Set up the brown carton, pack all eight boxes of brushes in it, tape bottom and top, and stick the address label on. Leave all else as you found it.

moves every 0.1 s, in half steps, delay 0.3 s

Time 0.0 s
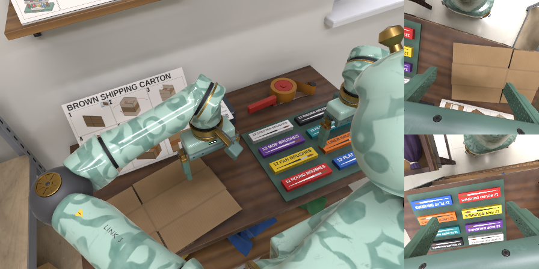C548 R576652376500600500409500459110e647605379 L491645352500600501410500457110e435596307

hold
B502502498
B507507494
R498500501 L498500501 B513514489
B518519486
B520520485
B518518486
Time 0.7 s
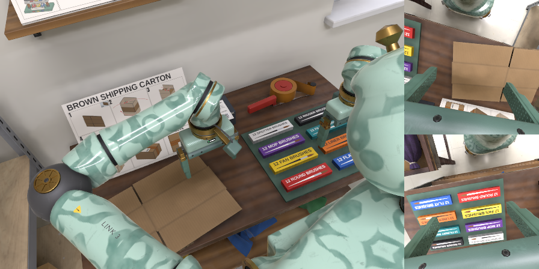C548 R574652377500600500408500460110e645605379 L489644355500600501409500459110e431596311

B514514489
B508508493
hold
hold
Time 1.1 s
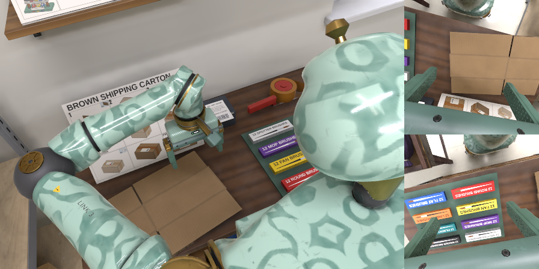C548 R568652380500600500407500464110e640605379 L482645361500600500407500462110e424596318

hold
hold
hold
L500500500500498500500
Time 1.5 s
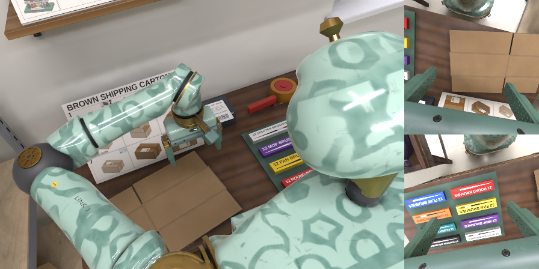C548 R568652381500600500406500465110e639605379 L482644362500600501407500463110e422596320

L500500500501492496500
L499504503499480490500
L496506506497466486500e487536488
L493508509498452482500
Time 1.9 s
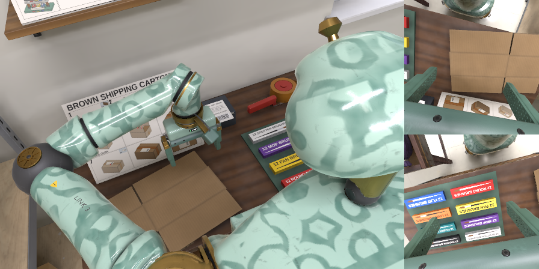C548 R568652381500600500406500465110e639605379 L481645362500600501408501462110e422596320

L486514509494440477500e479558471
L476518509491428474500e475568460
L463524509486416471500e476574451
L450528507482406473500e477572442
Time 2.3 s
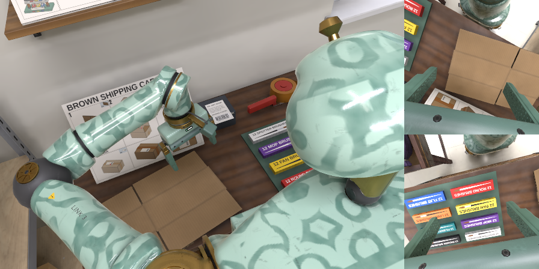C548 R568652381500600500406500465110e639605379 L480647364515599500427511432110e419606316

L435534502475398473500e478570431
L420540495470392475500e481566422
L405546485466388476500e485558416
L396548476463388479500e487546411
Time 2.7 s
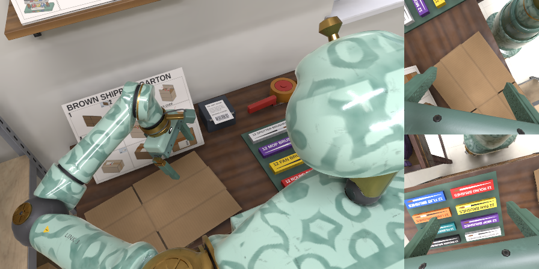C548 R568652381500600500406500465110e639605379 L469653366535594505491508401110e414621304

L392548464460390482500e490534412
L390546454459394487500e493522413
L389544446461398491500e494512417
L393536443464404494500e496502423
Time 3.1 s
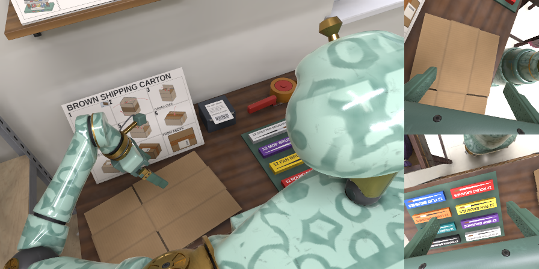C548 R568652381500600500406500465110e639605379 L447663361543589513567477429110e411632284

L400528440467412497500e497494431
L413520442470424498500e496488442
L429514449475436501500e497484455
L441508459479448501500e498484465
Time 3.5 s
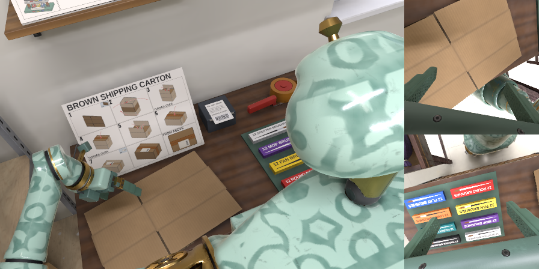C548 R568652381500600500406500465110e639605379 L425670350539590518592462492110e410633271

L454504467485460501500e499486475
L468502475490472501500e500490481
L485502486494484502500
L494500496
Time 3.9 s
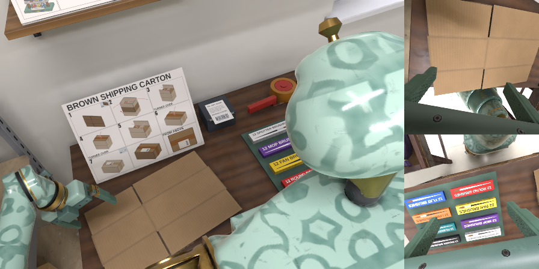C548 R568652381500600500406500465110e639605379 L409673339531593519583464543110e409630259

hold
hold
hold
hold
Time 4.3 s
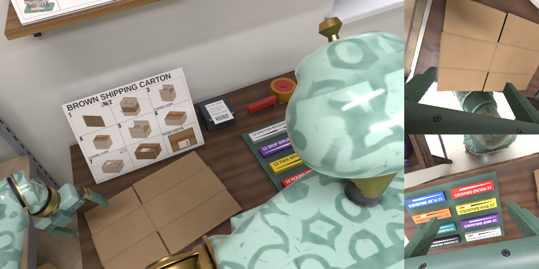C548 R568652381500600500406500465110e639605379 L407673338529594519580466550110e409629257

R496500501500504500500
R489502504498512501500
R481502507497520503500
R476504509497526503500e481502511
R468506511497534503500e478500514
R460508512495540504500e470502517
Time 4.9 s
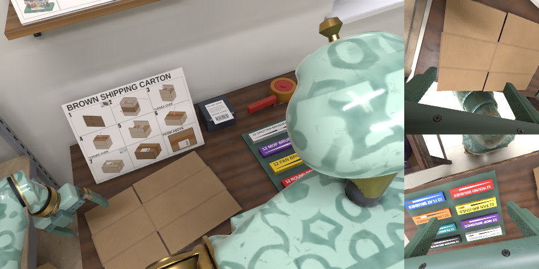C548 R566652381500600500405500469110e638606379 L407673337529594518580466550110e409629257

R454510514493548505500e466506518
R448510514493554505500e462508520
R441512514493558505500e456508520
R435514515491564503500e450510520
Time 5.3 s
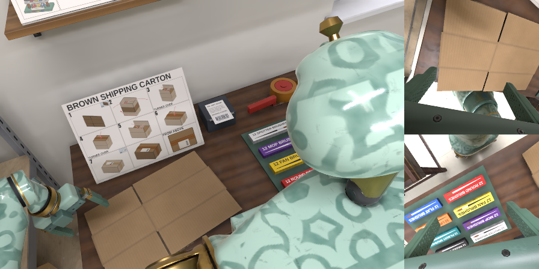C548 R559654384497600497400497493110e632606383 L407673337529594518580466550110e409629257

R431516514489568504500e447510519
R428518513486572503500e447510517
R423518510485576501500e442510516
R422518509485578501500e439512513
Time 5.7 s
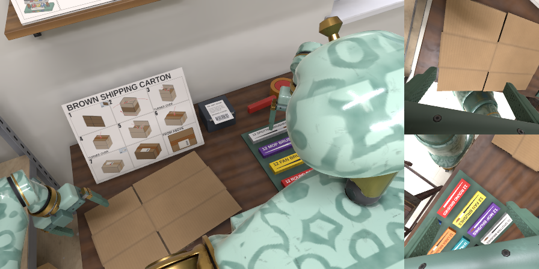C548 R545657388492599492410496543110e619609388 L407673337529594518580466550110e409629257

R421520505485578499500e440512511
R420520503483580500500e437512508
R420522501482580498500e440512504
R421520498482578498500e437512501
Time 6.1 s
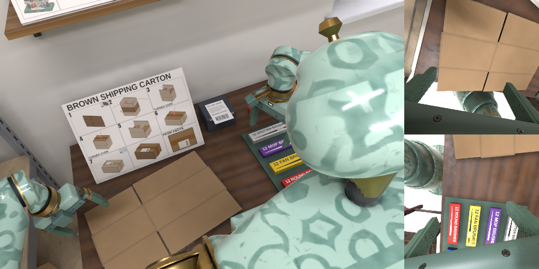C548 R528661390486598488448503585110e606611391 L407673338529594518580466550110e409629257

R424520495482574496500e440512498
R430518493482570496500e444512497
R433516492483566495500e449508495
R438516492484564497500e453508493
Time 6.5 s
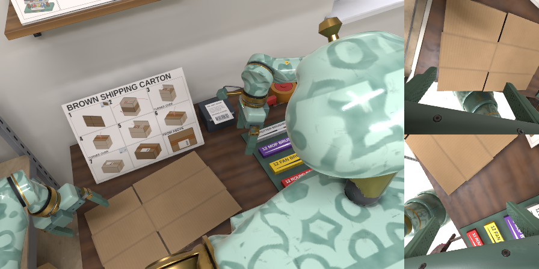C548 R511666390480597484504517598110e592613392 L407673338529594518580466550110e409629257

R442514493486558496500e457508492
R450514490486552496500e459508491
R456510490486544496500e465508491
R463508492489538498500e471506491
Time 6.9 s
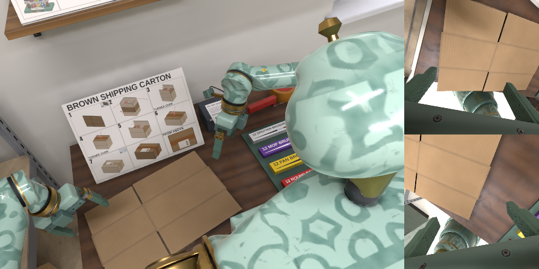C548 R497670389475595482551528581110e580615390 L407673338529594518580466550110e409629257

R470506494491530499500e476504494
R479504495496522499500e483502495
R485502495497516499500
R493500498
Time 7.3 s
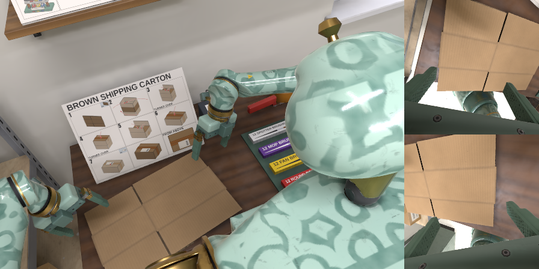C548 R488673387473594481573533560110e575616389 L407673338529594518580466550110e409629257

R499500498498502501500
hold
hold
R500498500
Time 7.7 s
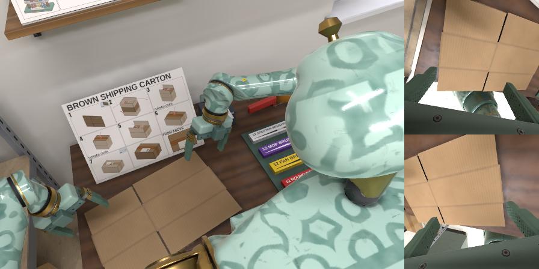C548 R485673386471594482580534550110e572617388 L407673337529594518580466550110e409629257

hold
R500502500 L502502499e496492499
R500516500e499508504 L502516499e489478498
R502530499e499518509 L500530500e484478497
R502536499e500524513 L500534500e487488498
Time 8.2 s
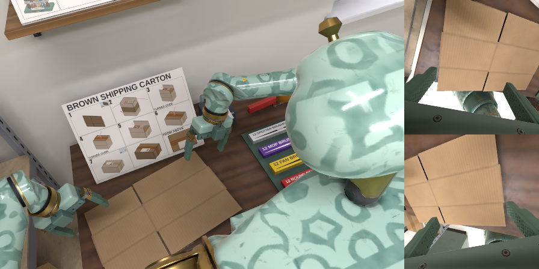C548 R485674386471594482580534549110e572617388 L407673337529594518580466550110e409629257

R500528500e500522511 L500526500e489494500
Re500508506 L501510497e493490498
Le497490499
R503498497
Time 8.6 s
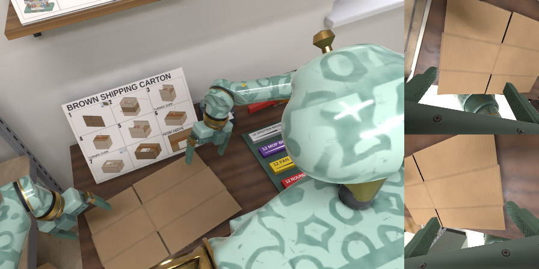C548 R485680386471594482580534549110e572621390 L407680338529594518580466550110e406625257

hold
L500502500
R500504500500500500490 L500504500
R503526501 L502526499
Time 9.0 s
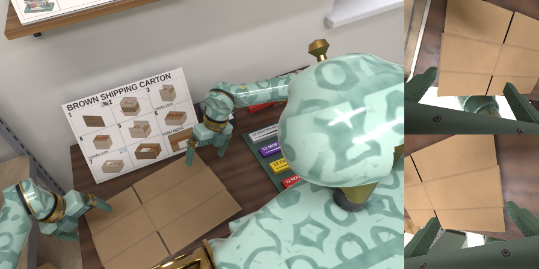C548 R485681386471594482580534549110e572621390 L407680337529594518580466550110e406624256

R503554503500500500486 L502554499
R504580505 L503580501
R505594507500500500494 L503592501500500500500
R504586505 L504582499
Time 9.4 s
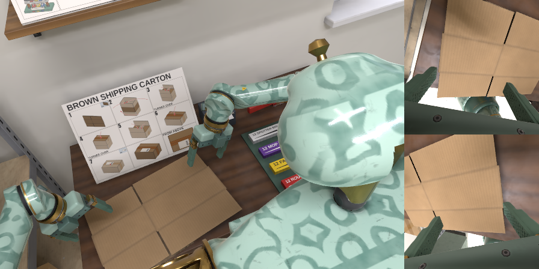C548 R485685387471594482580534549087e572625389 L407685337529594518580466550110e406627257

R503574501503500501500 L504568499
R503554501 L502550499
R502540499 L502538499
R500528500 L500528500
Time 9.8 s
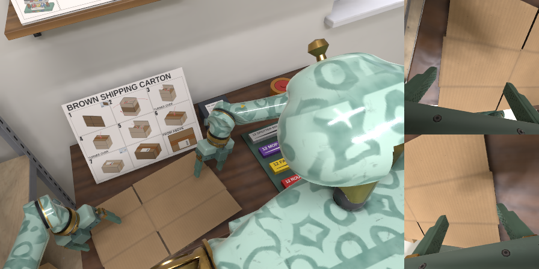C548 R486702388471594481580534550080e571633387 L408701338530594518580465550110e408634259

R500520500 L499520498
R500512500 L499518498500500500500
hold
hold
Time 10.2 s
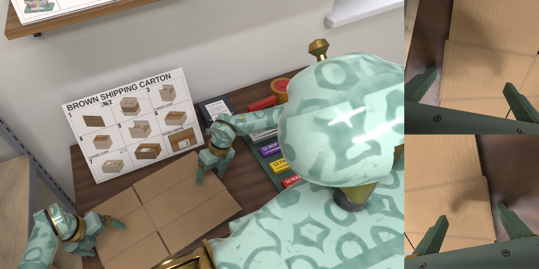C548 R486712388471594482580534550080e569638385 L408710338529594518580466550109e409638260

R500498500 L500508500
R500486500 L500502500
R497484499 L503500501
R492492496 L505500502
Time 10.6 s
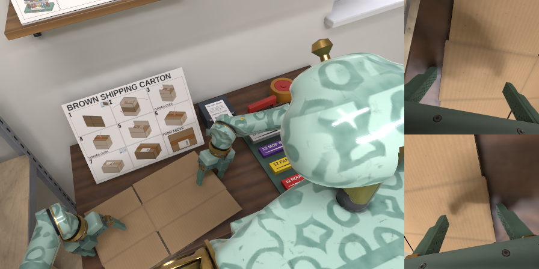C548 R486712388471594483580534550079e569639384 L408710338527595518580467550109e409639261

R489498493 L508500506
R491498493 L513500508
R492498494 L515500507
R492496494 L513500508
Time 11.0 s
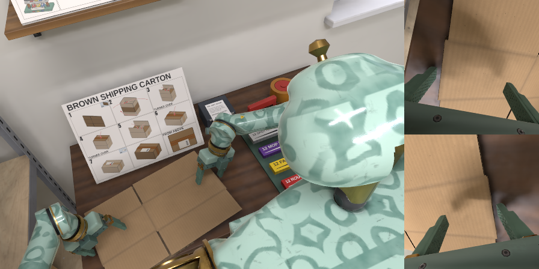C548 R486710388471594483580534550080e569638385 L408710338528594517580467550110e409639260

R492482494497500503500 L513500508
R493466492493500509500 L516500509502502495500
R496446495488500519500 L519496510508502487500
R501430497482498528500 L520490510513500478500
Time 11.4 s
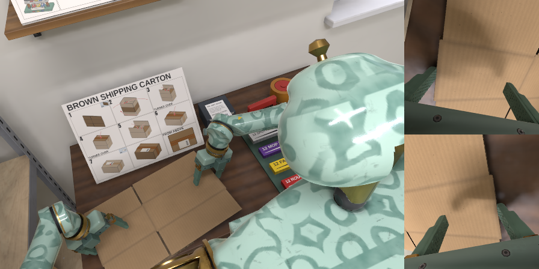C548 R484710387472594483580533550081e568637385 L410710339527595517580468551110e409639261

R504418501480498533500 L526486512517500471500
R509418501480500533500 L526484514518500468500
R506446500485500522500 L526490512515502476500
L516496509
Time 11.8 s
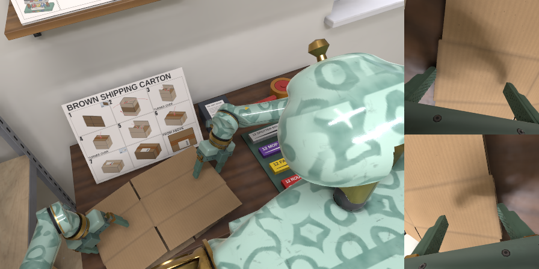C548 R485697388459588475575548546081e578635388 L411708340535591522577459549110e410639260

hold
hold
hold
R502476499489498517500 L519494510509500484500
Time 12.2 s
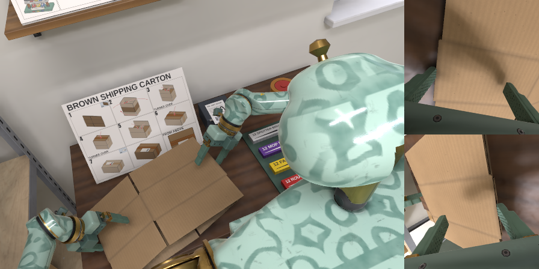C548 R487688388449580469568559542081e584636389 L413706341544585528572448545110e410640259

R508452506482500532500 L527488516518500472500
R513446508479500535500 L532486518520500467500
R515448507477500536500 L535486520520502467500
R515452507477500536500 L535488520519502470500
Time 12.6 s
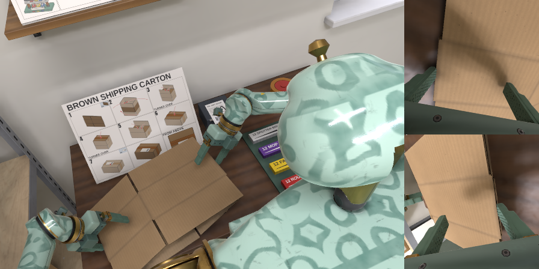C548 R487686388446577466566563541080e586637389 L413706341547583529570445545110e410640259

R516454509479500535500 L535490521519500470500
R517458511480500533500 L538490523520500467500
R517464511481500530500 L540490524520502467500
R514468510482498528500 L542492523519502470500
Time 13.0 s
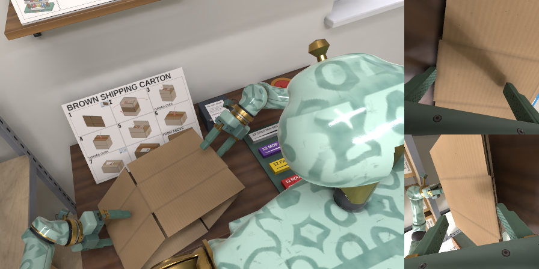C548 R490676390429556456547583529080e596643387 L418703344562569538558427537110e412644260

R516470509482500528500 L543494525519500470500
R516474509482500528500 L545494524518500468500
R517476511483500525500 L547494524516500469500
R517478511483500525500 L546494528517500471500
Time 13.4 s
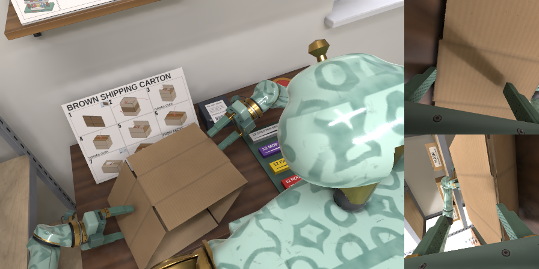C548 R494667393419531450526595517080e601649383 L425701349574548547541412525110e416652262

R516482509485500524500 L547494526518500472500
R515486507485498522500 L547492526518500472500
R513486508487498522500 L545488524517502471500
R511490507490500514500 L538484525516502473500
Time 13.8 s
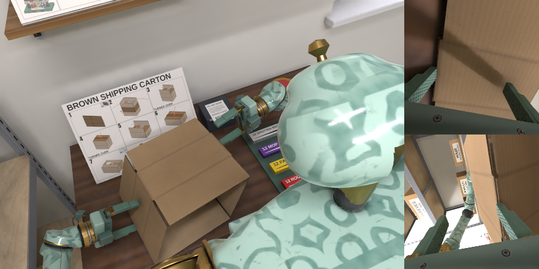C548 R497662395415512448510599507080e602653381 L431699353581530551525405517110e419657265

R507494502 L531484521514500480500
R507490495500502500500 L521486512509500488500
R506484492 L512486504504502492500
R501474497494504496500 L509480501495506491500
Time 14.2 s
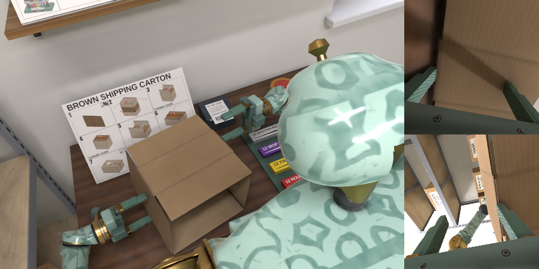C548 R500660397415496447496600498080e601657379 L440698358585509552507400505110e425664270

R498464505487506488500 L509472501487506488500
R496458512481506483500 L510464499481506483500
R493458515474506482500 L513462495476506481500
R493460522469506479500 L513462495471506478500
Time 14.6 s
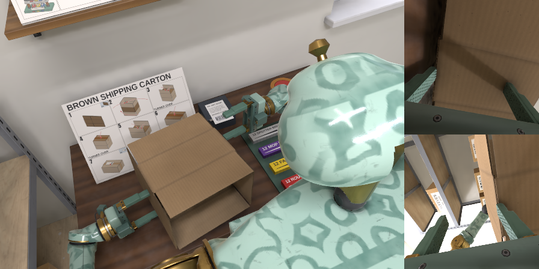C548 R501656397414496449498600496080e604656379 L443695359586501551499400503110e426666272

R494466524469506479500 L513464495469508477500
R497476527465508480500 L513462495465508479500
R499486528461510480500 L515460495462508482500e491490493
R504494528459510481500 L515460495460510482500
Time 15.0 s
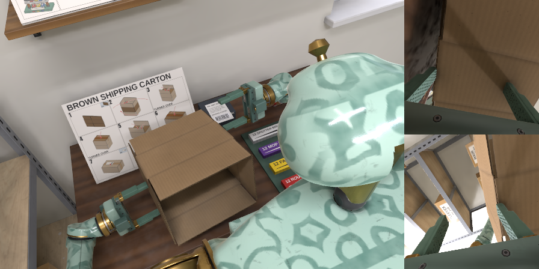C548 R500647401411501454514596475080e606649383 L445686359588497547484404524110e424663270

R506502528458510483500 L513464495459510481500
R509514524458510483500 L514470497459510481500
R511524524456510484500 L514474497458510483500
R514532521456510484500 L514480497456510484500
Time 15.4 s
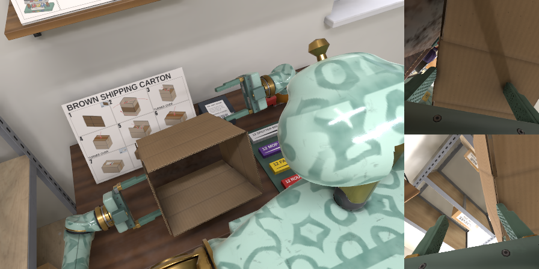C548 R500644407409502459524584451080e606647384 L448679358591497542475417549110e422661269

R516540515457510486500 L512486498457510486500
R517550513457510486500 L510490499457510488500
R519556510457510488500 L511496500459510487500
R519562506460510489500 L511504500460510489500
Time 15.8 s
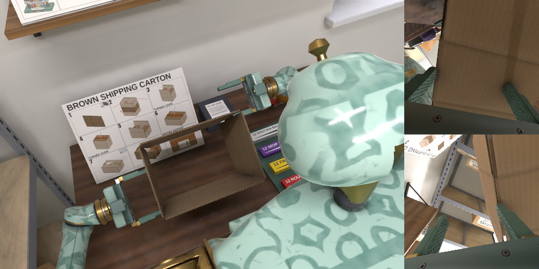C548 R503650413406501466528556422080e609648383 L451673357594498535469445578110e419657270

R520564502462508490500 L511508500462508490500
R520570497462508490500 L510514503465508491500
R520570495465508491500 L510518503468508492500
R517562494473508495500 L508518504475506494500
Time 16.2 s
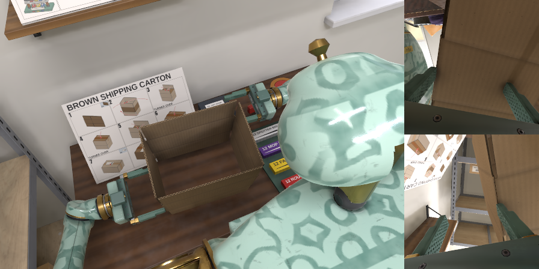C548 R507662415404501473526527407080e612652380 L453673357596499529472475593110e418656273

R514550493480506497500 L508518504482506496500
R514530491490506497500 L507512502489506498500
R512514492497506499500 L507508502
R506504494 L504504501501502502500
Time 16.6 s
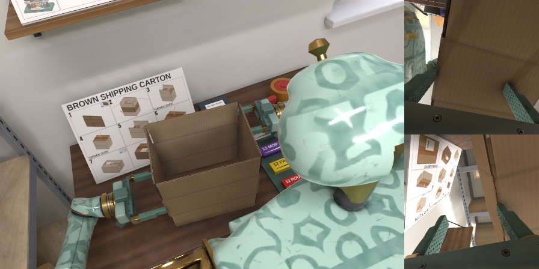C548 R511675415402500478522505403080e613656376 L454676358597500525475496597110e418657277

R501500496 L503502501
R499498485 L500502513
R503498471 L499502528
R501498455 L503500544
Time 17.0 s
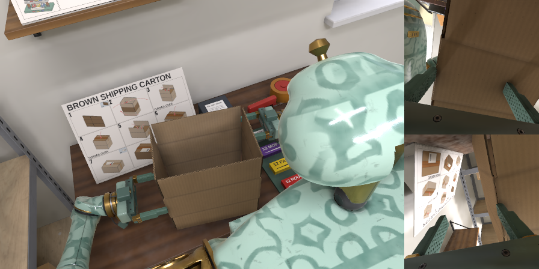C548 R514679413402500481519500402080e616658374 L455678358598500522478501598110e419657279

R496498442 L505500556
R492498437 L511500560
R487498439 L517498560
R483498447 L521498554
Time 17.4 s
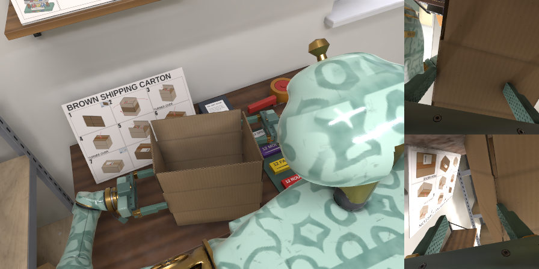C548 R514679408402501481519500402080e620659372 L454679364598500522478501598110e420658285

R482498455 L522500545
R486498471 L516500528
R490498484 L509500514
hold
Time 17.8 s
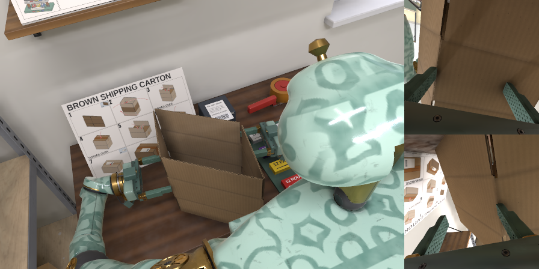C548 R512679395402501481519501402080e624661368 L457678376598500522478501598110e425658298

hold
hold
R503498508 L499498490
R509498518 L493498479
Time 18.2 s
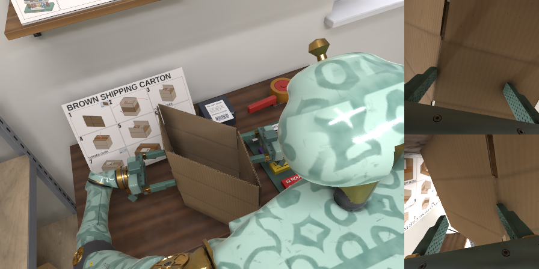C548 R510679391402501481519501402080e624662367 L459679380598500522478501598110e427657302

R515500535 L487500464
R517500549 L483500451
R514500559 L485498440
R510498564 L489498434
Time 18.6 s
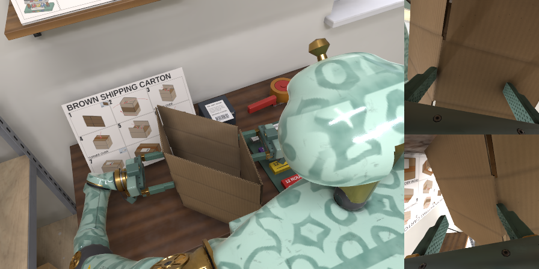C548 R511679394402500481519500402080e624661367 L458678378598500522478500598110e426658300

R504500564 L496498434
R500500559 L498498439
R507500542 L493498456
R515500524 L485500476
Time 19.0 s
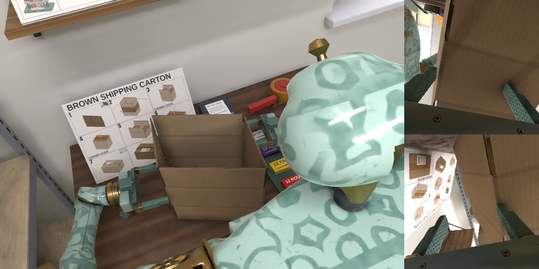C548 R514679408402500481519501402080e619659372 L455678363597500522478500597110e420657284

R524500513 L476500487
R531496508502500499503 L472496493500502500480
R530478502514498493500 L474478499498502507500
R528452496531496485504 L479458505496502514464
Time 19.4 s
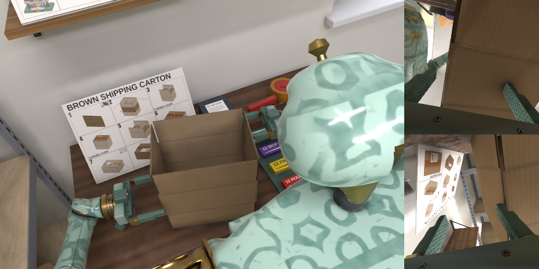C548 R516679415402500481519500402080e616657374 L453679357598500522478500598110e418656278

R533428492547492477500 L483436512497502520500e478466497
R538414487558488471504 L489420517497504527462e475460502
R537410474563486469500 L497414520496504529500
R532410459563482469504 L504414522495504527480
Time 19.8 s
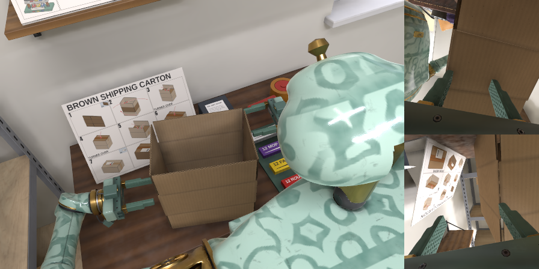C548 R523670415403515480523519405087e627648376 L447670358597510520480500598057e414650278

R524412443563476467500 L507428519495502523500
R518418432558472467504 L505446513496502518500
R515422429556468467500 L503470508
R511424430554462466505
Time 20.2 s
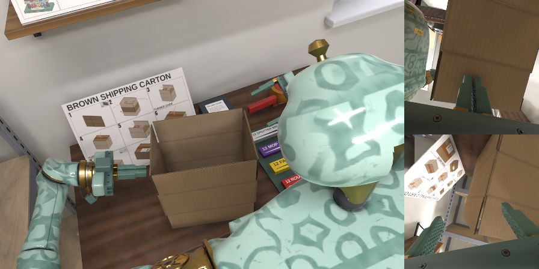C548 R530651407413546482543552426095e639627378 L447653362594530517482500598003e410641281

R492438437549458465500
R469456447547456464504
R437478461544454463500
R418494472540454463500
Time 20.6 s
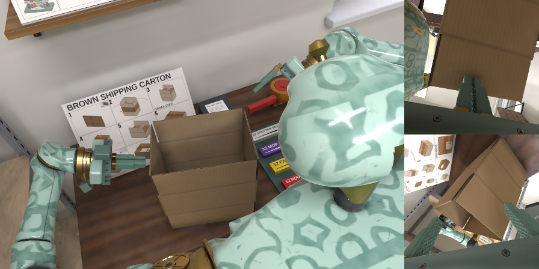C548 R532635392432572486572560465104e636612382 L448649363593534516483500598003e409639283

R421502481532460470500
R438502488522470479500
R468502492513484489500
R492500496505496496500
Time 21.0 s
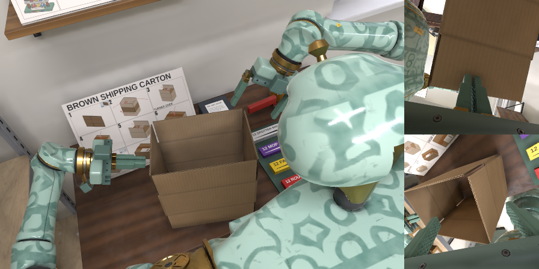C548 R516632386458590491590543507108e610598391 L447649363593534516483500598003e409639283

hold
hold
R494524494498506501500 L508498512500508500500
R486548490500512500500 L516498522500514500500
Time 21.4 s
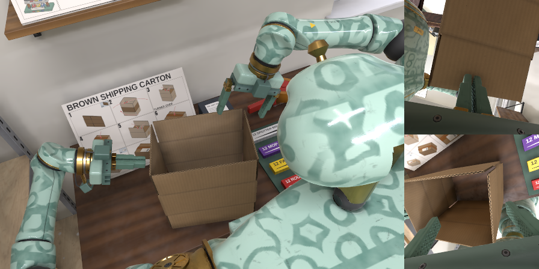C548 R512633385464593494592537516108e602595392 L447649363593534516483500598003e409639283

R483560493501510502500 L513498519500510500500
R483554493501506502500 L506500506
R480532492 L512498498501500502500
R474510492500500500500 L523498498
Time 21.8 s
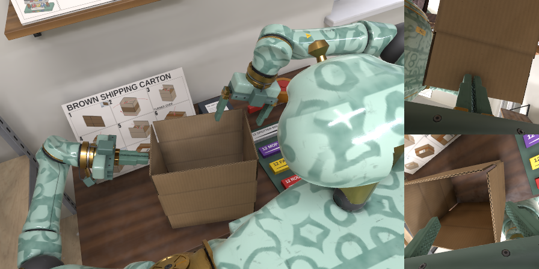C548 R510640384463593496592537512108e601597393 L449649366594534510489500599003e410639288

R464504496 L537500504498500507500
R454506495 L551504505498500511500
R447512493 L559512505499500515500
R444520492 L559524505499500515500
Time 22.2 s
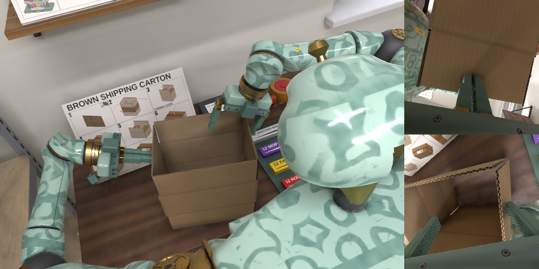C548 R505646383463593496592537510108e597601393 L453649366593535510489500599003e411640290

R444534492499500498500 L554538504500500517500
R451544494502500493500 L541548502498500518500
R459556493504500482500 L528554501497502516500
R469560496504500469500 L515550499498502513500
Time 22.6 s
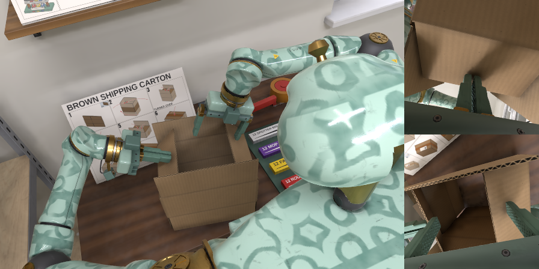C548 R494649382464593496593536510109e586602393 L464653368589546510489500599003e412641291

R482556498506500462500 L506538500499500509500
R491546499506500462500 L500524500
R496532499503500473500 L499512498
R497516499502500489500 L495502498
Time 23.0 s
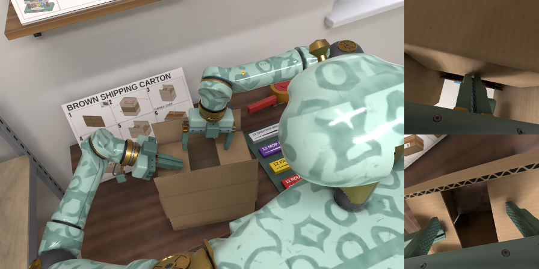C548 R486661381483598498598517511108e569603390 L470663368583555508490500599003e413643293

R500506500501500497500 L473488497
L449474493501500497510
L434460477502500487500
L435450460503500471518
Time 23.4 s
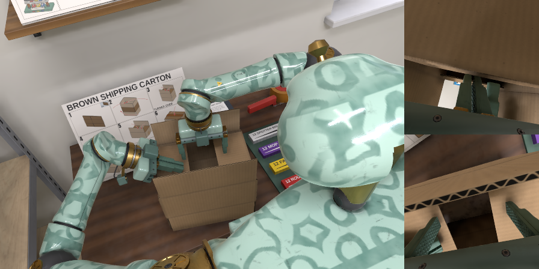C548 R485667381500600500599500511108e557602384 L469665368583556508490501599003e413644292

L448448442505500456500
L461448431506500445516
L473450429506500440500
L484454436506500445500
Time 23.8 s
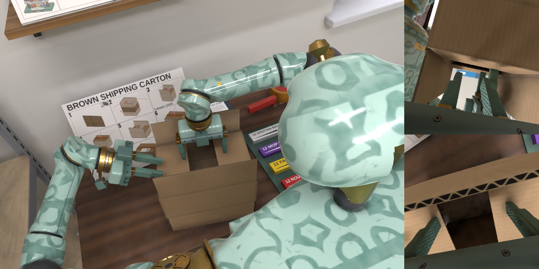C548 R485666381500600500599500511108e556602384 L454654360592538510489500599032e409640282

L515470459504500463500
L541486485502500482500e508518482
L535494498500502494500
hold
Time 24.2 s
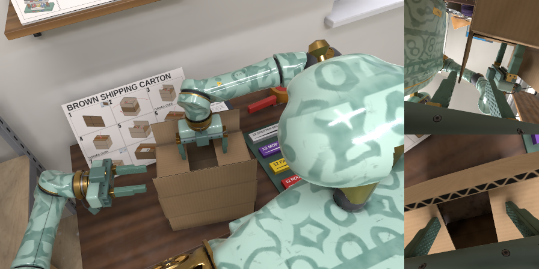C548 R485666381500600500599500511108e556602384 L451646348599505511489500599048e409640271

hold
hold
L517500494500494500496
L532500489500490500488
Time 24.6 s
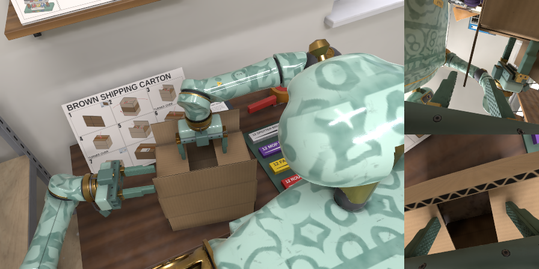C548 R485666381500600500599500511108e556602384 L456645347599500510490500599048e410643269

L533498492500492500500
L527498499500496500464
L515500501
hold
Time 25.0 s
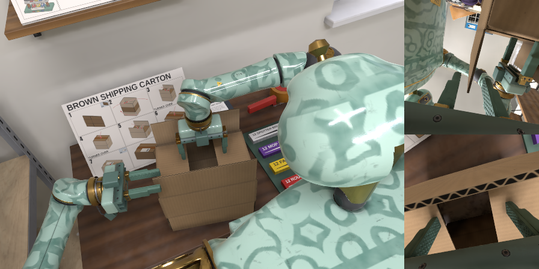C548 R485666381500600500599500511108e556602384 L461645345599500515485500599036e410642266

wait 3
L501500502497500499500
L500500511484500497500
L497502522468500494500
L496508537444500490500
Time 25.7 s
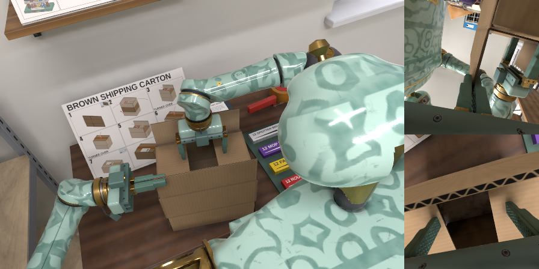C548 R485666381500600500599500511108e556602384 L463645346599500516484500599003e410642264

L495514551423500487500
L494526555410500485500
L494536555405500485500
L495546546405500485500
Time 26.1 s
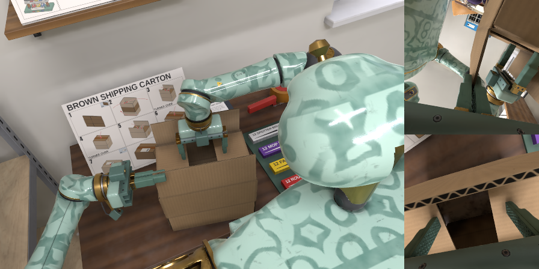C548 R485666381500600501599500511108e556602384 L462646352599500515485532594003e410644272

R502498499 L498548535412500487500
R499474498499500503500 L498544524426500488500
R496444499499500509460 L501534515444498492500
R481422500497496527460 L502520506466498495500
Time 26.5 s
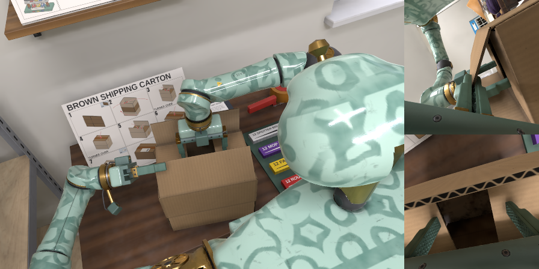C548 R485666381500600501599500511108e556602384 L461652361599500515491580559003e412646281

R468414499493494545460
R463412503492494554460
R460420514492496554460 L500500500
R465444544493498539479
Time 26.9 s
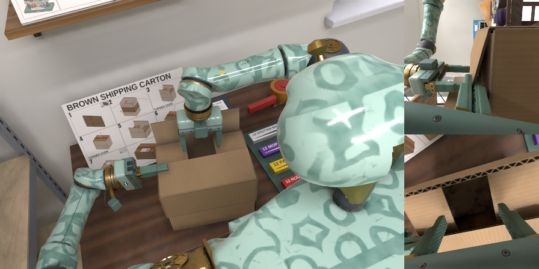C548 R482654381486599499598514512059e563597386 L461660365599500516497598521003e413647285

R470466577496498525500
R475486598498498513500
R482504593
R490542556
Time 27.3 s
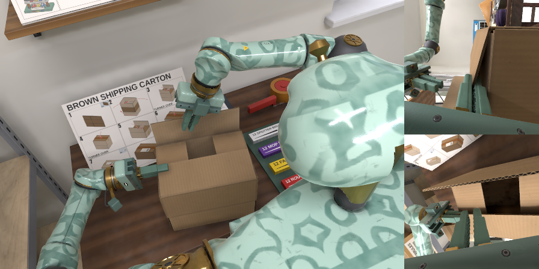C548 R475639388455589493588545513008e570601390 L461660365599500516497598521003e413647285

R496570514
R506554475
R511524447
R511508437
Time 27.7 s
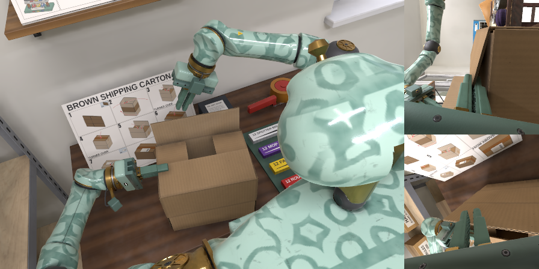C548 R471642403452588492586548514008e567604389 L461660365599500516497598521003e413647285

R511508435
R511518435
R511530437
R510542444
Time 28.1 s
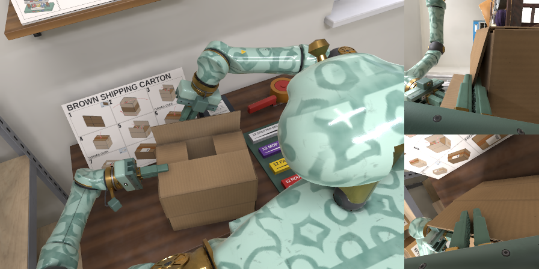C548 R473649395452587494586549514008e571608390 L461660365599500515497598521003e413647286

R507550453
R506550462
R504544471 L499494504504496501510
R504528482 L499478498531496504505
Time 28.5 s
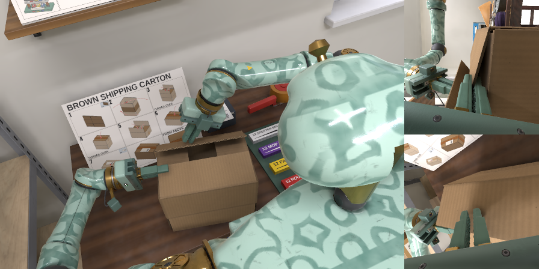C548 R475656382452587494586549514008e573612391 L461660364599500514497598520003e413647286

R501512491 L500460489558496507516
R500492500497500499500 L502458480567496510500
R498474507 L504462475565498509533
R497458520 L504470475556500508500
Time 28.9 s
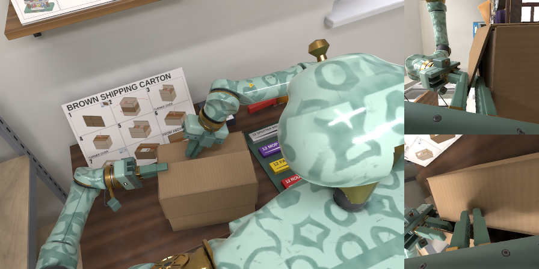C548 R476663378452587494586549514008e573615391 L461658364599500514496595530005e413646285

R495452534 L500476477547500507504
R492448549 L479486482529500504500
R491446558 L455492486511500502500
R490438550 L437496489
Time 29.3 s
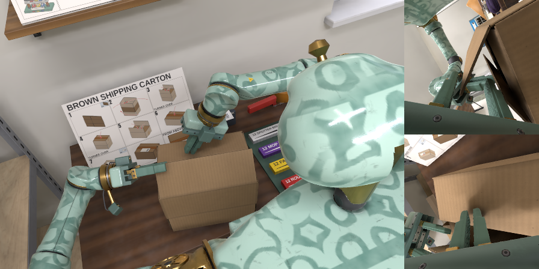C548 R475656380452587493586549514008e573611391 L462650359599500515489568573048e411644277

R493434534 L435498489
R497456516 L459500491
L488500496500500500503
hold
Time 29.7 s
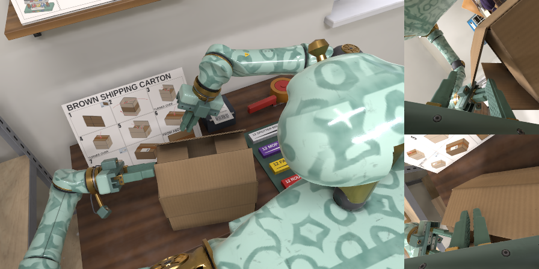C548 R474646390452587492586549514008e571606391 L453648356599500516487561579048e410642276

hold
hold
hold
R515474505497508492505 L490472489505504509505
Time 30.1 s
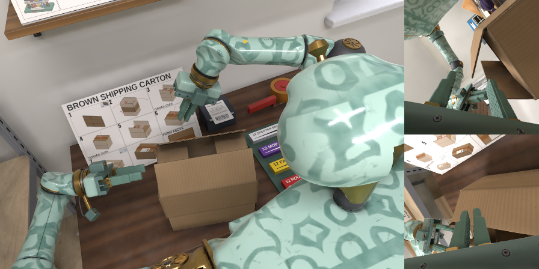C548 R473640392452587492586549514008e570602390 L447648355599500516487560579051e409641276

R534454511493518486500 L487446481510508518515
R565470517488528479500 L526444489516510528500
R595502523487532475503 L573458502521512535508
R613524530486532473500 L603476514521512535500
R613534530487532475503 L612492522519510529508
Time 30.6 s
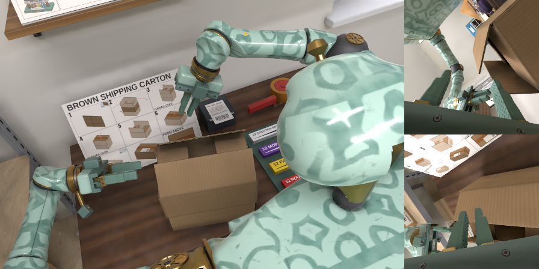C548 R476635394456590493589544506013e571598390 L446643353599506513486557581066e408637275

R609538527488530477500 L612500524518510527500
R609540525489530476503 L612500524518510527508e517516566
R611540524491530476500 L612500524516508528500e522514575
R611540526493532475503 L615500525517508530507
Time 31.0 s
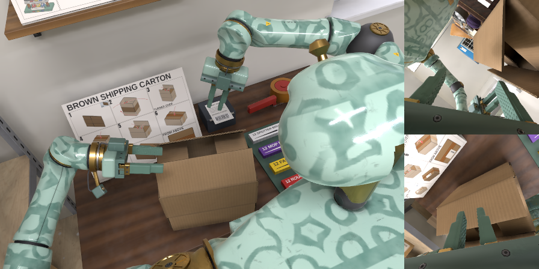C548 R498638399471595493594527480019e585595392 L465638356596529508481540590082e407635280

R612538528493532475500 L615500525519510529500
R612538528495530474503 L613500526518510527508
R609538527497530473500 L611500526518508527500
R609538525498532475500 L611500524518508527505
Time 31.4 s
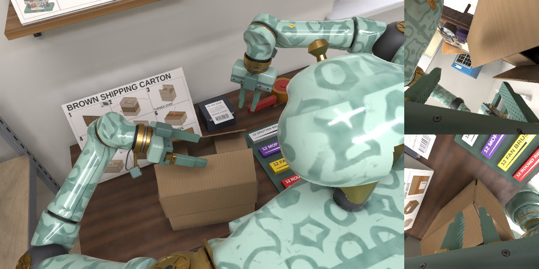C548 R525648405487599491589508454025e603597392 L492638362586550506481521596097e414637302

R611536526499532475500 L597500521515508524500
R611538526501532474505 L579498519511506519500
R607536526502530476500 L544500510507502513500
R607536526504530475503 L515500501
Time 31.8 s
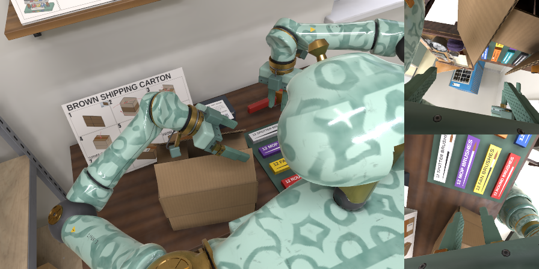C548 R545655410500599490578493437028e612597391 L513638367576564507485507599110e422633318

R607536526506530475500
R609536527506530475503
R607534528508530474500
R609534527508530474503
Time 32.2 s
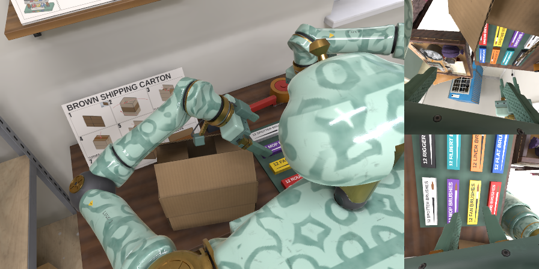C548 R572664417518598489556481419036e625599387 L524638369570571509487500599110e429628328

R609536527510530475500
R609536527512530474503
R607534528512528474500
R606534528515526476500
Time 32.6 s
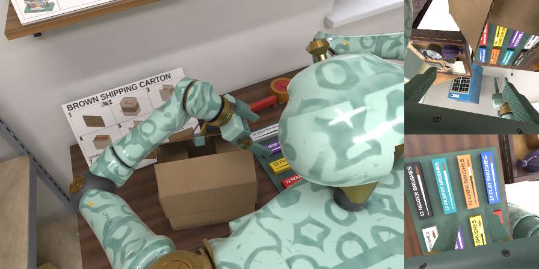C548 R592671422531594488535477409042e630601385 L524638369570571509487500599110e429628328

R606534528517526475500
R607536528517526475505
R610536529517526475500
R605534526517524475500
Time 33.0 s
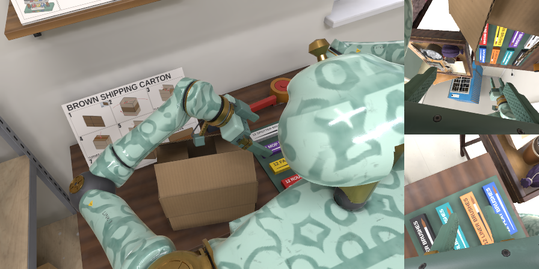C548 R618679429546588488507483402045e635606382 L524638369570571509487501599110e429628328

R591528523515522478500
R572522519513516483500
R540512511507508491500
R513504502503502497503
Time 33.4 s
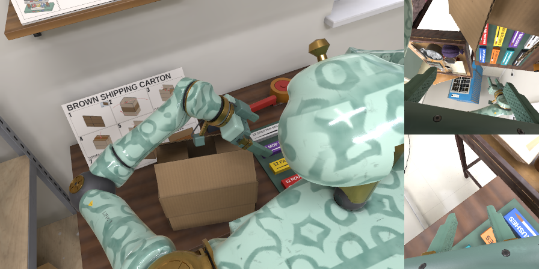C548 R639686434558581487488493401050e636610382 L524638369570571509487501599110e429628328

R500500500
hold
hold
hold
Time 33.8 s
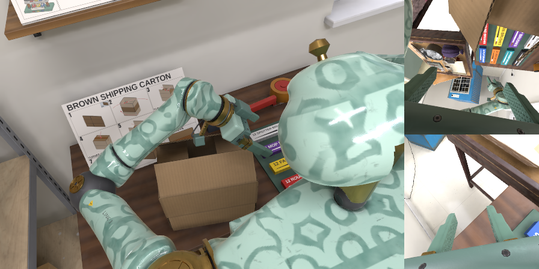C548 R649689436563577487479500402053e635614383 L524638369570571509487501599110e429628328

B500500503
B500498511
B499495524
B498493536
B498491548
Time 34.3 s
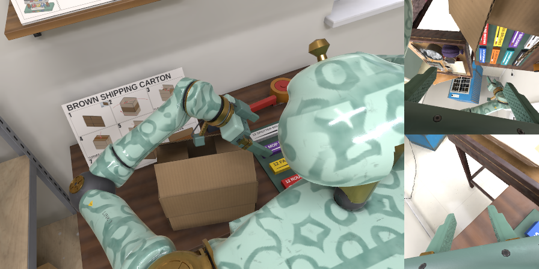C548 R648689436563577487480500402053e634614383 L524638369570571509487501599110e429628328

B498489557
B498487564
B498486570
B498486574
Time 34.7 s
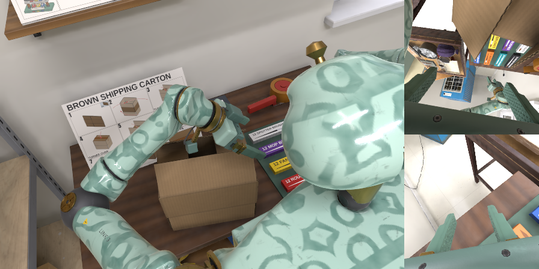C548 R634689447564577494490500400053e626614392 L517638367569571516476501597110e428628316

B497485578
B497486574
B498486573
B498487566
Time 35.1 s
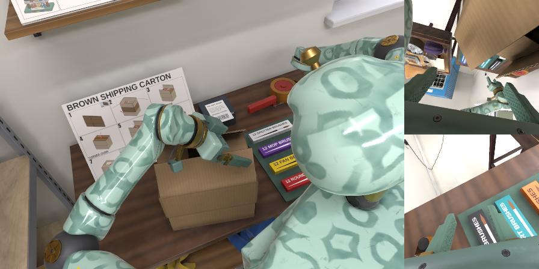C548 R603689464564577507511500401053e606614409 L505638361564571530456501590110e428628293

B498488559
B498490549
B498493539
B499495527
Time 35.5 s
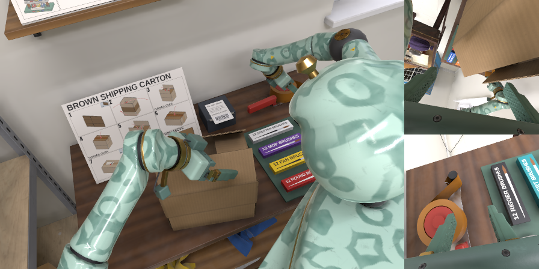C548 R564689475560577522534500406053e578614422 L493638352555571545436501577110e436628265

B500497514
hold
hold
R502498499
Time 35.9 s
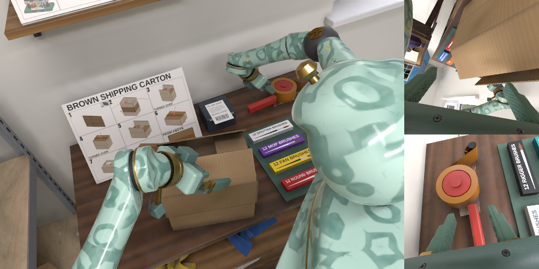C548 R548689476558577528543500410053e569614425 L489638347550571550429500571110e440628257

hold
hold
R500504500
R501522497
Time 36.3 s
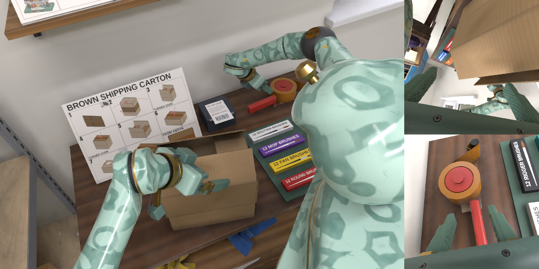C548 R547689476558577528544500410053e568614425 L489638346550571550429501570110e440628256

R502544495500500500497
R505562496
R508570499
R513562502
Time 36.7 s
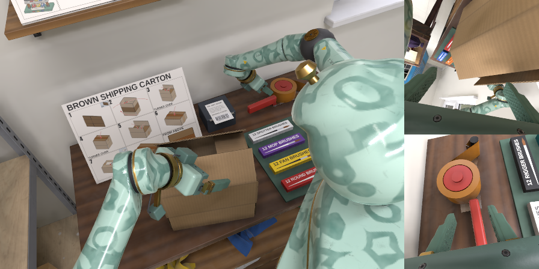C548 R547692476558577528544500410051e568615425 L489638346550571550429501570110e440628256

R514550504
R515542505
R514536504
R507520502
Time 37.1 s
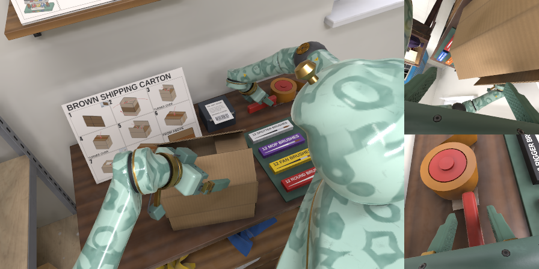C548 R549706476558576528544500410050e564623424 L489638347550571550429501570110e440628256

R503504501
hold
R502498499500502500475
hold
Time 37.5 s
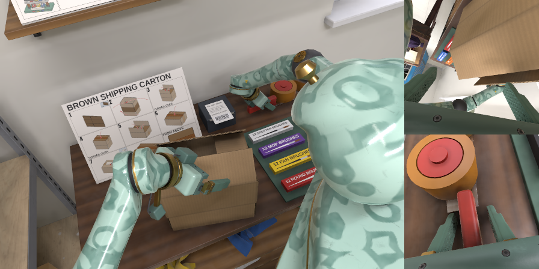C548 R551712477558576528544500410050e563629423 L489638347550571550429501570110e440628256

hold
hold
R500498500500500500475
hold
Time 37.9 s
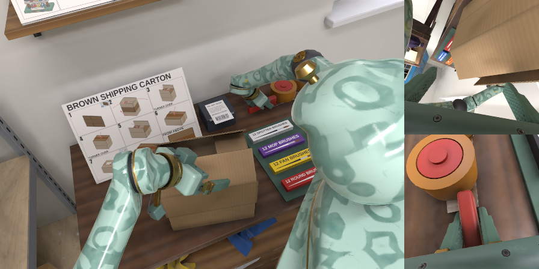C548 R551712477558576528543500410025e563629423 L489638347550571550429501570110e440628256

hold
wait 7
R500468500 L499498503
R501436497 L498498505
R507416489
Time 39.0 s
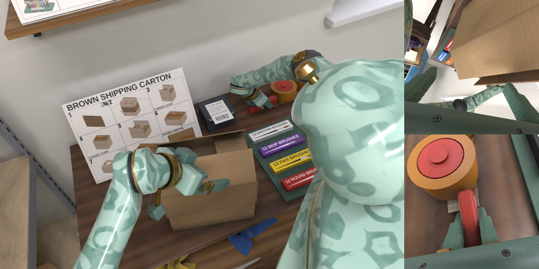C548 R551712477558576528543500410022e563629422 L489638347550571550429501570110e440628256

R509406478 L501500497503500501500
R512408457499496503500
R515416440496490506500 L501498497500500500500
R504424427489480517500
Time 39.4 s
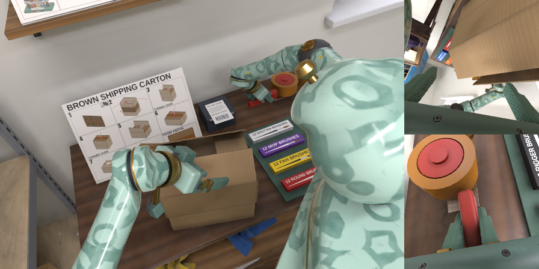C548 R552699476557577528543500410022e572617426 L489638347550571550429500570110e440628256

R489434421482472526500
R479440416477464531500
R472444416477460536500
R469444418477458538500
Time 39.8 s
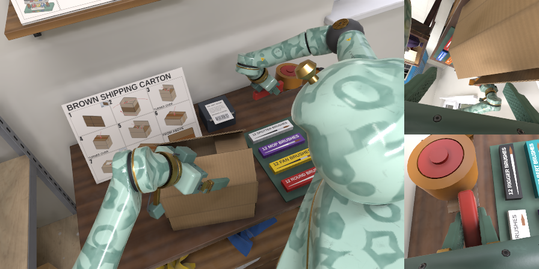C548 R553684465549582529551500414022e587609425 L489638347550571550429500570110e440628256

R469444420477460536500
R467442418477458538500
R467440418477458538500
R469438420477458538500e539524473
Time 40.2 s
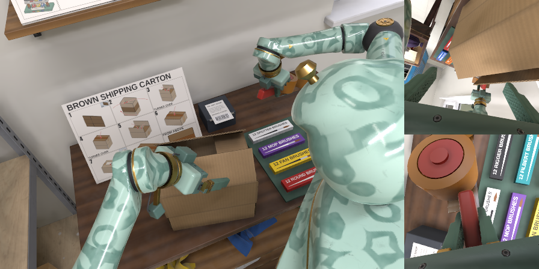C548 R547673447516596523574504432022e608610420 L489638347550571550429500570110e440628256

R467434420477458538500e532526478
R467432425478458540500e524520483
R465428425478458540500e517514488
R466424429476458540500e506514494
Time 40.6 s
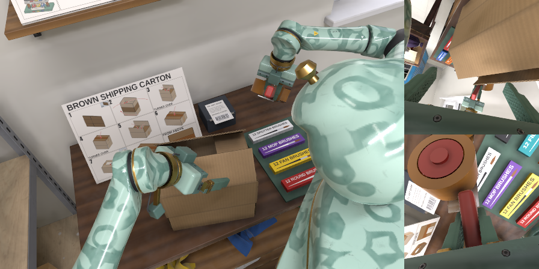C548 R539659427478598501589520460022e621616412 L489638347550571550429500570110e440628257

R468420433476458540500e500506500
R468418433476458540500e493502505
R466418436478460540500e484500510
R467412437478460540500
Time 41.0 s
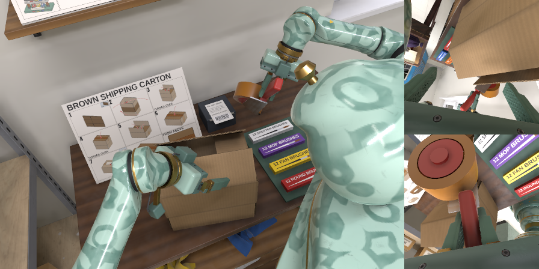C548 R532646413457587476590539481022e623619411 L489638347550571550429500570110e440628257

R472412438476458540500
R472412440474458541500
R471412442474460541500 L500500500
R476426451479468535500
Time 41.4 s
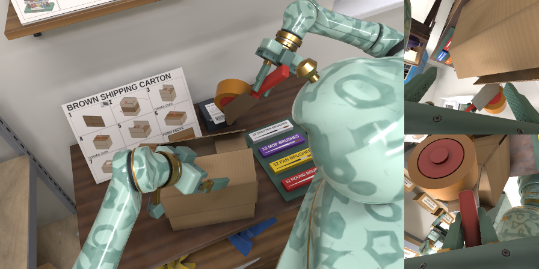C548 R525629399447565446578563499022e620617413 L489638347550571550429500570110e440628256

R483440459485474529500
R492464477491486516500
R497484492
hold
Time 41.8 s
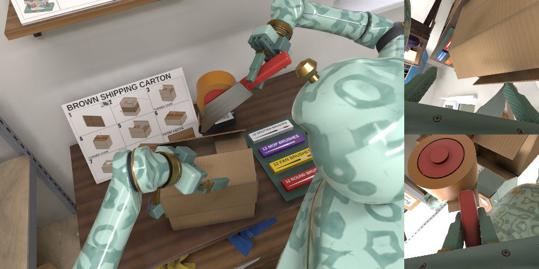C548 R519610386453537420554584507022e612608418 L489638347550571550429500570110e440628256

hold
R500496500499500504500
hold
L501498497
hold
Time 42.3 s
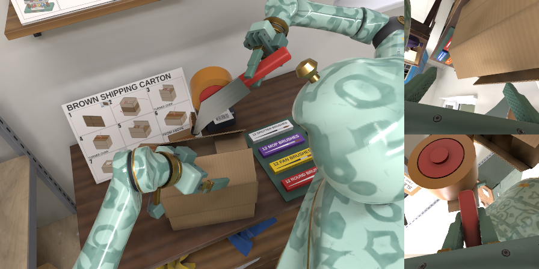C548 R518607384455533417551586507022e611608418 L489638347550571550429500570110e440628256

L501498497
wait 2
R474498488501500497500
R448496478501500491500
R426496471502500487500
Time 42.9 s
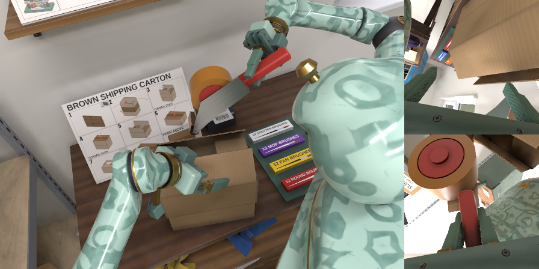C548 R518607384455533417550586507022e611608418 L489638347550571550429500570110e440628256

R412496468503500484500 L501500502
R409496465503500484500 L513500519
R409496465503500484500e398436500 L525500540
R409496466503500484500e395444493 L535502562
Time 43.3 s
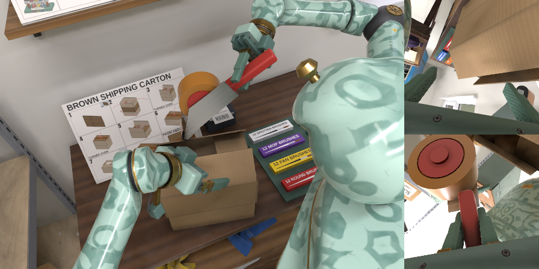C548 R508607381458537417557582508022e602599421 L489638347550571550429500570110e440628256

R408494469503502484500e397450484 L541502573
R407496465502502480500 L545502578
R409502465502500480500 L543502574
R410512468502500476500 L538500565
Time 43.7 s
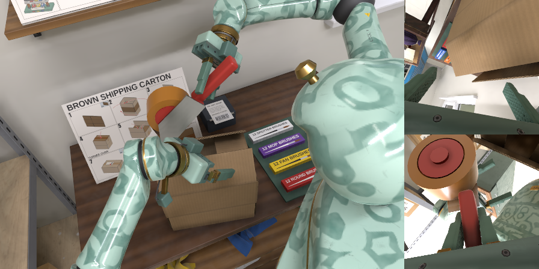C548 R488607373464545418567573511022e579586422 L493639355550571550429500570110e442628265

R410526475504502471500 L531500551503498501500
R415540481506502464500 L518500527
R423552485506500462500 L505502509
R428558488506502462500 L500516500
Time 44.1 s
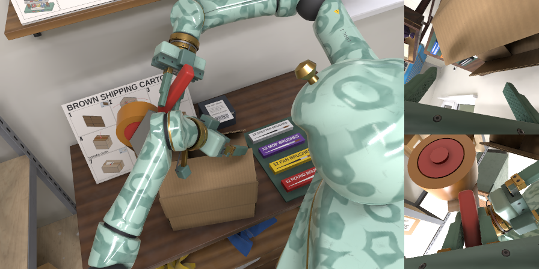C548 R465608366475553419581557512022e548577412 L503639373550571550429500570110e450626284

R439558490506502464500 L499532498
R463556492503500473500 L501542497
R483550495502500482500 L503548497
R497530499 L504550499
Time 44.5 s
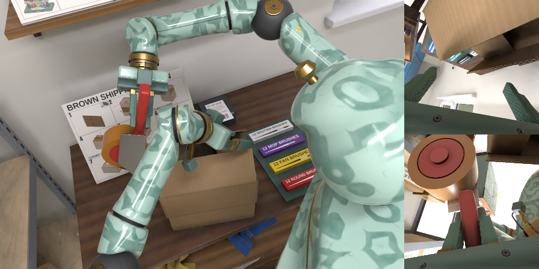C548 R451618364490561421593533514022e528581401 L504641375549571551428500570110e450627285

L504548499
R502498499 L502552499
L502556499498500501500
L502554499
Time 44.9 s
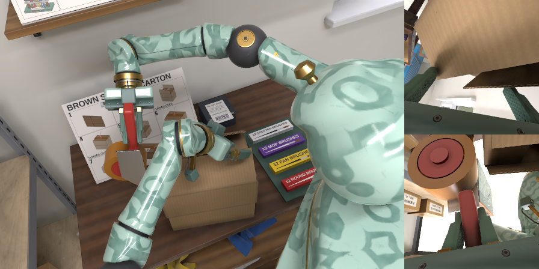C548 R445629363500563423597518514022e516590392 L504651375549570551428499570110e451633283

L501548497
L501534497
hold
hold
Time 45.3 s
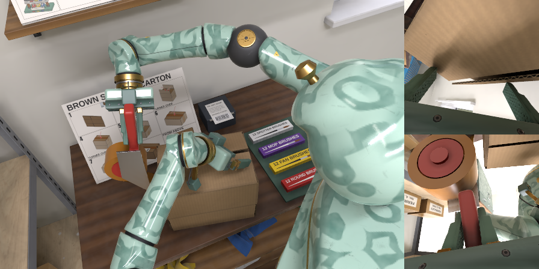C548 R445629363500564423597518514022e516590392 L504661375550570551428499570110e453640281

hold
hold
hold
R516496503
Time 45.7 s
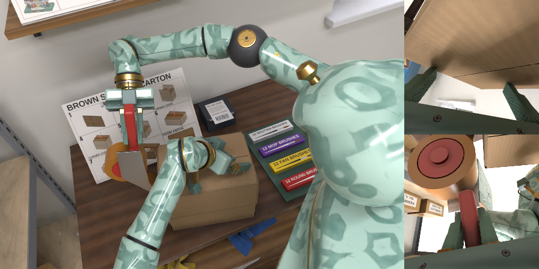C548 R445629362500564423597518514022e516590392 L504663375550570551428500570110e453640280

R530496502
R536496504
R532496506
R523496505
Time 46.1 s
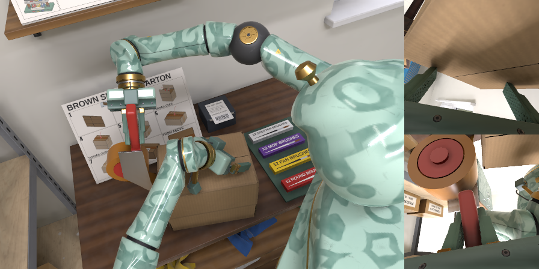C548 R448629362500564423597518514022e518589394 L504663375550569552428500570110e453640280

R518490502
R518474502500498494500
R520460503499500496500
R529452504499500503500
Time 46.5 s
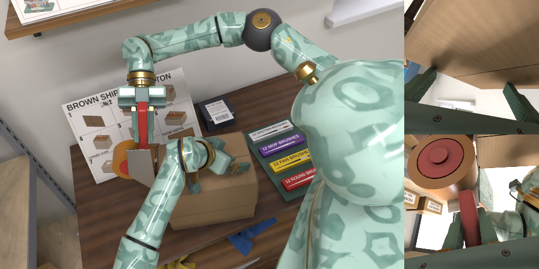C548 R452628363496563423596523514022e526585401 L504663375550569552428500570110e453640280

R540452505498498507500
R545458507499498509500
R548466509497500510500
R552480509498500507500
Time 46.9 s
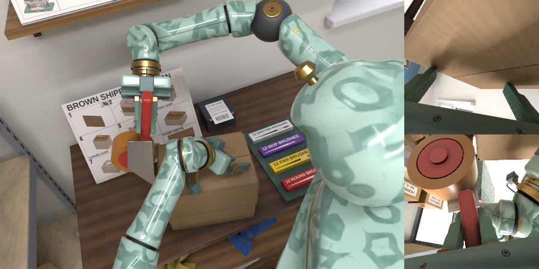C548 R457619363491562422594531514022e533580405 L504662375550569552428499570110e453640280

R555492510500498506500
R556502508499498504500
R551508507499498504500 L500512500497500503495
R536508506499498503500 L496494495
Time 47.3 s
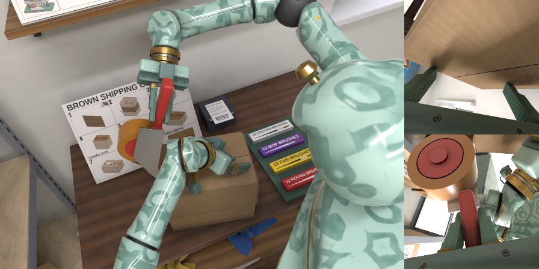C548 R465614365484559421590541512022e544578411 L504663375550570552428500570110e453640280

R524506506500500500500 L487474488500498506460
R518506502502500499500 L461472467507494514500
R517506500500500500500 L438488446514490521460
R517506500e509496501 L428498434515490524462
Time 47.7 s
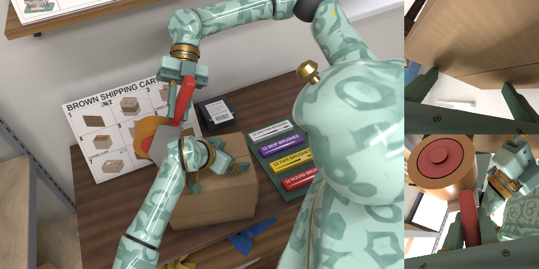C548 R475615366482557420588546513022e555579416 L504662374549571551428500570090e452640280

R517506500501500497500 L429502436515492524470
R518506502502500499500 L438508446512492521500
R518506502500500500500 L453516457510494516500
R518506502 L472528476505496509500
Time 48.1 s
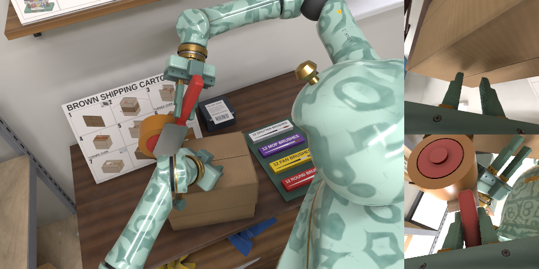C548 R479615367480557420587548512022e561579417 L488659361532571562425479563002e444637262

R516506503500498500500 L491532493501498504500
R517508505 L500522500
R517508505500500500500 L500522500
R514506504
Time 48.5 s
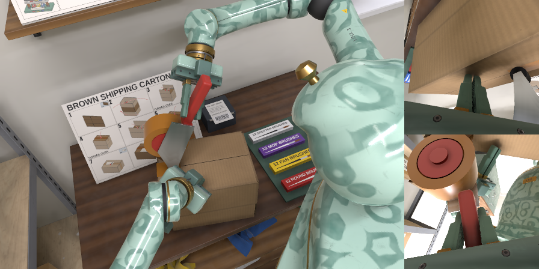C548 R482616367479556420586550512022e564580418 L482662355525570567425469559002e443639252

R514506504501500497500
hold
hold
hold
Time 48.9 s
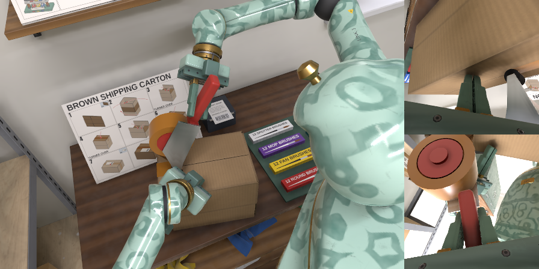C548 R485616367477555420584552512022e568581420 L482662355524569568425468558001e443639252

R524508506500500500500
R548512510500500506500
R565514515499500509500
R569516516499500509500
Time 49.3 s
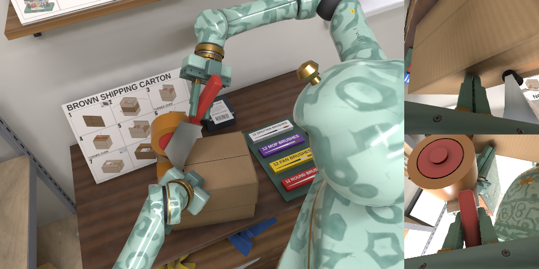C548 R487616367477555420584553512022e570582420 L482662355524569568425468558001e443640252

R569514514499500509500e580552505
R570514511498500507500
R570512513499498504500
R572512512501498504500
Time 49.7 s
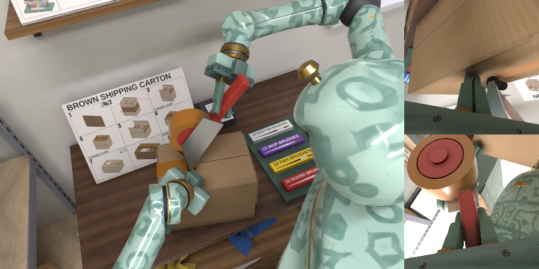C548 R501619370470551419578562511022e586589423 L482662355524569568425468558001e443640252

R572512511501498502500
R570510511499498503500
R572510511499500503500
R572510511501500502500
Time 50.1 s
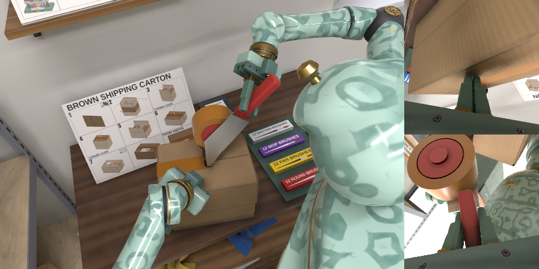C548 R516621372466548419573568510022e604602421 L482662355524569568425468558001e443639251

R572512511501498502500
R570512511499498503500e548566455
R570510513499498503500
R570510511501498502500
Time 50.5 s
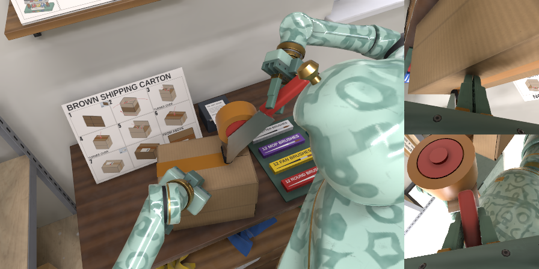C548 R534623375463545419568573510022e622620412 L482662355524569568425468558001e443639251

R567510510501498502500
R558510509500498500500
R548510509501500502500
R532508508498500507500e516524469
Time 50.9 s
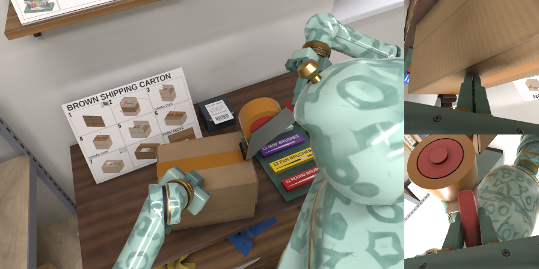C548 R547625376461542418564576509022e629631403 L482662355524569568425468558001e443639251

R512512504498498507500e507518483
R492512501498498507500
R478510499498500507500
R472510499500500506500
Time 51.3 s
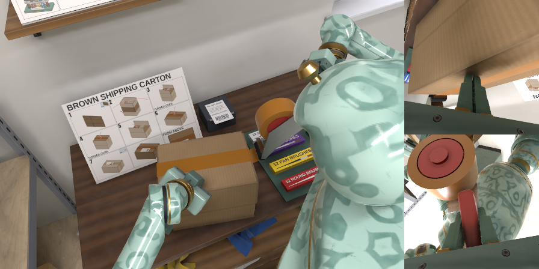C548 R557627378461542418564577509022e635636394 L482662355524569568425468558001e443639251

R478520499
R487532500500500506500
R492540501e508514482
R494544500e510516480
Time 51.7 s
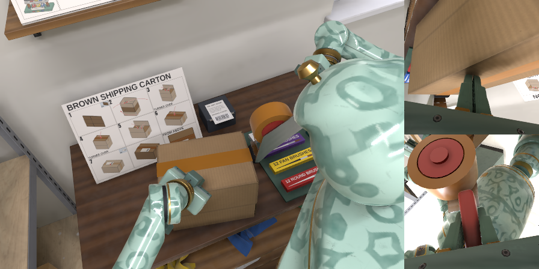C548 R553631377461541418562578509022e634637395 L482662355524569568425468558001e443639251

R494534500e505512485
R499518503500500506500e504510488
R519496506501500502500
R541476507501500496500
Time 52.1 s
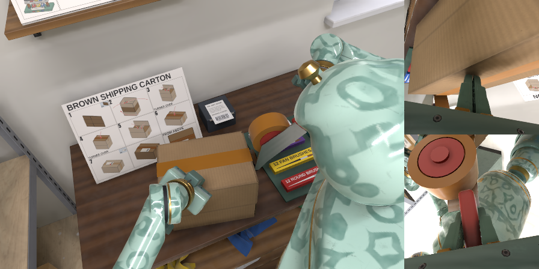C548 R553640377461541418562578509022e636637392 L482662355524569568425468558001e443640252

R547450507501500491500
R538430506500500494500e499488504
R529418504501500496500e491488516
R525416504499500496500e488490521
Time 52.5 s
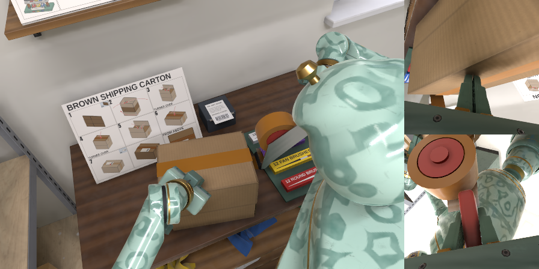C548 R560636378462544418566575510022e639636389 L482662355524569568425468558001e443639251

R522424503499500496500e487486524
R518436504e488486521
R510460503e490492514
hold
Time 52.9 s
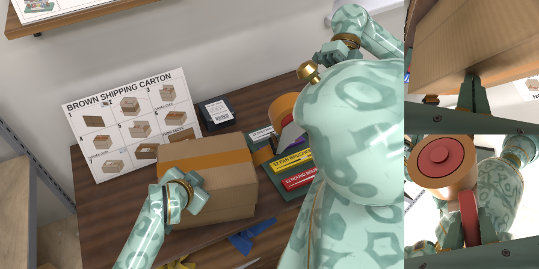C548 R566619379464546419569571510022e637633393 L482662355524569568425468558001e443640251

hold
hold
hold
hold
R497500503
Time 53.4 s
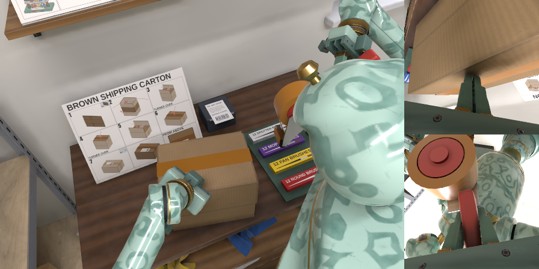C548 R567615379465546418569571510022e636633395 L482662355524569568425468558001e443639252

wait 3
R491514522507510491500 L500494500
R484532546515520482500 L501466497493500498528
R482546564521530476500 L506432494494504494500e486452514
R482556574528536471500 L515416482491506486540
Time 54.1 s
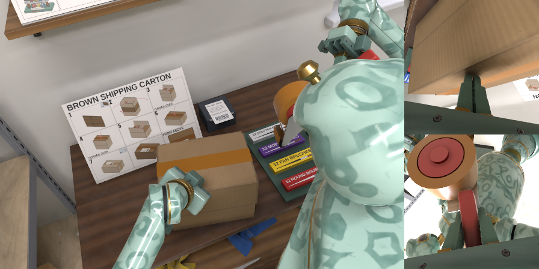C548 R567615380464547419570571510022e636632395 L482662355524569568425469559002e443639252

R482560581529538468500 L520422472486510479540
R480560581529538468500e496478512 L523438469482512473540
R481560583531538468500e491482516 L521450469482512473540
R483558584531538468500e488480519 L518460474486510478500
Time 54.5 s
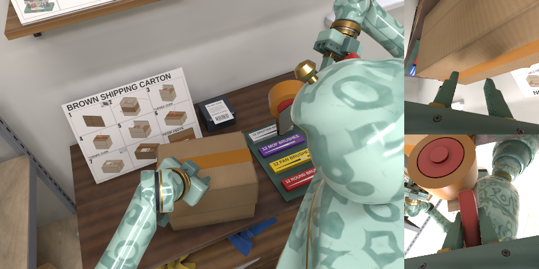C548 R563626394460568439585552502022e637626396 L484648352531571563425478562059e440630254

R485560584531540468500e481476524 L513474483493508486500
R486562586531540468500e476476528
R484562586531538468500e469476532
R486562586531538468500e463476534
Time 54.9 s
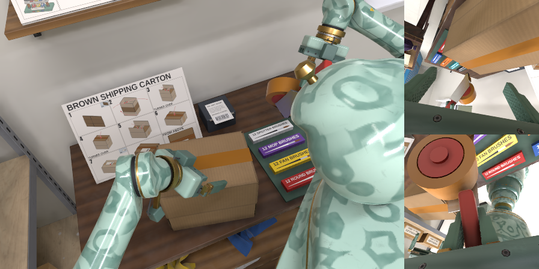C548 R560638410465586463594532486022e635623399 L487639347547571552428497569110e439627254

R486564586531538468500e458476538
R486564581529536468500
R486566581530534470500
R486564581530532470500
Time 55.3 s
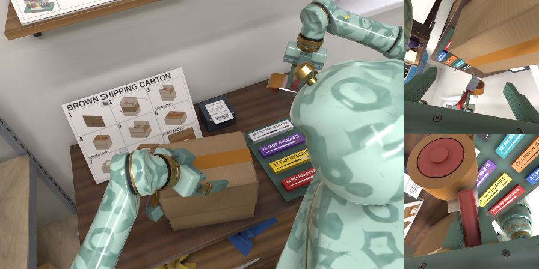C548 R557653429484598491592512463022e629618406 L488638346549571551429500570110e439627255

R490564578528532471500
R489566576528532471500
R486566575528530471500
R486566575528530471500e387496536
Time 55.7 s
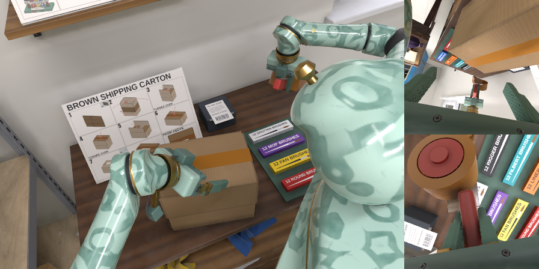C548 R554669449512598513579499439022e613612418 L488638346549571551429500570110e439627255

R488566574526530472500
R489566572526530472500
R492574560525526474500
R490580548520520480500
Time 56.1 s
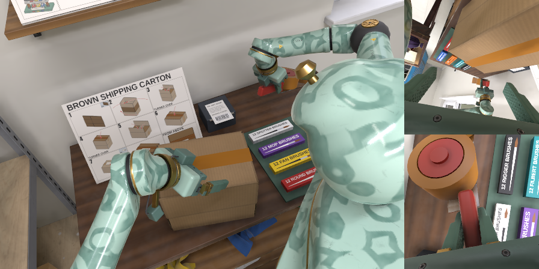C548 R552682463534591523564495423022e596611424 L488638346549571551429500570110e440626254

R494582525512510487500
R498576507
R500554500506500498500
R502538499505500496510 L501498497
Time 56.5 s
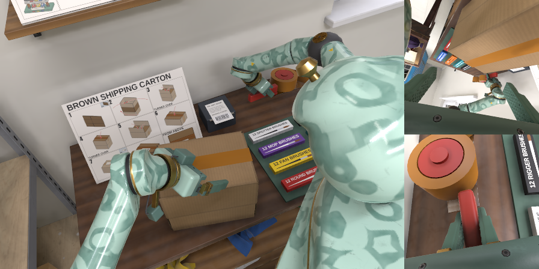C548 R550701478556579526545498411022e567624424 L488638346549571551429500570110e440626254

R500518500503500497503
R499506498501500497523
R500500500502500499500
hold
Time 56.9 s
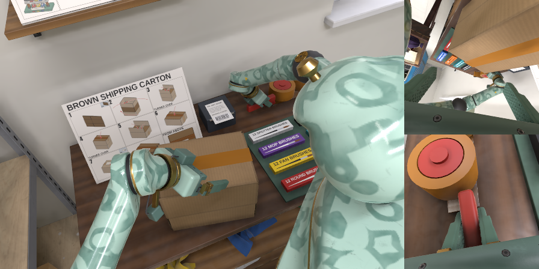C548 R550712478557577527545499411027e563630422 L488638346549571551429500570110e440626254

R502498499
hold
hold
hold
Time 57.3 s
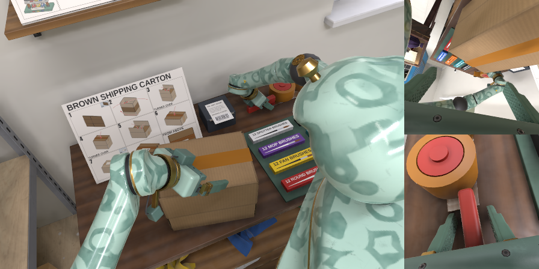C548 R550713478558577528545499411050e562631421 L488638346549571551429500570110e440626254

hold
hold
hold
R501498497
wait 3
R499468496489500510503 L473508489506500494500
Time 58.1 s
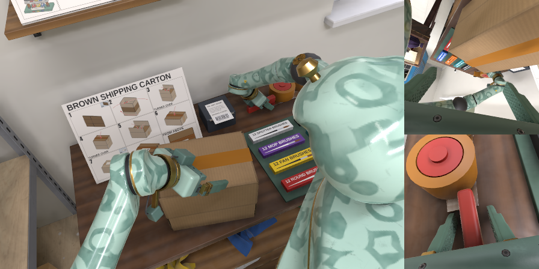C548 R550712478558577528545499411050e562631421 L488638346549571551429500570110e440626254

R495436491478498523507 L443518476512502487494
R484416474467500533500 L419522463517502481500
R475412454460500537504 L407526459520502478496
R462422429459500540500 L400528457521504476500
R453436409460498542504 L400530457523504475496
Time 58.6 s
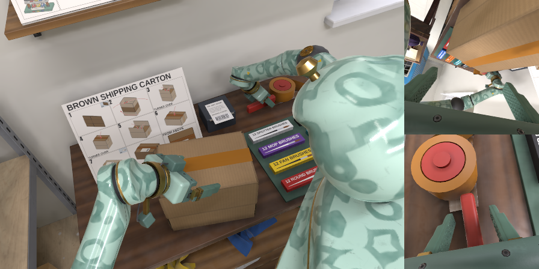C548 R549706477551583522546496411057e569625424 L482640344553566553429500571104e440630248

R447444400462498541500 L402528456522502477500
R447444398462498541504 L400528457522502477496
R446442396462500543500 L400526457522504477500
R447442398462500543503 L405526460520504478500
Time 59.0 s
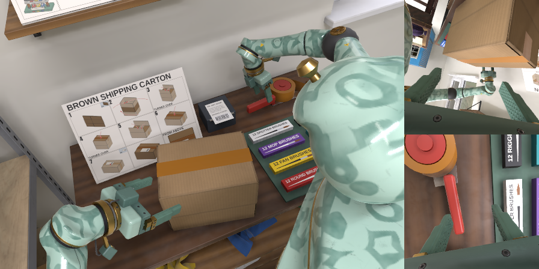C548 R541690463524597497550485414065e584615425 L461646335565546561431501573096e443638233

R447440398463498545500 L413522463519504481500e493506534
R447436398464498547504 L430518470515502484500
R447436400466500546500 L463510486507502491500
R447434400468502547504 L490500497501502497497
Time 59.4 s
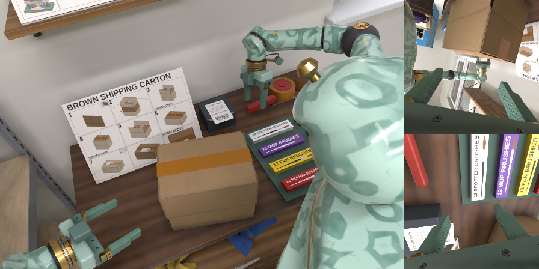C548 R529678441493596472556480420072e596613424 L439652325572524565433500574092e445641233

R449434399468502547500
R449432399469502549504 L503498501500500500497
R448432402469502549500
R449430404469504549504
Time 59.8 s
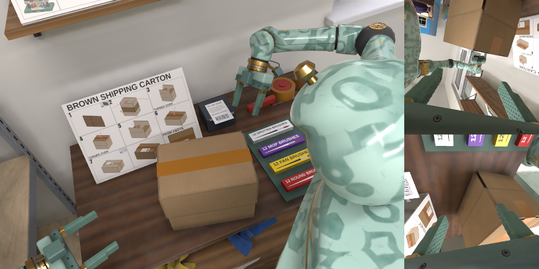C548 R517665420463579451563483425080e604613421 L429654321574514565434500575092e443641238

R451430403469506551500
R454430406471506551500
R461438420475506543500
R467452437480504535500
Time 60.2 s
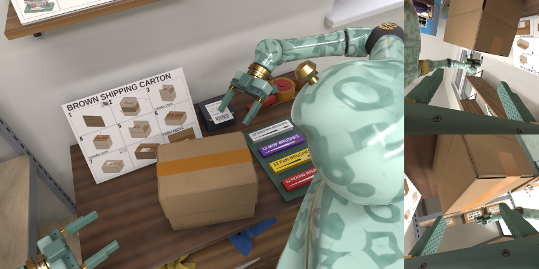C548 R504649397437545437567492427088e609613419 L429654321574514565434500575089e443641238

R483474466490502519500
R495490487496502508503
hold
R502498499498500501500
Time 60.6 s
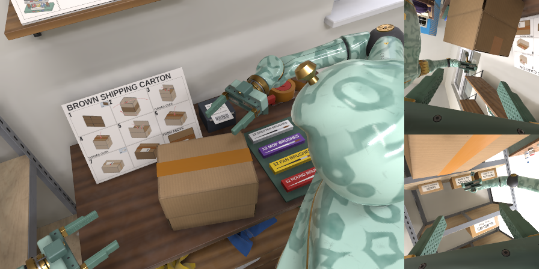C548 R496638381426516434567500425088e607614420 L429654321574514565434500575089e443641238

R500500500
hold
hold
hold
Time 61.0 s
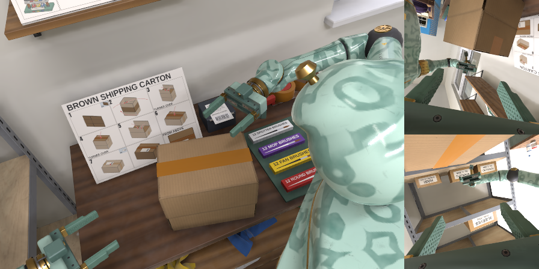C548 R496637380426514435566500425091e607614420 L429654321574514565434500575089e443641238

B500501497
B500505488
B501511475
B502517462
R499498498 L499500498 B503522449
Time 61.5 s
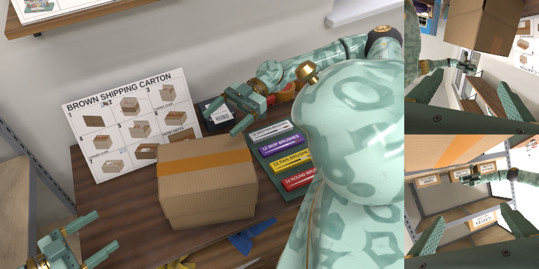C548 R497637381425514435565500424091e609615419 L429654322575514565435500576089e442641239

B503525440
B504529432
B504531428
B504531426
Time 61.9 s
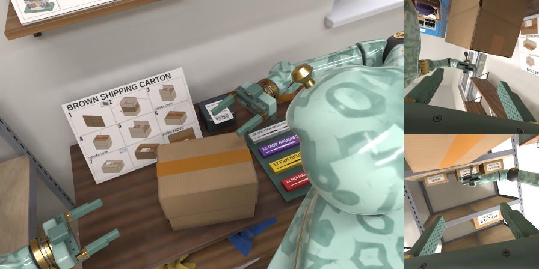C548 R504637382417514445555500417091e621614403 L429654332583514555445500583089e431641250

B505531426
B505530429
B504528435
B502524445
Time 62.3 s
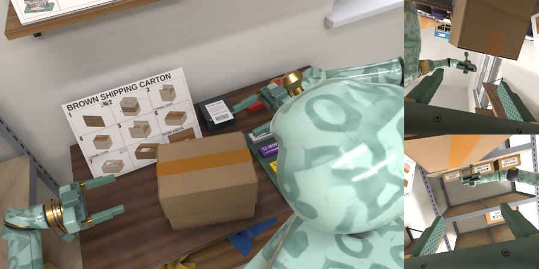C548 R515637382409514462538500408091e633614383 L432654347591514538462500592089e420641264

B502519455
B502514466
B501509479
hold
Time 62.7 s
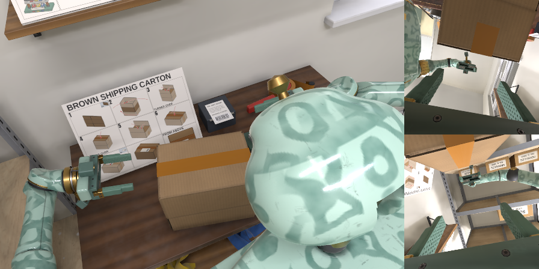C548 R527637379403514482518500402091e644614354 L439654362597514518482500598089e409641286

hold
hold
hold
hold
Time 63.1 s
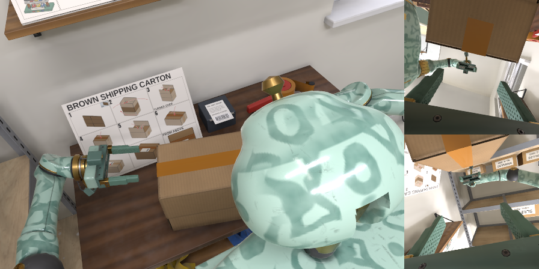C548 R530637378402514487513500401091e645614349 L441654366598514513487500599089e407641290

hold
hold
R500502500 L500502500
R500512500e500518500 L500514500e496508499
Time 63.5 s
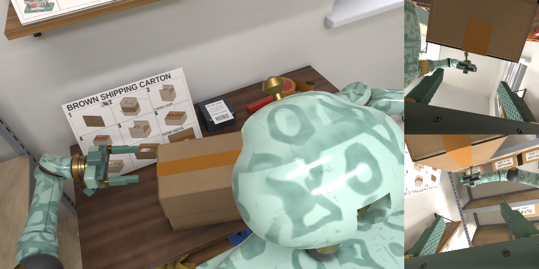C548 R530637378402514487513500401091e645614349 L441654366598514513487500599089e407641290

R500526500e502534499 L500526500e489520500
R500532500e502538499 L500532500e486528496
R500520500e502526499 L500520500e488520496
R501504497e501512497 L501504497
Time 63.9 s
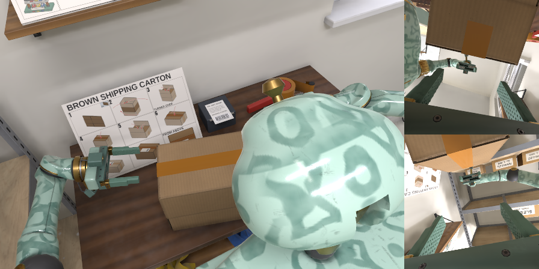C548 R530640378402514487513500401091e645618349 L441657366598514513487500599089e406643290

hold
hold
hold
hold
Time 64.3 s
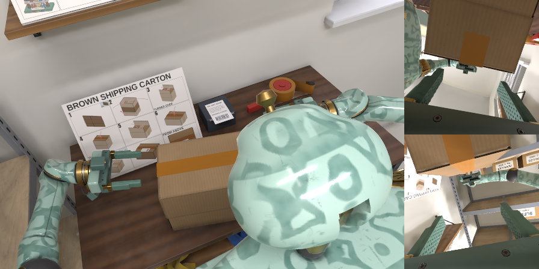C548 R530643378402514487513500401091e645622349 L441660366598514513487500599089e405646289

R494530500 L502524495
R487562500 L505552490500498500500
R481586500 L504576492
R481596500 L501580497
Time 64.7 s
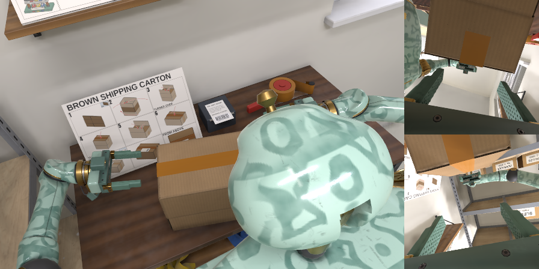C548 R530645378402514487513500401091e644623349 L442662366598514513487500599089e405647289

R485602499500500500500 L501552497
R489602500 L504520499
R486596496500500500500 L517524500
R482582496 L529536503
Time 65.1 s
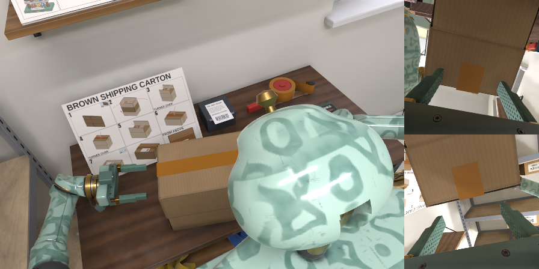C548 R526666379402514487514500401091e640635353 L442676365598513514486500599089e408652290

R471548496 L531526504
R462516494 L531508504
R466500493 L529500503
R477498495 L520500502
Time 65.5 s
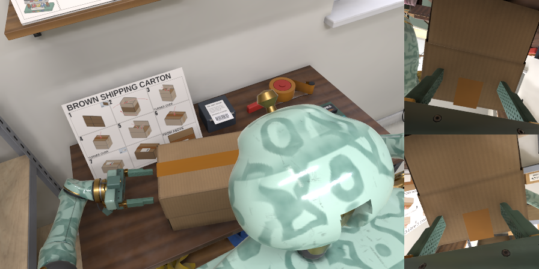C548 R522682378402513486514500401091e635645354 L446682366598514514486500599089e410654291

R488498496 L513500500
hold
hold
R490486495 L515488501
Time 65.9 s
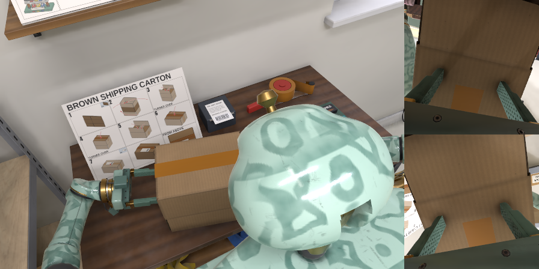C548 R517683378402514487514500401091e631649355 L450682366598514514486500599089e411656290

R490476497 L515476501
R490468497504498501500 L515468501504500501500
R489464498513498502500 L513464502513500502500
R489464500534500507500 L513466506536500504500
R491468503556500510500 L513470508558500507500
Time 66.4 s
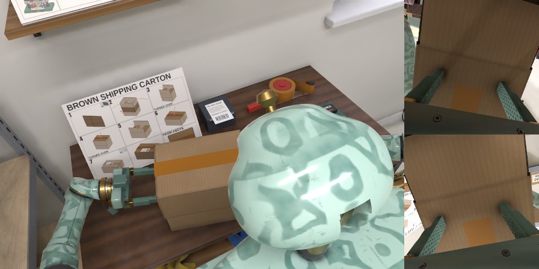C548 R517681378402514487514500401091e632648356 L450680366598514514486500599089e410655289

R489474506568498512500 L514476510571500509500
R489478506576498516500 L514482510577502509500
R489488506581496520500 L514490510584504508500
R489498506586494520500 L515498507587506507500
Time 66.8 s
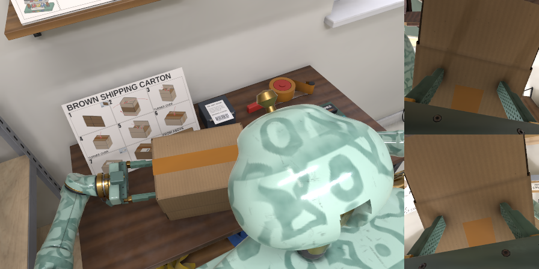C548 R517674379402513489514525404091e633646355 L450673367597513518485475596089e408655286

R489502504588494522500 L515502505592508508500
R489502504590492521500 L515506505593508510500
R490510501594490520500 L515514505595510511500
R490520501596490519500 L514522504596510513500
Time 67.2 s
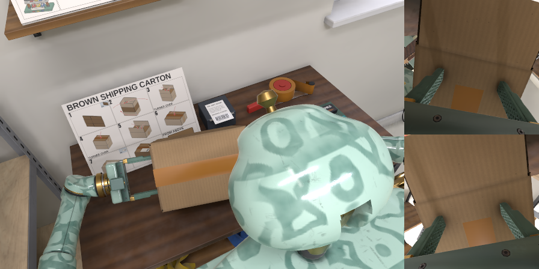C548 R517672381401506491510581442091e632655350 L450671369597505523491419558089e410659286

R491526499595490517500 L513524502595510517500
R492526496597490516500 L514526497596510519500
R492528494596492513500 L515526495594510520500
R491530493595492511500 L514530493594510520500
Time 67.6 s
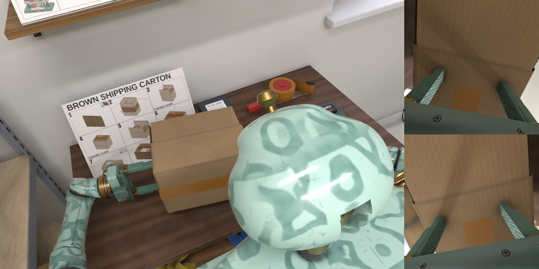C548 R517676382401500484499600510091e627664347 L450675369598500518502400490089e414660291

R493534492594494509500 L516532492590510521500
R493534492589496506500 L516530492585508523500
R492534490585498506500 L518530490582508522500
R493534492578500504500 L518530490575508520500
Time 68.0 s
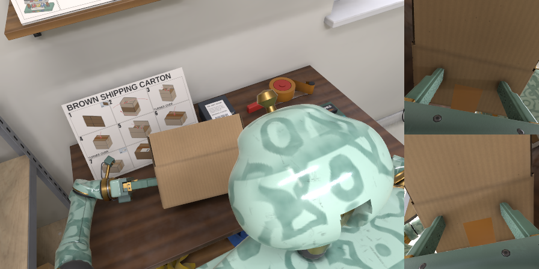C548 R517681382402503478488575565091e623668346 L450681368599504515513426434089e416660293

R494536494564502501500 L518530490561506516500
R492534496546502498500 L516530492543504512500
R491532499525504498500 L517530494524504506500
R490528501 L518526496
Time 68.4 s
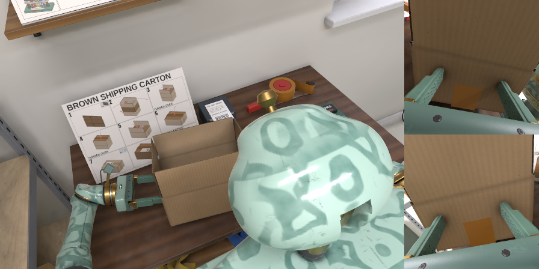C548 R518689380403511479480515597091e623671342 L450689367597514518520485403090e416663289

R490524501 L518524496
R490520501500504500500 L516520497
R490512501 L516512497
L514510497
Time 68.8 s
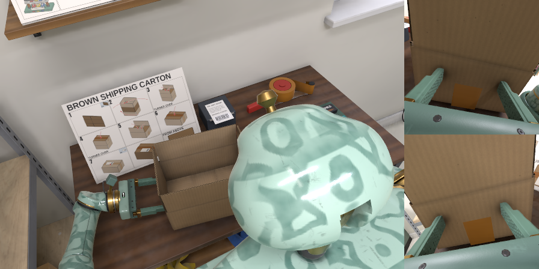C548 R518696380403515479479500598091e621673341 L451695366597515521521500402090e417665288

R497500503 L505508496
R506496506501506496500 L495506493496506506500
R524488508503504478500 L478492493494504524500
R538480506506502464500 L463478492492502537500
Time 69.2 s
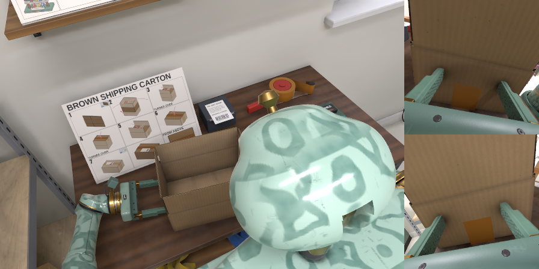C548 R518699380403515479479500598091e621674341 L451697366597514521521501402089e418665289

R529482503505502473500 L474482492495502527500
L490494495498502511500
hold
hold
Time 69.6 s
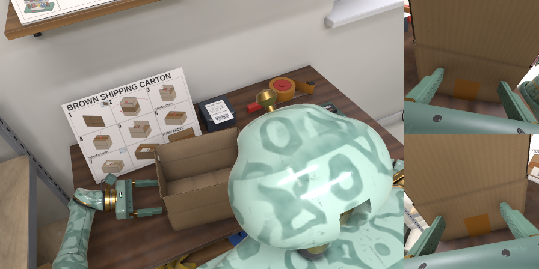C548 R522696381406529482481500598091e627666344 L446695365594529519520500402089e413661287

hold
Re505480515
R499500498e509464526
Re509460531
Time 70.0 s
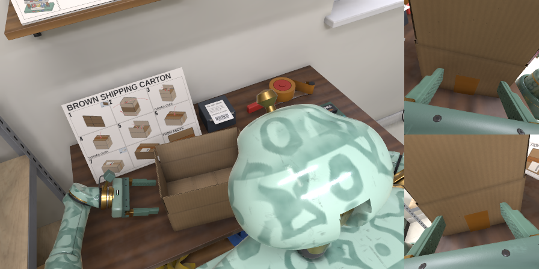C548 R524696381408534482482501598091e629664345 L445695365592534518519500402089e411660286

Re506462530
Re503464527
Re501464527
Re500468523
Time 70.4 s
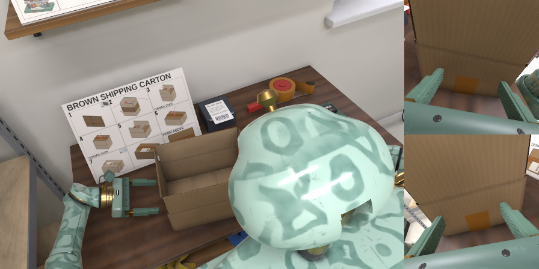C548 R524696381407534483482500598091e631656351 L445695364592534518519500402089e411660286

hold
hold
R499500498500498500500
hold
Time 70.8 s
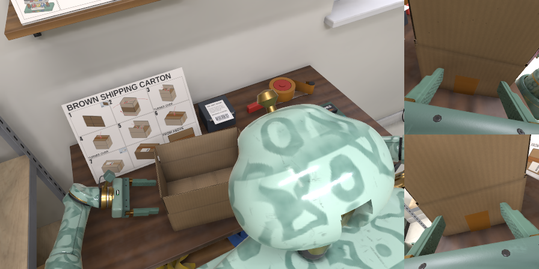C548 R524695381407534483482500598091e631649355 L445695365592534518519500402089e412660286

hold
R513486500502496482500 L484478497500500500477
R528474501504490463507 L470452494500500500460
R547470507505482443500 L474426488500500500460
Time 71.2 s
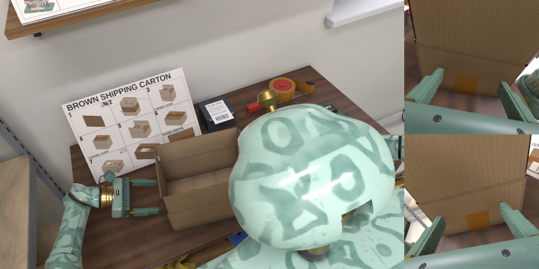C548 R524696381408534482481500598091e631650355 L445695364592534518519500402089e412660286

R565476515507478425505 L490410484500500500460
R584494532510476416500 L503414484500500500469
R593512546510476414505 L509432488
R597520552509478412500 L507462495
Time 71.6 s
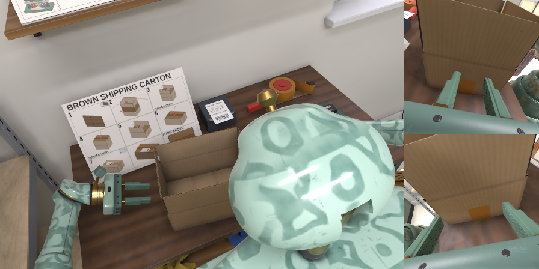C548 R529691382420555477474504597098e632639360 L441686363592534518519500402038e408656284

R593522554510478416500
R576516545507482432500
R554508532505488449500 L499498498
R531504515503492471500
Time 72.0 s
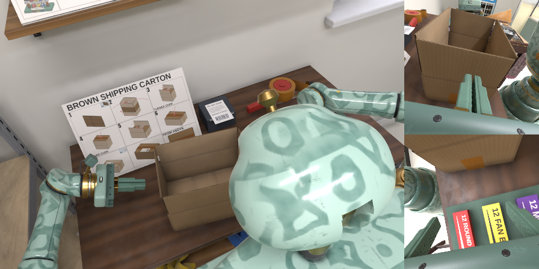C548 R551693392479594472465519592108e621628372 L442671361592535518519500402003e404652279

R512500504
hold
hold
hold
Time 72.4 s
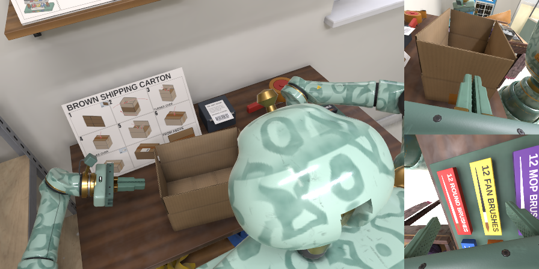C548 R560695397509596474465527590108e616626376 L442671361592534518519500402003e404652279

hold
R499500498
R499502498
hold
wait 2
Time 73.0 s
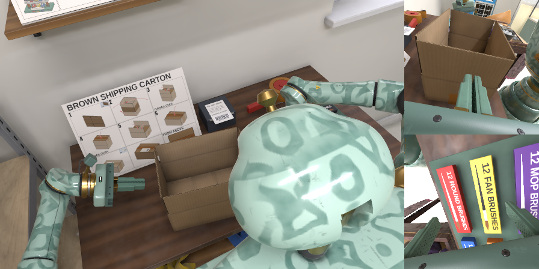C548 R561695397510596474465528589108e615626376 L442671361592534518519500402003e404652279

R507528495
R512556492
R511560490
R508552487503500501500
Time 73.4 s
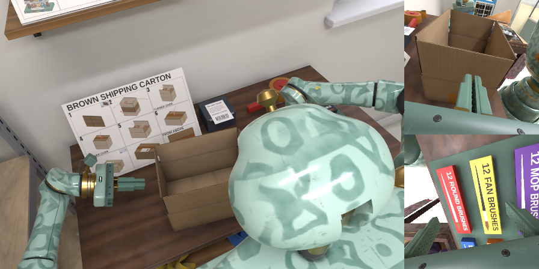C548 R561698397510596474465528589108e615627376 L442671361592534518519500402003e404652279

R510532475508500504500
R515514465510500505500
R512510474517500507500
R505514485525500510500
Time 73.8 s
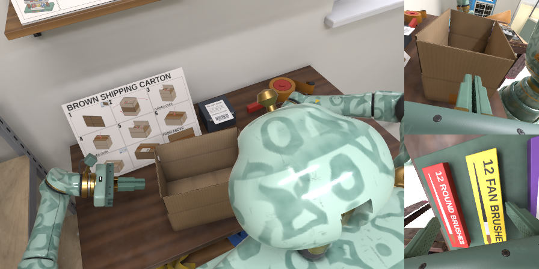C548 R563708395510596475465527590108e616631375 L442671361592534518519500402003e404652279

R502516493527500511500
R502514495526502512500
R501506497515502507500
R499500498505500502500
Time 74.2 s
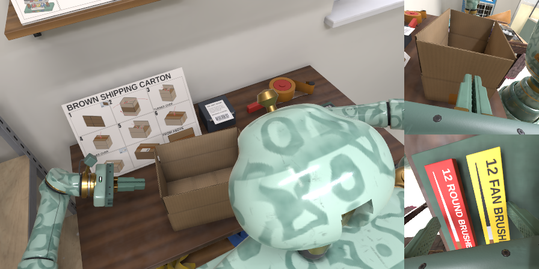C548 R565711390505599491463511592108e624632369 L442671361592534518519500402003e404652279

R500500500
R500500500500500500469
hold
hold
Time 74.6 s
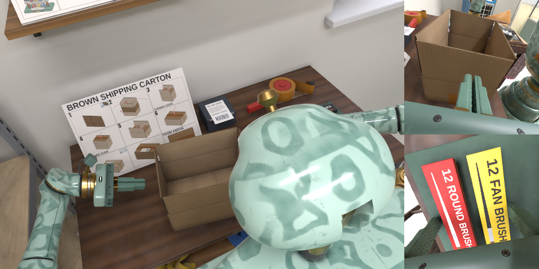C548 R565713390500600501463500593108e628632366 L442671361592534518519500402003e404652279

hold
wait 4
R501466497
R499430496e510466499
R484396497500504500500
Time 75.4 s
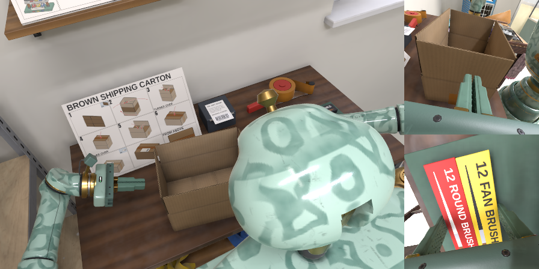C548 R565713390500600500464500593079e628632366 L442671361592534518519500402003e404652279

R469374496499508498500
R457364494499512498500
R449362495500514500500
R440364492500512500500
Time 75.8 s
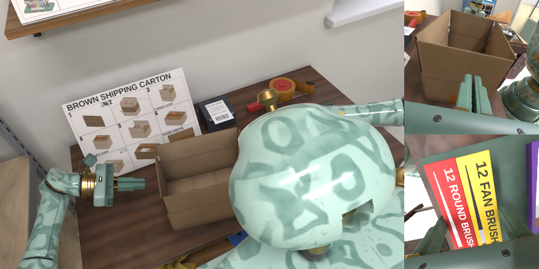C548 R563696389500600501466500594079e629624367 L442671361592534518519500402003e404652279

R428374488499512498500
R405406483499510498500
R384438478500506500500
R374468473
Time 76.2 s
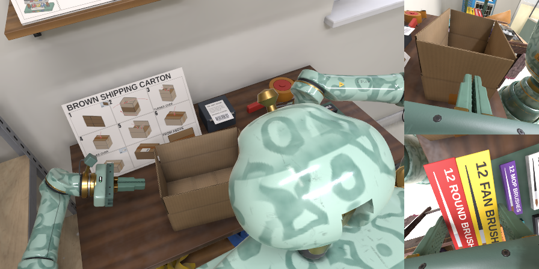C548 R551666388500600501475499597079e619615374 L442671361592534518519500402003e404652279

R368488470
R367498471
R367500471
R367504471
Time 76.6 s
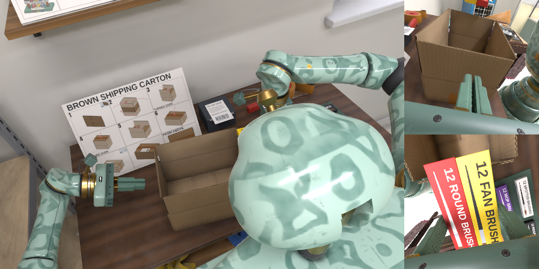C548 R529655384501600500479500598079e600611382 L442671361592534518519500402003e404652279

R373516471
R405554477
R440592485
R473614495
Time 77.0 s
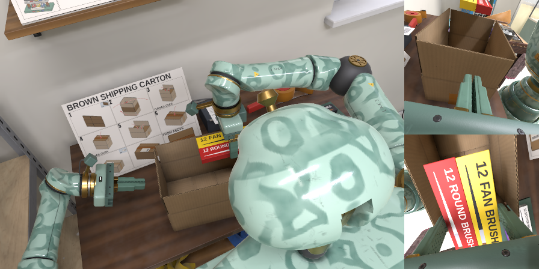C548 R500655378501600500479500598079e570610385 L442671361592534518519500402003e404652279

R491624499e498586494
R500626500e506590492
R502628499499500503500
R502618499
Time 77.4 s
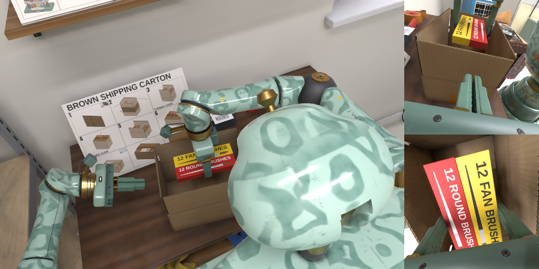C548 R485676375501600500479500598079e556625382 L442671361592534518519500402003e404652279

R502610499
R500584500
R502556499501500502515
R502528499
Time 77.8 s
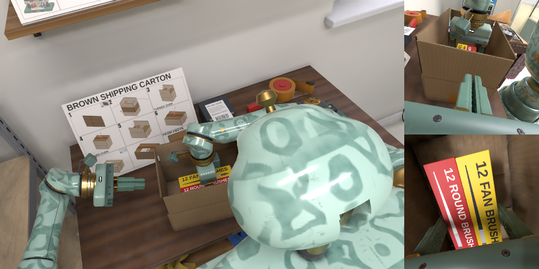C548 R485700375501600500479501598079e556638379 L442671361592534518519500402003e404652279

hold
hold
hold
hold
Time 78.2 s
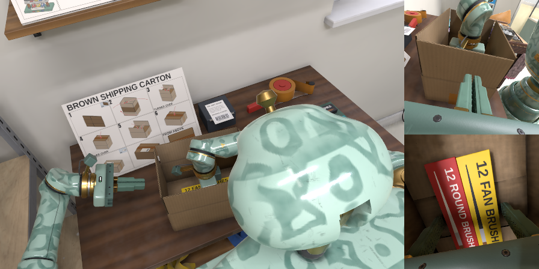C548 R485713375501600500479500598094e556645376 L442671361592534518519500402003e404652279

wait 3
R503498501
hold
R500498500
hold
R500494500
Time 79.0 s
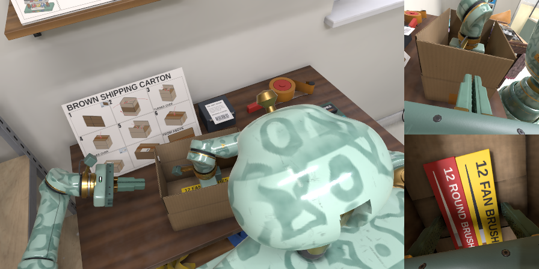C548 R486713375500600500479500598094e556645377 L442671361592534518519500402003e404652279

R500466500502500499500
R500430500504498501503
R502390499507498502500
R503364501507496502500e505422521
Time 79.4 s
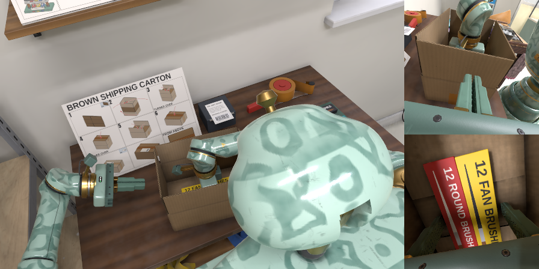C548 R485710375500600501478500598094e556643377 L442671361592534518519500402003e404652279

R503352503506496500500e504414518
R511354502506496500504
R541368509507494502500
R577388519509494501500
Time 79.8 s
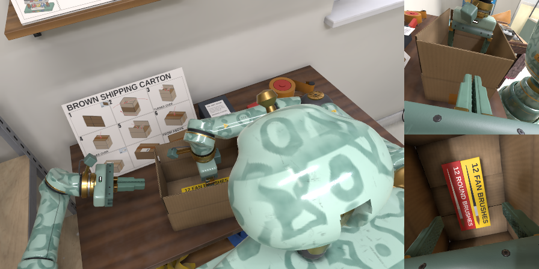C548 R485683375498600506476494597097e558627382 L442671361592534518519500402003e404652279

R614428527509496501500
R637468534507496502503
R644500542506496500500e652504493
R640518552506496500500e651518478
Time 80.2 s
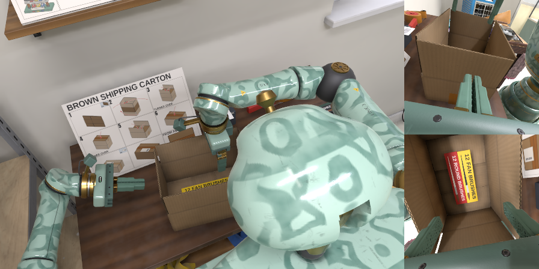C548 R497660378496599512473488595101e566614384 L442671361592534518519500402003e404652279

R620542568506496500500
R602564583506496500504
R578582593507496502500
R563594601509496501500
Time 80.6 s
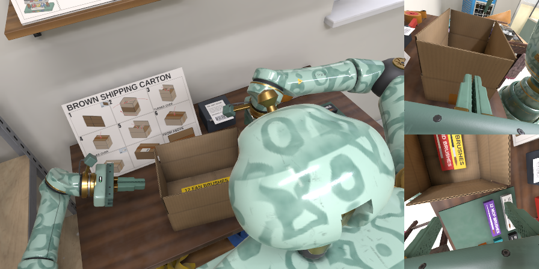C548 R526661388494598517470482594104e598613383 L442671361592534518519500402003e404652279

R556598603509496501500
R553594600507496502500
R544578582507496502500
R532558561507498502500
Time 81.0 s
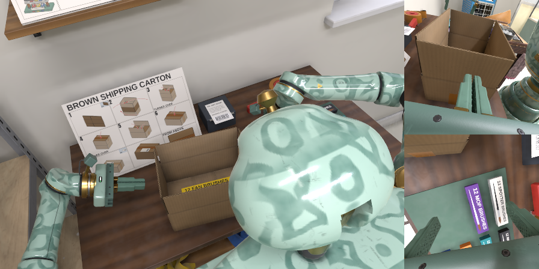C548 R544682412492597522467476591108e616623376 L442671361592534518519500402003e404652279

R518532534
R507512513
hold
hold
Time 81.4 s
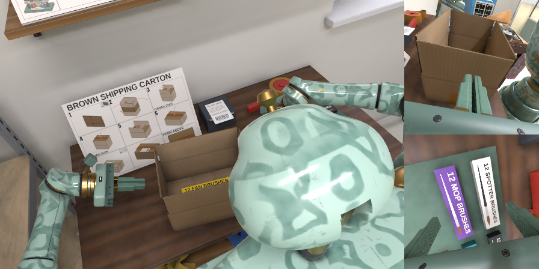C548 R551694425491596525466473590108e617628375 L442671361592534518519500402003e404652279

R501528497
R504558499
R501564504
R497552510498500501500
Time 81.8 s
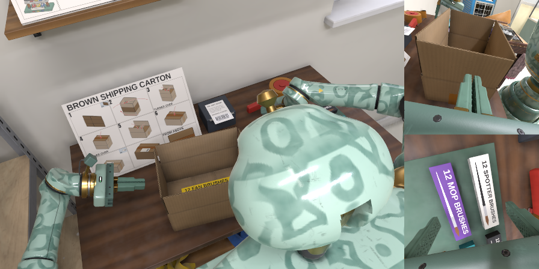C548 R552696426491596526466472590108e617629374 L442671361592534518519500402003e404652279

R491530522496500499500
R488512532490500497500
R489510529483500493500
R495514517475500490500
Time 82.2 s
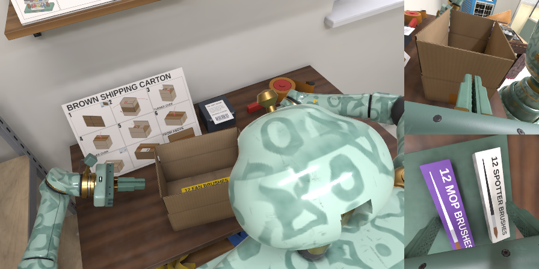C548 R552708427491597524465474590108e614634375 L442671361592534518519500402003e404652279

R498514507473500489500
R499512503475500490500
R500508500485500493500
hold
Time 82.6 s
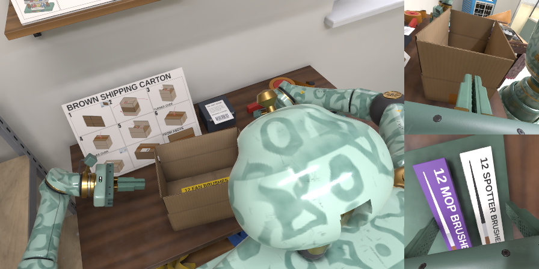C548 R550711432497600507464493593108e600635380 L442671361592534518519500402003e404652279

hold
R499498498503500501469
hold
R500500500
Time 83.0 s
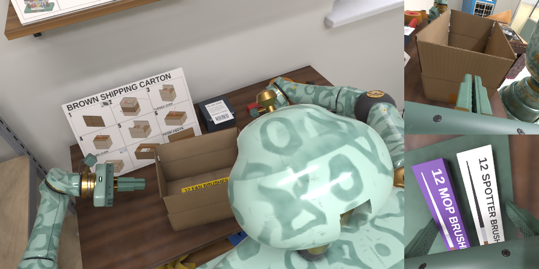C548 R550713432501600499464501593108e595636381 L442671361592534518519500402003e404652279

hold
hold
hold
hold
hold
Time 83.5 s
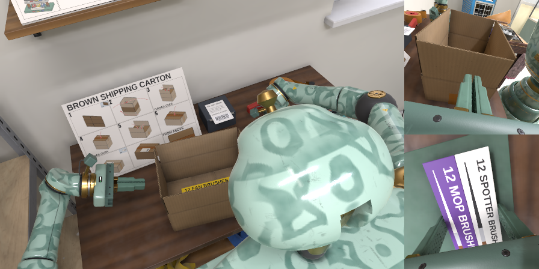C548 R549713432500600500464500593079e595636381 L442671361592534518519500402003e404652279

R502470499
R502438493
R499406473500504500500
R495392451499506498500
R493384432499508498500
R491386420500510500500
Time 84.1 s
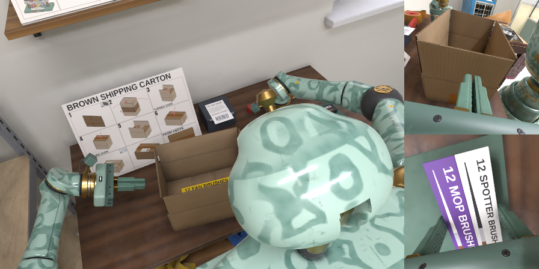C548 R549701430500600501465499594079e600629381 L442671361592534518519500402003e404652279

R489386415498510501500
R486386414497510499500
R472396415497510499500
R453408417497510499500
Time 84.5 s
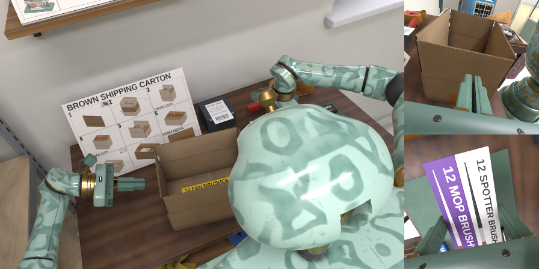C548 R547676414500600501472499596079e610618379 L442671361592534518519500402003e404652279

R428434424497506499500
R403458430
R389482440 L500500500
R381492445
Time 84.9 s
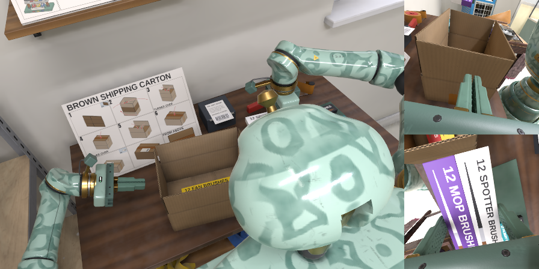C548 R539658399500600501478499598079e610611379 L442671361592534518519500402003e404652279

R379498447
R380500449
R383506450
R390516452
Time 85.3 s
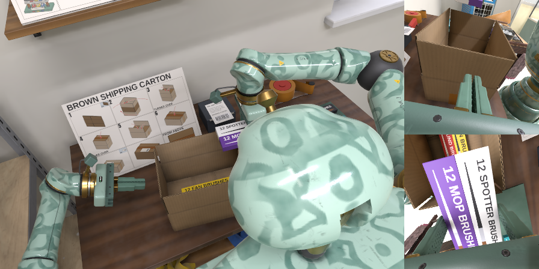C548 R515655386501600500478500598079e589608384 L442671361592534518519500402003e404652279

R414548462e417540487
R443584476
R473608489499502503500
R492618496
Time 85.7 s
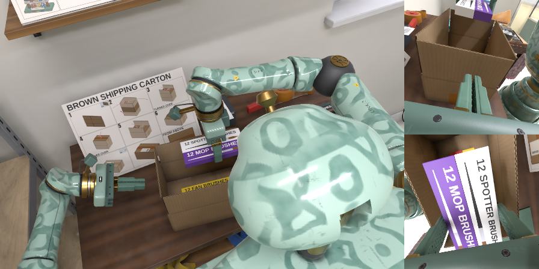C548 R489660376502600500478500598079e560611383 L442671361592534518519500402003e404652280

R500618500
R502616499
R500608500
R500598500
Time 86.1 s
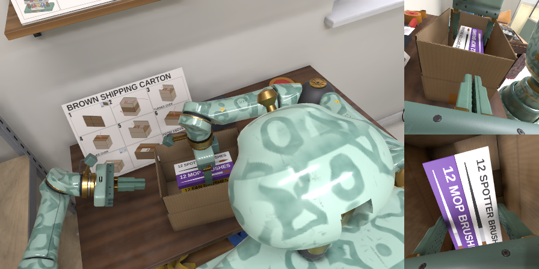C548 R486684374501600500479501598079e556626381 L442671361592534518519500402003e404652280

R502574499
R502552499501500502515e505538490
R502524499
R502508499
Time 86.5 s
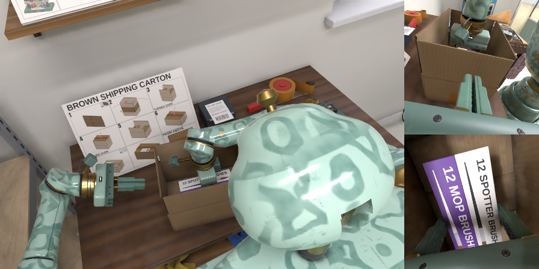C548 R486705374501600500479501598079e556638379 L442671361592534518519500402003e404652279

hold
hold
hold
hold
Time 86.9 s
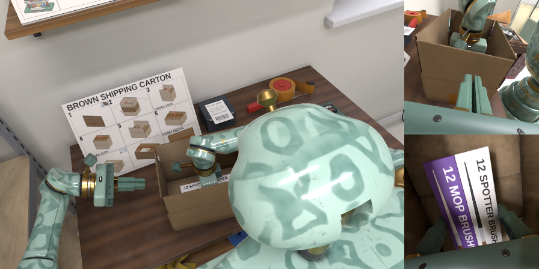C548 R486709374501600500479500598079e556641378 L442671361592534518519500402003e404652279

hold
R499466498500498500500
R501426497497498499500
R502390499496498499503
R504364499495496498504
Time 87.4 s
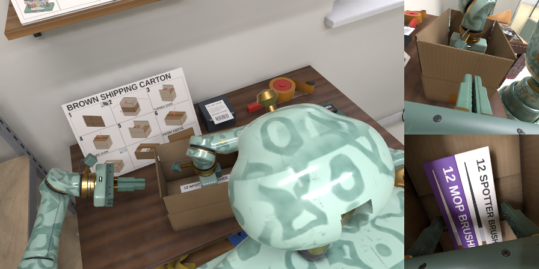C548 R486706374501600500479500598094e556640378 L442671361592534518519500402003e404652279

R509352501494496496500
R522356503492496496506e515418512
R561380510490496497500
R600408519490496497500
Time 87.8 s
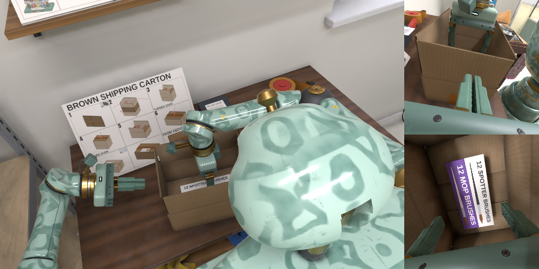C548 R486678374502600497477504597094e557622382 L442671361592534518519500402003e404652280

R630448526492496496500
R642482530492496496500
R648504534492496496500
R647514537492496496504
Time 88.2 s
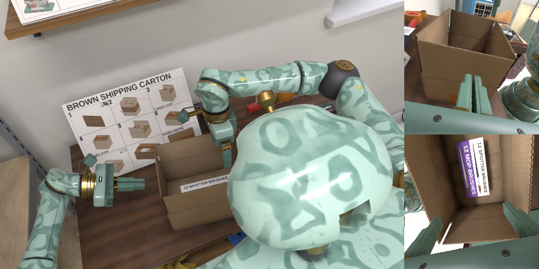C548 R505659378503600491474509596100e575611385 L442671361592534518519500402003e404652279

R641528539494496496500
R639540544494496494500
R636552549492496494500
R633558552492496496500
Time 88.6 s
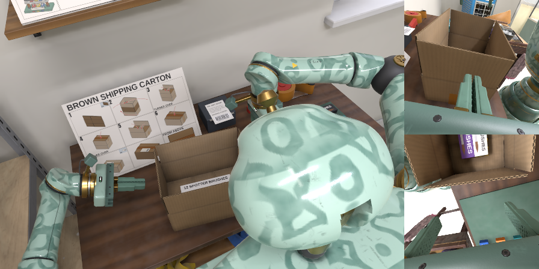C548 R532660384504599487471514595104e598611383 L442671361592534518519500402003e404652279

R633562552495498498500
R631562551495498498504
R628560550494496496500
R631562551494496496500
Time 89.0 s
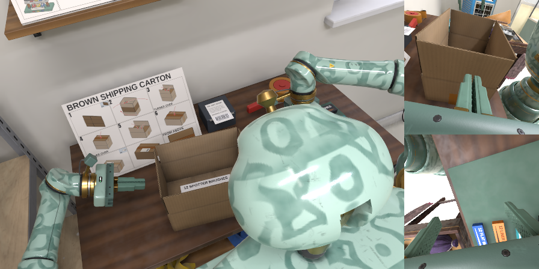C548 R565673396506598481469520593104e624615371 L442671361592534518519500402003e404652279

R629562552494496496500
R626560549495496498500
R606550541497498497500
R578536529499498496500
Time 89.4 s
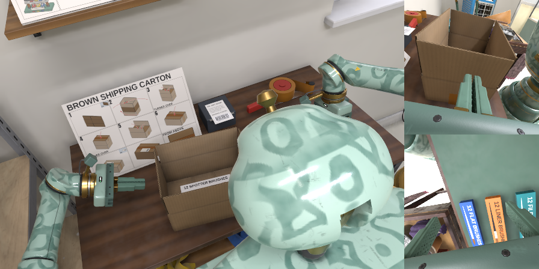C548 R589685406508597477467524591108e631618366 L442671361592534518519500402003e404652279

R544520516
hold
hold
hold
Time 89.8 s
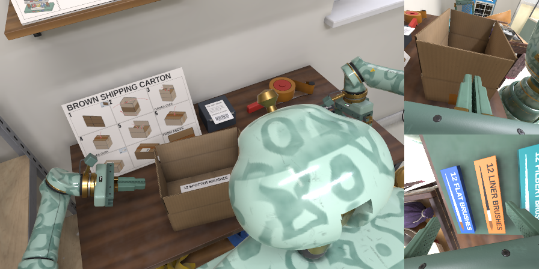C548 R609694413510596474466528590108e632620365 L442671361592534518519500402003e404652279

R502528499
R502558499
R502564495
R505552490503500501500
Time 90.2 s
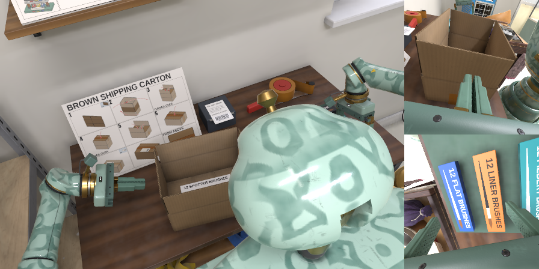C548 R610697414510596475466527590108e631621365 L442671361592534518519500402003e404652279

R508532476506500504500
R513514466510500505500
R511510471520502508500
R505514483527502510500
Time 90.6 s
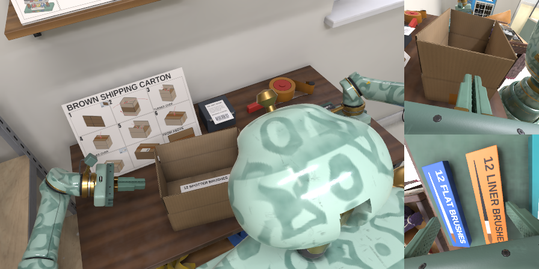C548 R611708412510596475466527590108e630625366 L442671361592534518519500402003e404652279

R501516491527500511500
R501512496525500510500
R501506497515500507500
hold
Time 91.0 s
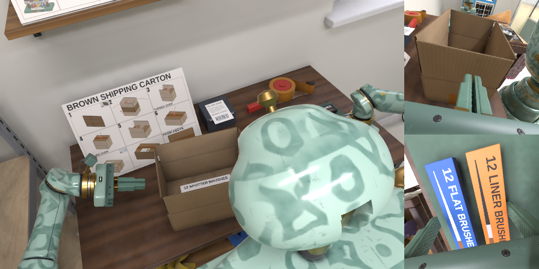C548 R612711407505599491465510593108e639624357 L442671361592534518519500402003e404652279

R500500500
R500500500498500501469
hold
hold
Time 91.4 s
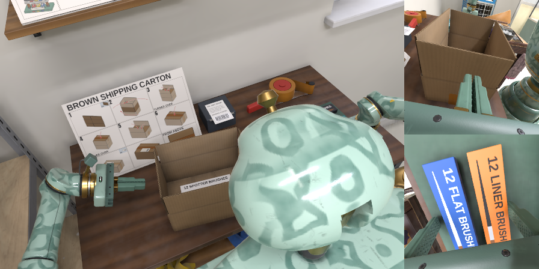C548 R612712407500600501464500593108e643623352 L442671361592534518519500402003e404652279

hold
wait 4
R500468500
R494432496
R467408486502502499500
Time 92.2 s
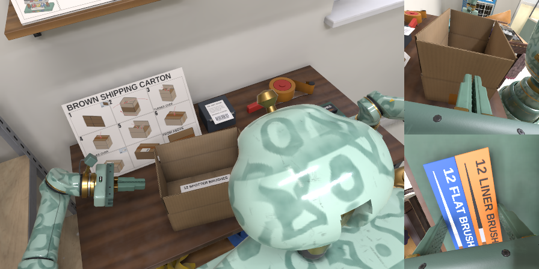C548 R612712407500600500464500593079e643623352 L442671361592534518519500402003e404652279

R435398479499506498500
R410398473499508498500
R396404469500508500500
R391404467498508501500
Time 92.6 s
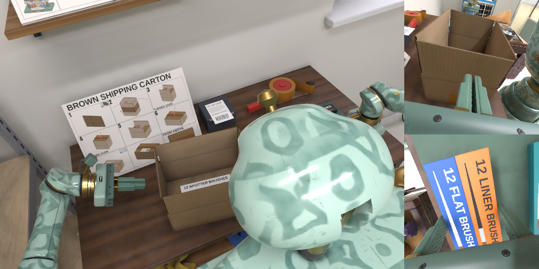C548 R610700406500600501465499594079e645620348 L442671361592534518519500402003e404652279

R392402466498510501500
R391404467500510500500e451480560
R388410466500508500500e439476566
R384422465498506501500
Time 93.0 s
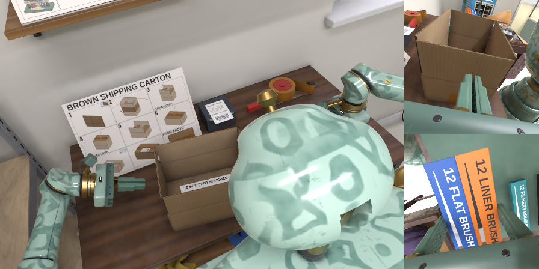C548 R586677399500600501472500596079e640618355 L442671361592534518519500402003e404652279

R379440464498506501500
R373462465
R369480466
R369490466
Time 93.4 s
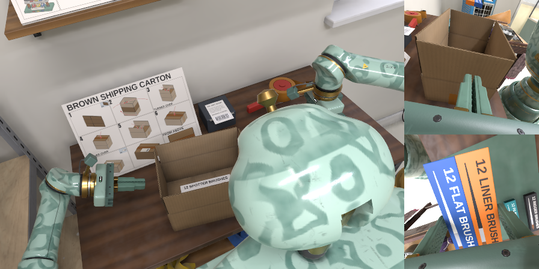C548 R561659392500600501478499597079e625613370 L442671361592534518519500402003e404652280

R367496467
R370500468
R367502467
R369502466
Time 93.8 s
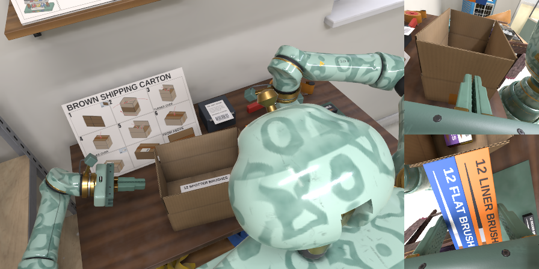C548 R536655386501600501479500598079e606612380 L442671361592534518519500402003e404652280

R369504466
R377520470
R393546474
R433582484e438560486
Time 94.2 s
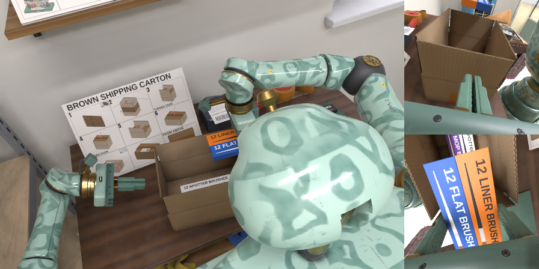C548 R508655379501600500479500598079e578611385 L442671361592534518519500402003e404652280

R472610493
R495622498
R499624498499500503500
R499618498
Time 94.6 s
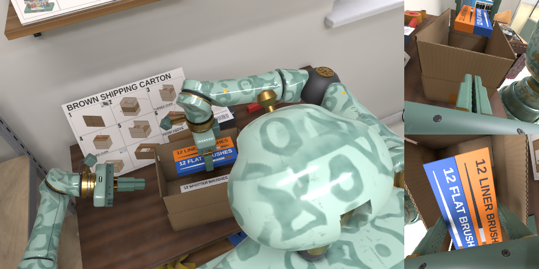C548 R486665374502600500479500598079e557617382 L442671361592534518519500402003e404652280

R502608499
R502582499
R502554499501500502515e502540489
R500526500
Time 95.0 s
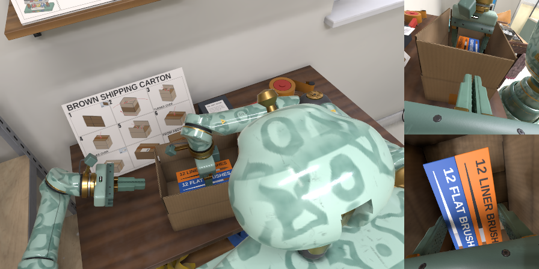C548 R485691374501600500479500598079e556633380 L442671361592534518519500402003e404652279

hold
hold
R502500499
hold
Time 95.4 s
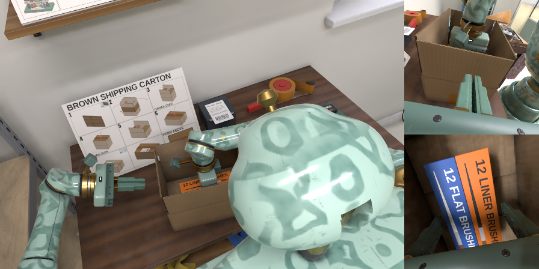C548 R485704374501600500479500598094e556641378 L442671361592534518519500402003e404652279

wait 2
R500466500503500501500
R500426500503498501503
R502390499504498501500
R504364501506498500500
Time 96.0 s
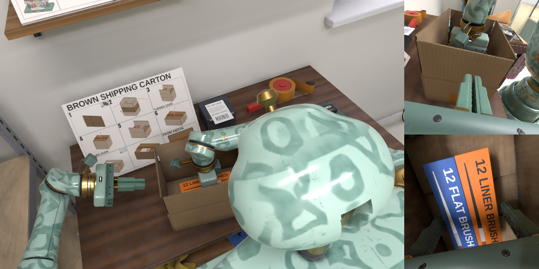C548 R485701374500600501479499598094e557640379 L442671361592534518519500402003e404652279

R517356505506496500500
R538364510507494502503e538418516
R581398520507496502500e576440517
R619432530507496502500e618458515
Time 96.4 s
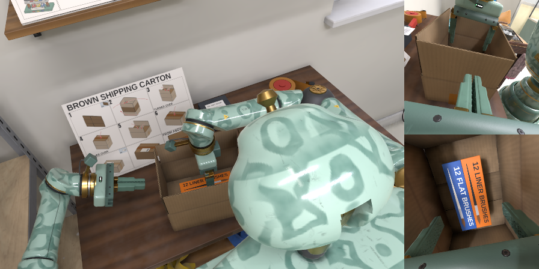C548 R487674375499600505476495597097e558622382 L442671361592534518519500402003e404652280

R640468535506496500500e638480506
R645492538506496500500
R642510547504496501500
R637522557504496501504
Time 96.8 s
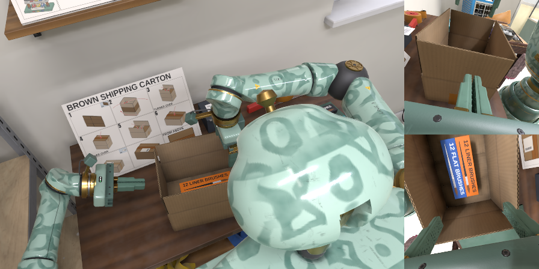C548 R509658380496599511473489596100e581613385 L442671361592534518519500402003e404652280

R629536569506498500500
R619546579506498500500
R612552588506496500500
R606556588506496500500
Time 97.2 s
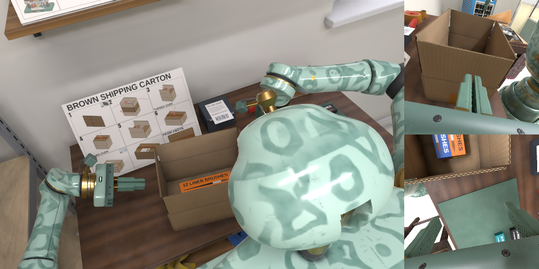C548 R535661390494599514471485594104e606615381 L442671361592534518519500402003e404652279

R607558591506498500500
R608558593507498502504
R607558591507496502500
R606558590507496502500
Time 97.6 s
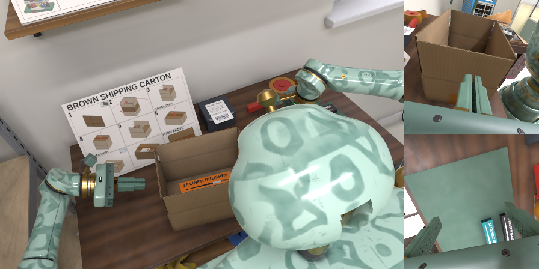C548 R562675411493598519468480593104e629620367 L442671361592534518519500402003e404652279

R605556592507498502500
R602554589509498501500
R588546575
R564536556506498500500
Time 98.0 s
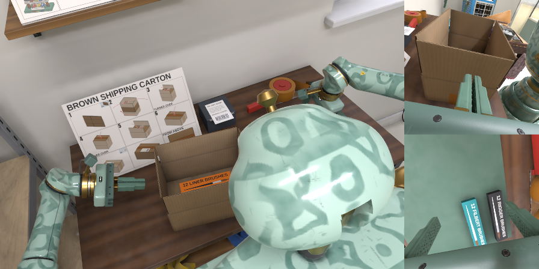C548 R582686428491597522466477591108e633622363 L442671361592534518519500402003e404652279

R534520530
hold
hold
hold
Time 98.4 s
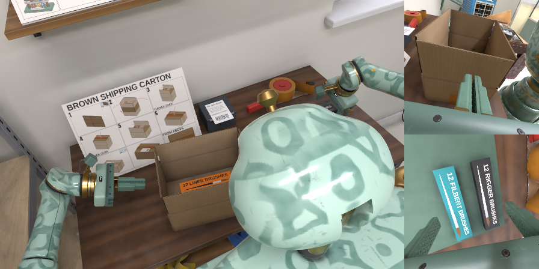C548 R598695443490596525465473590108e632625364 L442671361592534518519500402003e404652279

R503528501
R504556501
R501564504
R499552509498500501500
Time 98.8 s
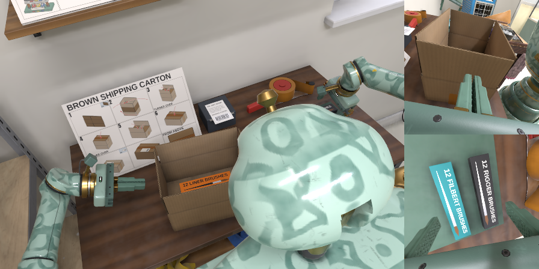C548 R599697443491596526465473589108e631626365 L442671361592534518519500402003e404652279

R491532522495500498500
R488514532490500495500
R489510527483500493500
R495514515475500490500
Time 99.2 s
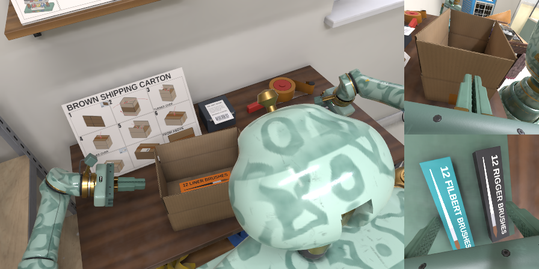C548 R599708445491597524464474590108e628631367 L442671361592534518519500402003e404652279

R498516507474500488500
R499514503476500487500
R498506501485500493500
hold
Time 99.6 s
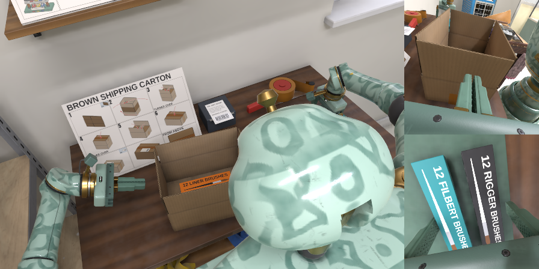C548 R597711450496599509463490592108e613634375 L442671361592534518519500402003e404652279

hold
R504500499499500498469
R502500499
hold
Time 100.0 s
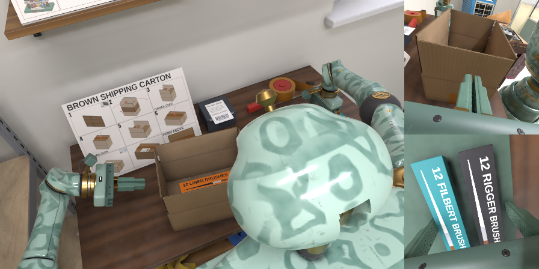C548 R597712450500600500463500593108e598636380 L442671361592534518519500402003e404652280

hold
hold
hold
hold
hold
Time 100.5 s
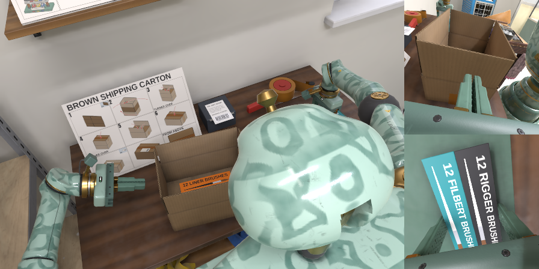C548 R597712450500600500463500593079e597636381 L442671361592534518519500402003e404652279

R501466497
R497434492
R484420474500504500500
R466418453500506500500
R449414435500506500500
R435412419501508502500
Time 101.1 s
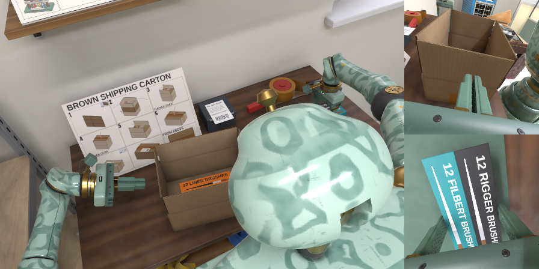C548 R596704449501600500463500593079e604632380 L442671361592534518519500402003e404652280

R425410408498508501500
R424410406498508501500
R422410407498510501500
R422410407498510501500
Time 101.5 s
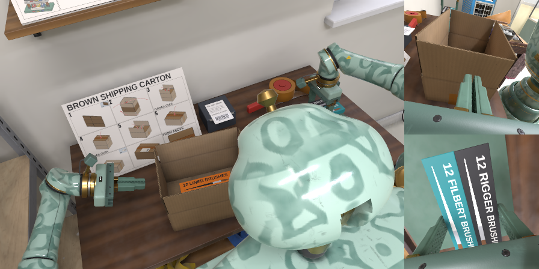C548 R584686434501600502468499595079e620621374 L442671361592534518519500402003e404652279

R421416409496508501500
R413424412496508501500
R400438417498506501500
R390456424498504501500e432472537
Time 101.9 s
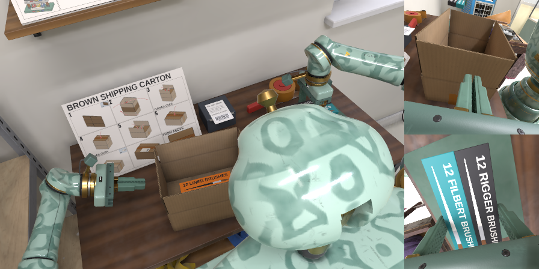C548 R565665412501600501476499597079e624613371 L442671361592534518519500402003e404652280

R384476435e415478541
R377488442e400492542
R377496446498500501500e388502538
R375500447 Le504508499
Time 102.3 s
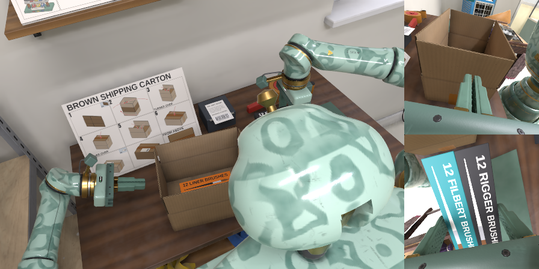C548 R545655398501600501479499598079e616609376 L442671361592534518519500402003e404652280

R373500448
R373500448
R373502448
R376510449
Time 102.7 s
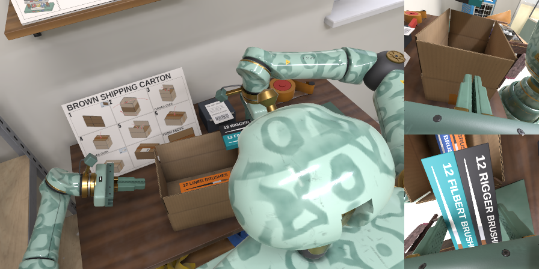C548 R519655387501600500479500598079e593608384 L442671361592534518519500402003e404652280

R398538458
R434578470
R467608484
R487620494e492584494
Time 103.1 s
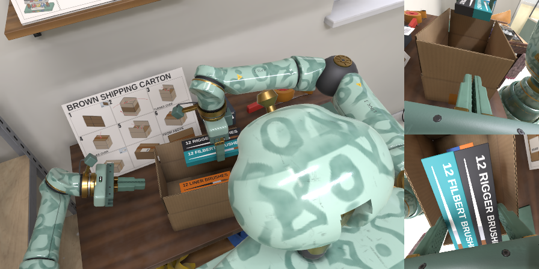C548 R490659376502600500479500598079e561610383 L442671361592534518519500402003e404653280

R497620497
R499612498
R499592498
R499568498
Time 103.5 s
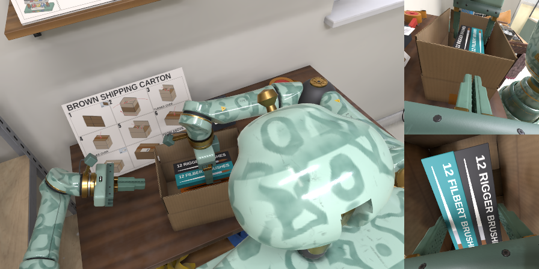C548 R486680374501600500479500598079e557622382 L442671361592534518519500402003e404653280

R501540497501502502515
hold
hold
R500500500
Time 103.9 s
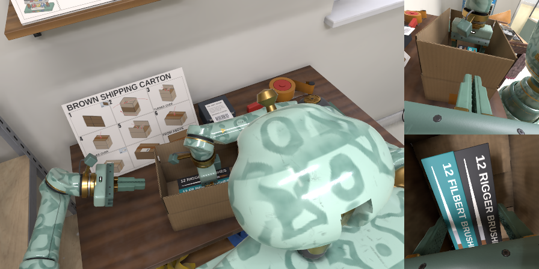C548 R486699374501600500479500598084e556634380 L442671361592534518519500402003e404653280

hold
hold
hold
R499474498498514505500 L518498504500498500500
R497446499496532508504 L531498508500496500500
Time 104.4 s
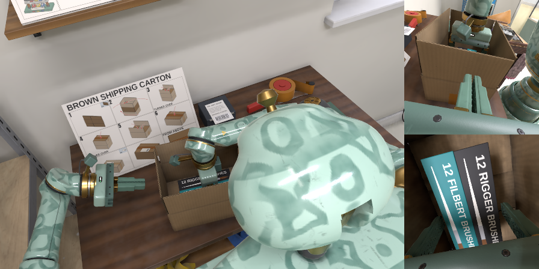C548 R486700374501600501480500598094e557636380 L442671361592534518519500402003e404653280

R498420501495550510500 L525500504500496500500
R497402499492562513503 L509500501
R497392497489568512500e522480509
R497392499488568513500
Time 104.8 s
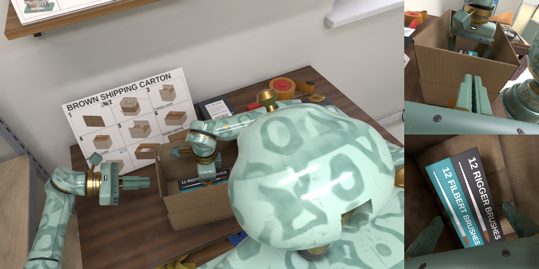C548 R485692374497600499496501600098e558634381 L446671362592534519521500402003e405654279

R503400501486566514500
R515410505483566512505
R540434518481568511500
R566460532481568511503
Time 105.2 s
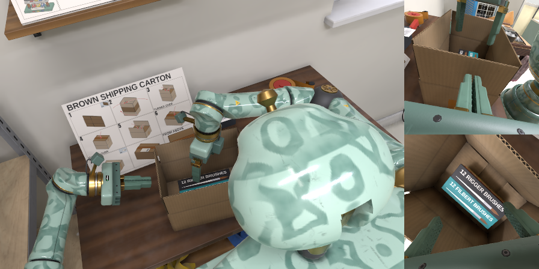C548 R485667374483598496549512586101e564628383 L446671362592534520521500402003e405655279

R584478540479566512500 L502498499
R589486541476562511500
R573492533479550507500
R554494525485536505500e557524486
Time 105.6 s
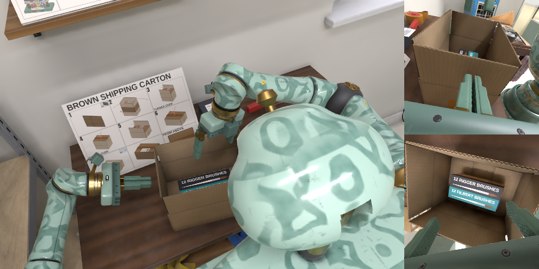C548 R495657379472596494580527554109e575629384 L446671362592534520521500402003e405655279

R530498513492520503500
R512500504
hold
hold
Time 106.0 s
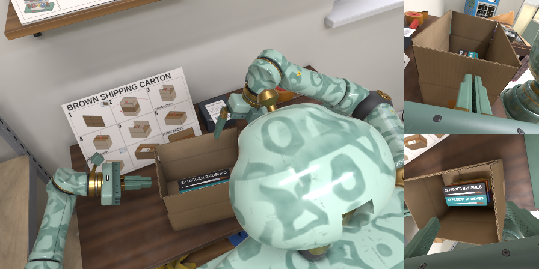C548 R510655385463593492590537521109e593635382 L446671362592534520521500402003e405655279

R499500498
hold
L502500499
hold
hold
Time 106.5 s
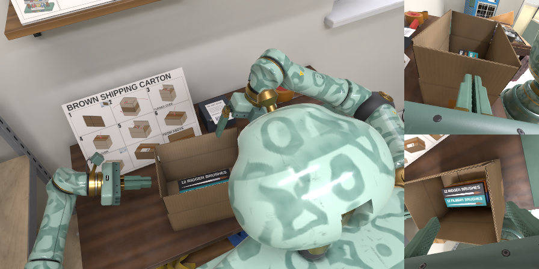C548 R510655385464593492591537520109e594636381 L446671362592534520521500402003e405655279

hold
R493524498 L511498502
R484550497 L520498503
R482558496 L516498503
R482554496 L507498502
R479532495 L511498502
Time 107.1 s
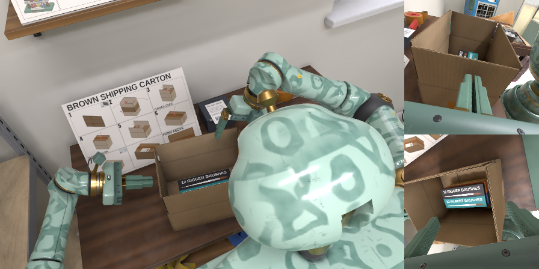C548 R509659385464593492591537520109e594637381 L448671362592534520521500402003e405655279

R475510494 L522498503501500502500
R465502491 L538500506498500507500
R455506488 L550504510498500511500
R448512486 L555512512496500514500
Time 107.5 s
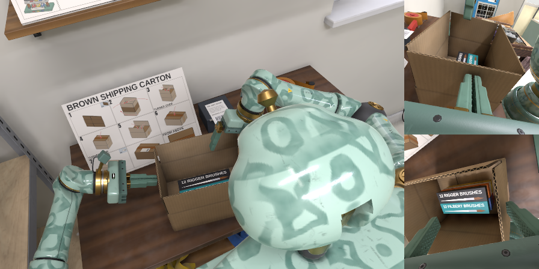C548 R504668385464593492591537520109e591643380 L451671363592534520521500402003e406656280

R444518486 L559524511497500516500
R446532485499500498500 L552538509497500516500
R451544488502500493500 L543550506497500516500
R462556490506500481500 L527554503497500516500
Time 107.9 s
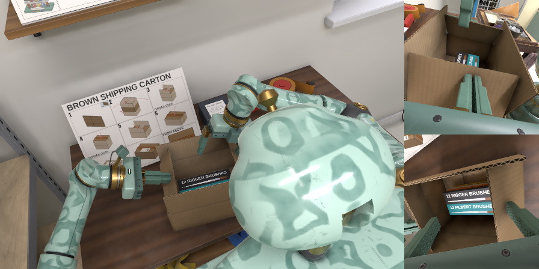C548 R495670383465593493591536520110e583643380 L461673365588543519521500402003e408657282

R471562491508500469500 L515550501496500514500
R481556494508500463500e428468500 L506538500
R490548497508500463500e430458500 L500524500
R496530499506500475500e453466498 L499512498499500503500
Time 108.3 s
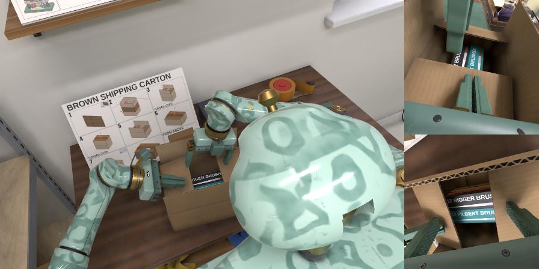C548 R485682380479598496596521521109e567643380 L469684367582554518521500402003e411659286

R499514498504500486500e476480498 L495504498
L475490494
R500502500 L450476486501500497510
L437460467504500486500
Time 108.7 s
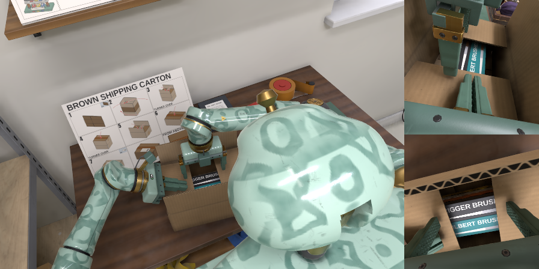C548 R484689380500600500598500521109e557637379 L469687367581556518521500402003e411660286

L438450452506500470518
L454450438508500457500
L468448429510500445516
L480450426513500442500
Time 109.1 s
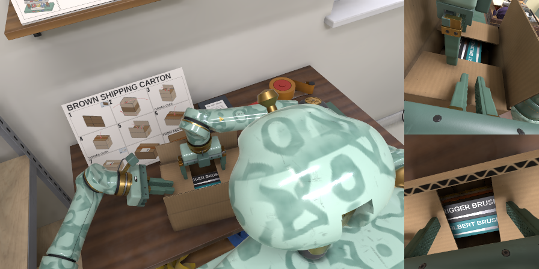C548 R484689380501600500598499521109e555635379 L457679360586546519522500402032e406657277

L491454433512500445500
L519468459508502463500
L543484489504502482500
L535494502
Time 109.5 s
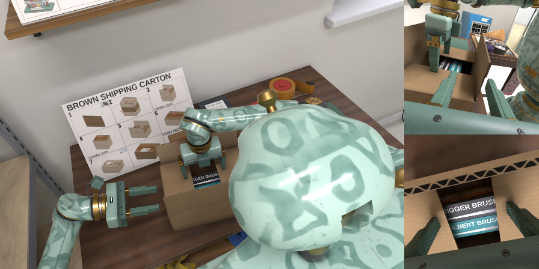C548 R484689380501600500598499521109e555635379 L452669346597508522522500402048e405661261

L513498502
hold
hold
L516500503500500500496
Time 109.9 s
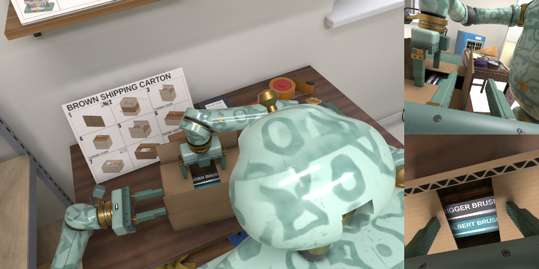C548 R484689380501600500598499521109e555635379 L458667344598500521521500402048e408664260

L532498508500500500488
L537498508
L527500505500500500464
L514500504
L504500501
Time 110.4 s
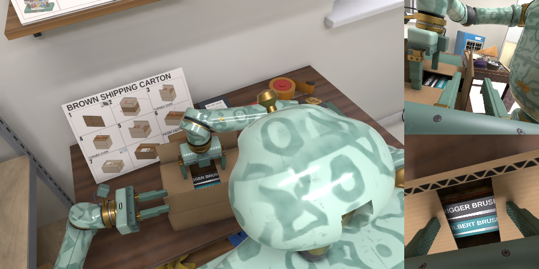C548 R484689380501600500598499521109e555635379 L463667345598500521521500402036e409666261

hold
hold
hold
L503500501497500499500
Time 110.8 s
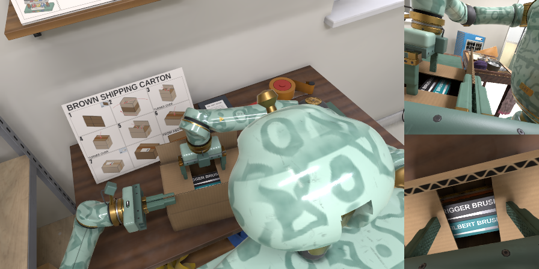C548 R484689380501600500598499521109e555635379 L465667346598500521521500402003e410667261

L501500510484500497500
L499500522468500492500
L494506538445502488500
L493514551424502483500
L492526556410500481500
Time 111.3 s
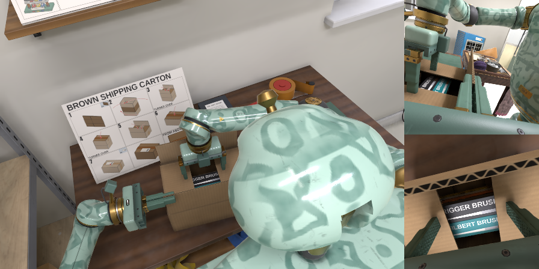C548 R484689380501600500598499521109e555635379 L465667348598500522521488403003e410666264

L493536551406500480500
L495544544406500480500
R499498498500500500496 L496548536410500481500
R497474499499500503500 L500544523427500486500
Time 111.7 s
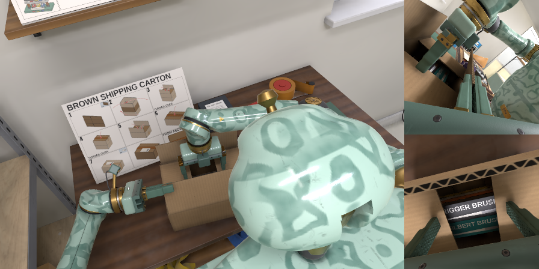C548 R484689380501600501598499521109e555635379 L462671358598500521516439423003e410665272

R496444499497500510460 L501534515443500488500
R485420501495500527460 L503520508466500493500
R475414502490500544460
R469414507487500553460
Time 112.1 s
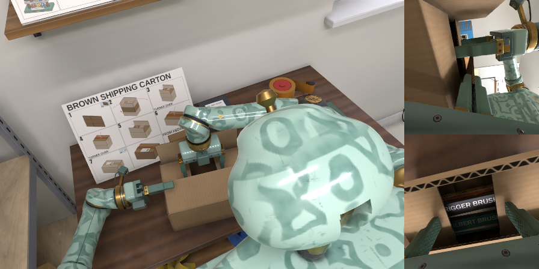C548 R483685380499600500598501521091e555634380 L461680364598500521506405470003e413665282

R466422517486500552473
R467442546491500539500
R470466577494502525500
R472486595
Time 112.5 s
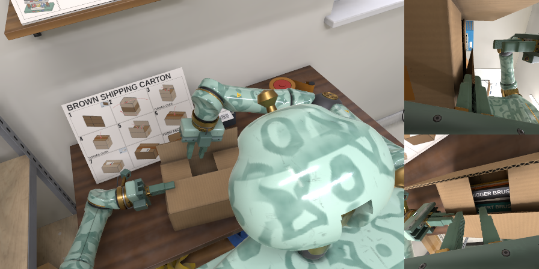C548 R477665382463593492591537520008e565635382 L461682365598500521504402479003e414665283

R477504595
R487540560501500502500
R497570516
R506556475e516548490
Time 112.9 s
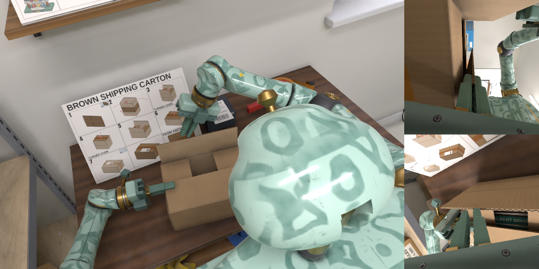C548 R471661400453588489586548518008e561633382 L461682365598500521504402479003e414665283

R514524448
R516508437
R516508437
R513516434
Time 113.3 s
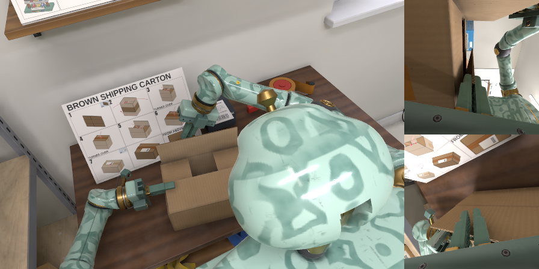C548 R472672397453588490586548518007e564641380 L461682365598500521504402479003e414665283

R513530436
R512542443
R510550452
R508548463
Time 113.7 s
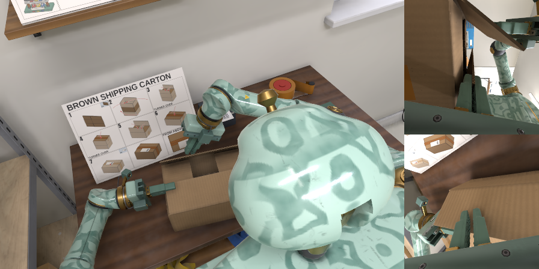C548 R474674386452587491586548518007e568644379 L462682365598500519504402479003e414665284

R505544473 L499494503504494501510
R503530484 L499478498530494506505
R502512493 L500462489555496510516
R500492500 L503458480566498513500
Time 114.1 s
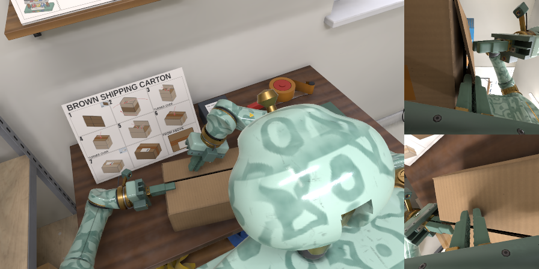C548 R476684378452588491586548518007e572652376 L462682364598500519504403478008e414665284

R499474504 L504462475564498513524
R496460518 L504468475557498512500
R494452532 L500476477546500509504
R490448548 L481486481527500505500
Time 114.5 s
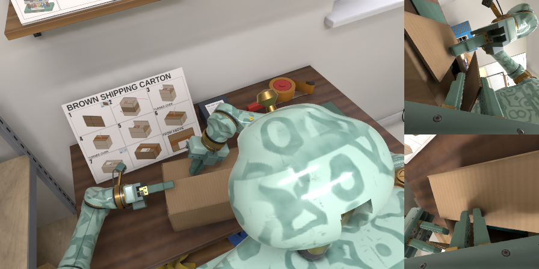C548 R476682378453588490586548518007e571651377 L462674361598500521513423438044e412665277

R487446558 L456494484511500502500
R488438551 L437498484
R492432537 L433498486
R497456516 L461498491
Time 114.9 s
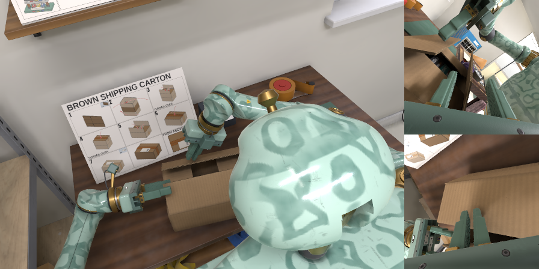C548 R474672387453588490586548518008e568643380 L458671357598500522517439422048e409664272

R499484504 L488500496500502500503
hold
L502498499
hold
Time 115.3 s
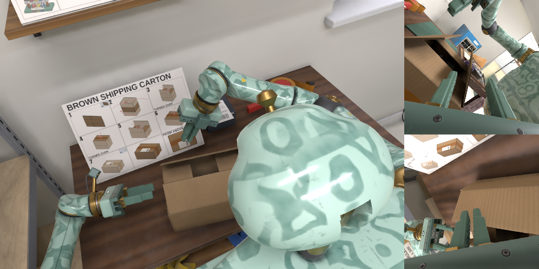C548 R473662392453588490586548518008e565636382 L449671354598500521517440422052e407661272

hold
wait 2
Re506480506
R501500497e513460512
Re515452512
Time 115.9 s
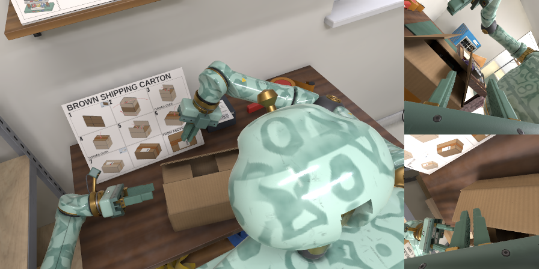C548 R473662392453588490586548518008e565636382 L449670355598500521517440422051e407661272

R502498499500500500500e512454511
Re506466506
hold
hold
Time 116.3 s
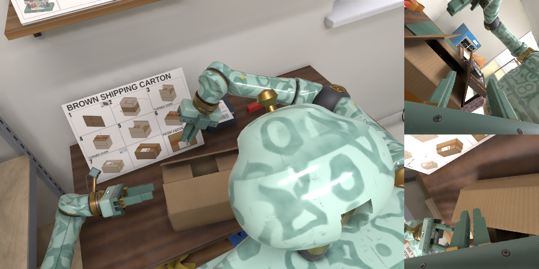C548 R473662392453588490586548518008e568627384 L449670355598500521517440422051e407661272

hold
R511474502496512489503 L490474489506502511506
R528454507490526478509 L486450479512506523520
R560468515484540467500 L518446479519508540500
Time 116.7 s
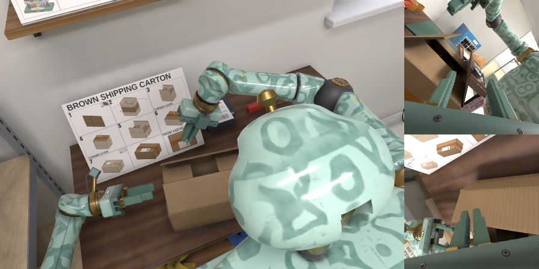C548 R473662392453588490586548518008e568625384 L449670354598500521517440422051e407661272

R595500523481550460504 L562458484524512549511
R615524531483554459500 L592476497524512549500
R618538532488552460505 L606492505521510546510
R616542529492552460500 L608500506519510542500
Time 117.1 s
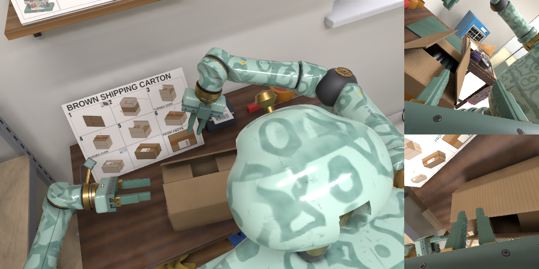C548 R485657395470595491595529488021e571616385 L453661351596524517526456414082e401653269

R614542529496552459505 L608500506520510539511
R619542530498552458500 L612500509520510539500e524492574
R617540531500550460504 L608500510519510540507e530486585
R617540531505552460500 L594500509517508536500
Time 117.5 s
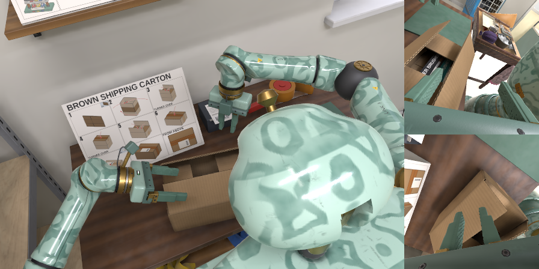C548 R510665402495599491587500450031e581614385 L476660352585551515530479407103e403650279

R619540530511552460505 L574498505514506529500
R616538529514550461500 L541498502
R616538529516550460505 L513500500504500505500
R614538529519548459500
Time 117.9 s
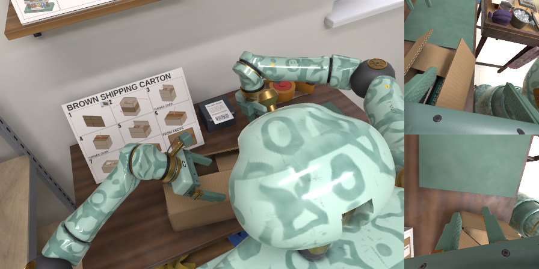C548 R535674408520598491558481421040e590614385 L496661354570569518527498404110e409646296

R614538529522546460504 L499498498500500500500
R617538531526546461500
R613536530527542463503
R598530525524536466500
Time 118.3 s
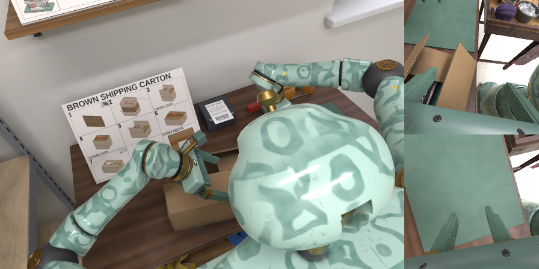C548 R560682415544589492519481404049e596615384 L498661354568571519527501404110e410646297

R576522517520528474500
R542512511514516485500
R514504504
hold
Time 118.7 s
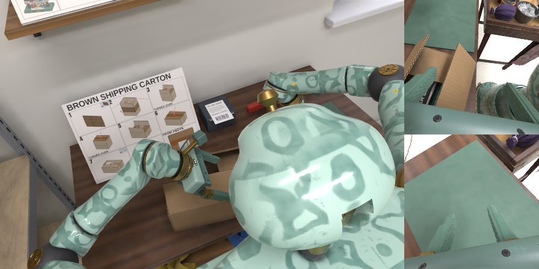C548 R581689420562578491489498401052e599618383 L498660354568571519527500404110e410646298

hold
B500499503
B499494512
B499486526
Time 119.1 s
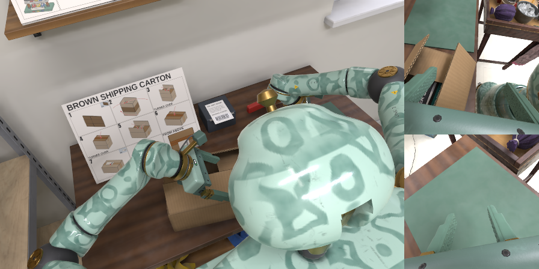C548 R583689420564577492487500401052e599619383 L498660354568571519527500404110e410646298

R502500499 L502500499 B499479539
B499473550
B499467561
B499464568
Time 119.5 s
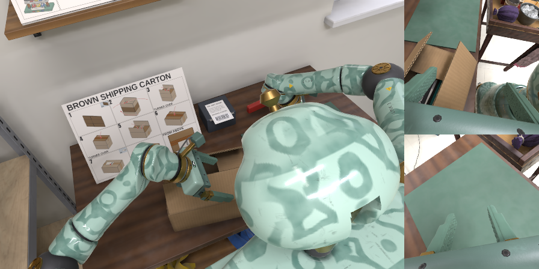C548 R576689426564577496494500400052e595619389 L497660353567570524533500406110e413646291

B499462572
B499460575
B499461573
B499462571
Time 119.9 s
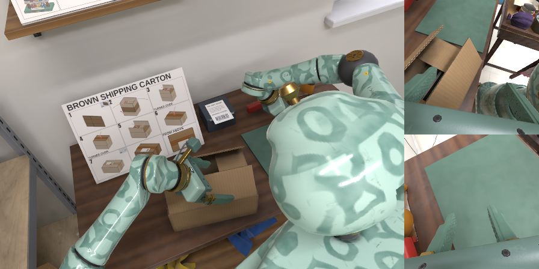C548 R557689438564577509514500401052e583619406 L494661351561570537552500414110e424646273

B499466564
B499470556
B499476546
B499482533
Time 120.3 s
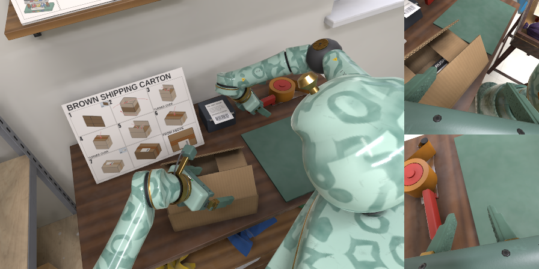C548 R535689447560577522534500406052e567619421 L491661349551571549568500427110e440646258

B499490518
hold
hold
hold
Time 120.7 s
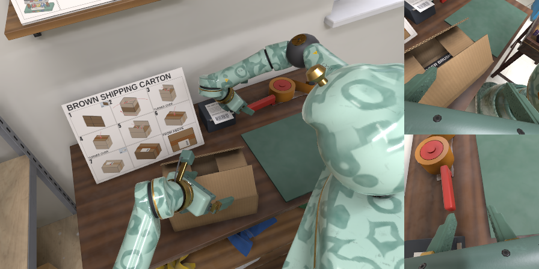C548 R524689450558577528544500410052e558619427 L490661348546571554576500435110e448646251

hold
R521510524
R541522549
R559532570
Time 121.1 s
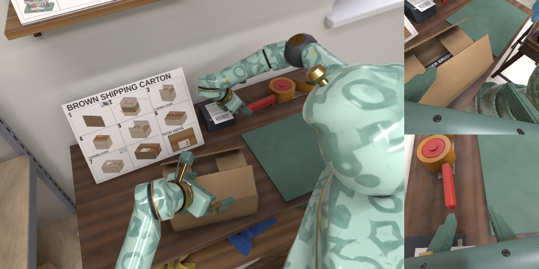C548 R524689449558577529544500410052e558619427 L490661347546571554576500435110e449646251

R570538583500498500500
R571542587
R567544580
R555548559501498502500
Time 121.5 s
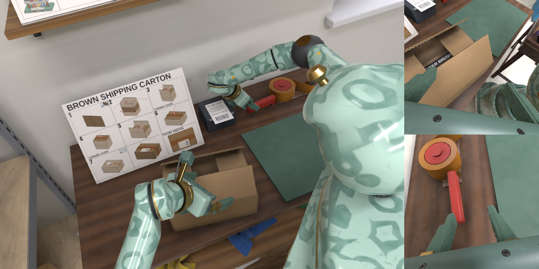C548 R535696464558577528544500410052e566622429 L490661347546571554576500435110e448646251

R541552537
R526550520
R519544510500500500473
R510526503
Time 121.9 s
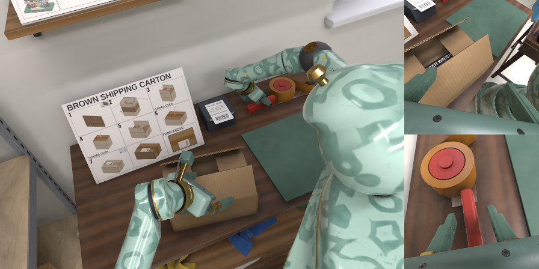C548 R548706477557577529545500411052e570629429 L490661347546571554576500435110e448646251

R503508501
R500500500
R499500498501500502475
hold
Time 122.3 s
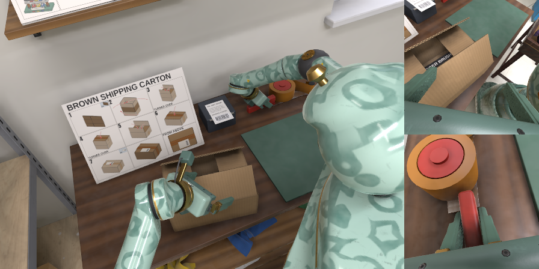C548 R550713479558577528545500411025e570633428 L490661347546571554576500435110e448646251

hold
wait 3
R500468500 L497498497
R502438499500498500500 L494498496
R509414490
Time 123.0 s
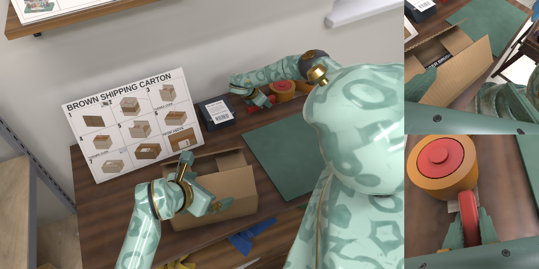C548 R550713479557577529545500411022e570633428 L490661347546571554576500435110e448646251

R513406476
R514406457498498501500
R513416440496492506500
R502426427489480517500
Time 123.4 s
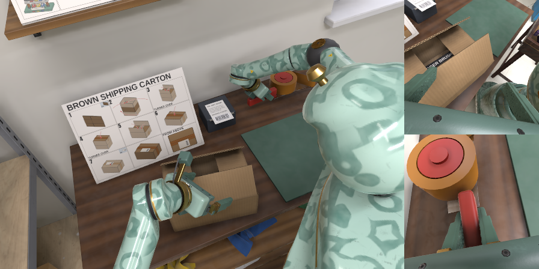C548 R551699477556577529546500411022e575626430 L489660347546571554576500435110e448646251

R488432419482470526500
R477438419477464531500
R471444419474460535500
R467444418475458537500
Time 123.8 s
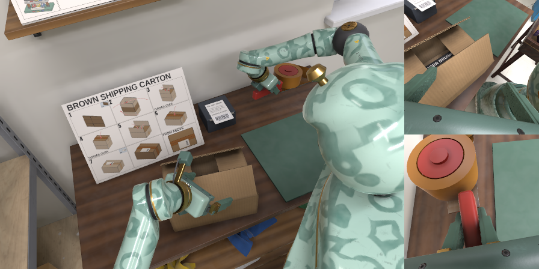C548 R551681461541586529559500419022e596615430 L489660347546570554576500435110e448646251

R467442418475458537500
R467442418475458537500
R467440418475458537500
R467438420475458538500
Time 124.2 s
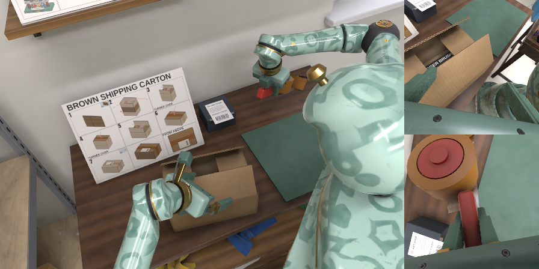C548 R544670444506598518580506441022e612615426 L489660347546570554576500435110e448646251

R464438422475458538500
R464436424475458538500
R466436427475458538500
R466436429476458540500
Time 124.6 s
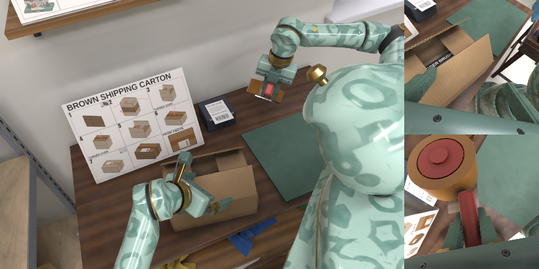C548 R537659428478598498591519463022e619616423 L489660347546571554576500435110e448646251

R465434432476458540500
R466432436475458538500
R465432438475458538500
R466432440474460541500
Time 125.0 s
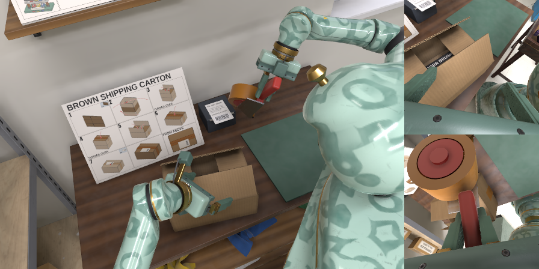C548 R529644411455582465589544490022e622616421 L489660347546571554576500435110e448646251

R468432439474460541500
R470432440474460541500
R471432442474460541500
R474440452478466533500e459480517 Le500500500
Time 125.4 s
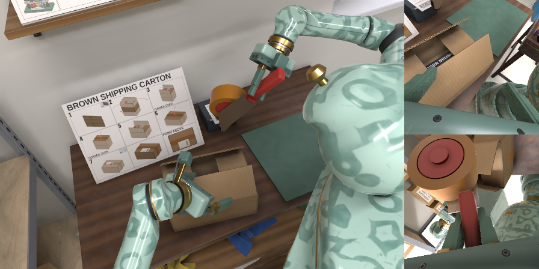C548 R522632399450562439576565504022e620615423 L489660347546571554576500435110e448646251

R481452464482474528500
R491470480489486517500
hold
R500496500499500503500
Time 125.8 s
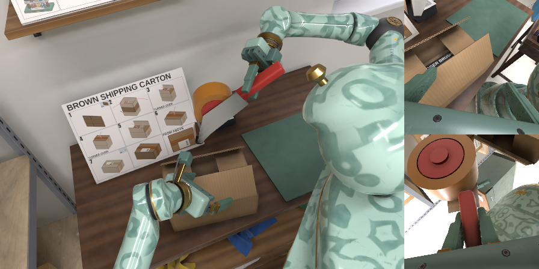C548 R516619387458537417554584510022e611612426 L489661347546571554576500435110e448646251

R500496500499500504500
hold
hold
hold
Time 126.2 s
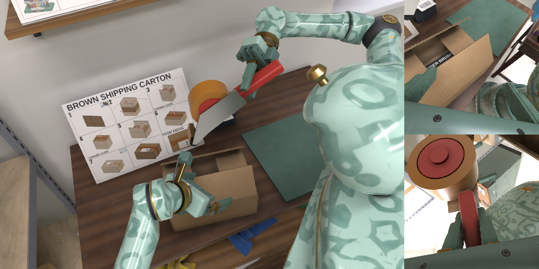C548 R515617386460532414550586509022e608611427 L489660347546571554576500435110e448646251

R477504489501500497500
R449510476502500493500
R427514467502498489500
R417516464503498484500 L501500502
R414516462505500483500e398466505 L512500521
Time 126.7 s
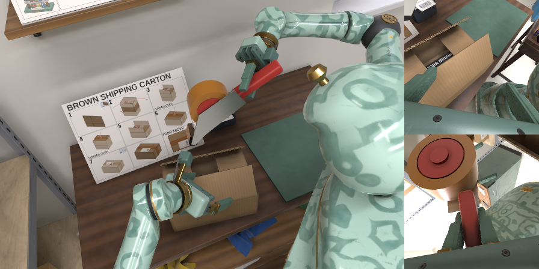C548 R512618384461534415552585510022e603609429 L490660347546571554576500435110e448646251

R414516461503502484500e395466497 L524500544
R414516462503502484500 L534502564
R413518463505500483500 L538502578500500500500
R413520463505500483500 L540502581
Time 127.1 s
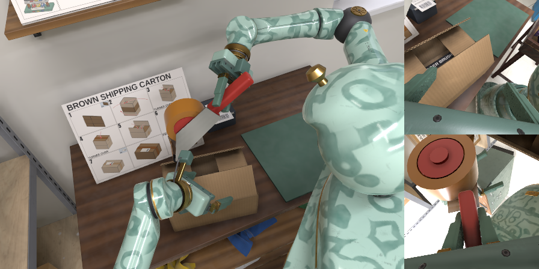C548 R496622378466541415561578513022e586604430 L490661349546571554576500435110e449646253

R413522463505500483500 L540500581
R416528466505502477500 L536500570
R418536472506502470500 L530500555
R419546476507500466500 L517500530
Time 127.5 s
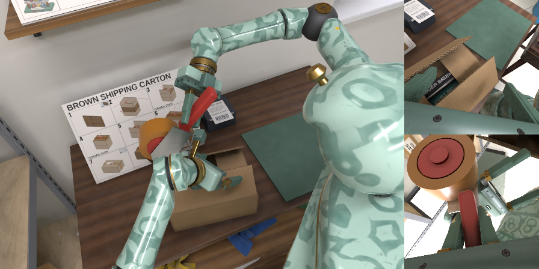C548 R477626370473548416572567516022e563598427 L498661365547571553575499434110e451646270

R425554480508500463500 L503502509
R431558484510502462500 L500516500
R442556487509502467500 L501532497
R462554490506500475500 L504542499
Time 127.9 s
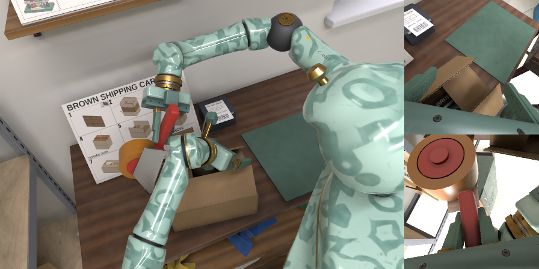C548 R457636364489557419588544519022e532599410 L504662377547571553575500434110e456645282

R483550493503500484500 L502546499
R495530498502502493500 L502546499
R500510500 L502550499
L501552497
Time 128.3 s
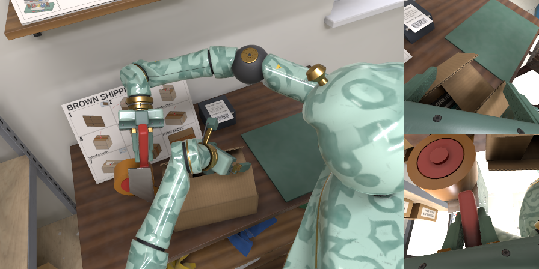C548 R447647362502563422595522521022e517606394 L504668377547571553576500434110e457648281

L501552497e514532491
L501554497
R500496500500500500500 L501550497
R500496500 L503538497
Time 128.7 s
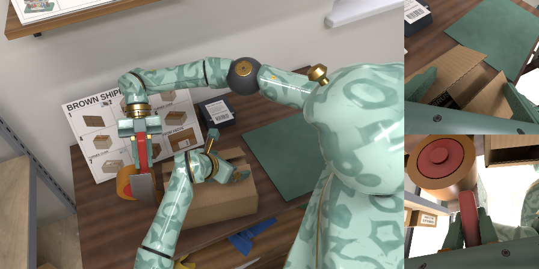C548 R447652361504563423596519520022e515610391 L504678377547570554576500434110e459653279

L502522495
hold
hold
hold
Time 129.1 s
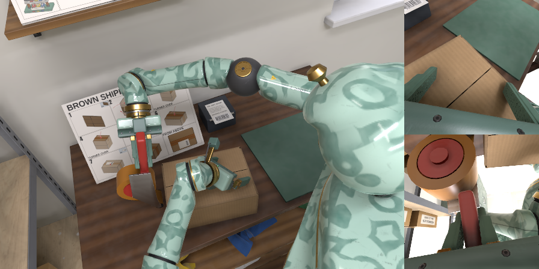C548 R447652361504564423596518520022e515610391 L504685377547569555576500435110e461658278

hold
R515496507
R533496514
R539496514
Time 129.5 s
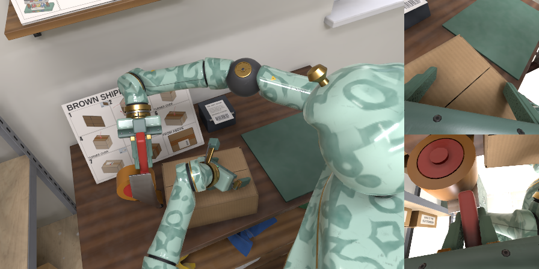C548 R447652361504564423596518520022e515610391 L504685377547569555576500435110e461658278

R533496509
R525494504
R518490504501498491500
R517474505501498491500
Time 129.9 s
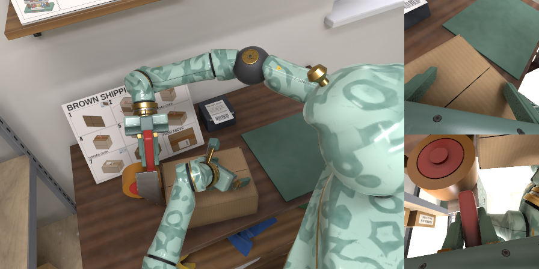C548 R451652363502563423596520520022e521607400 L504685377547569555576500435110e461658278

R520460503501498496500
R531452504499498503500e531460521
R541452507498500507500
R545458512496500508500
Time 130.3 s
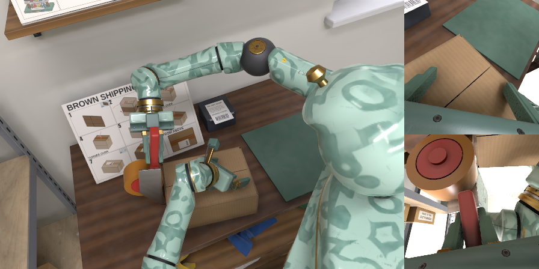C548 R454648363500563422595524520022e526603405 L504685377547569555576500435110e461658278

R546468511496498508500
R553480511498498505500
R555492510500498506500
R555502512499498504500
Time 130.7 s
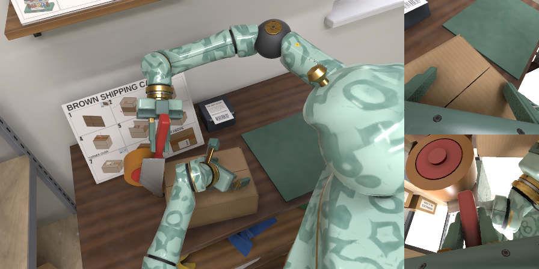C548 R460640364493561421592535519022e535597412 L504685377547569555576500434110e461658278

R551508512499498504500 L499514498497498503492
R535508509499500504500 L494494494496494501500
R524506506 L485474486494484496460
R518506504500498500500 L466472470492464488463
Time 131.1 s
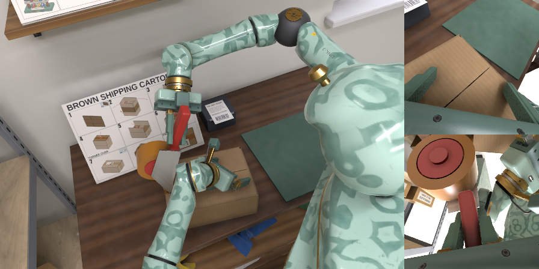C548 R471637367489559420589542519022e548596420 L504685377547569554576500434110e461658278

R517506500 L446486449487446481460
R517506500500500500500 L438498439485436476464
R518506502 L439502441487436475471
R526506508501496496500 L436508444491438474500
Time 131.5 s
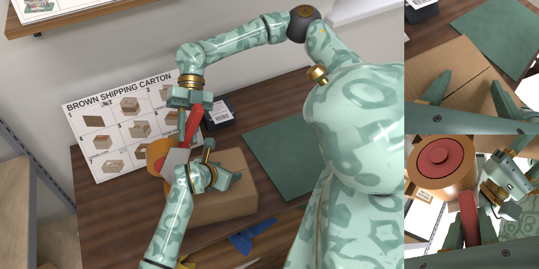C548 R477638368486557419586547518022e556597424 L499681372540570559587492451051e458659268

R518506502502498499500 L457516456492452477500
R518508502500500500500 L474528473493472487500
R518506504 L490534491
R518506504499500498500 L500524500
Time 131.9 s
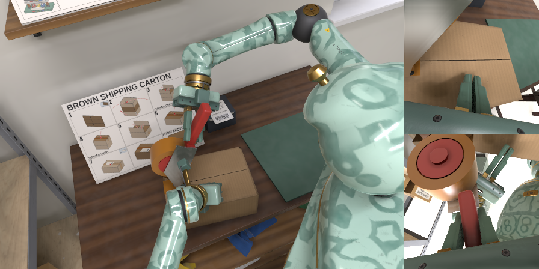C548 R480638369485557419586548518022e559598425 L487682361525570567596476490003e458662256

R516508503 L502524499
R514508504500500500500
R515508505
hold
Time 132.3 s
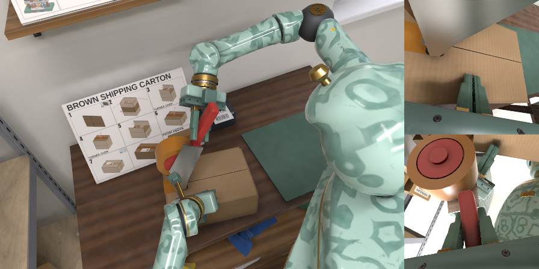C548 R485639369483556419584551518022e564599427 L484685358520569569596471502002e460665251

hold
hold
R521510505501500502500
R546514511498500507500
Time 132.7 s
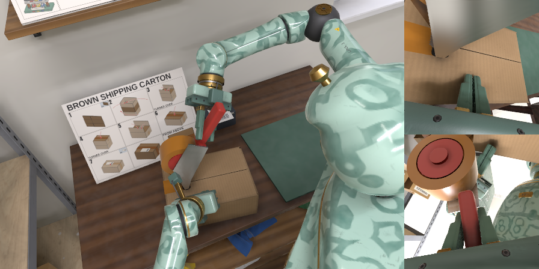C548 R487639370482555418583553517022e567600428 L484685358520569570596471502001e460665251

R563516516499500509500
R567516514499498509500
R567516514498498507500
R569514516498498507500
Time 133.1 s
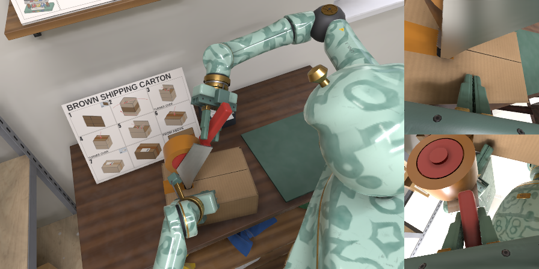C548 R492640370479553418581557516022e573602429 L484685358520569570595470502001e460665251

R569514516499500504500
R571512515501500502500
R571512515501498502500
R567512516501498502500
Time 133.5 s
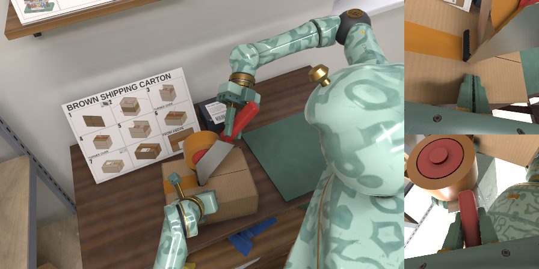C548 R509643374474549417574566515022e596609430 L484685358520569570595470502001e460665251

R569512516501498502500
R569512516501500502500
R570512518499500503500
R568512518500498500500e564534460
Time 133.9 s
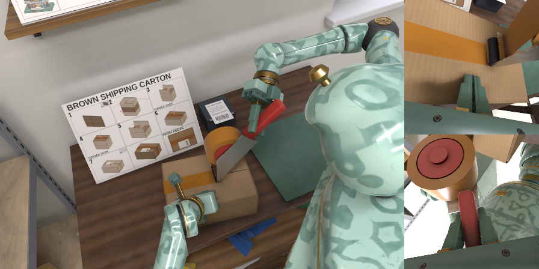C548 R524644377471546416569570515022e614615425 L484685358520569570595470502001e460665251

R569510516501498502500e562540454
R567512516501500502500e559534451
R563510516501500502500e551526452
R558510513500498500500 Le508510504
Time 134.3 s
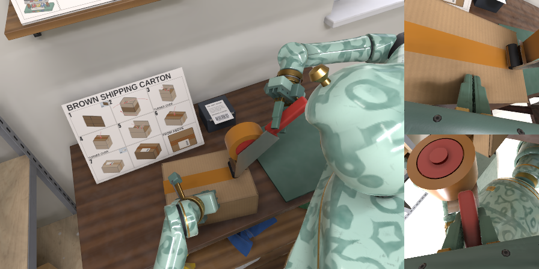C548 R538646380469544416566574514022e626621419 L484685358520569570596470502001e460665251

R546512511500498500500
R532512508498498507500
R512512504498500507500
R492512503498500507500
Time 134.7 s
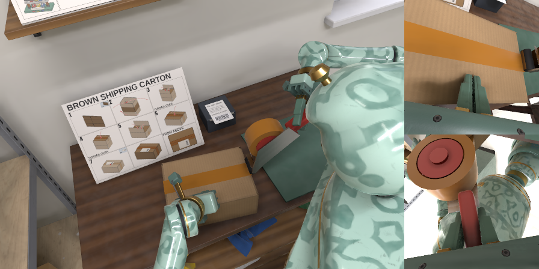C548 R553649382468543416564575514022e640629406 L484685358520569570596470502001e460666251

R477510500
R471510496499500504500
R478520497499500504500
R487532498
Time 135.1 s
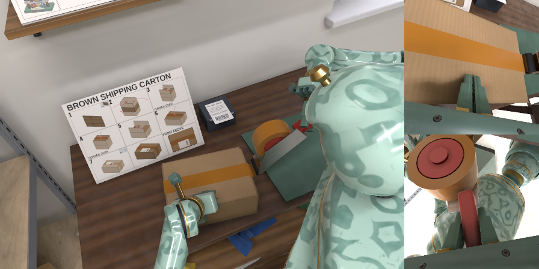C548 R555651383466541415561578513022e640629406 L484685358520569570596470502001e460666251

R491542499
R494544500
R494534500
R498518501
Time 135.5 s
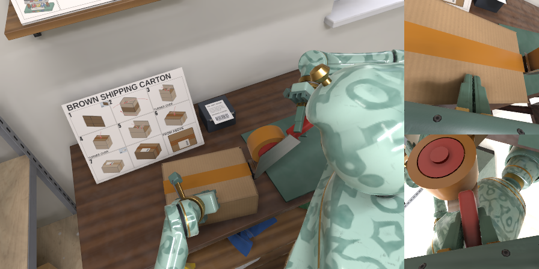C548 R552657382467542415563577513022e638627408 L484685358520569570596471502001e460666251

R517498507501500502500e518494485
R539476509501500496500
R546450509501500491500
R537430508502500493500
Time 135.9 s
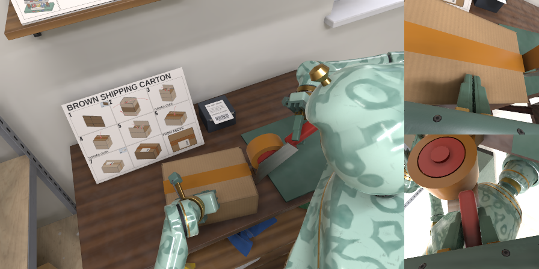C548 R552664383467541415562577514022e639626408 L484685358520569570596470502001e460666251

R528420507501498496500
R524418506499498496500e514506485
R521422505
R518434504499500498500
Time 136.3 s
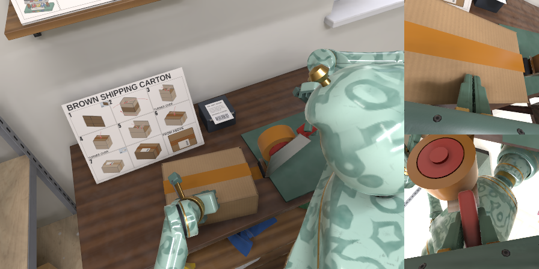C548 R561653384469546416567573515022e644625402 L484685358520569570596470502001e460666251

R510462503
R503486501
hold
hold
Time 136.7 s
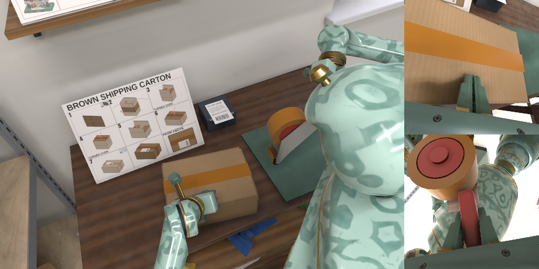C548 R566639385471547417569571515022e645625400 L484685358520569570596470502001e460666251

hold
R496498501499500503500
R494504513504506499500 L500510500
R488516532511516490500 L500486500
R484528550519526481500 L494458502496506501500
R482536564527534474500 L484430502497518503500
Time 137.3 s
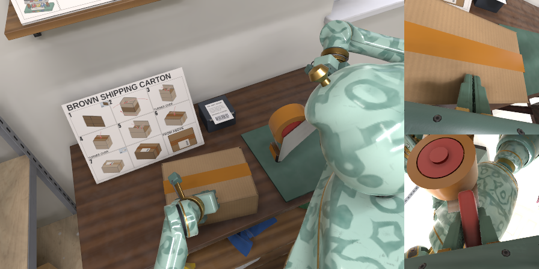C548 R566637385471547416569570515022e645625400 L484685358520569569595470502002e460665251

R481540572530538470500e488490515 L468432501494534506500
R479542578531540468500e484492521 L449450501493550511500
R479544579531540468500 L444468503495552510500
R481542579534540469500 L456478501496542508500
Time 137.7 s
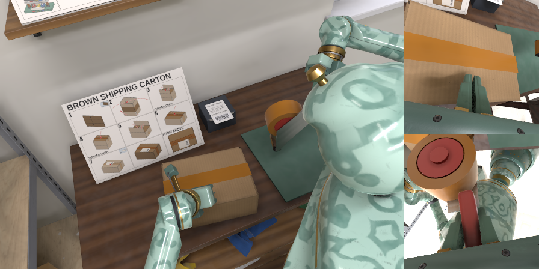C548 R563644397465565433584554508022e644623402 L481675358525572565596472495003e454656255

R483542578534540469500 L474488499498526505500
R486542579531540468500 L489494500499512503500
R484544580531538468500
R485546584533540467500
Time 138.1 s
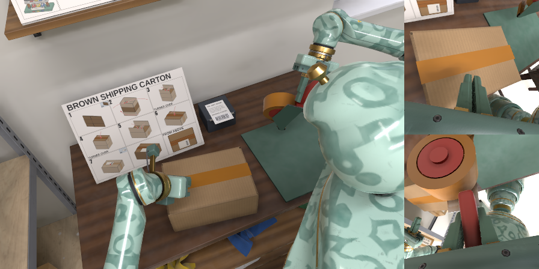C548 R559653413468585457594532493022e641620406 L472669358538576553591477466003e449646259

R485548584535540466500
R485550584535540466500
R485552584533538467500
R485554588533538467500
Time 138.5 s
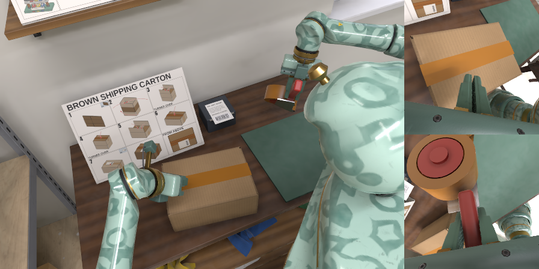C548 R556665433487599490593509465022e630616416 L471668358540577550590478461003e449644261

R485556588535538466500
R484556586535538466500
R483556584533538467500
R485556584533538467500
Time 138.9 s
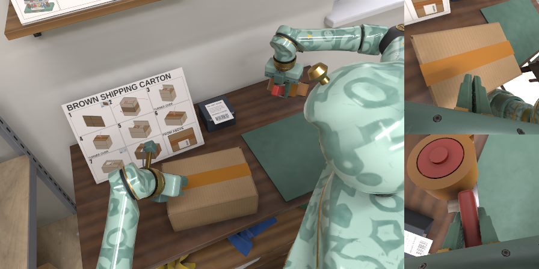C548 R554675449510599510582498443022e617616424 L471668358540577550590478462003e449644261

R487562577531534468500e378530514
R487574566528530471500e376534504
R491580548522520479500e390536495
R495580523513508489500e428542489
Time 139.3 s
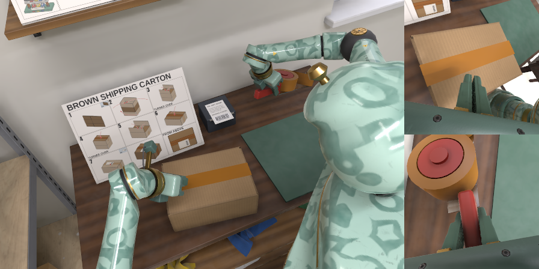C548 R550690470543587524557495418022e588623431 L471668359540577550590478462003e449644261

R499566504e460540489
R501548497506500498500
R502526499505500496510
R502510499503500497503
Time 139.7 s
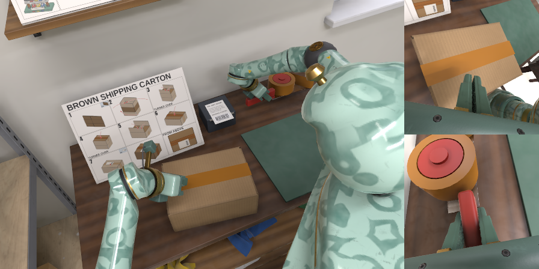C548 R549705478556578526545497411022e573629430 L470668359540577550590478462003e449644261

R499500498502500499518
hold
R500500500
hold
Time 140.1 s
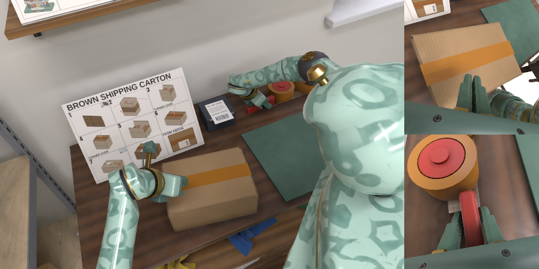C548 R549712478558577528545499411030e570634428 L470668358540577550590478462003e449644261

hold
hold
hold
hold
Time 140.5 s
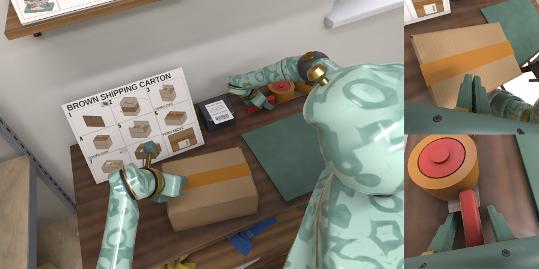C548 R549712478558577528545499411050e569634428 L471668358540577550590478462003e449644261

R500478500492486503500 L488498477500490500500
R496456499484468503500 L472496452500480500500
R490434495477450506500 L460494429500472500500
R479422488469436509500 L454492419500468500500
R456432473465430510500 L450492414500466500500
R436446457465426510500 L448494412500464500500
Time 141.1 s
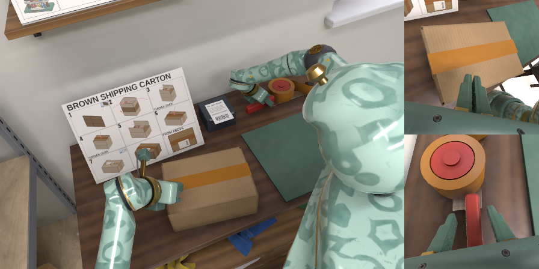C548 R548704478549581532564492424050e578627430 L465667349533577555594478474003e448645249

R421458445470424511500 L448494412500464500500e523496403
R413464440474422511497 L448494414500466500500
R410466439481420511500 L457496428497472499500
R410466437488420513500 L468496446497478499500
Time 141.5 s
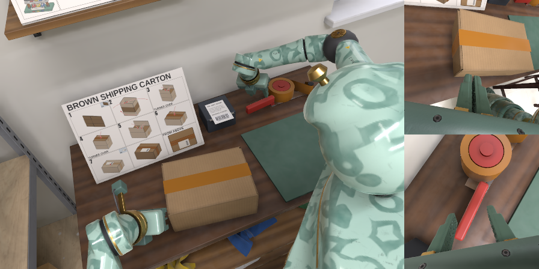C548 R537693471527591531592484465050e586621431 L455666333519576562598478496003e450644232

R408464437492418513500 L482498468500488500500
R410464437495418515500
R407464435499418515500
R407464435506420517500e481488500
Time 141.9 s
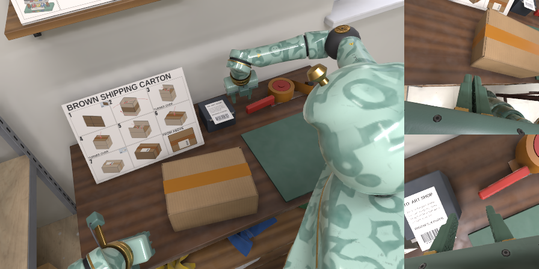C548 R518686458502596528596491525047e586618431 L447665319507577564596478516003e455642216

R409464435510420518500
R409462435515420518500
R410460437520422520500
R410462437523424524500
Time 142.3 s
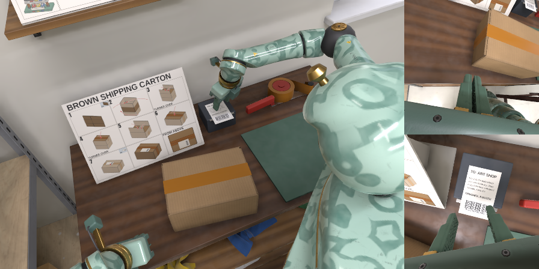C548 R495677443472593523559498581047e582616431 L447665318507576564596478516003e456641214

R409462435528426524500
R411460436532430525497
R411460436538432525497
R409458435542432528500e452494491
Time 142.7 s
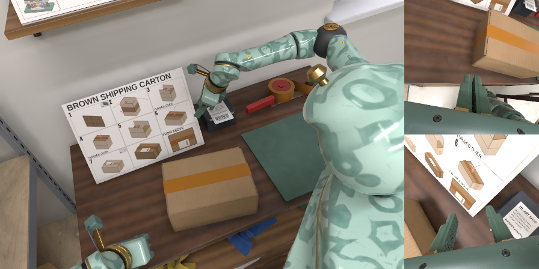C548 R478670431450585516512488599047e577615431 L447665318507576564596478516003e456641214

R411458434544438529500
R411456434549440531500
R416460437549444531500
R418460438547446532500
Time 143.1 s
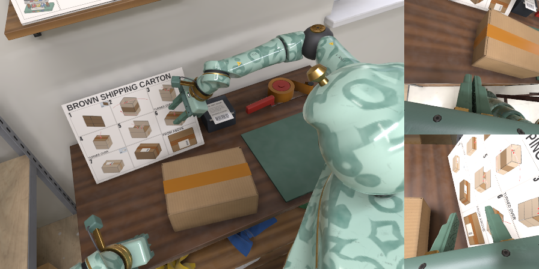C548 R458661417430571509469458585044e568615430 L447665318507576564596478516003e456641214

R436468451539456526500
R455478463528470520500
R476488481514486510500
hold
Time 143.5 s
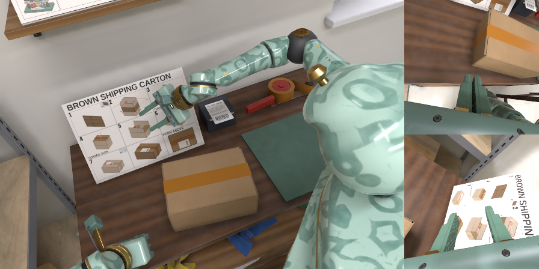C548 R440652404415552499453425546044e557615427 L447665318507576564596478516003e456641214

R500498500
hold
hold
B499502493
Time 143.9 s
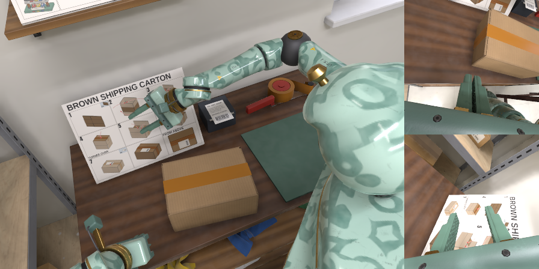C548 R436650400412548495454418535044e552615425 L447665318507576564596478516003e456641214

B498505481
B497508467
B496511454
B494515443
B494517435
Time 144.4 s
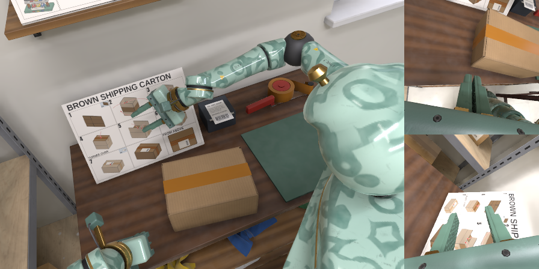C548 R440650404412548499455418536044e559615423 L448665321510576564597478512003e451641218

B494518429
B493519427
B493519428
B494518430
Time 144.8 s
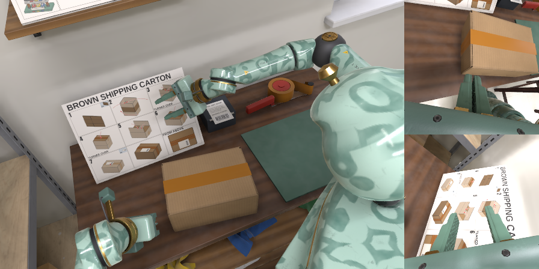C548 R457650416413547512461418543044e576615418 L452665333519576562597478497003e441641229

B494517435
B494515444
B495512455
B497508467
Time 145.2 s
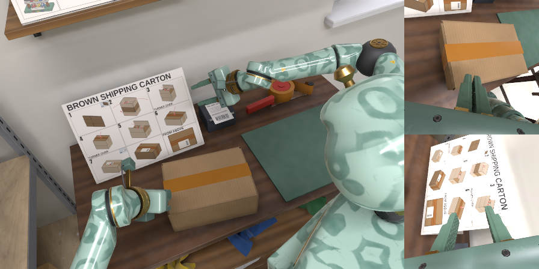C548 R488650430418547533473418551044e606615401 L463665351533576555594478474003e426641254

B499504483
hold
hold
hold
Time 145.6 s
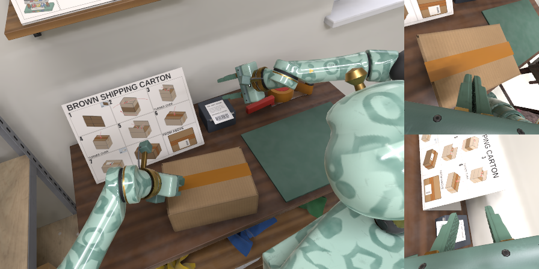C548 R504650433423547543479418554044e616615393 L470665358540576551590478462003e422641265

hold
hold
R502528499
R504560501
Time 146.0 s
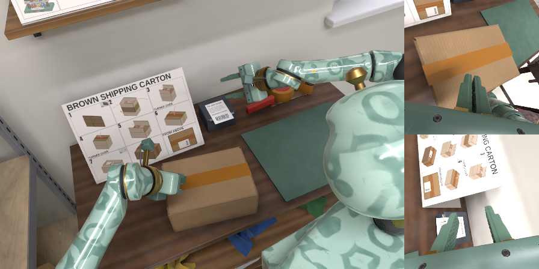C548 R504650434423547543479418554044e616615393 L470665358540576551590478462003e422641265

R504586501
R504596501
R506600500501502502500
R507598502
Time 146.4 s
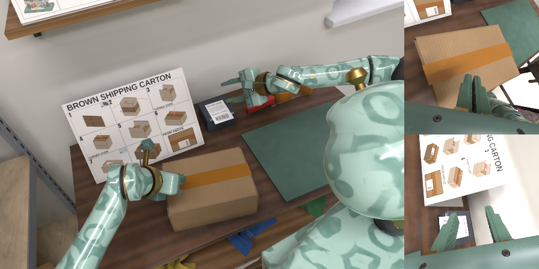C548 R505659434423548543479418554044e616623393 L470665358540576551590478462003e422641265

R506590500
R504572501e495562480
R504540501
hold
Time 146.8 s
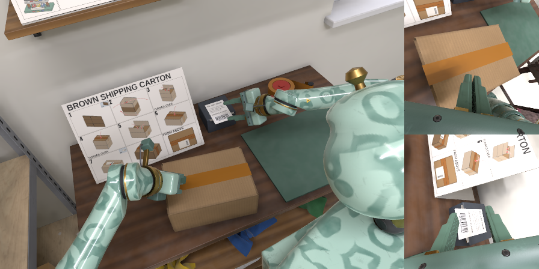C548 R506681434423547543480418554044e614638390 L470665358540576551590478462003e422641265

R499498498
hold
hold
Re502516495
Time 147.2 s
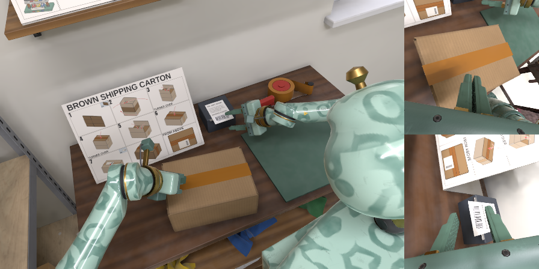C548 R507688434423547543480418554044e614643388 L470665358540576551590478462003e422641265

Re504532488
Re503538484
R500496500e500538483
Re500536481
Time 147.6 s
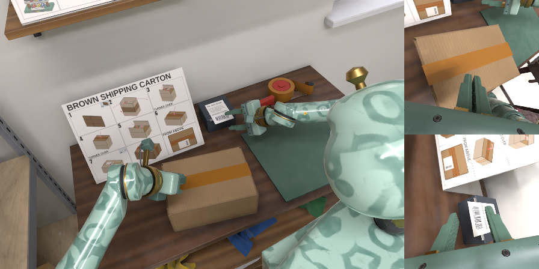C548 R506688434423547543480418554044e614645388 L470665358540576551590478462003e422641265

hold
R501500502501502502500
hold
R502500499500500500500
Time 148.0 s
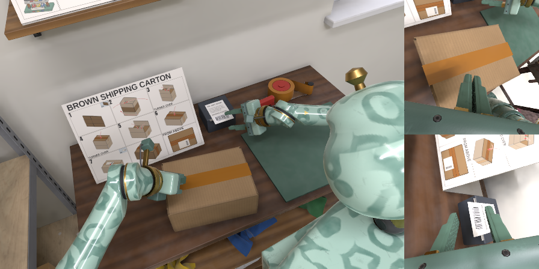C548 R506688434423548543480418554044e615653384 L470665358540576551590478462003e422641265

R501498497
R499502503500500500497
R494516519
R489528534
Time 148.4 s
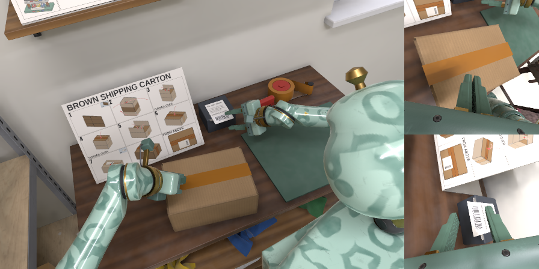C548 R506688434423547544480418554044e615654383 L470665358540576551590478462003e422641265

R485528541500502500497
R485520541500502500495
R487508536
R491500529
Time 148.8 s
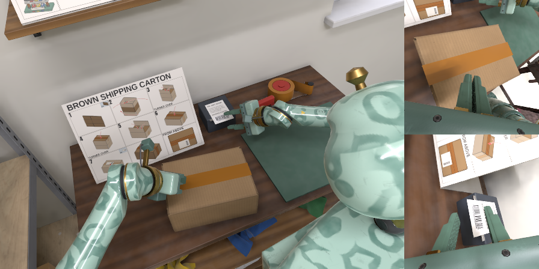C548 R505692439423547544480418554038e609653384 L470665358540576551590478462003e422641265

hold
R500496506500500500482
hold
R499500504
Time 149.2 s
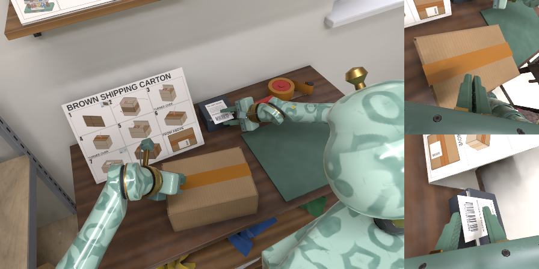C548 R502695446424547544481418554036e604650386 L470665358540576551590478462003e422641265

hold
R501496497
hold
R500500500500500500482
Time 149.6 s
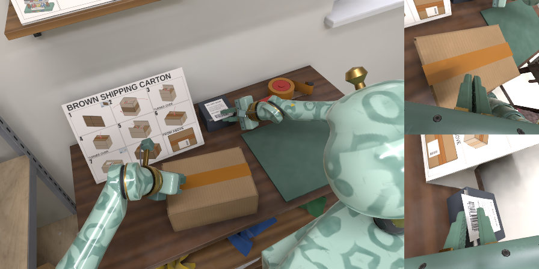C548 R502694447424547544481418554018e603649386 L470665359540576551590478462003e422641265

R500498500
hold
hold
hold
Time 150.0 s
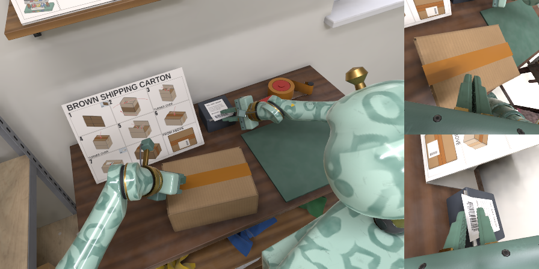C548 R502694447424547544481418554007e603649386 L470665358540576551590478462003e422641265

hold
hold
hold
R508500476 L510510503
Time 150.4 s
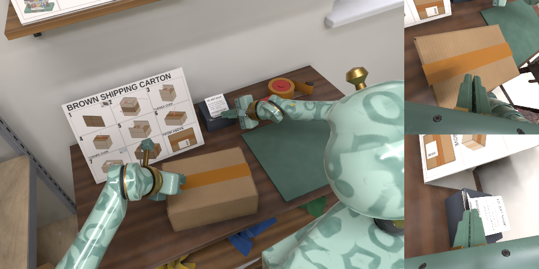C548 R502693447423546544481418553000e603649386 L470665358540576551590478462003e422641265

R516490456 L519518506500502500500
R522468448 L516512503
R522444443 L506502500
R521426439
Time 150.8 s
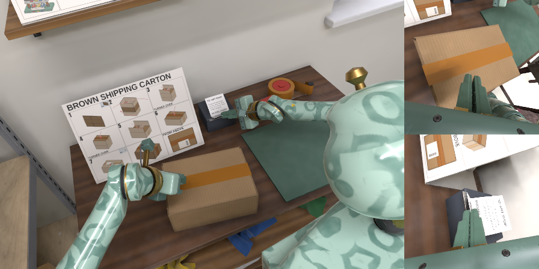C548 R502693445423547544481418554000e605650386 L470666359540576551590478462003e422642265

R520412444500498500500
R513414436500488500500 L500500500
R503426425500474500500
R492446412501460502500
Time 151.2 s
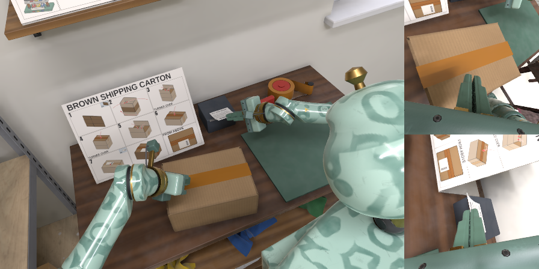C548 R507683434424547544481418554000e616651384 L472668359541576550590478461003e423643267

R485466404501446504500e520448514
R480482403501438504500
R479490406501438504500
R479492406502438506500
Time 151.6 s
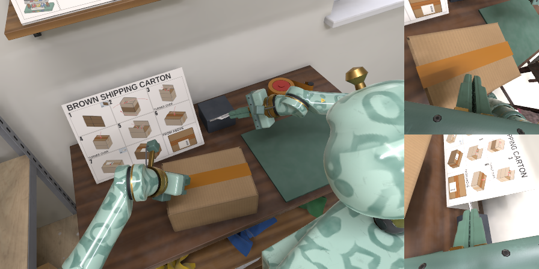C548 R507667415415547526470418548000e624640387 L472668359541576550590478461003e423643267

R481492405502436506500
R482492400502434506500
R483492404502434506500
R485492404502434506500
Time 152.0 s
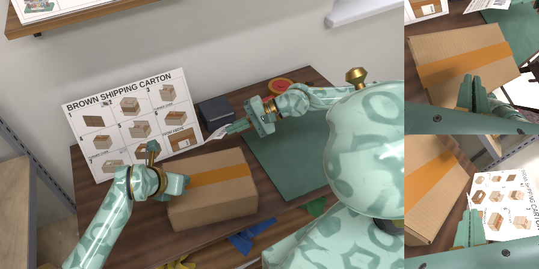C548 R502665395411544487454416529000e620638389 L472668359541576550590478461003e423643267

R488492407502436506500
R491494420501446504500
R493496439501458502500
R496496465501476502500
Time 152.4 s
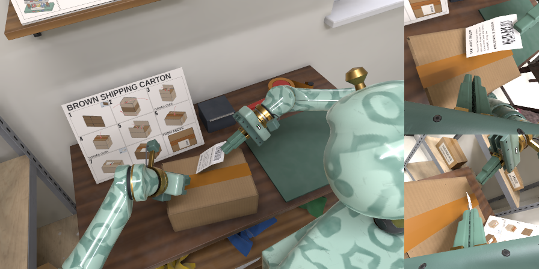C548 R499664377423542452449415507000e612641389 L472668359540576550590478461003e423643267

hold
hold
hold
R497522499502500493500
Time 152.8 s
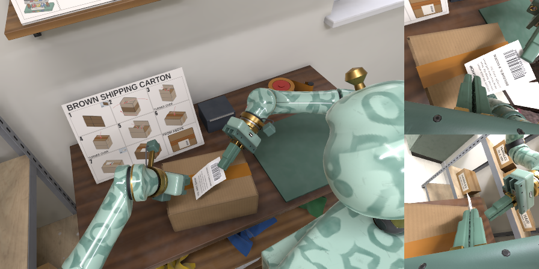C548 R497663364441541430451413491000e600641389 L472668359541576550590478461003e423643267

R496544499502500489500
R496554499504500486500
R500554500504500486500 L502502499
R503548501502500487500 L510524499
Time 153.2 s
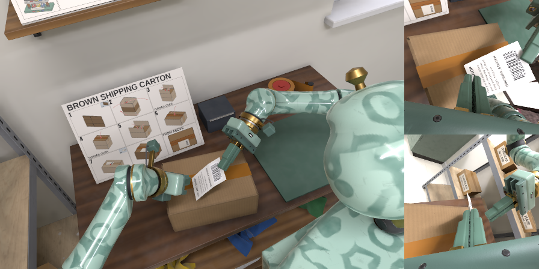C548 R497665364442542431449414490000e600641389 L472668359541576550590478461003e423643267

R506544500502500489500 L517552500
R508538499504500492500 L522566503
R507532502502500493500 L522570503
R505518502 L519556500
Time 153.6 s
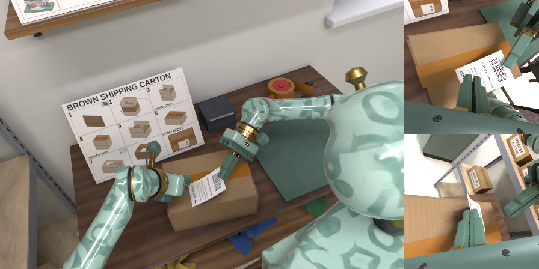C548 R497677364447550431440421489000e596644388 L474672359541576550590478461003e424646266

R502506499501500497513 L513540500
R502498499 L506520500
R499494498
hold
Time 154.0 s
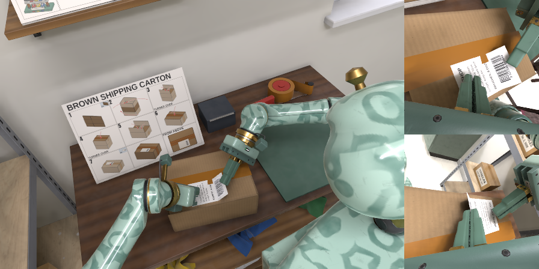C548 R498682365449552431437423488000e596645388 L477684360541576550590478461003e426651266

hold
hold
hold
hold
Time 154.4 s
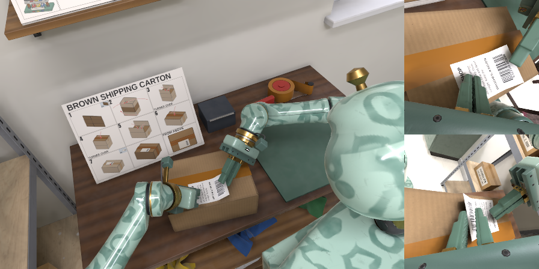C548 R498682364449553432437424488013e596644388 L477685360540576552590479461002e426651266

hold
hold
hold
R499500504
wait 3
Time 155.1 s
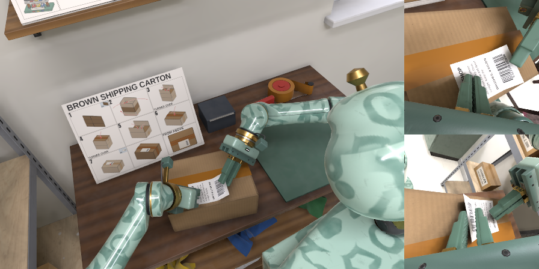C548 R498682364449553432437424488013e596644388 L478685360540576552590479461002e426651266

R515490505
R532478508500500500512
R548464510
R556454514500500500517 L506514500
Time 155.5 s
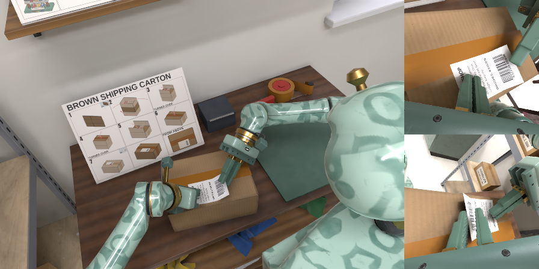C548 R498682364450553432437424488013e597644388 L478685360540576552590479461002e426651266

R563446516 L506502500
R569440516500498500517 L513490502
R573438514 L539488507
R570438513498498501511 L559494511
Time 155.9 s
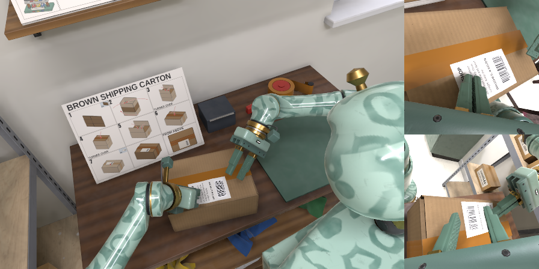C548 R509673367449553432437424488042e609639390 L478685360540576551590479461003e426651266

R561446510e554466496 L545510507
R548456509 L522524503
R527476503 L506520500
R509492501 L503514497
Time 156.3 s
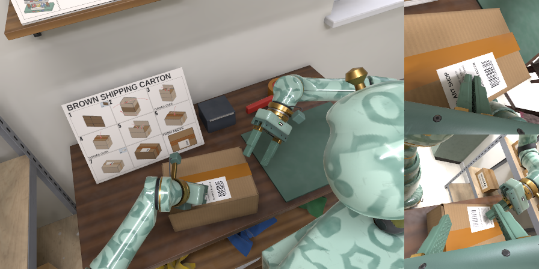C548 R522662370449553432437423488070e620633390 L485683361540576550590478461003e428653271

L503502497
R499500503 L508490499
L536488504
L556494510
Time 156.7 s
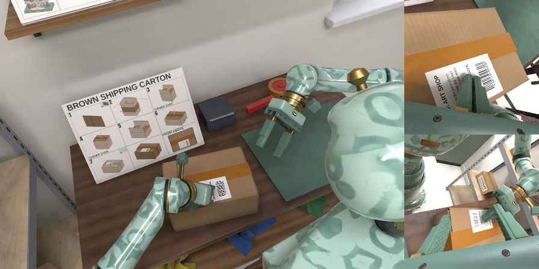C548 R529656371449553432437423488070e626630389 L487685362540576552590479461002e429655272

L545510507
L520524503
L506518498
L503516497
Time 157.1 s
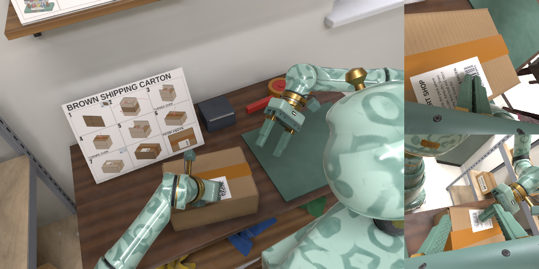C548 R529656371449553432437423488070e626630389 L494683363541576550590478461003e431656277

hold
hold
hold
hold
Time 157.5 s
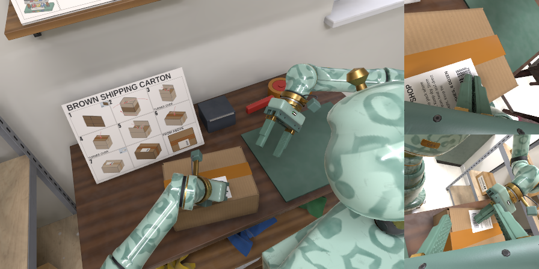C548 R529656371449553432437423488070e626630389 L496685364540576552590479461002e432658278

L501484497
L497452497496500499514
L473424495
L443420488498500501526
L423432485
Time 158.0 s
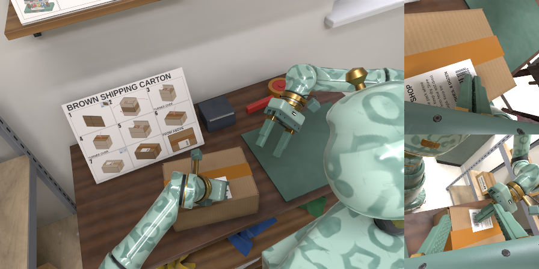C548 R529656371449552432437423488070e626630389 L496682364540576551590478462003e432657279

L407444484500502500519
L404450481
L404450481500500500514
L416458483
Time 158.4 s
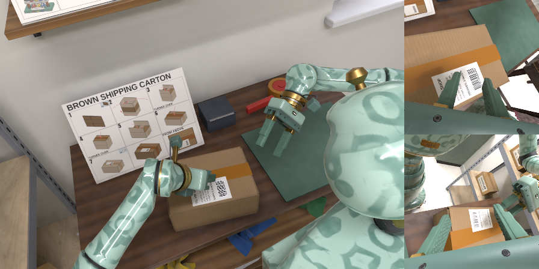C548 R529656371449552432437423488070e626630389 L481665361540577550590478461056e424645273

L431466486
L461480493
L489494498
hold
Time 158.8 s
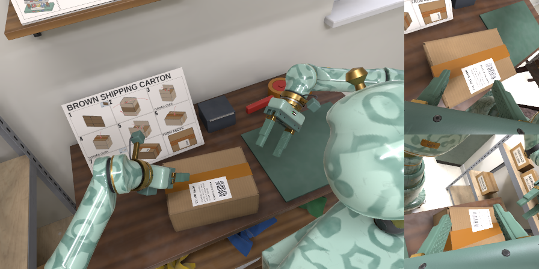C548 R529656371449552432437423488070e626630389 L464657357540576550589478461070e421638265

L500500500
hold
hold
hold
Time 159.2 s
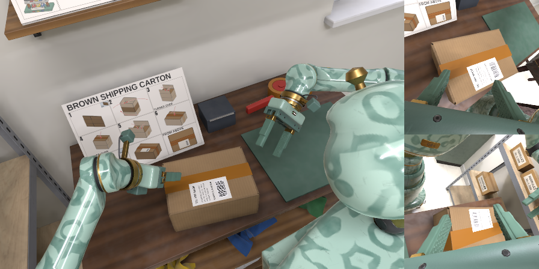C548 R529656371449552432437423488070e626630389 L461655357540577550589478461070e421636263

hold
hold
hold
hold
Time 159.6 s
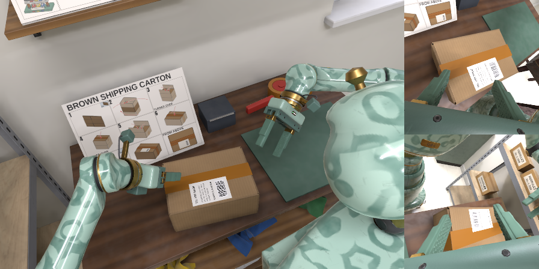C548 R529656371449553432437423488070e626630389 L461655357540577550590478461070e421636263

hold
hold
hold
hold
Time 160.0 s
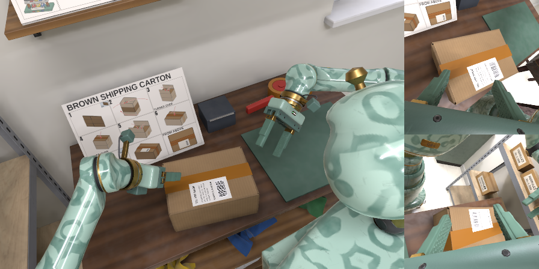C548 R529656371449553432437423488070e626630389 L461655357540577550590478461070e421636263

done
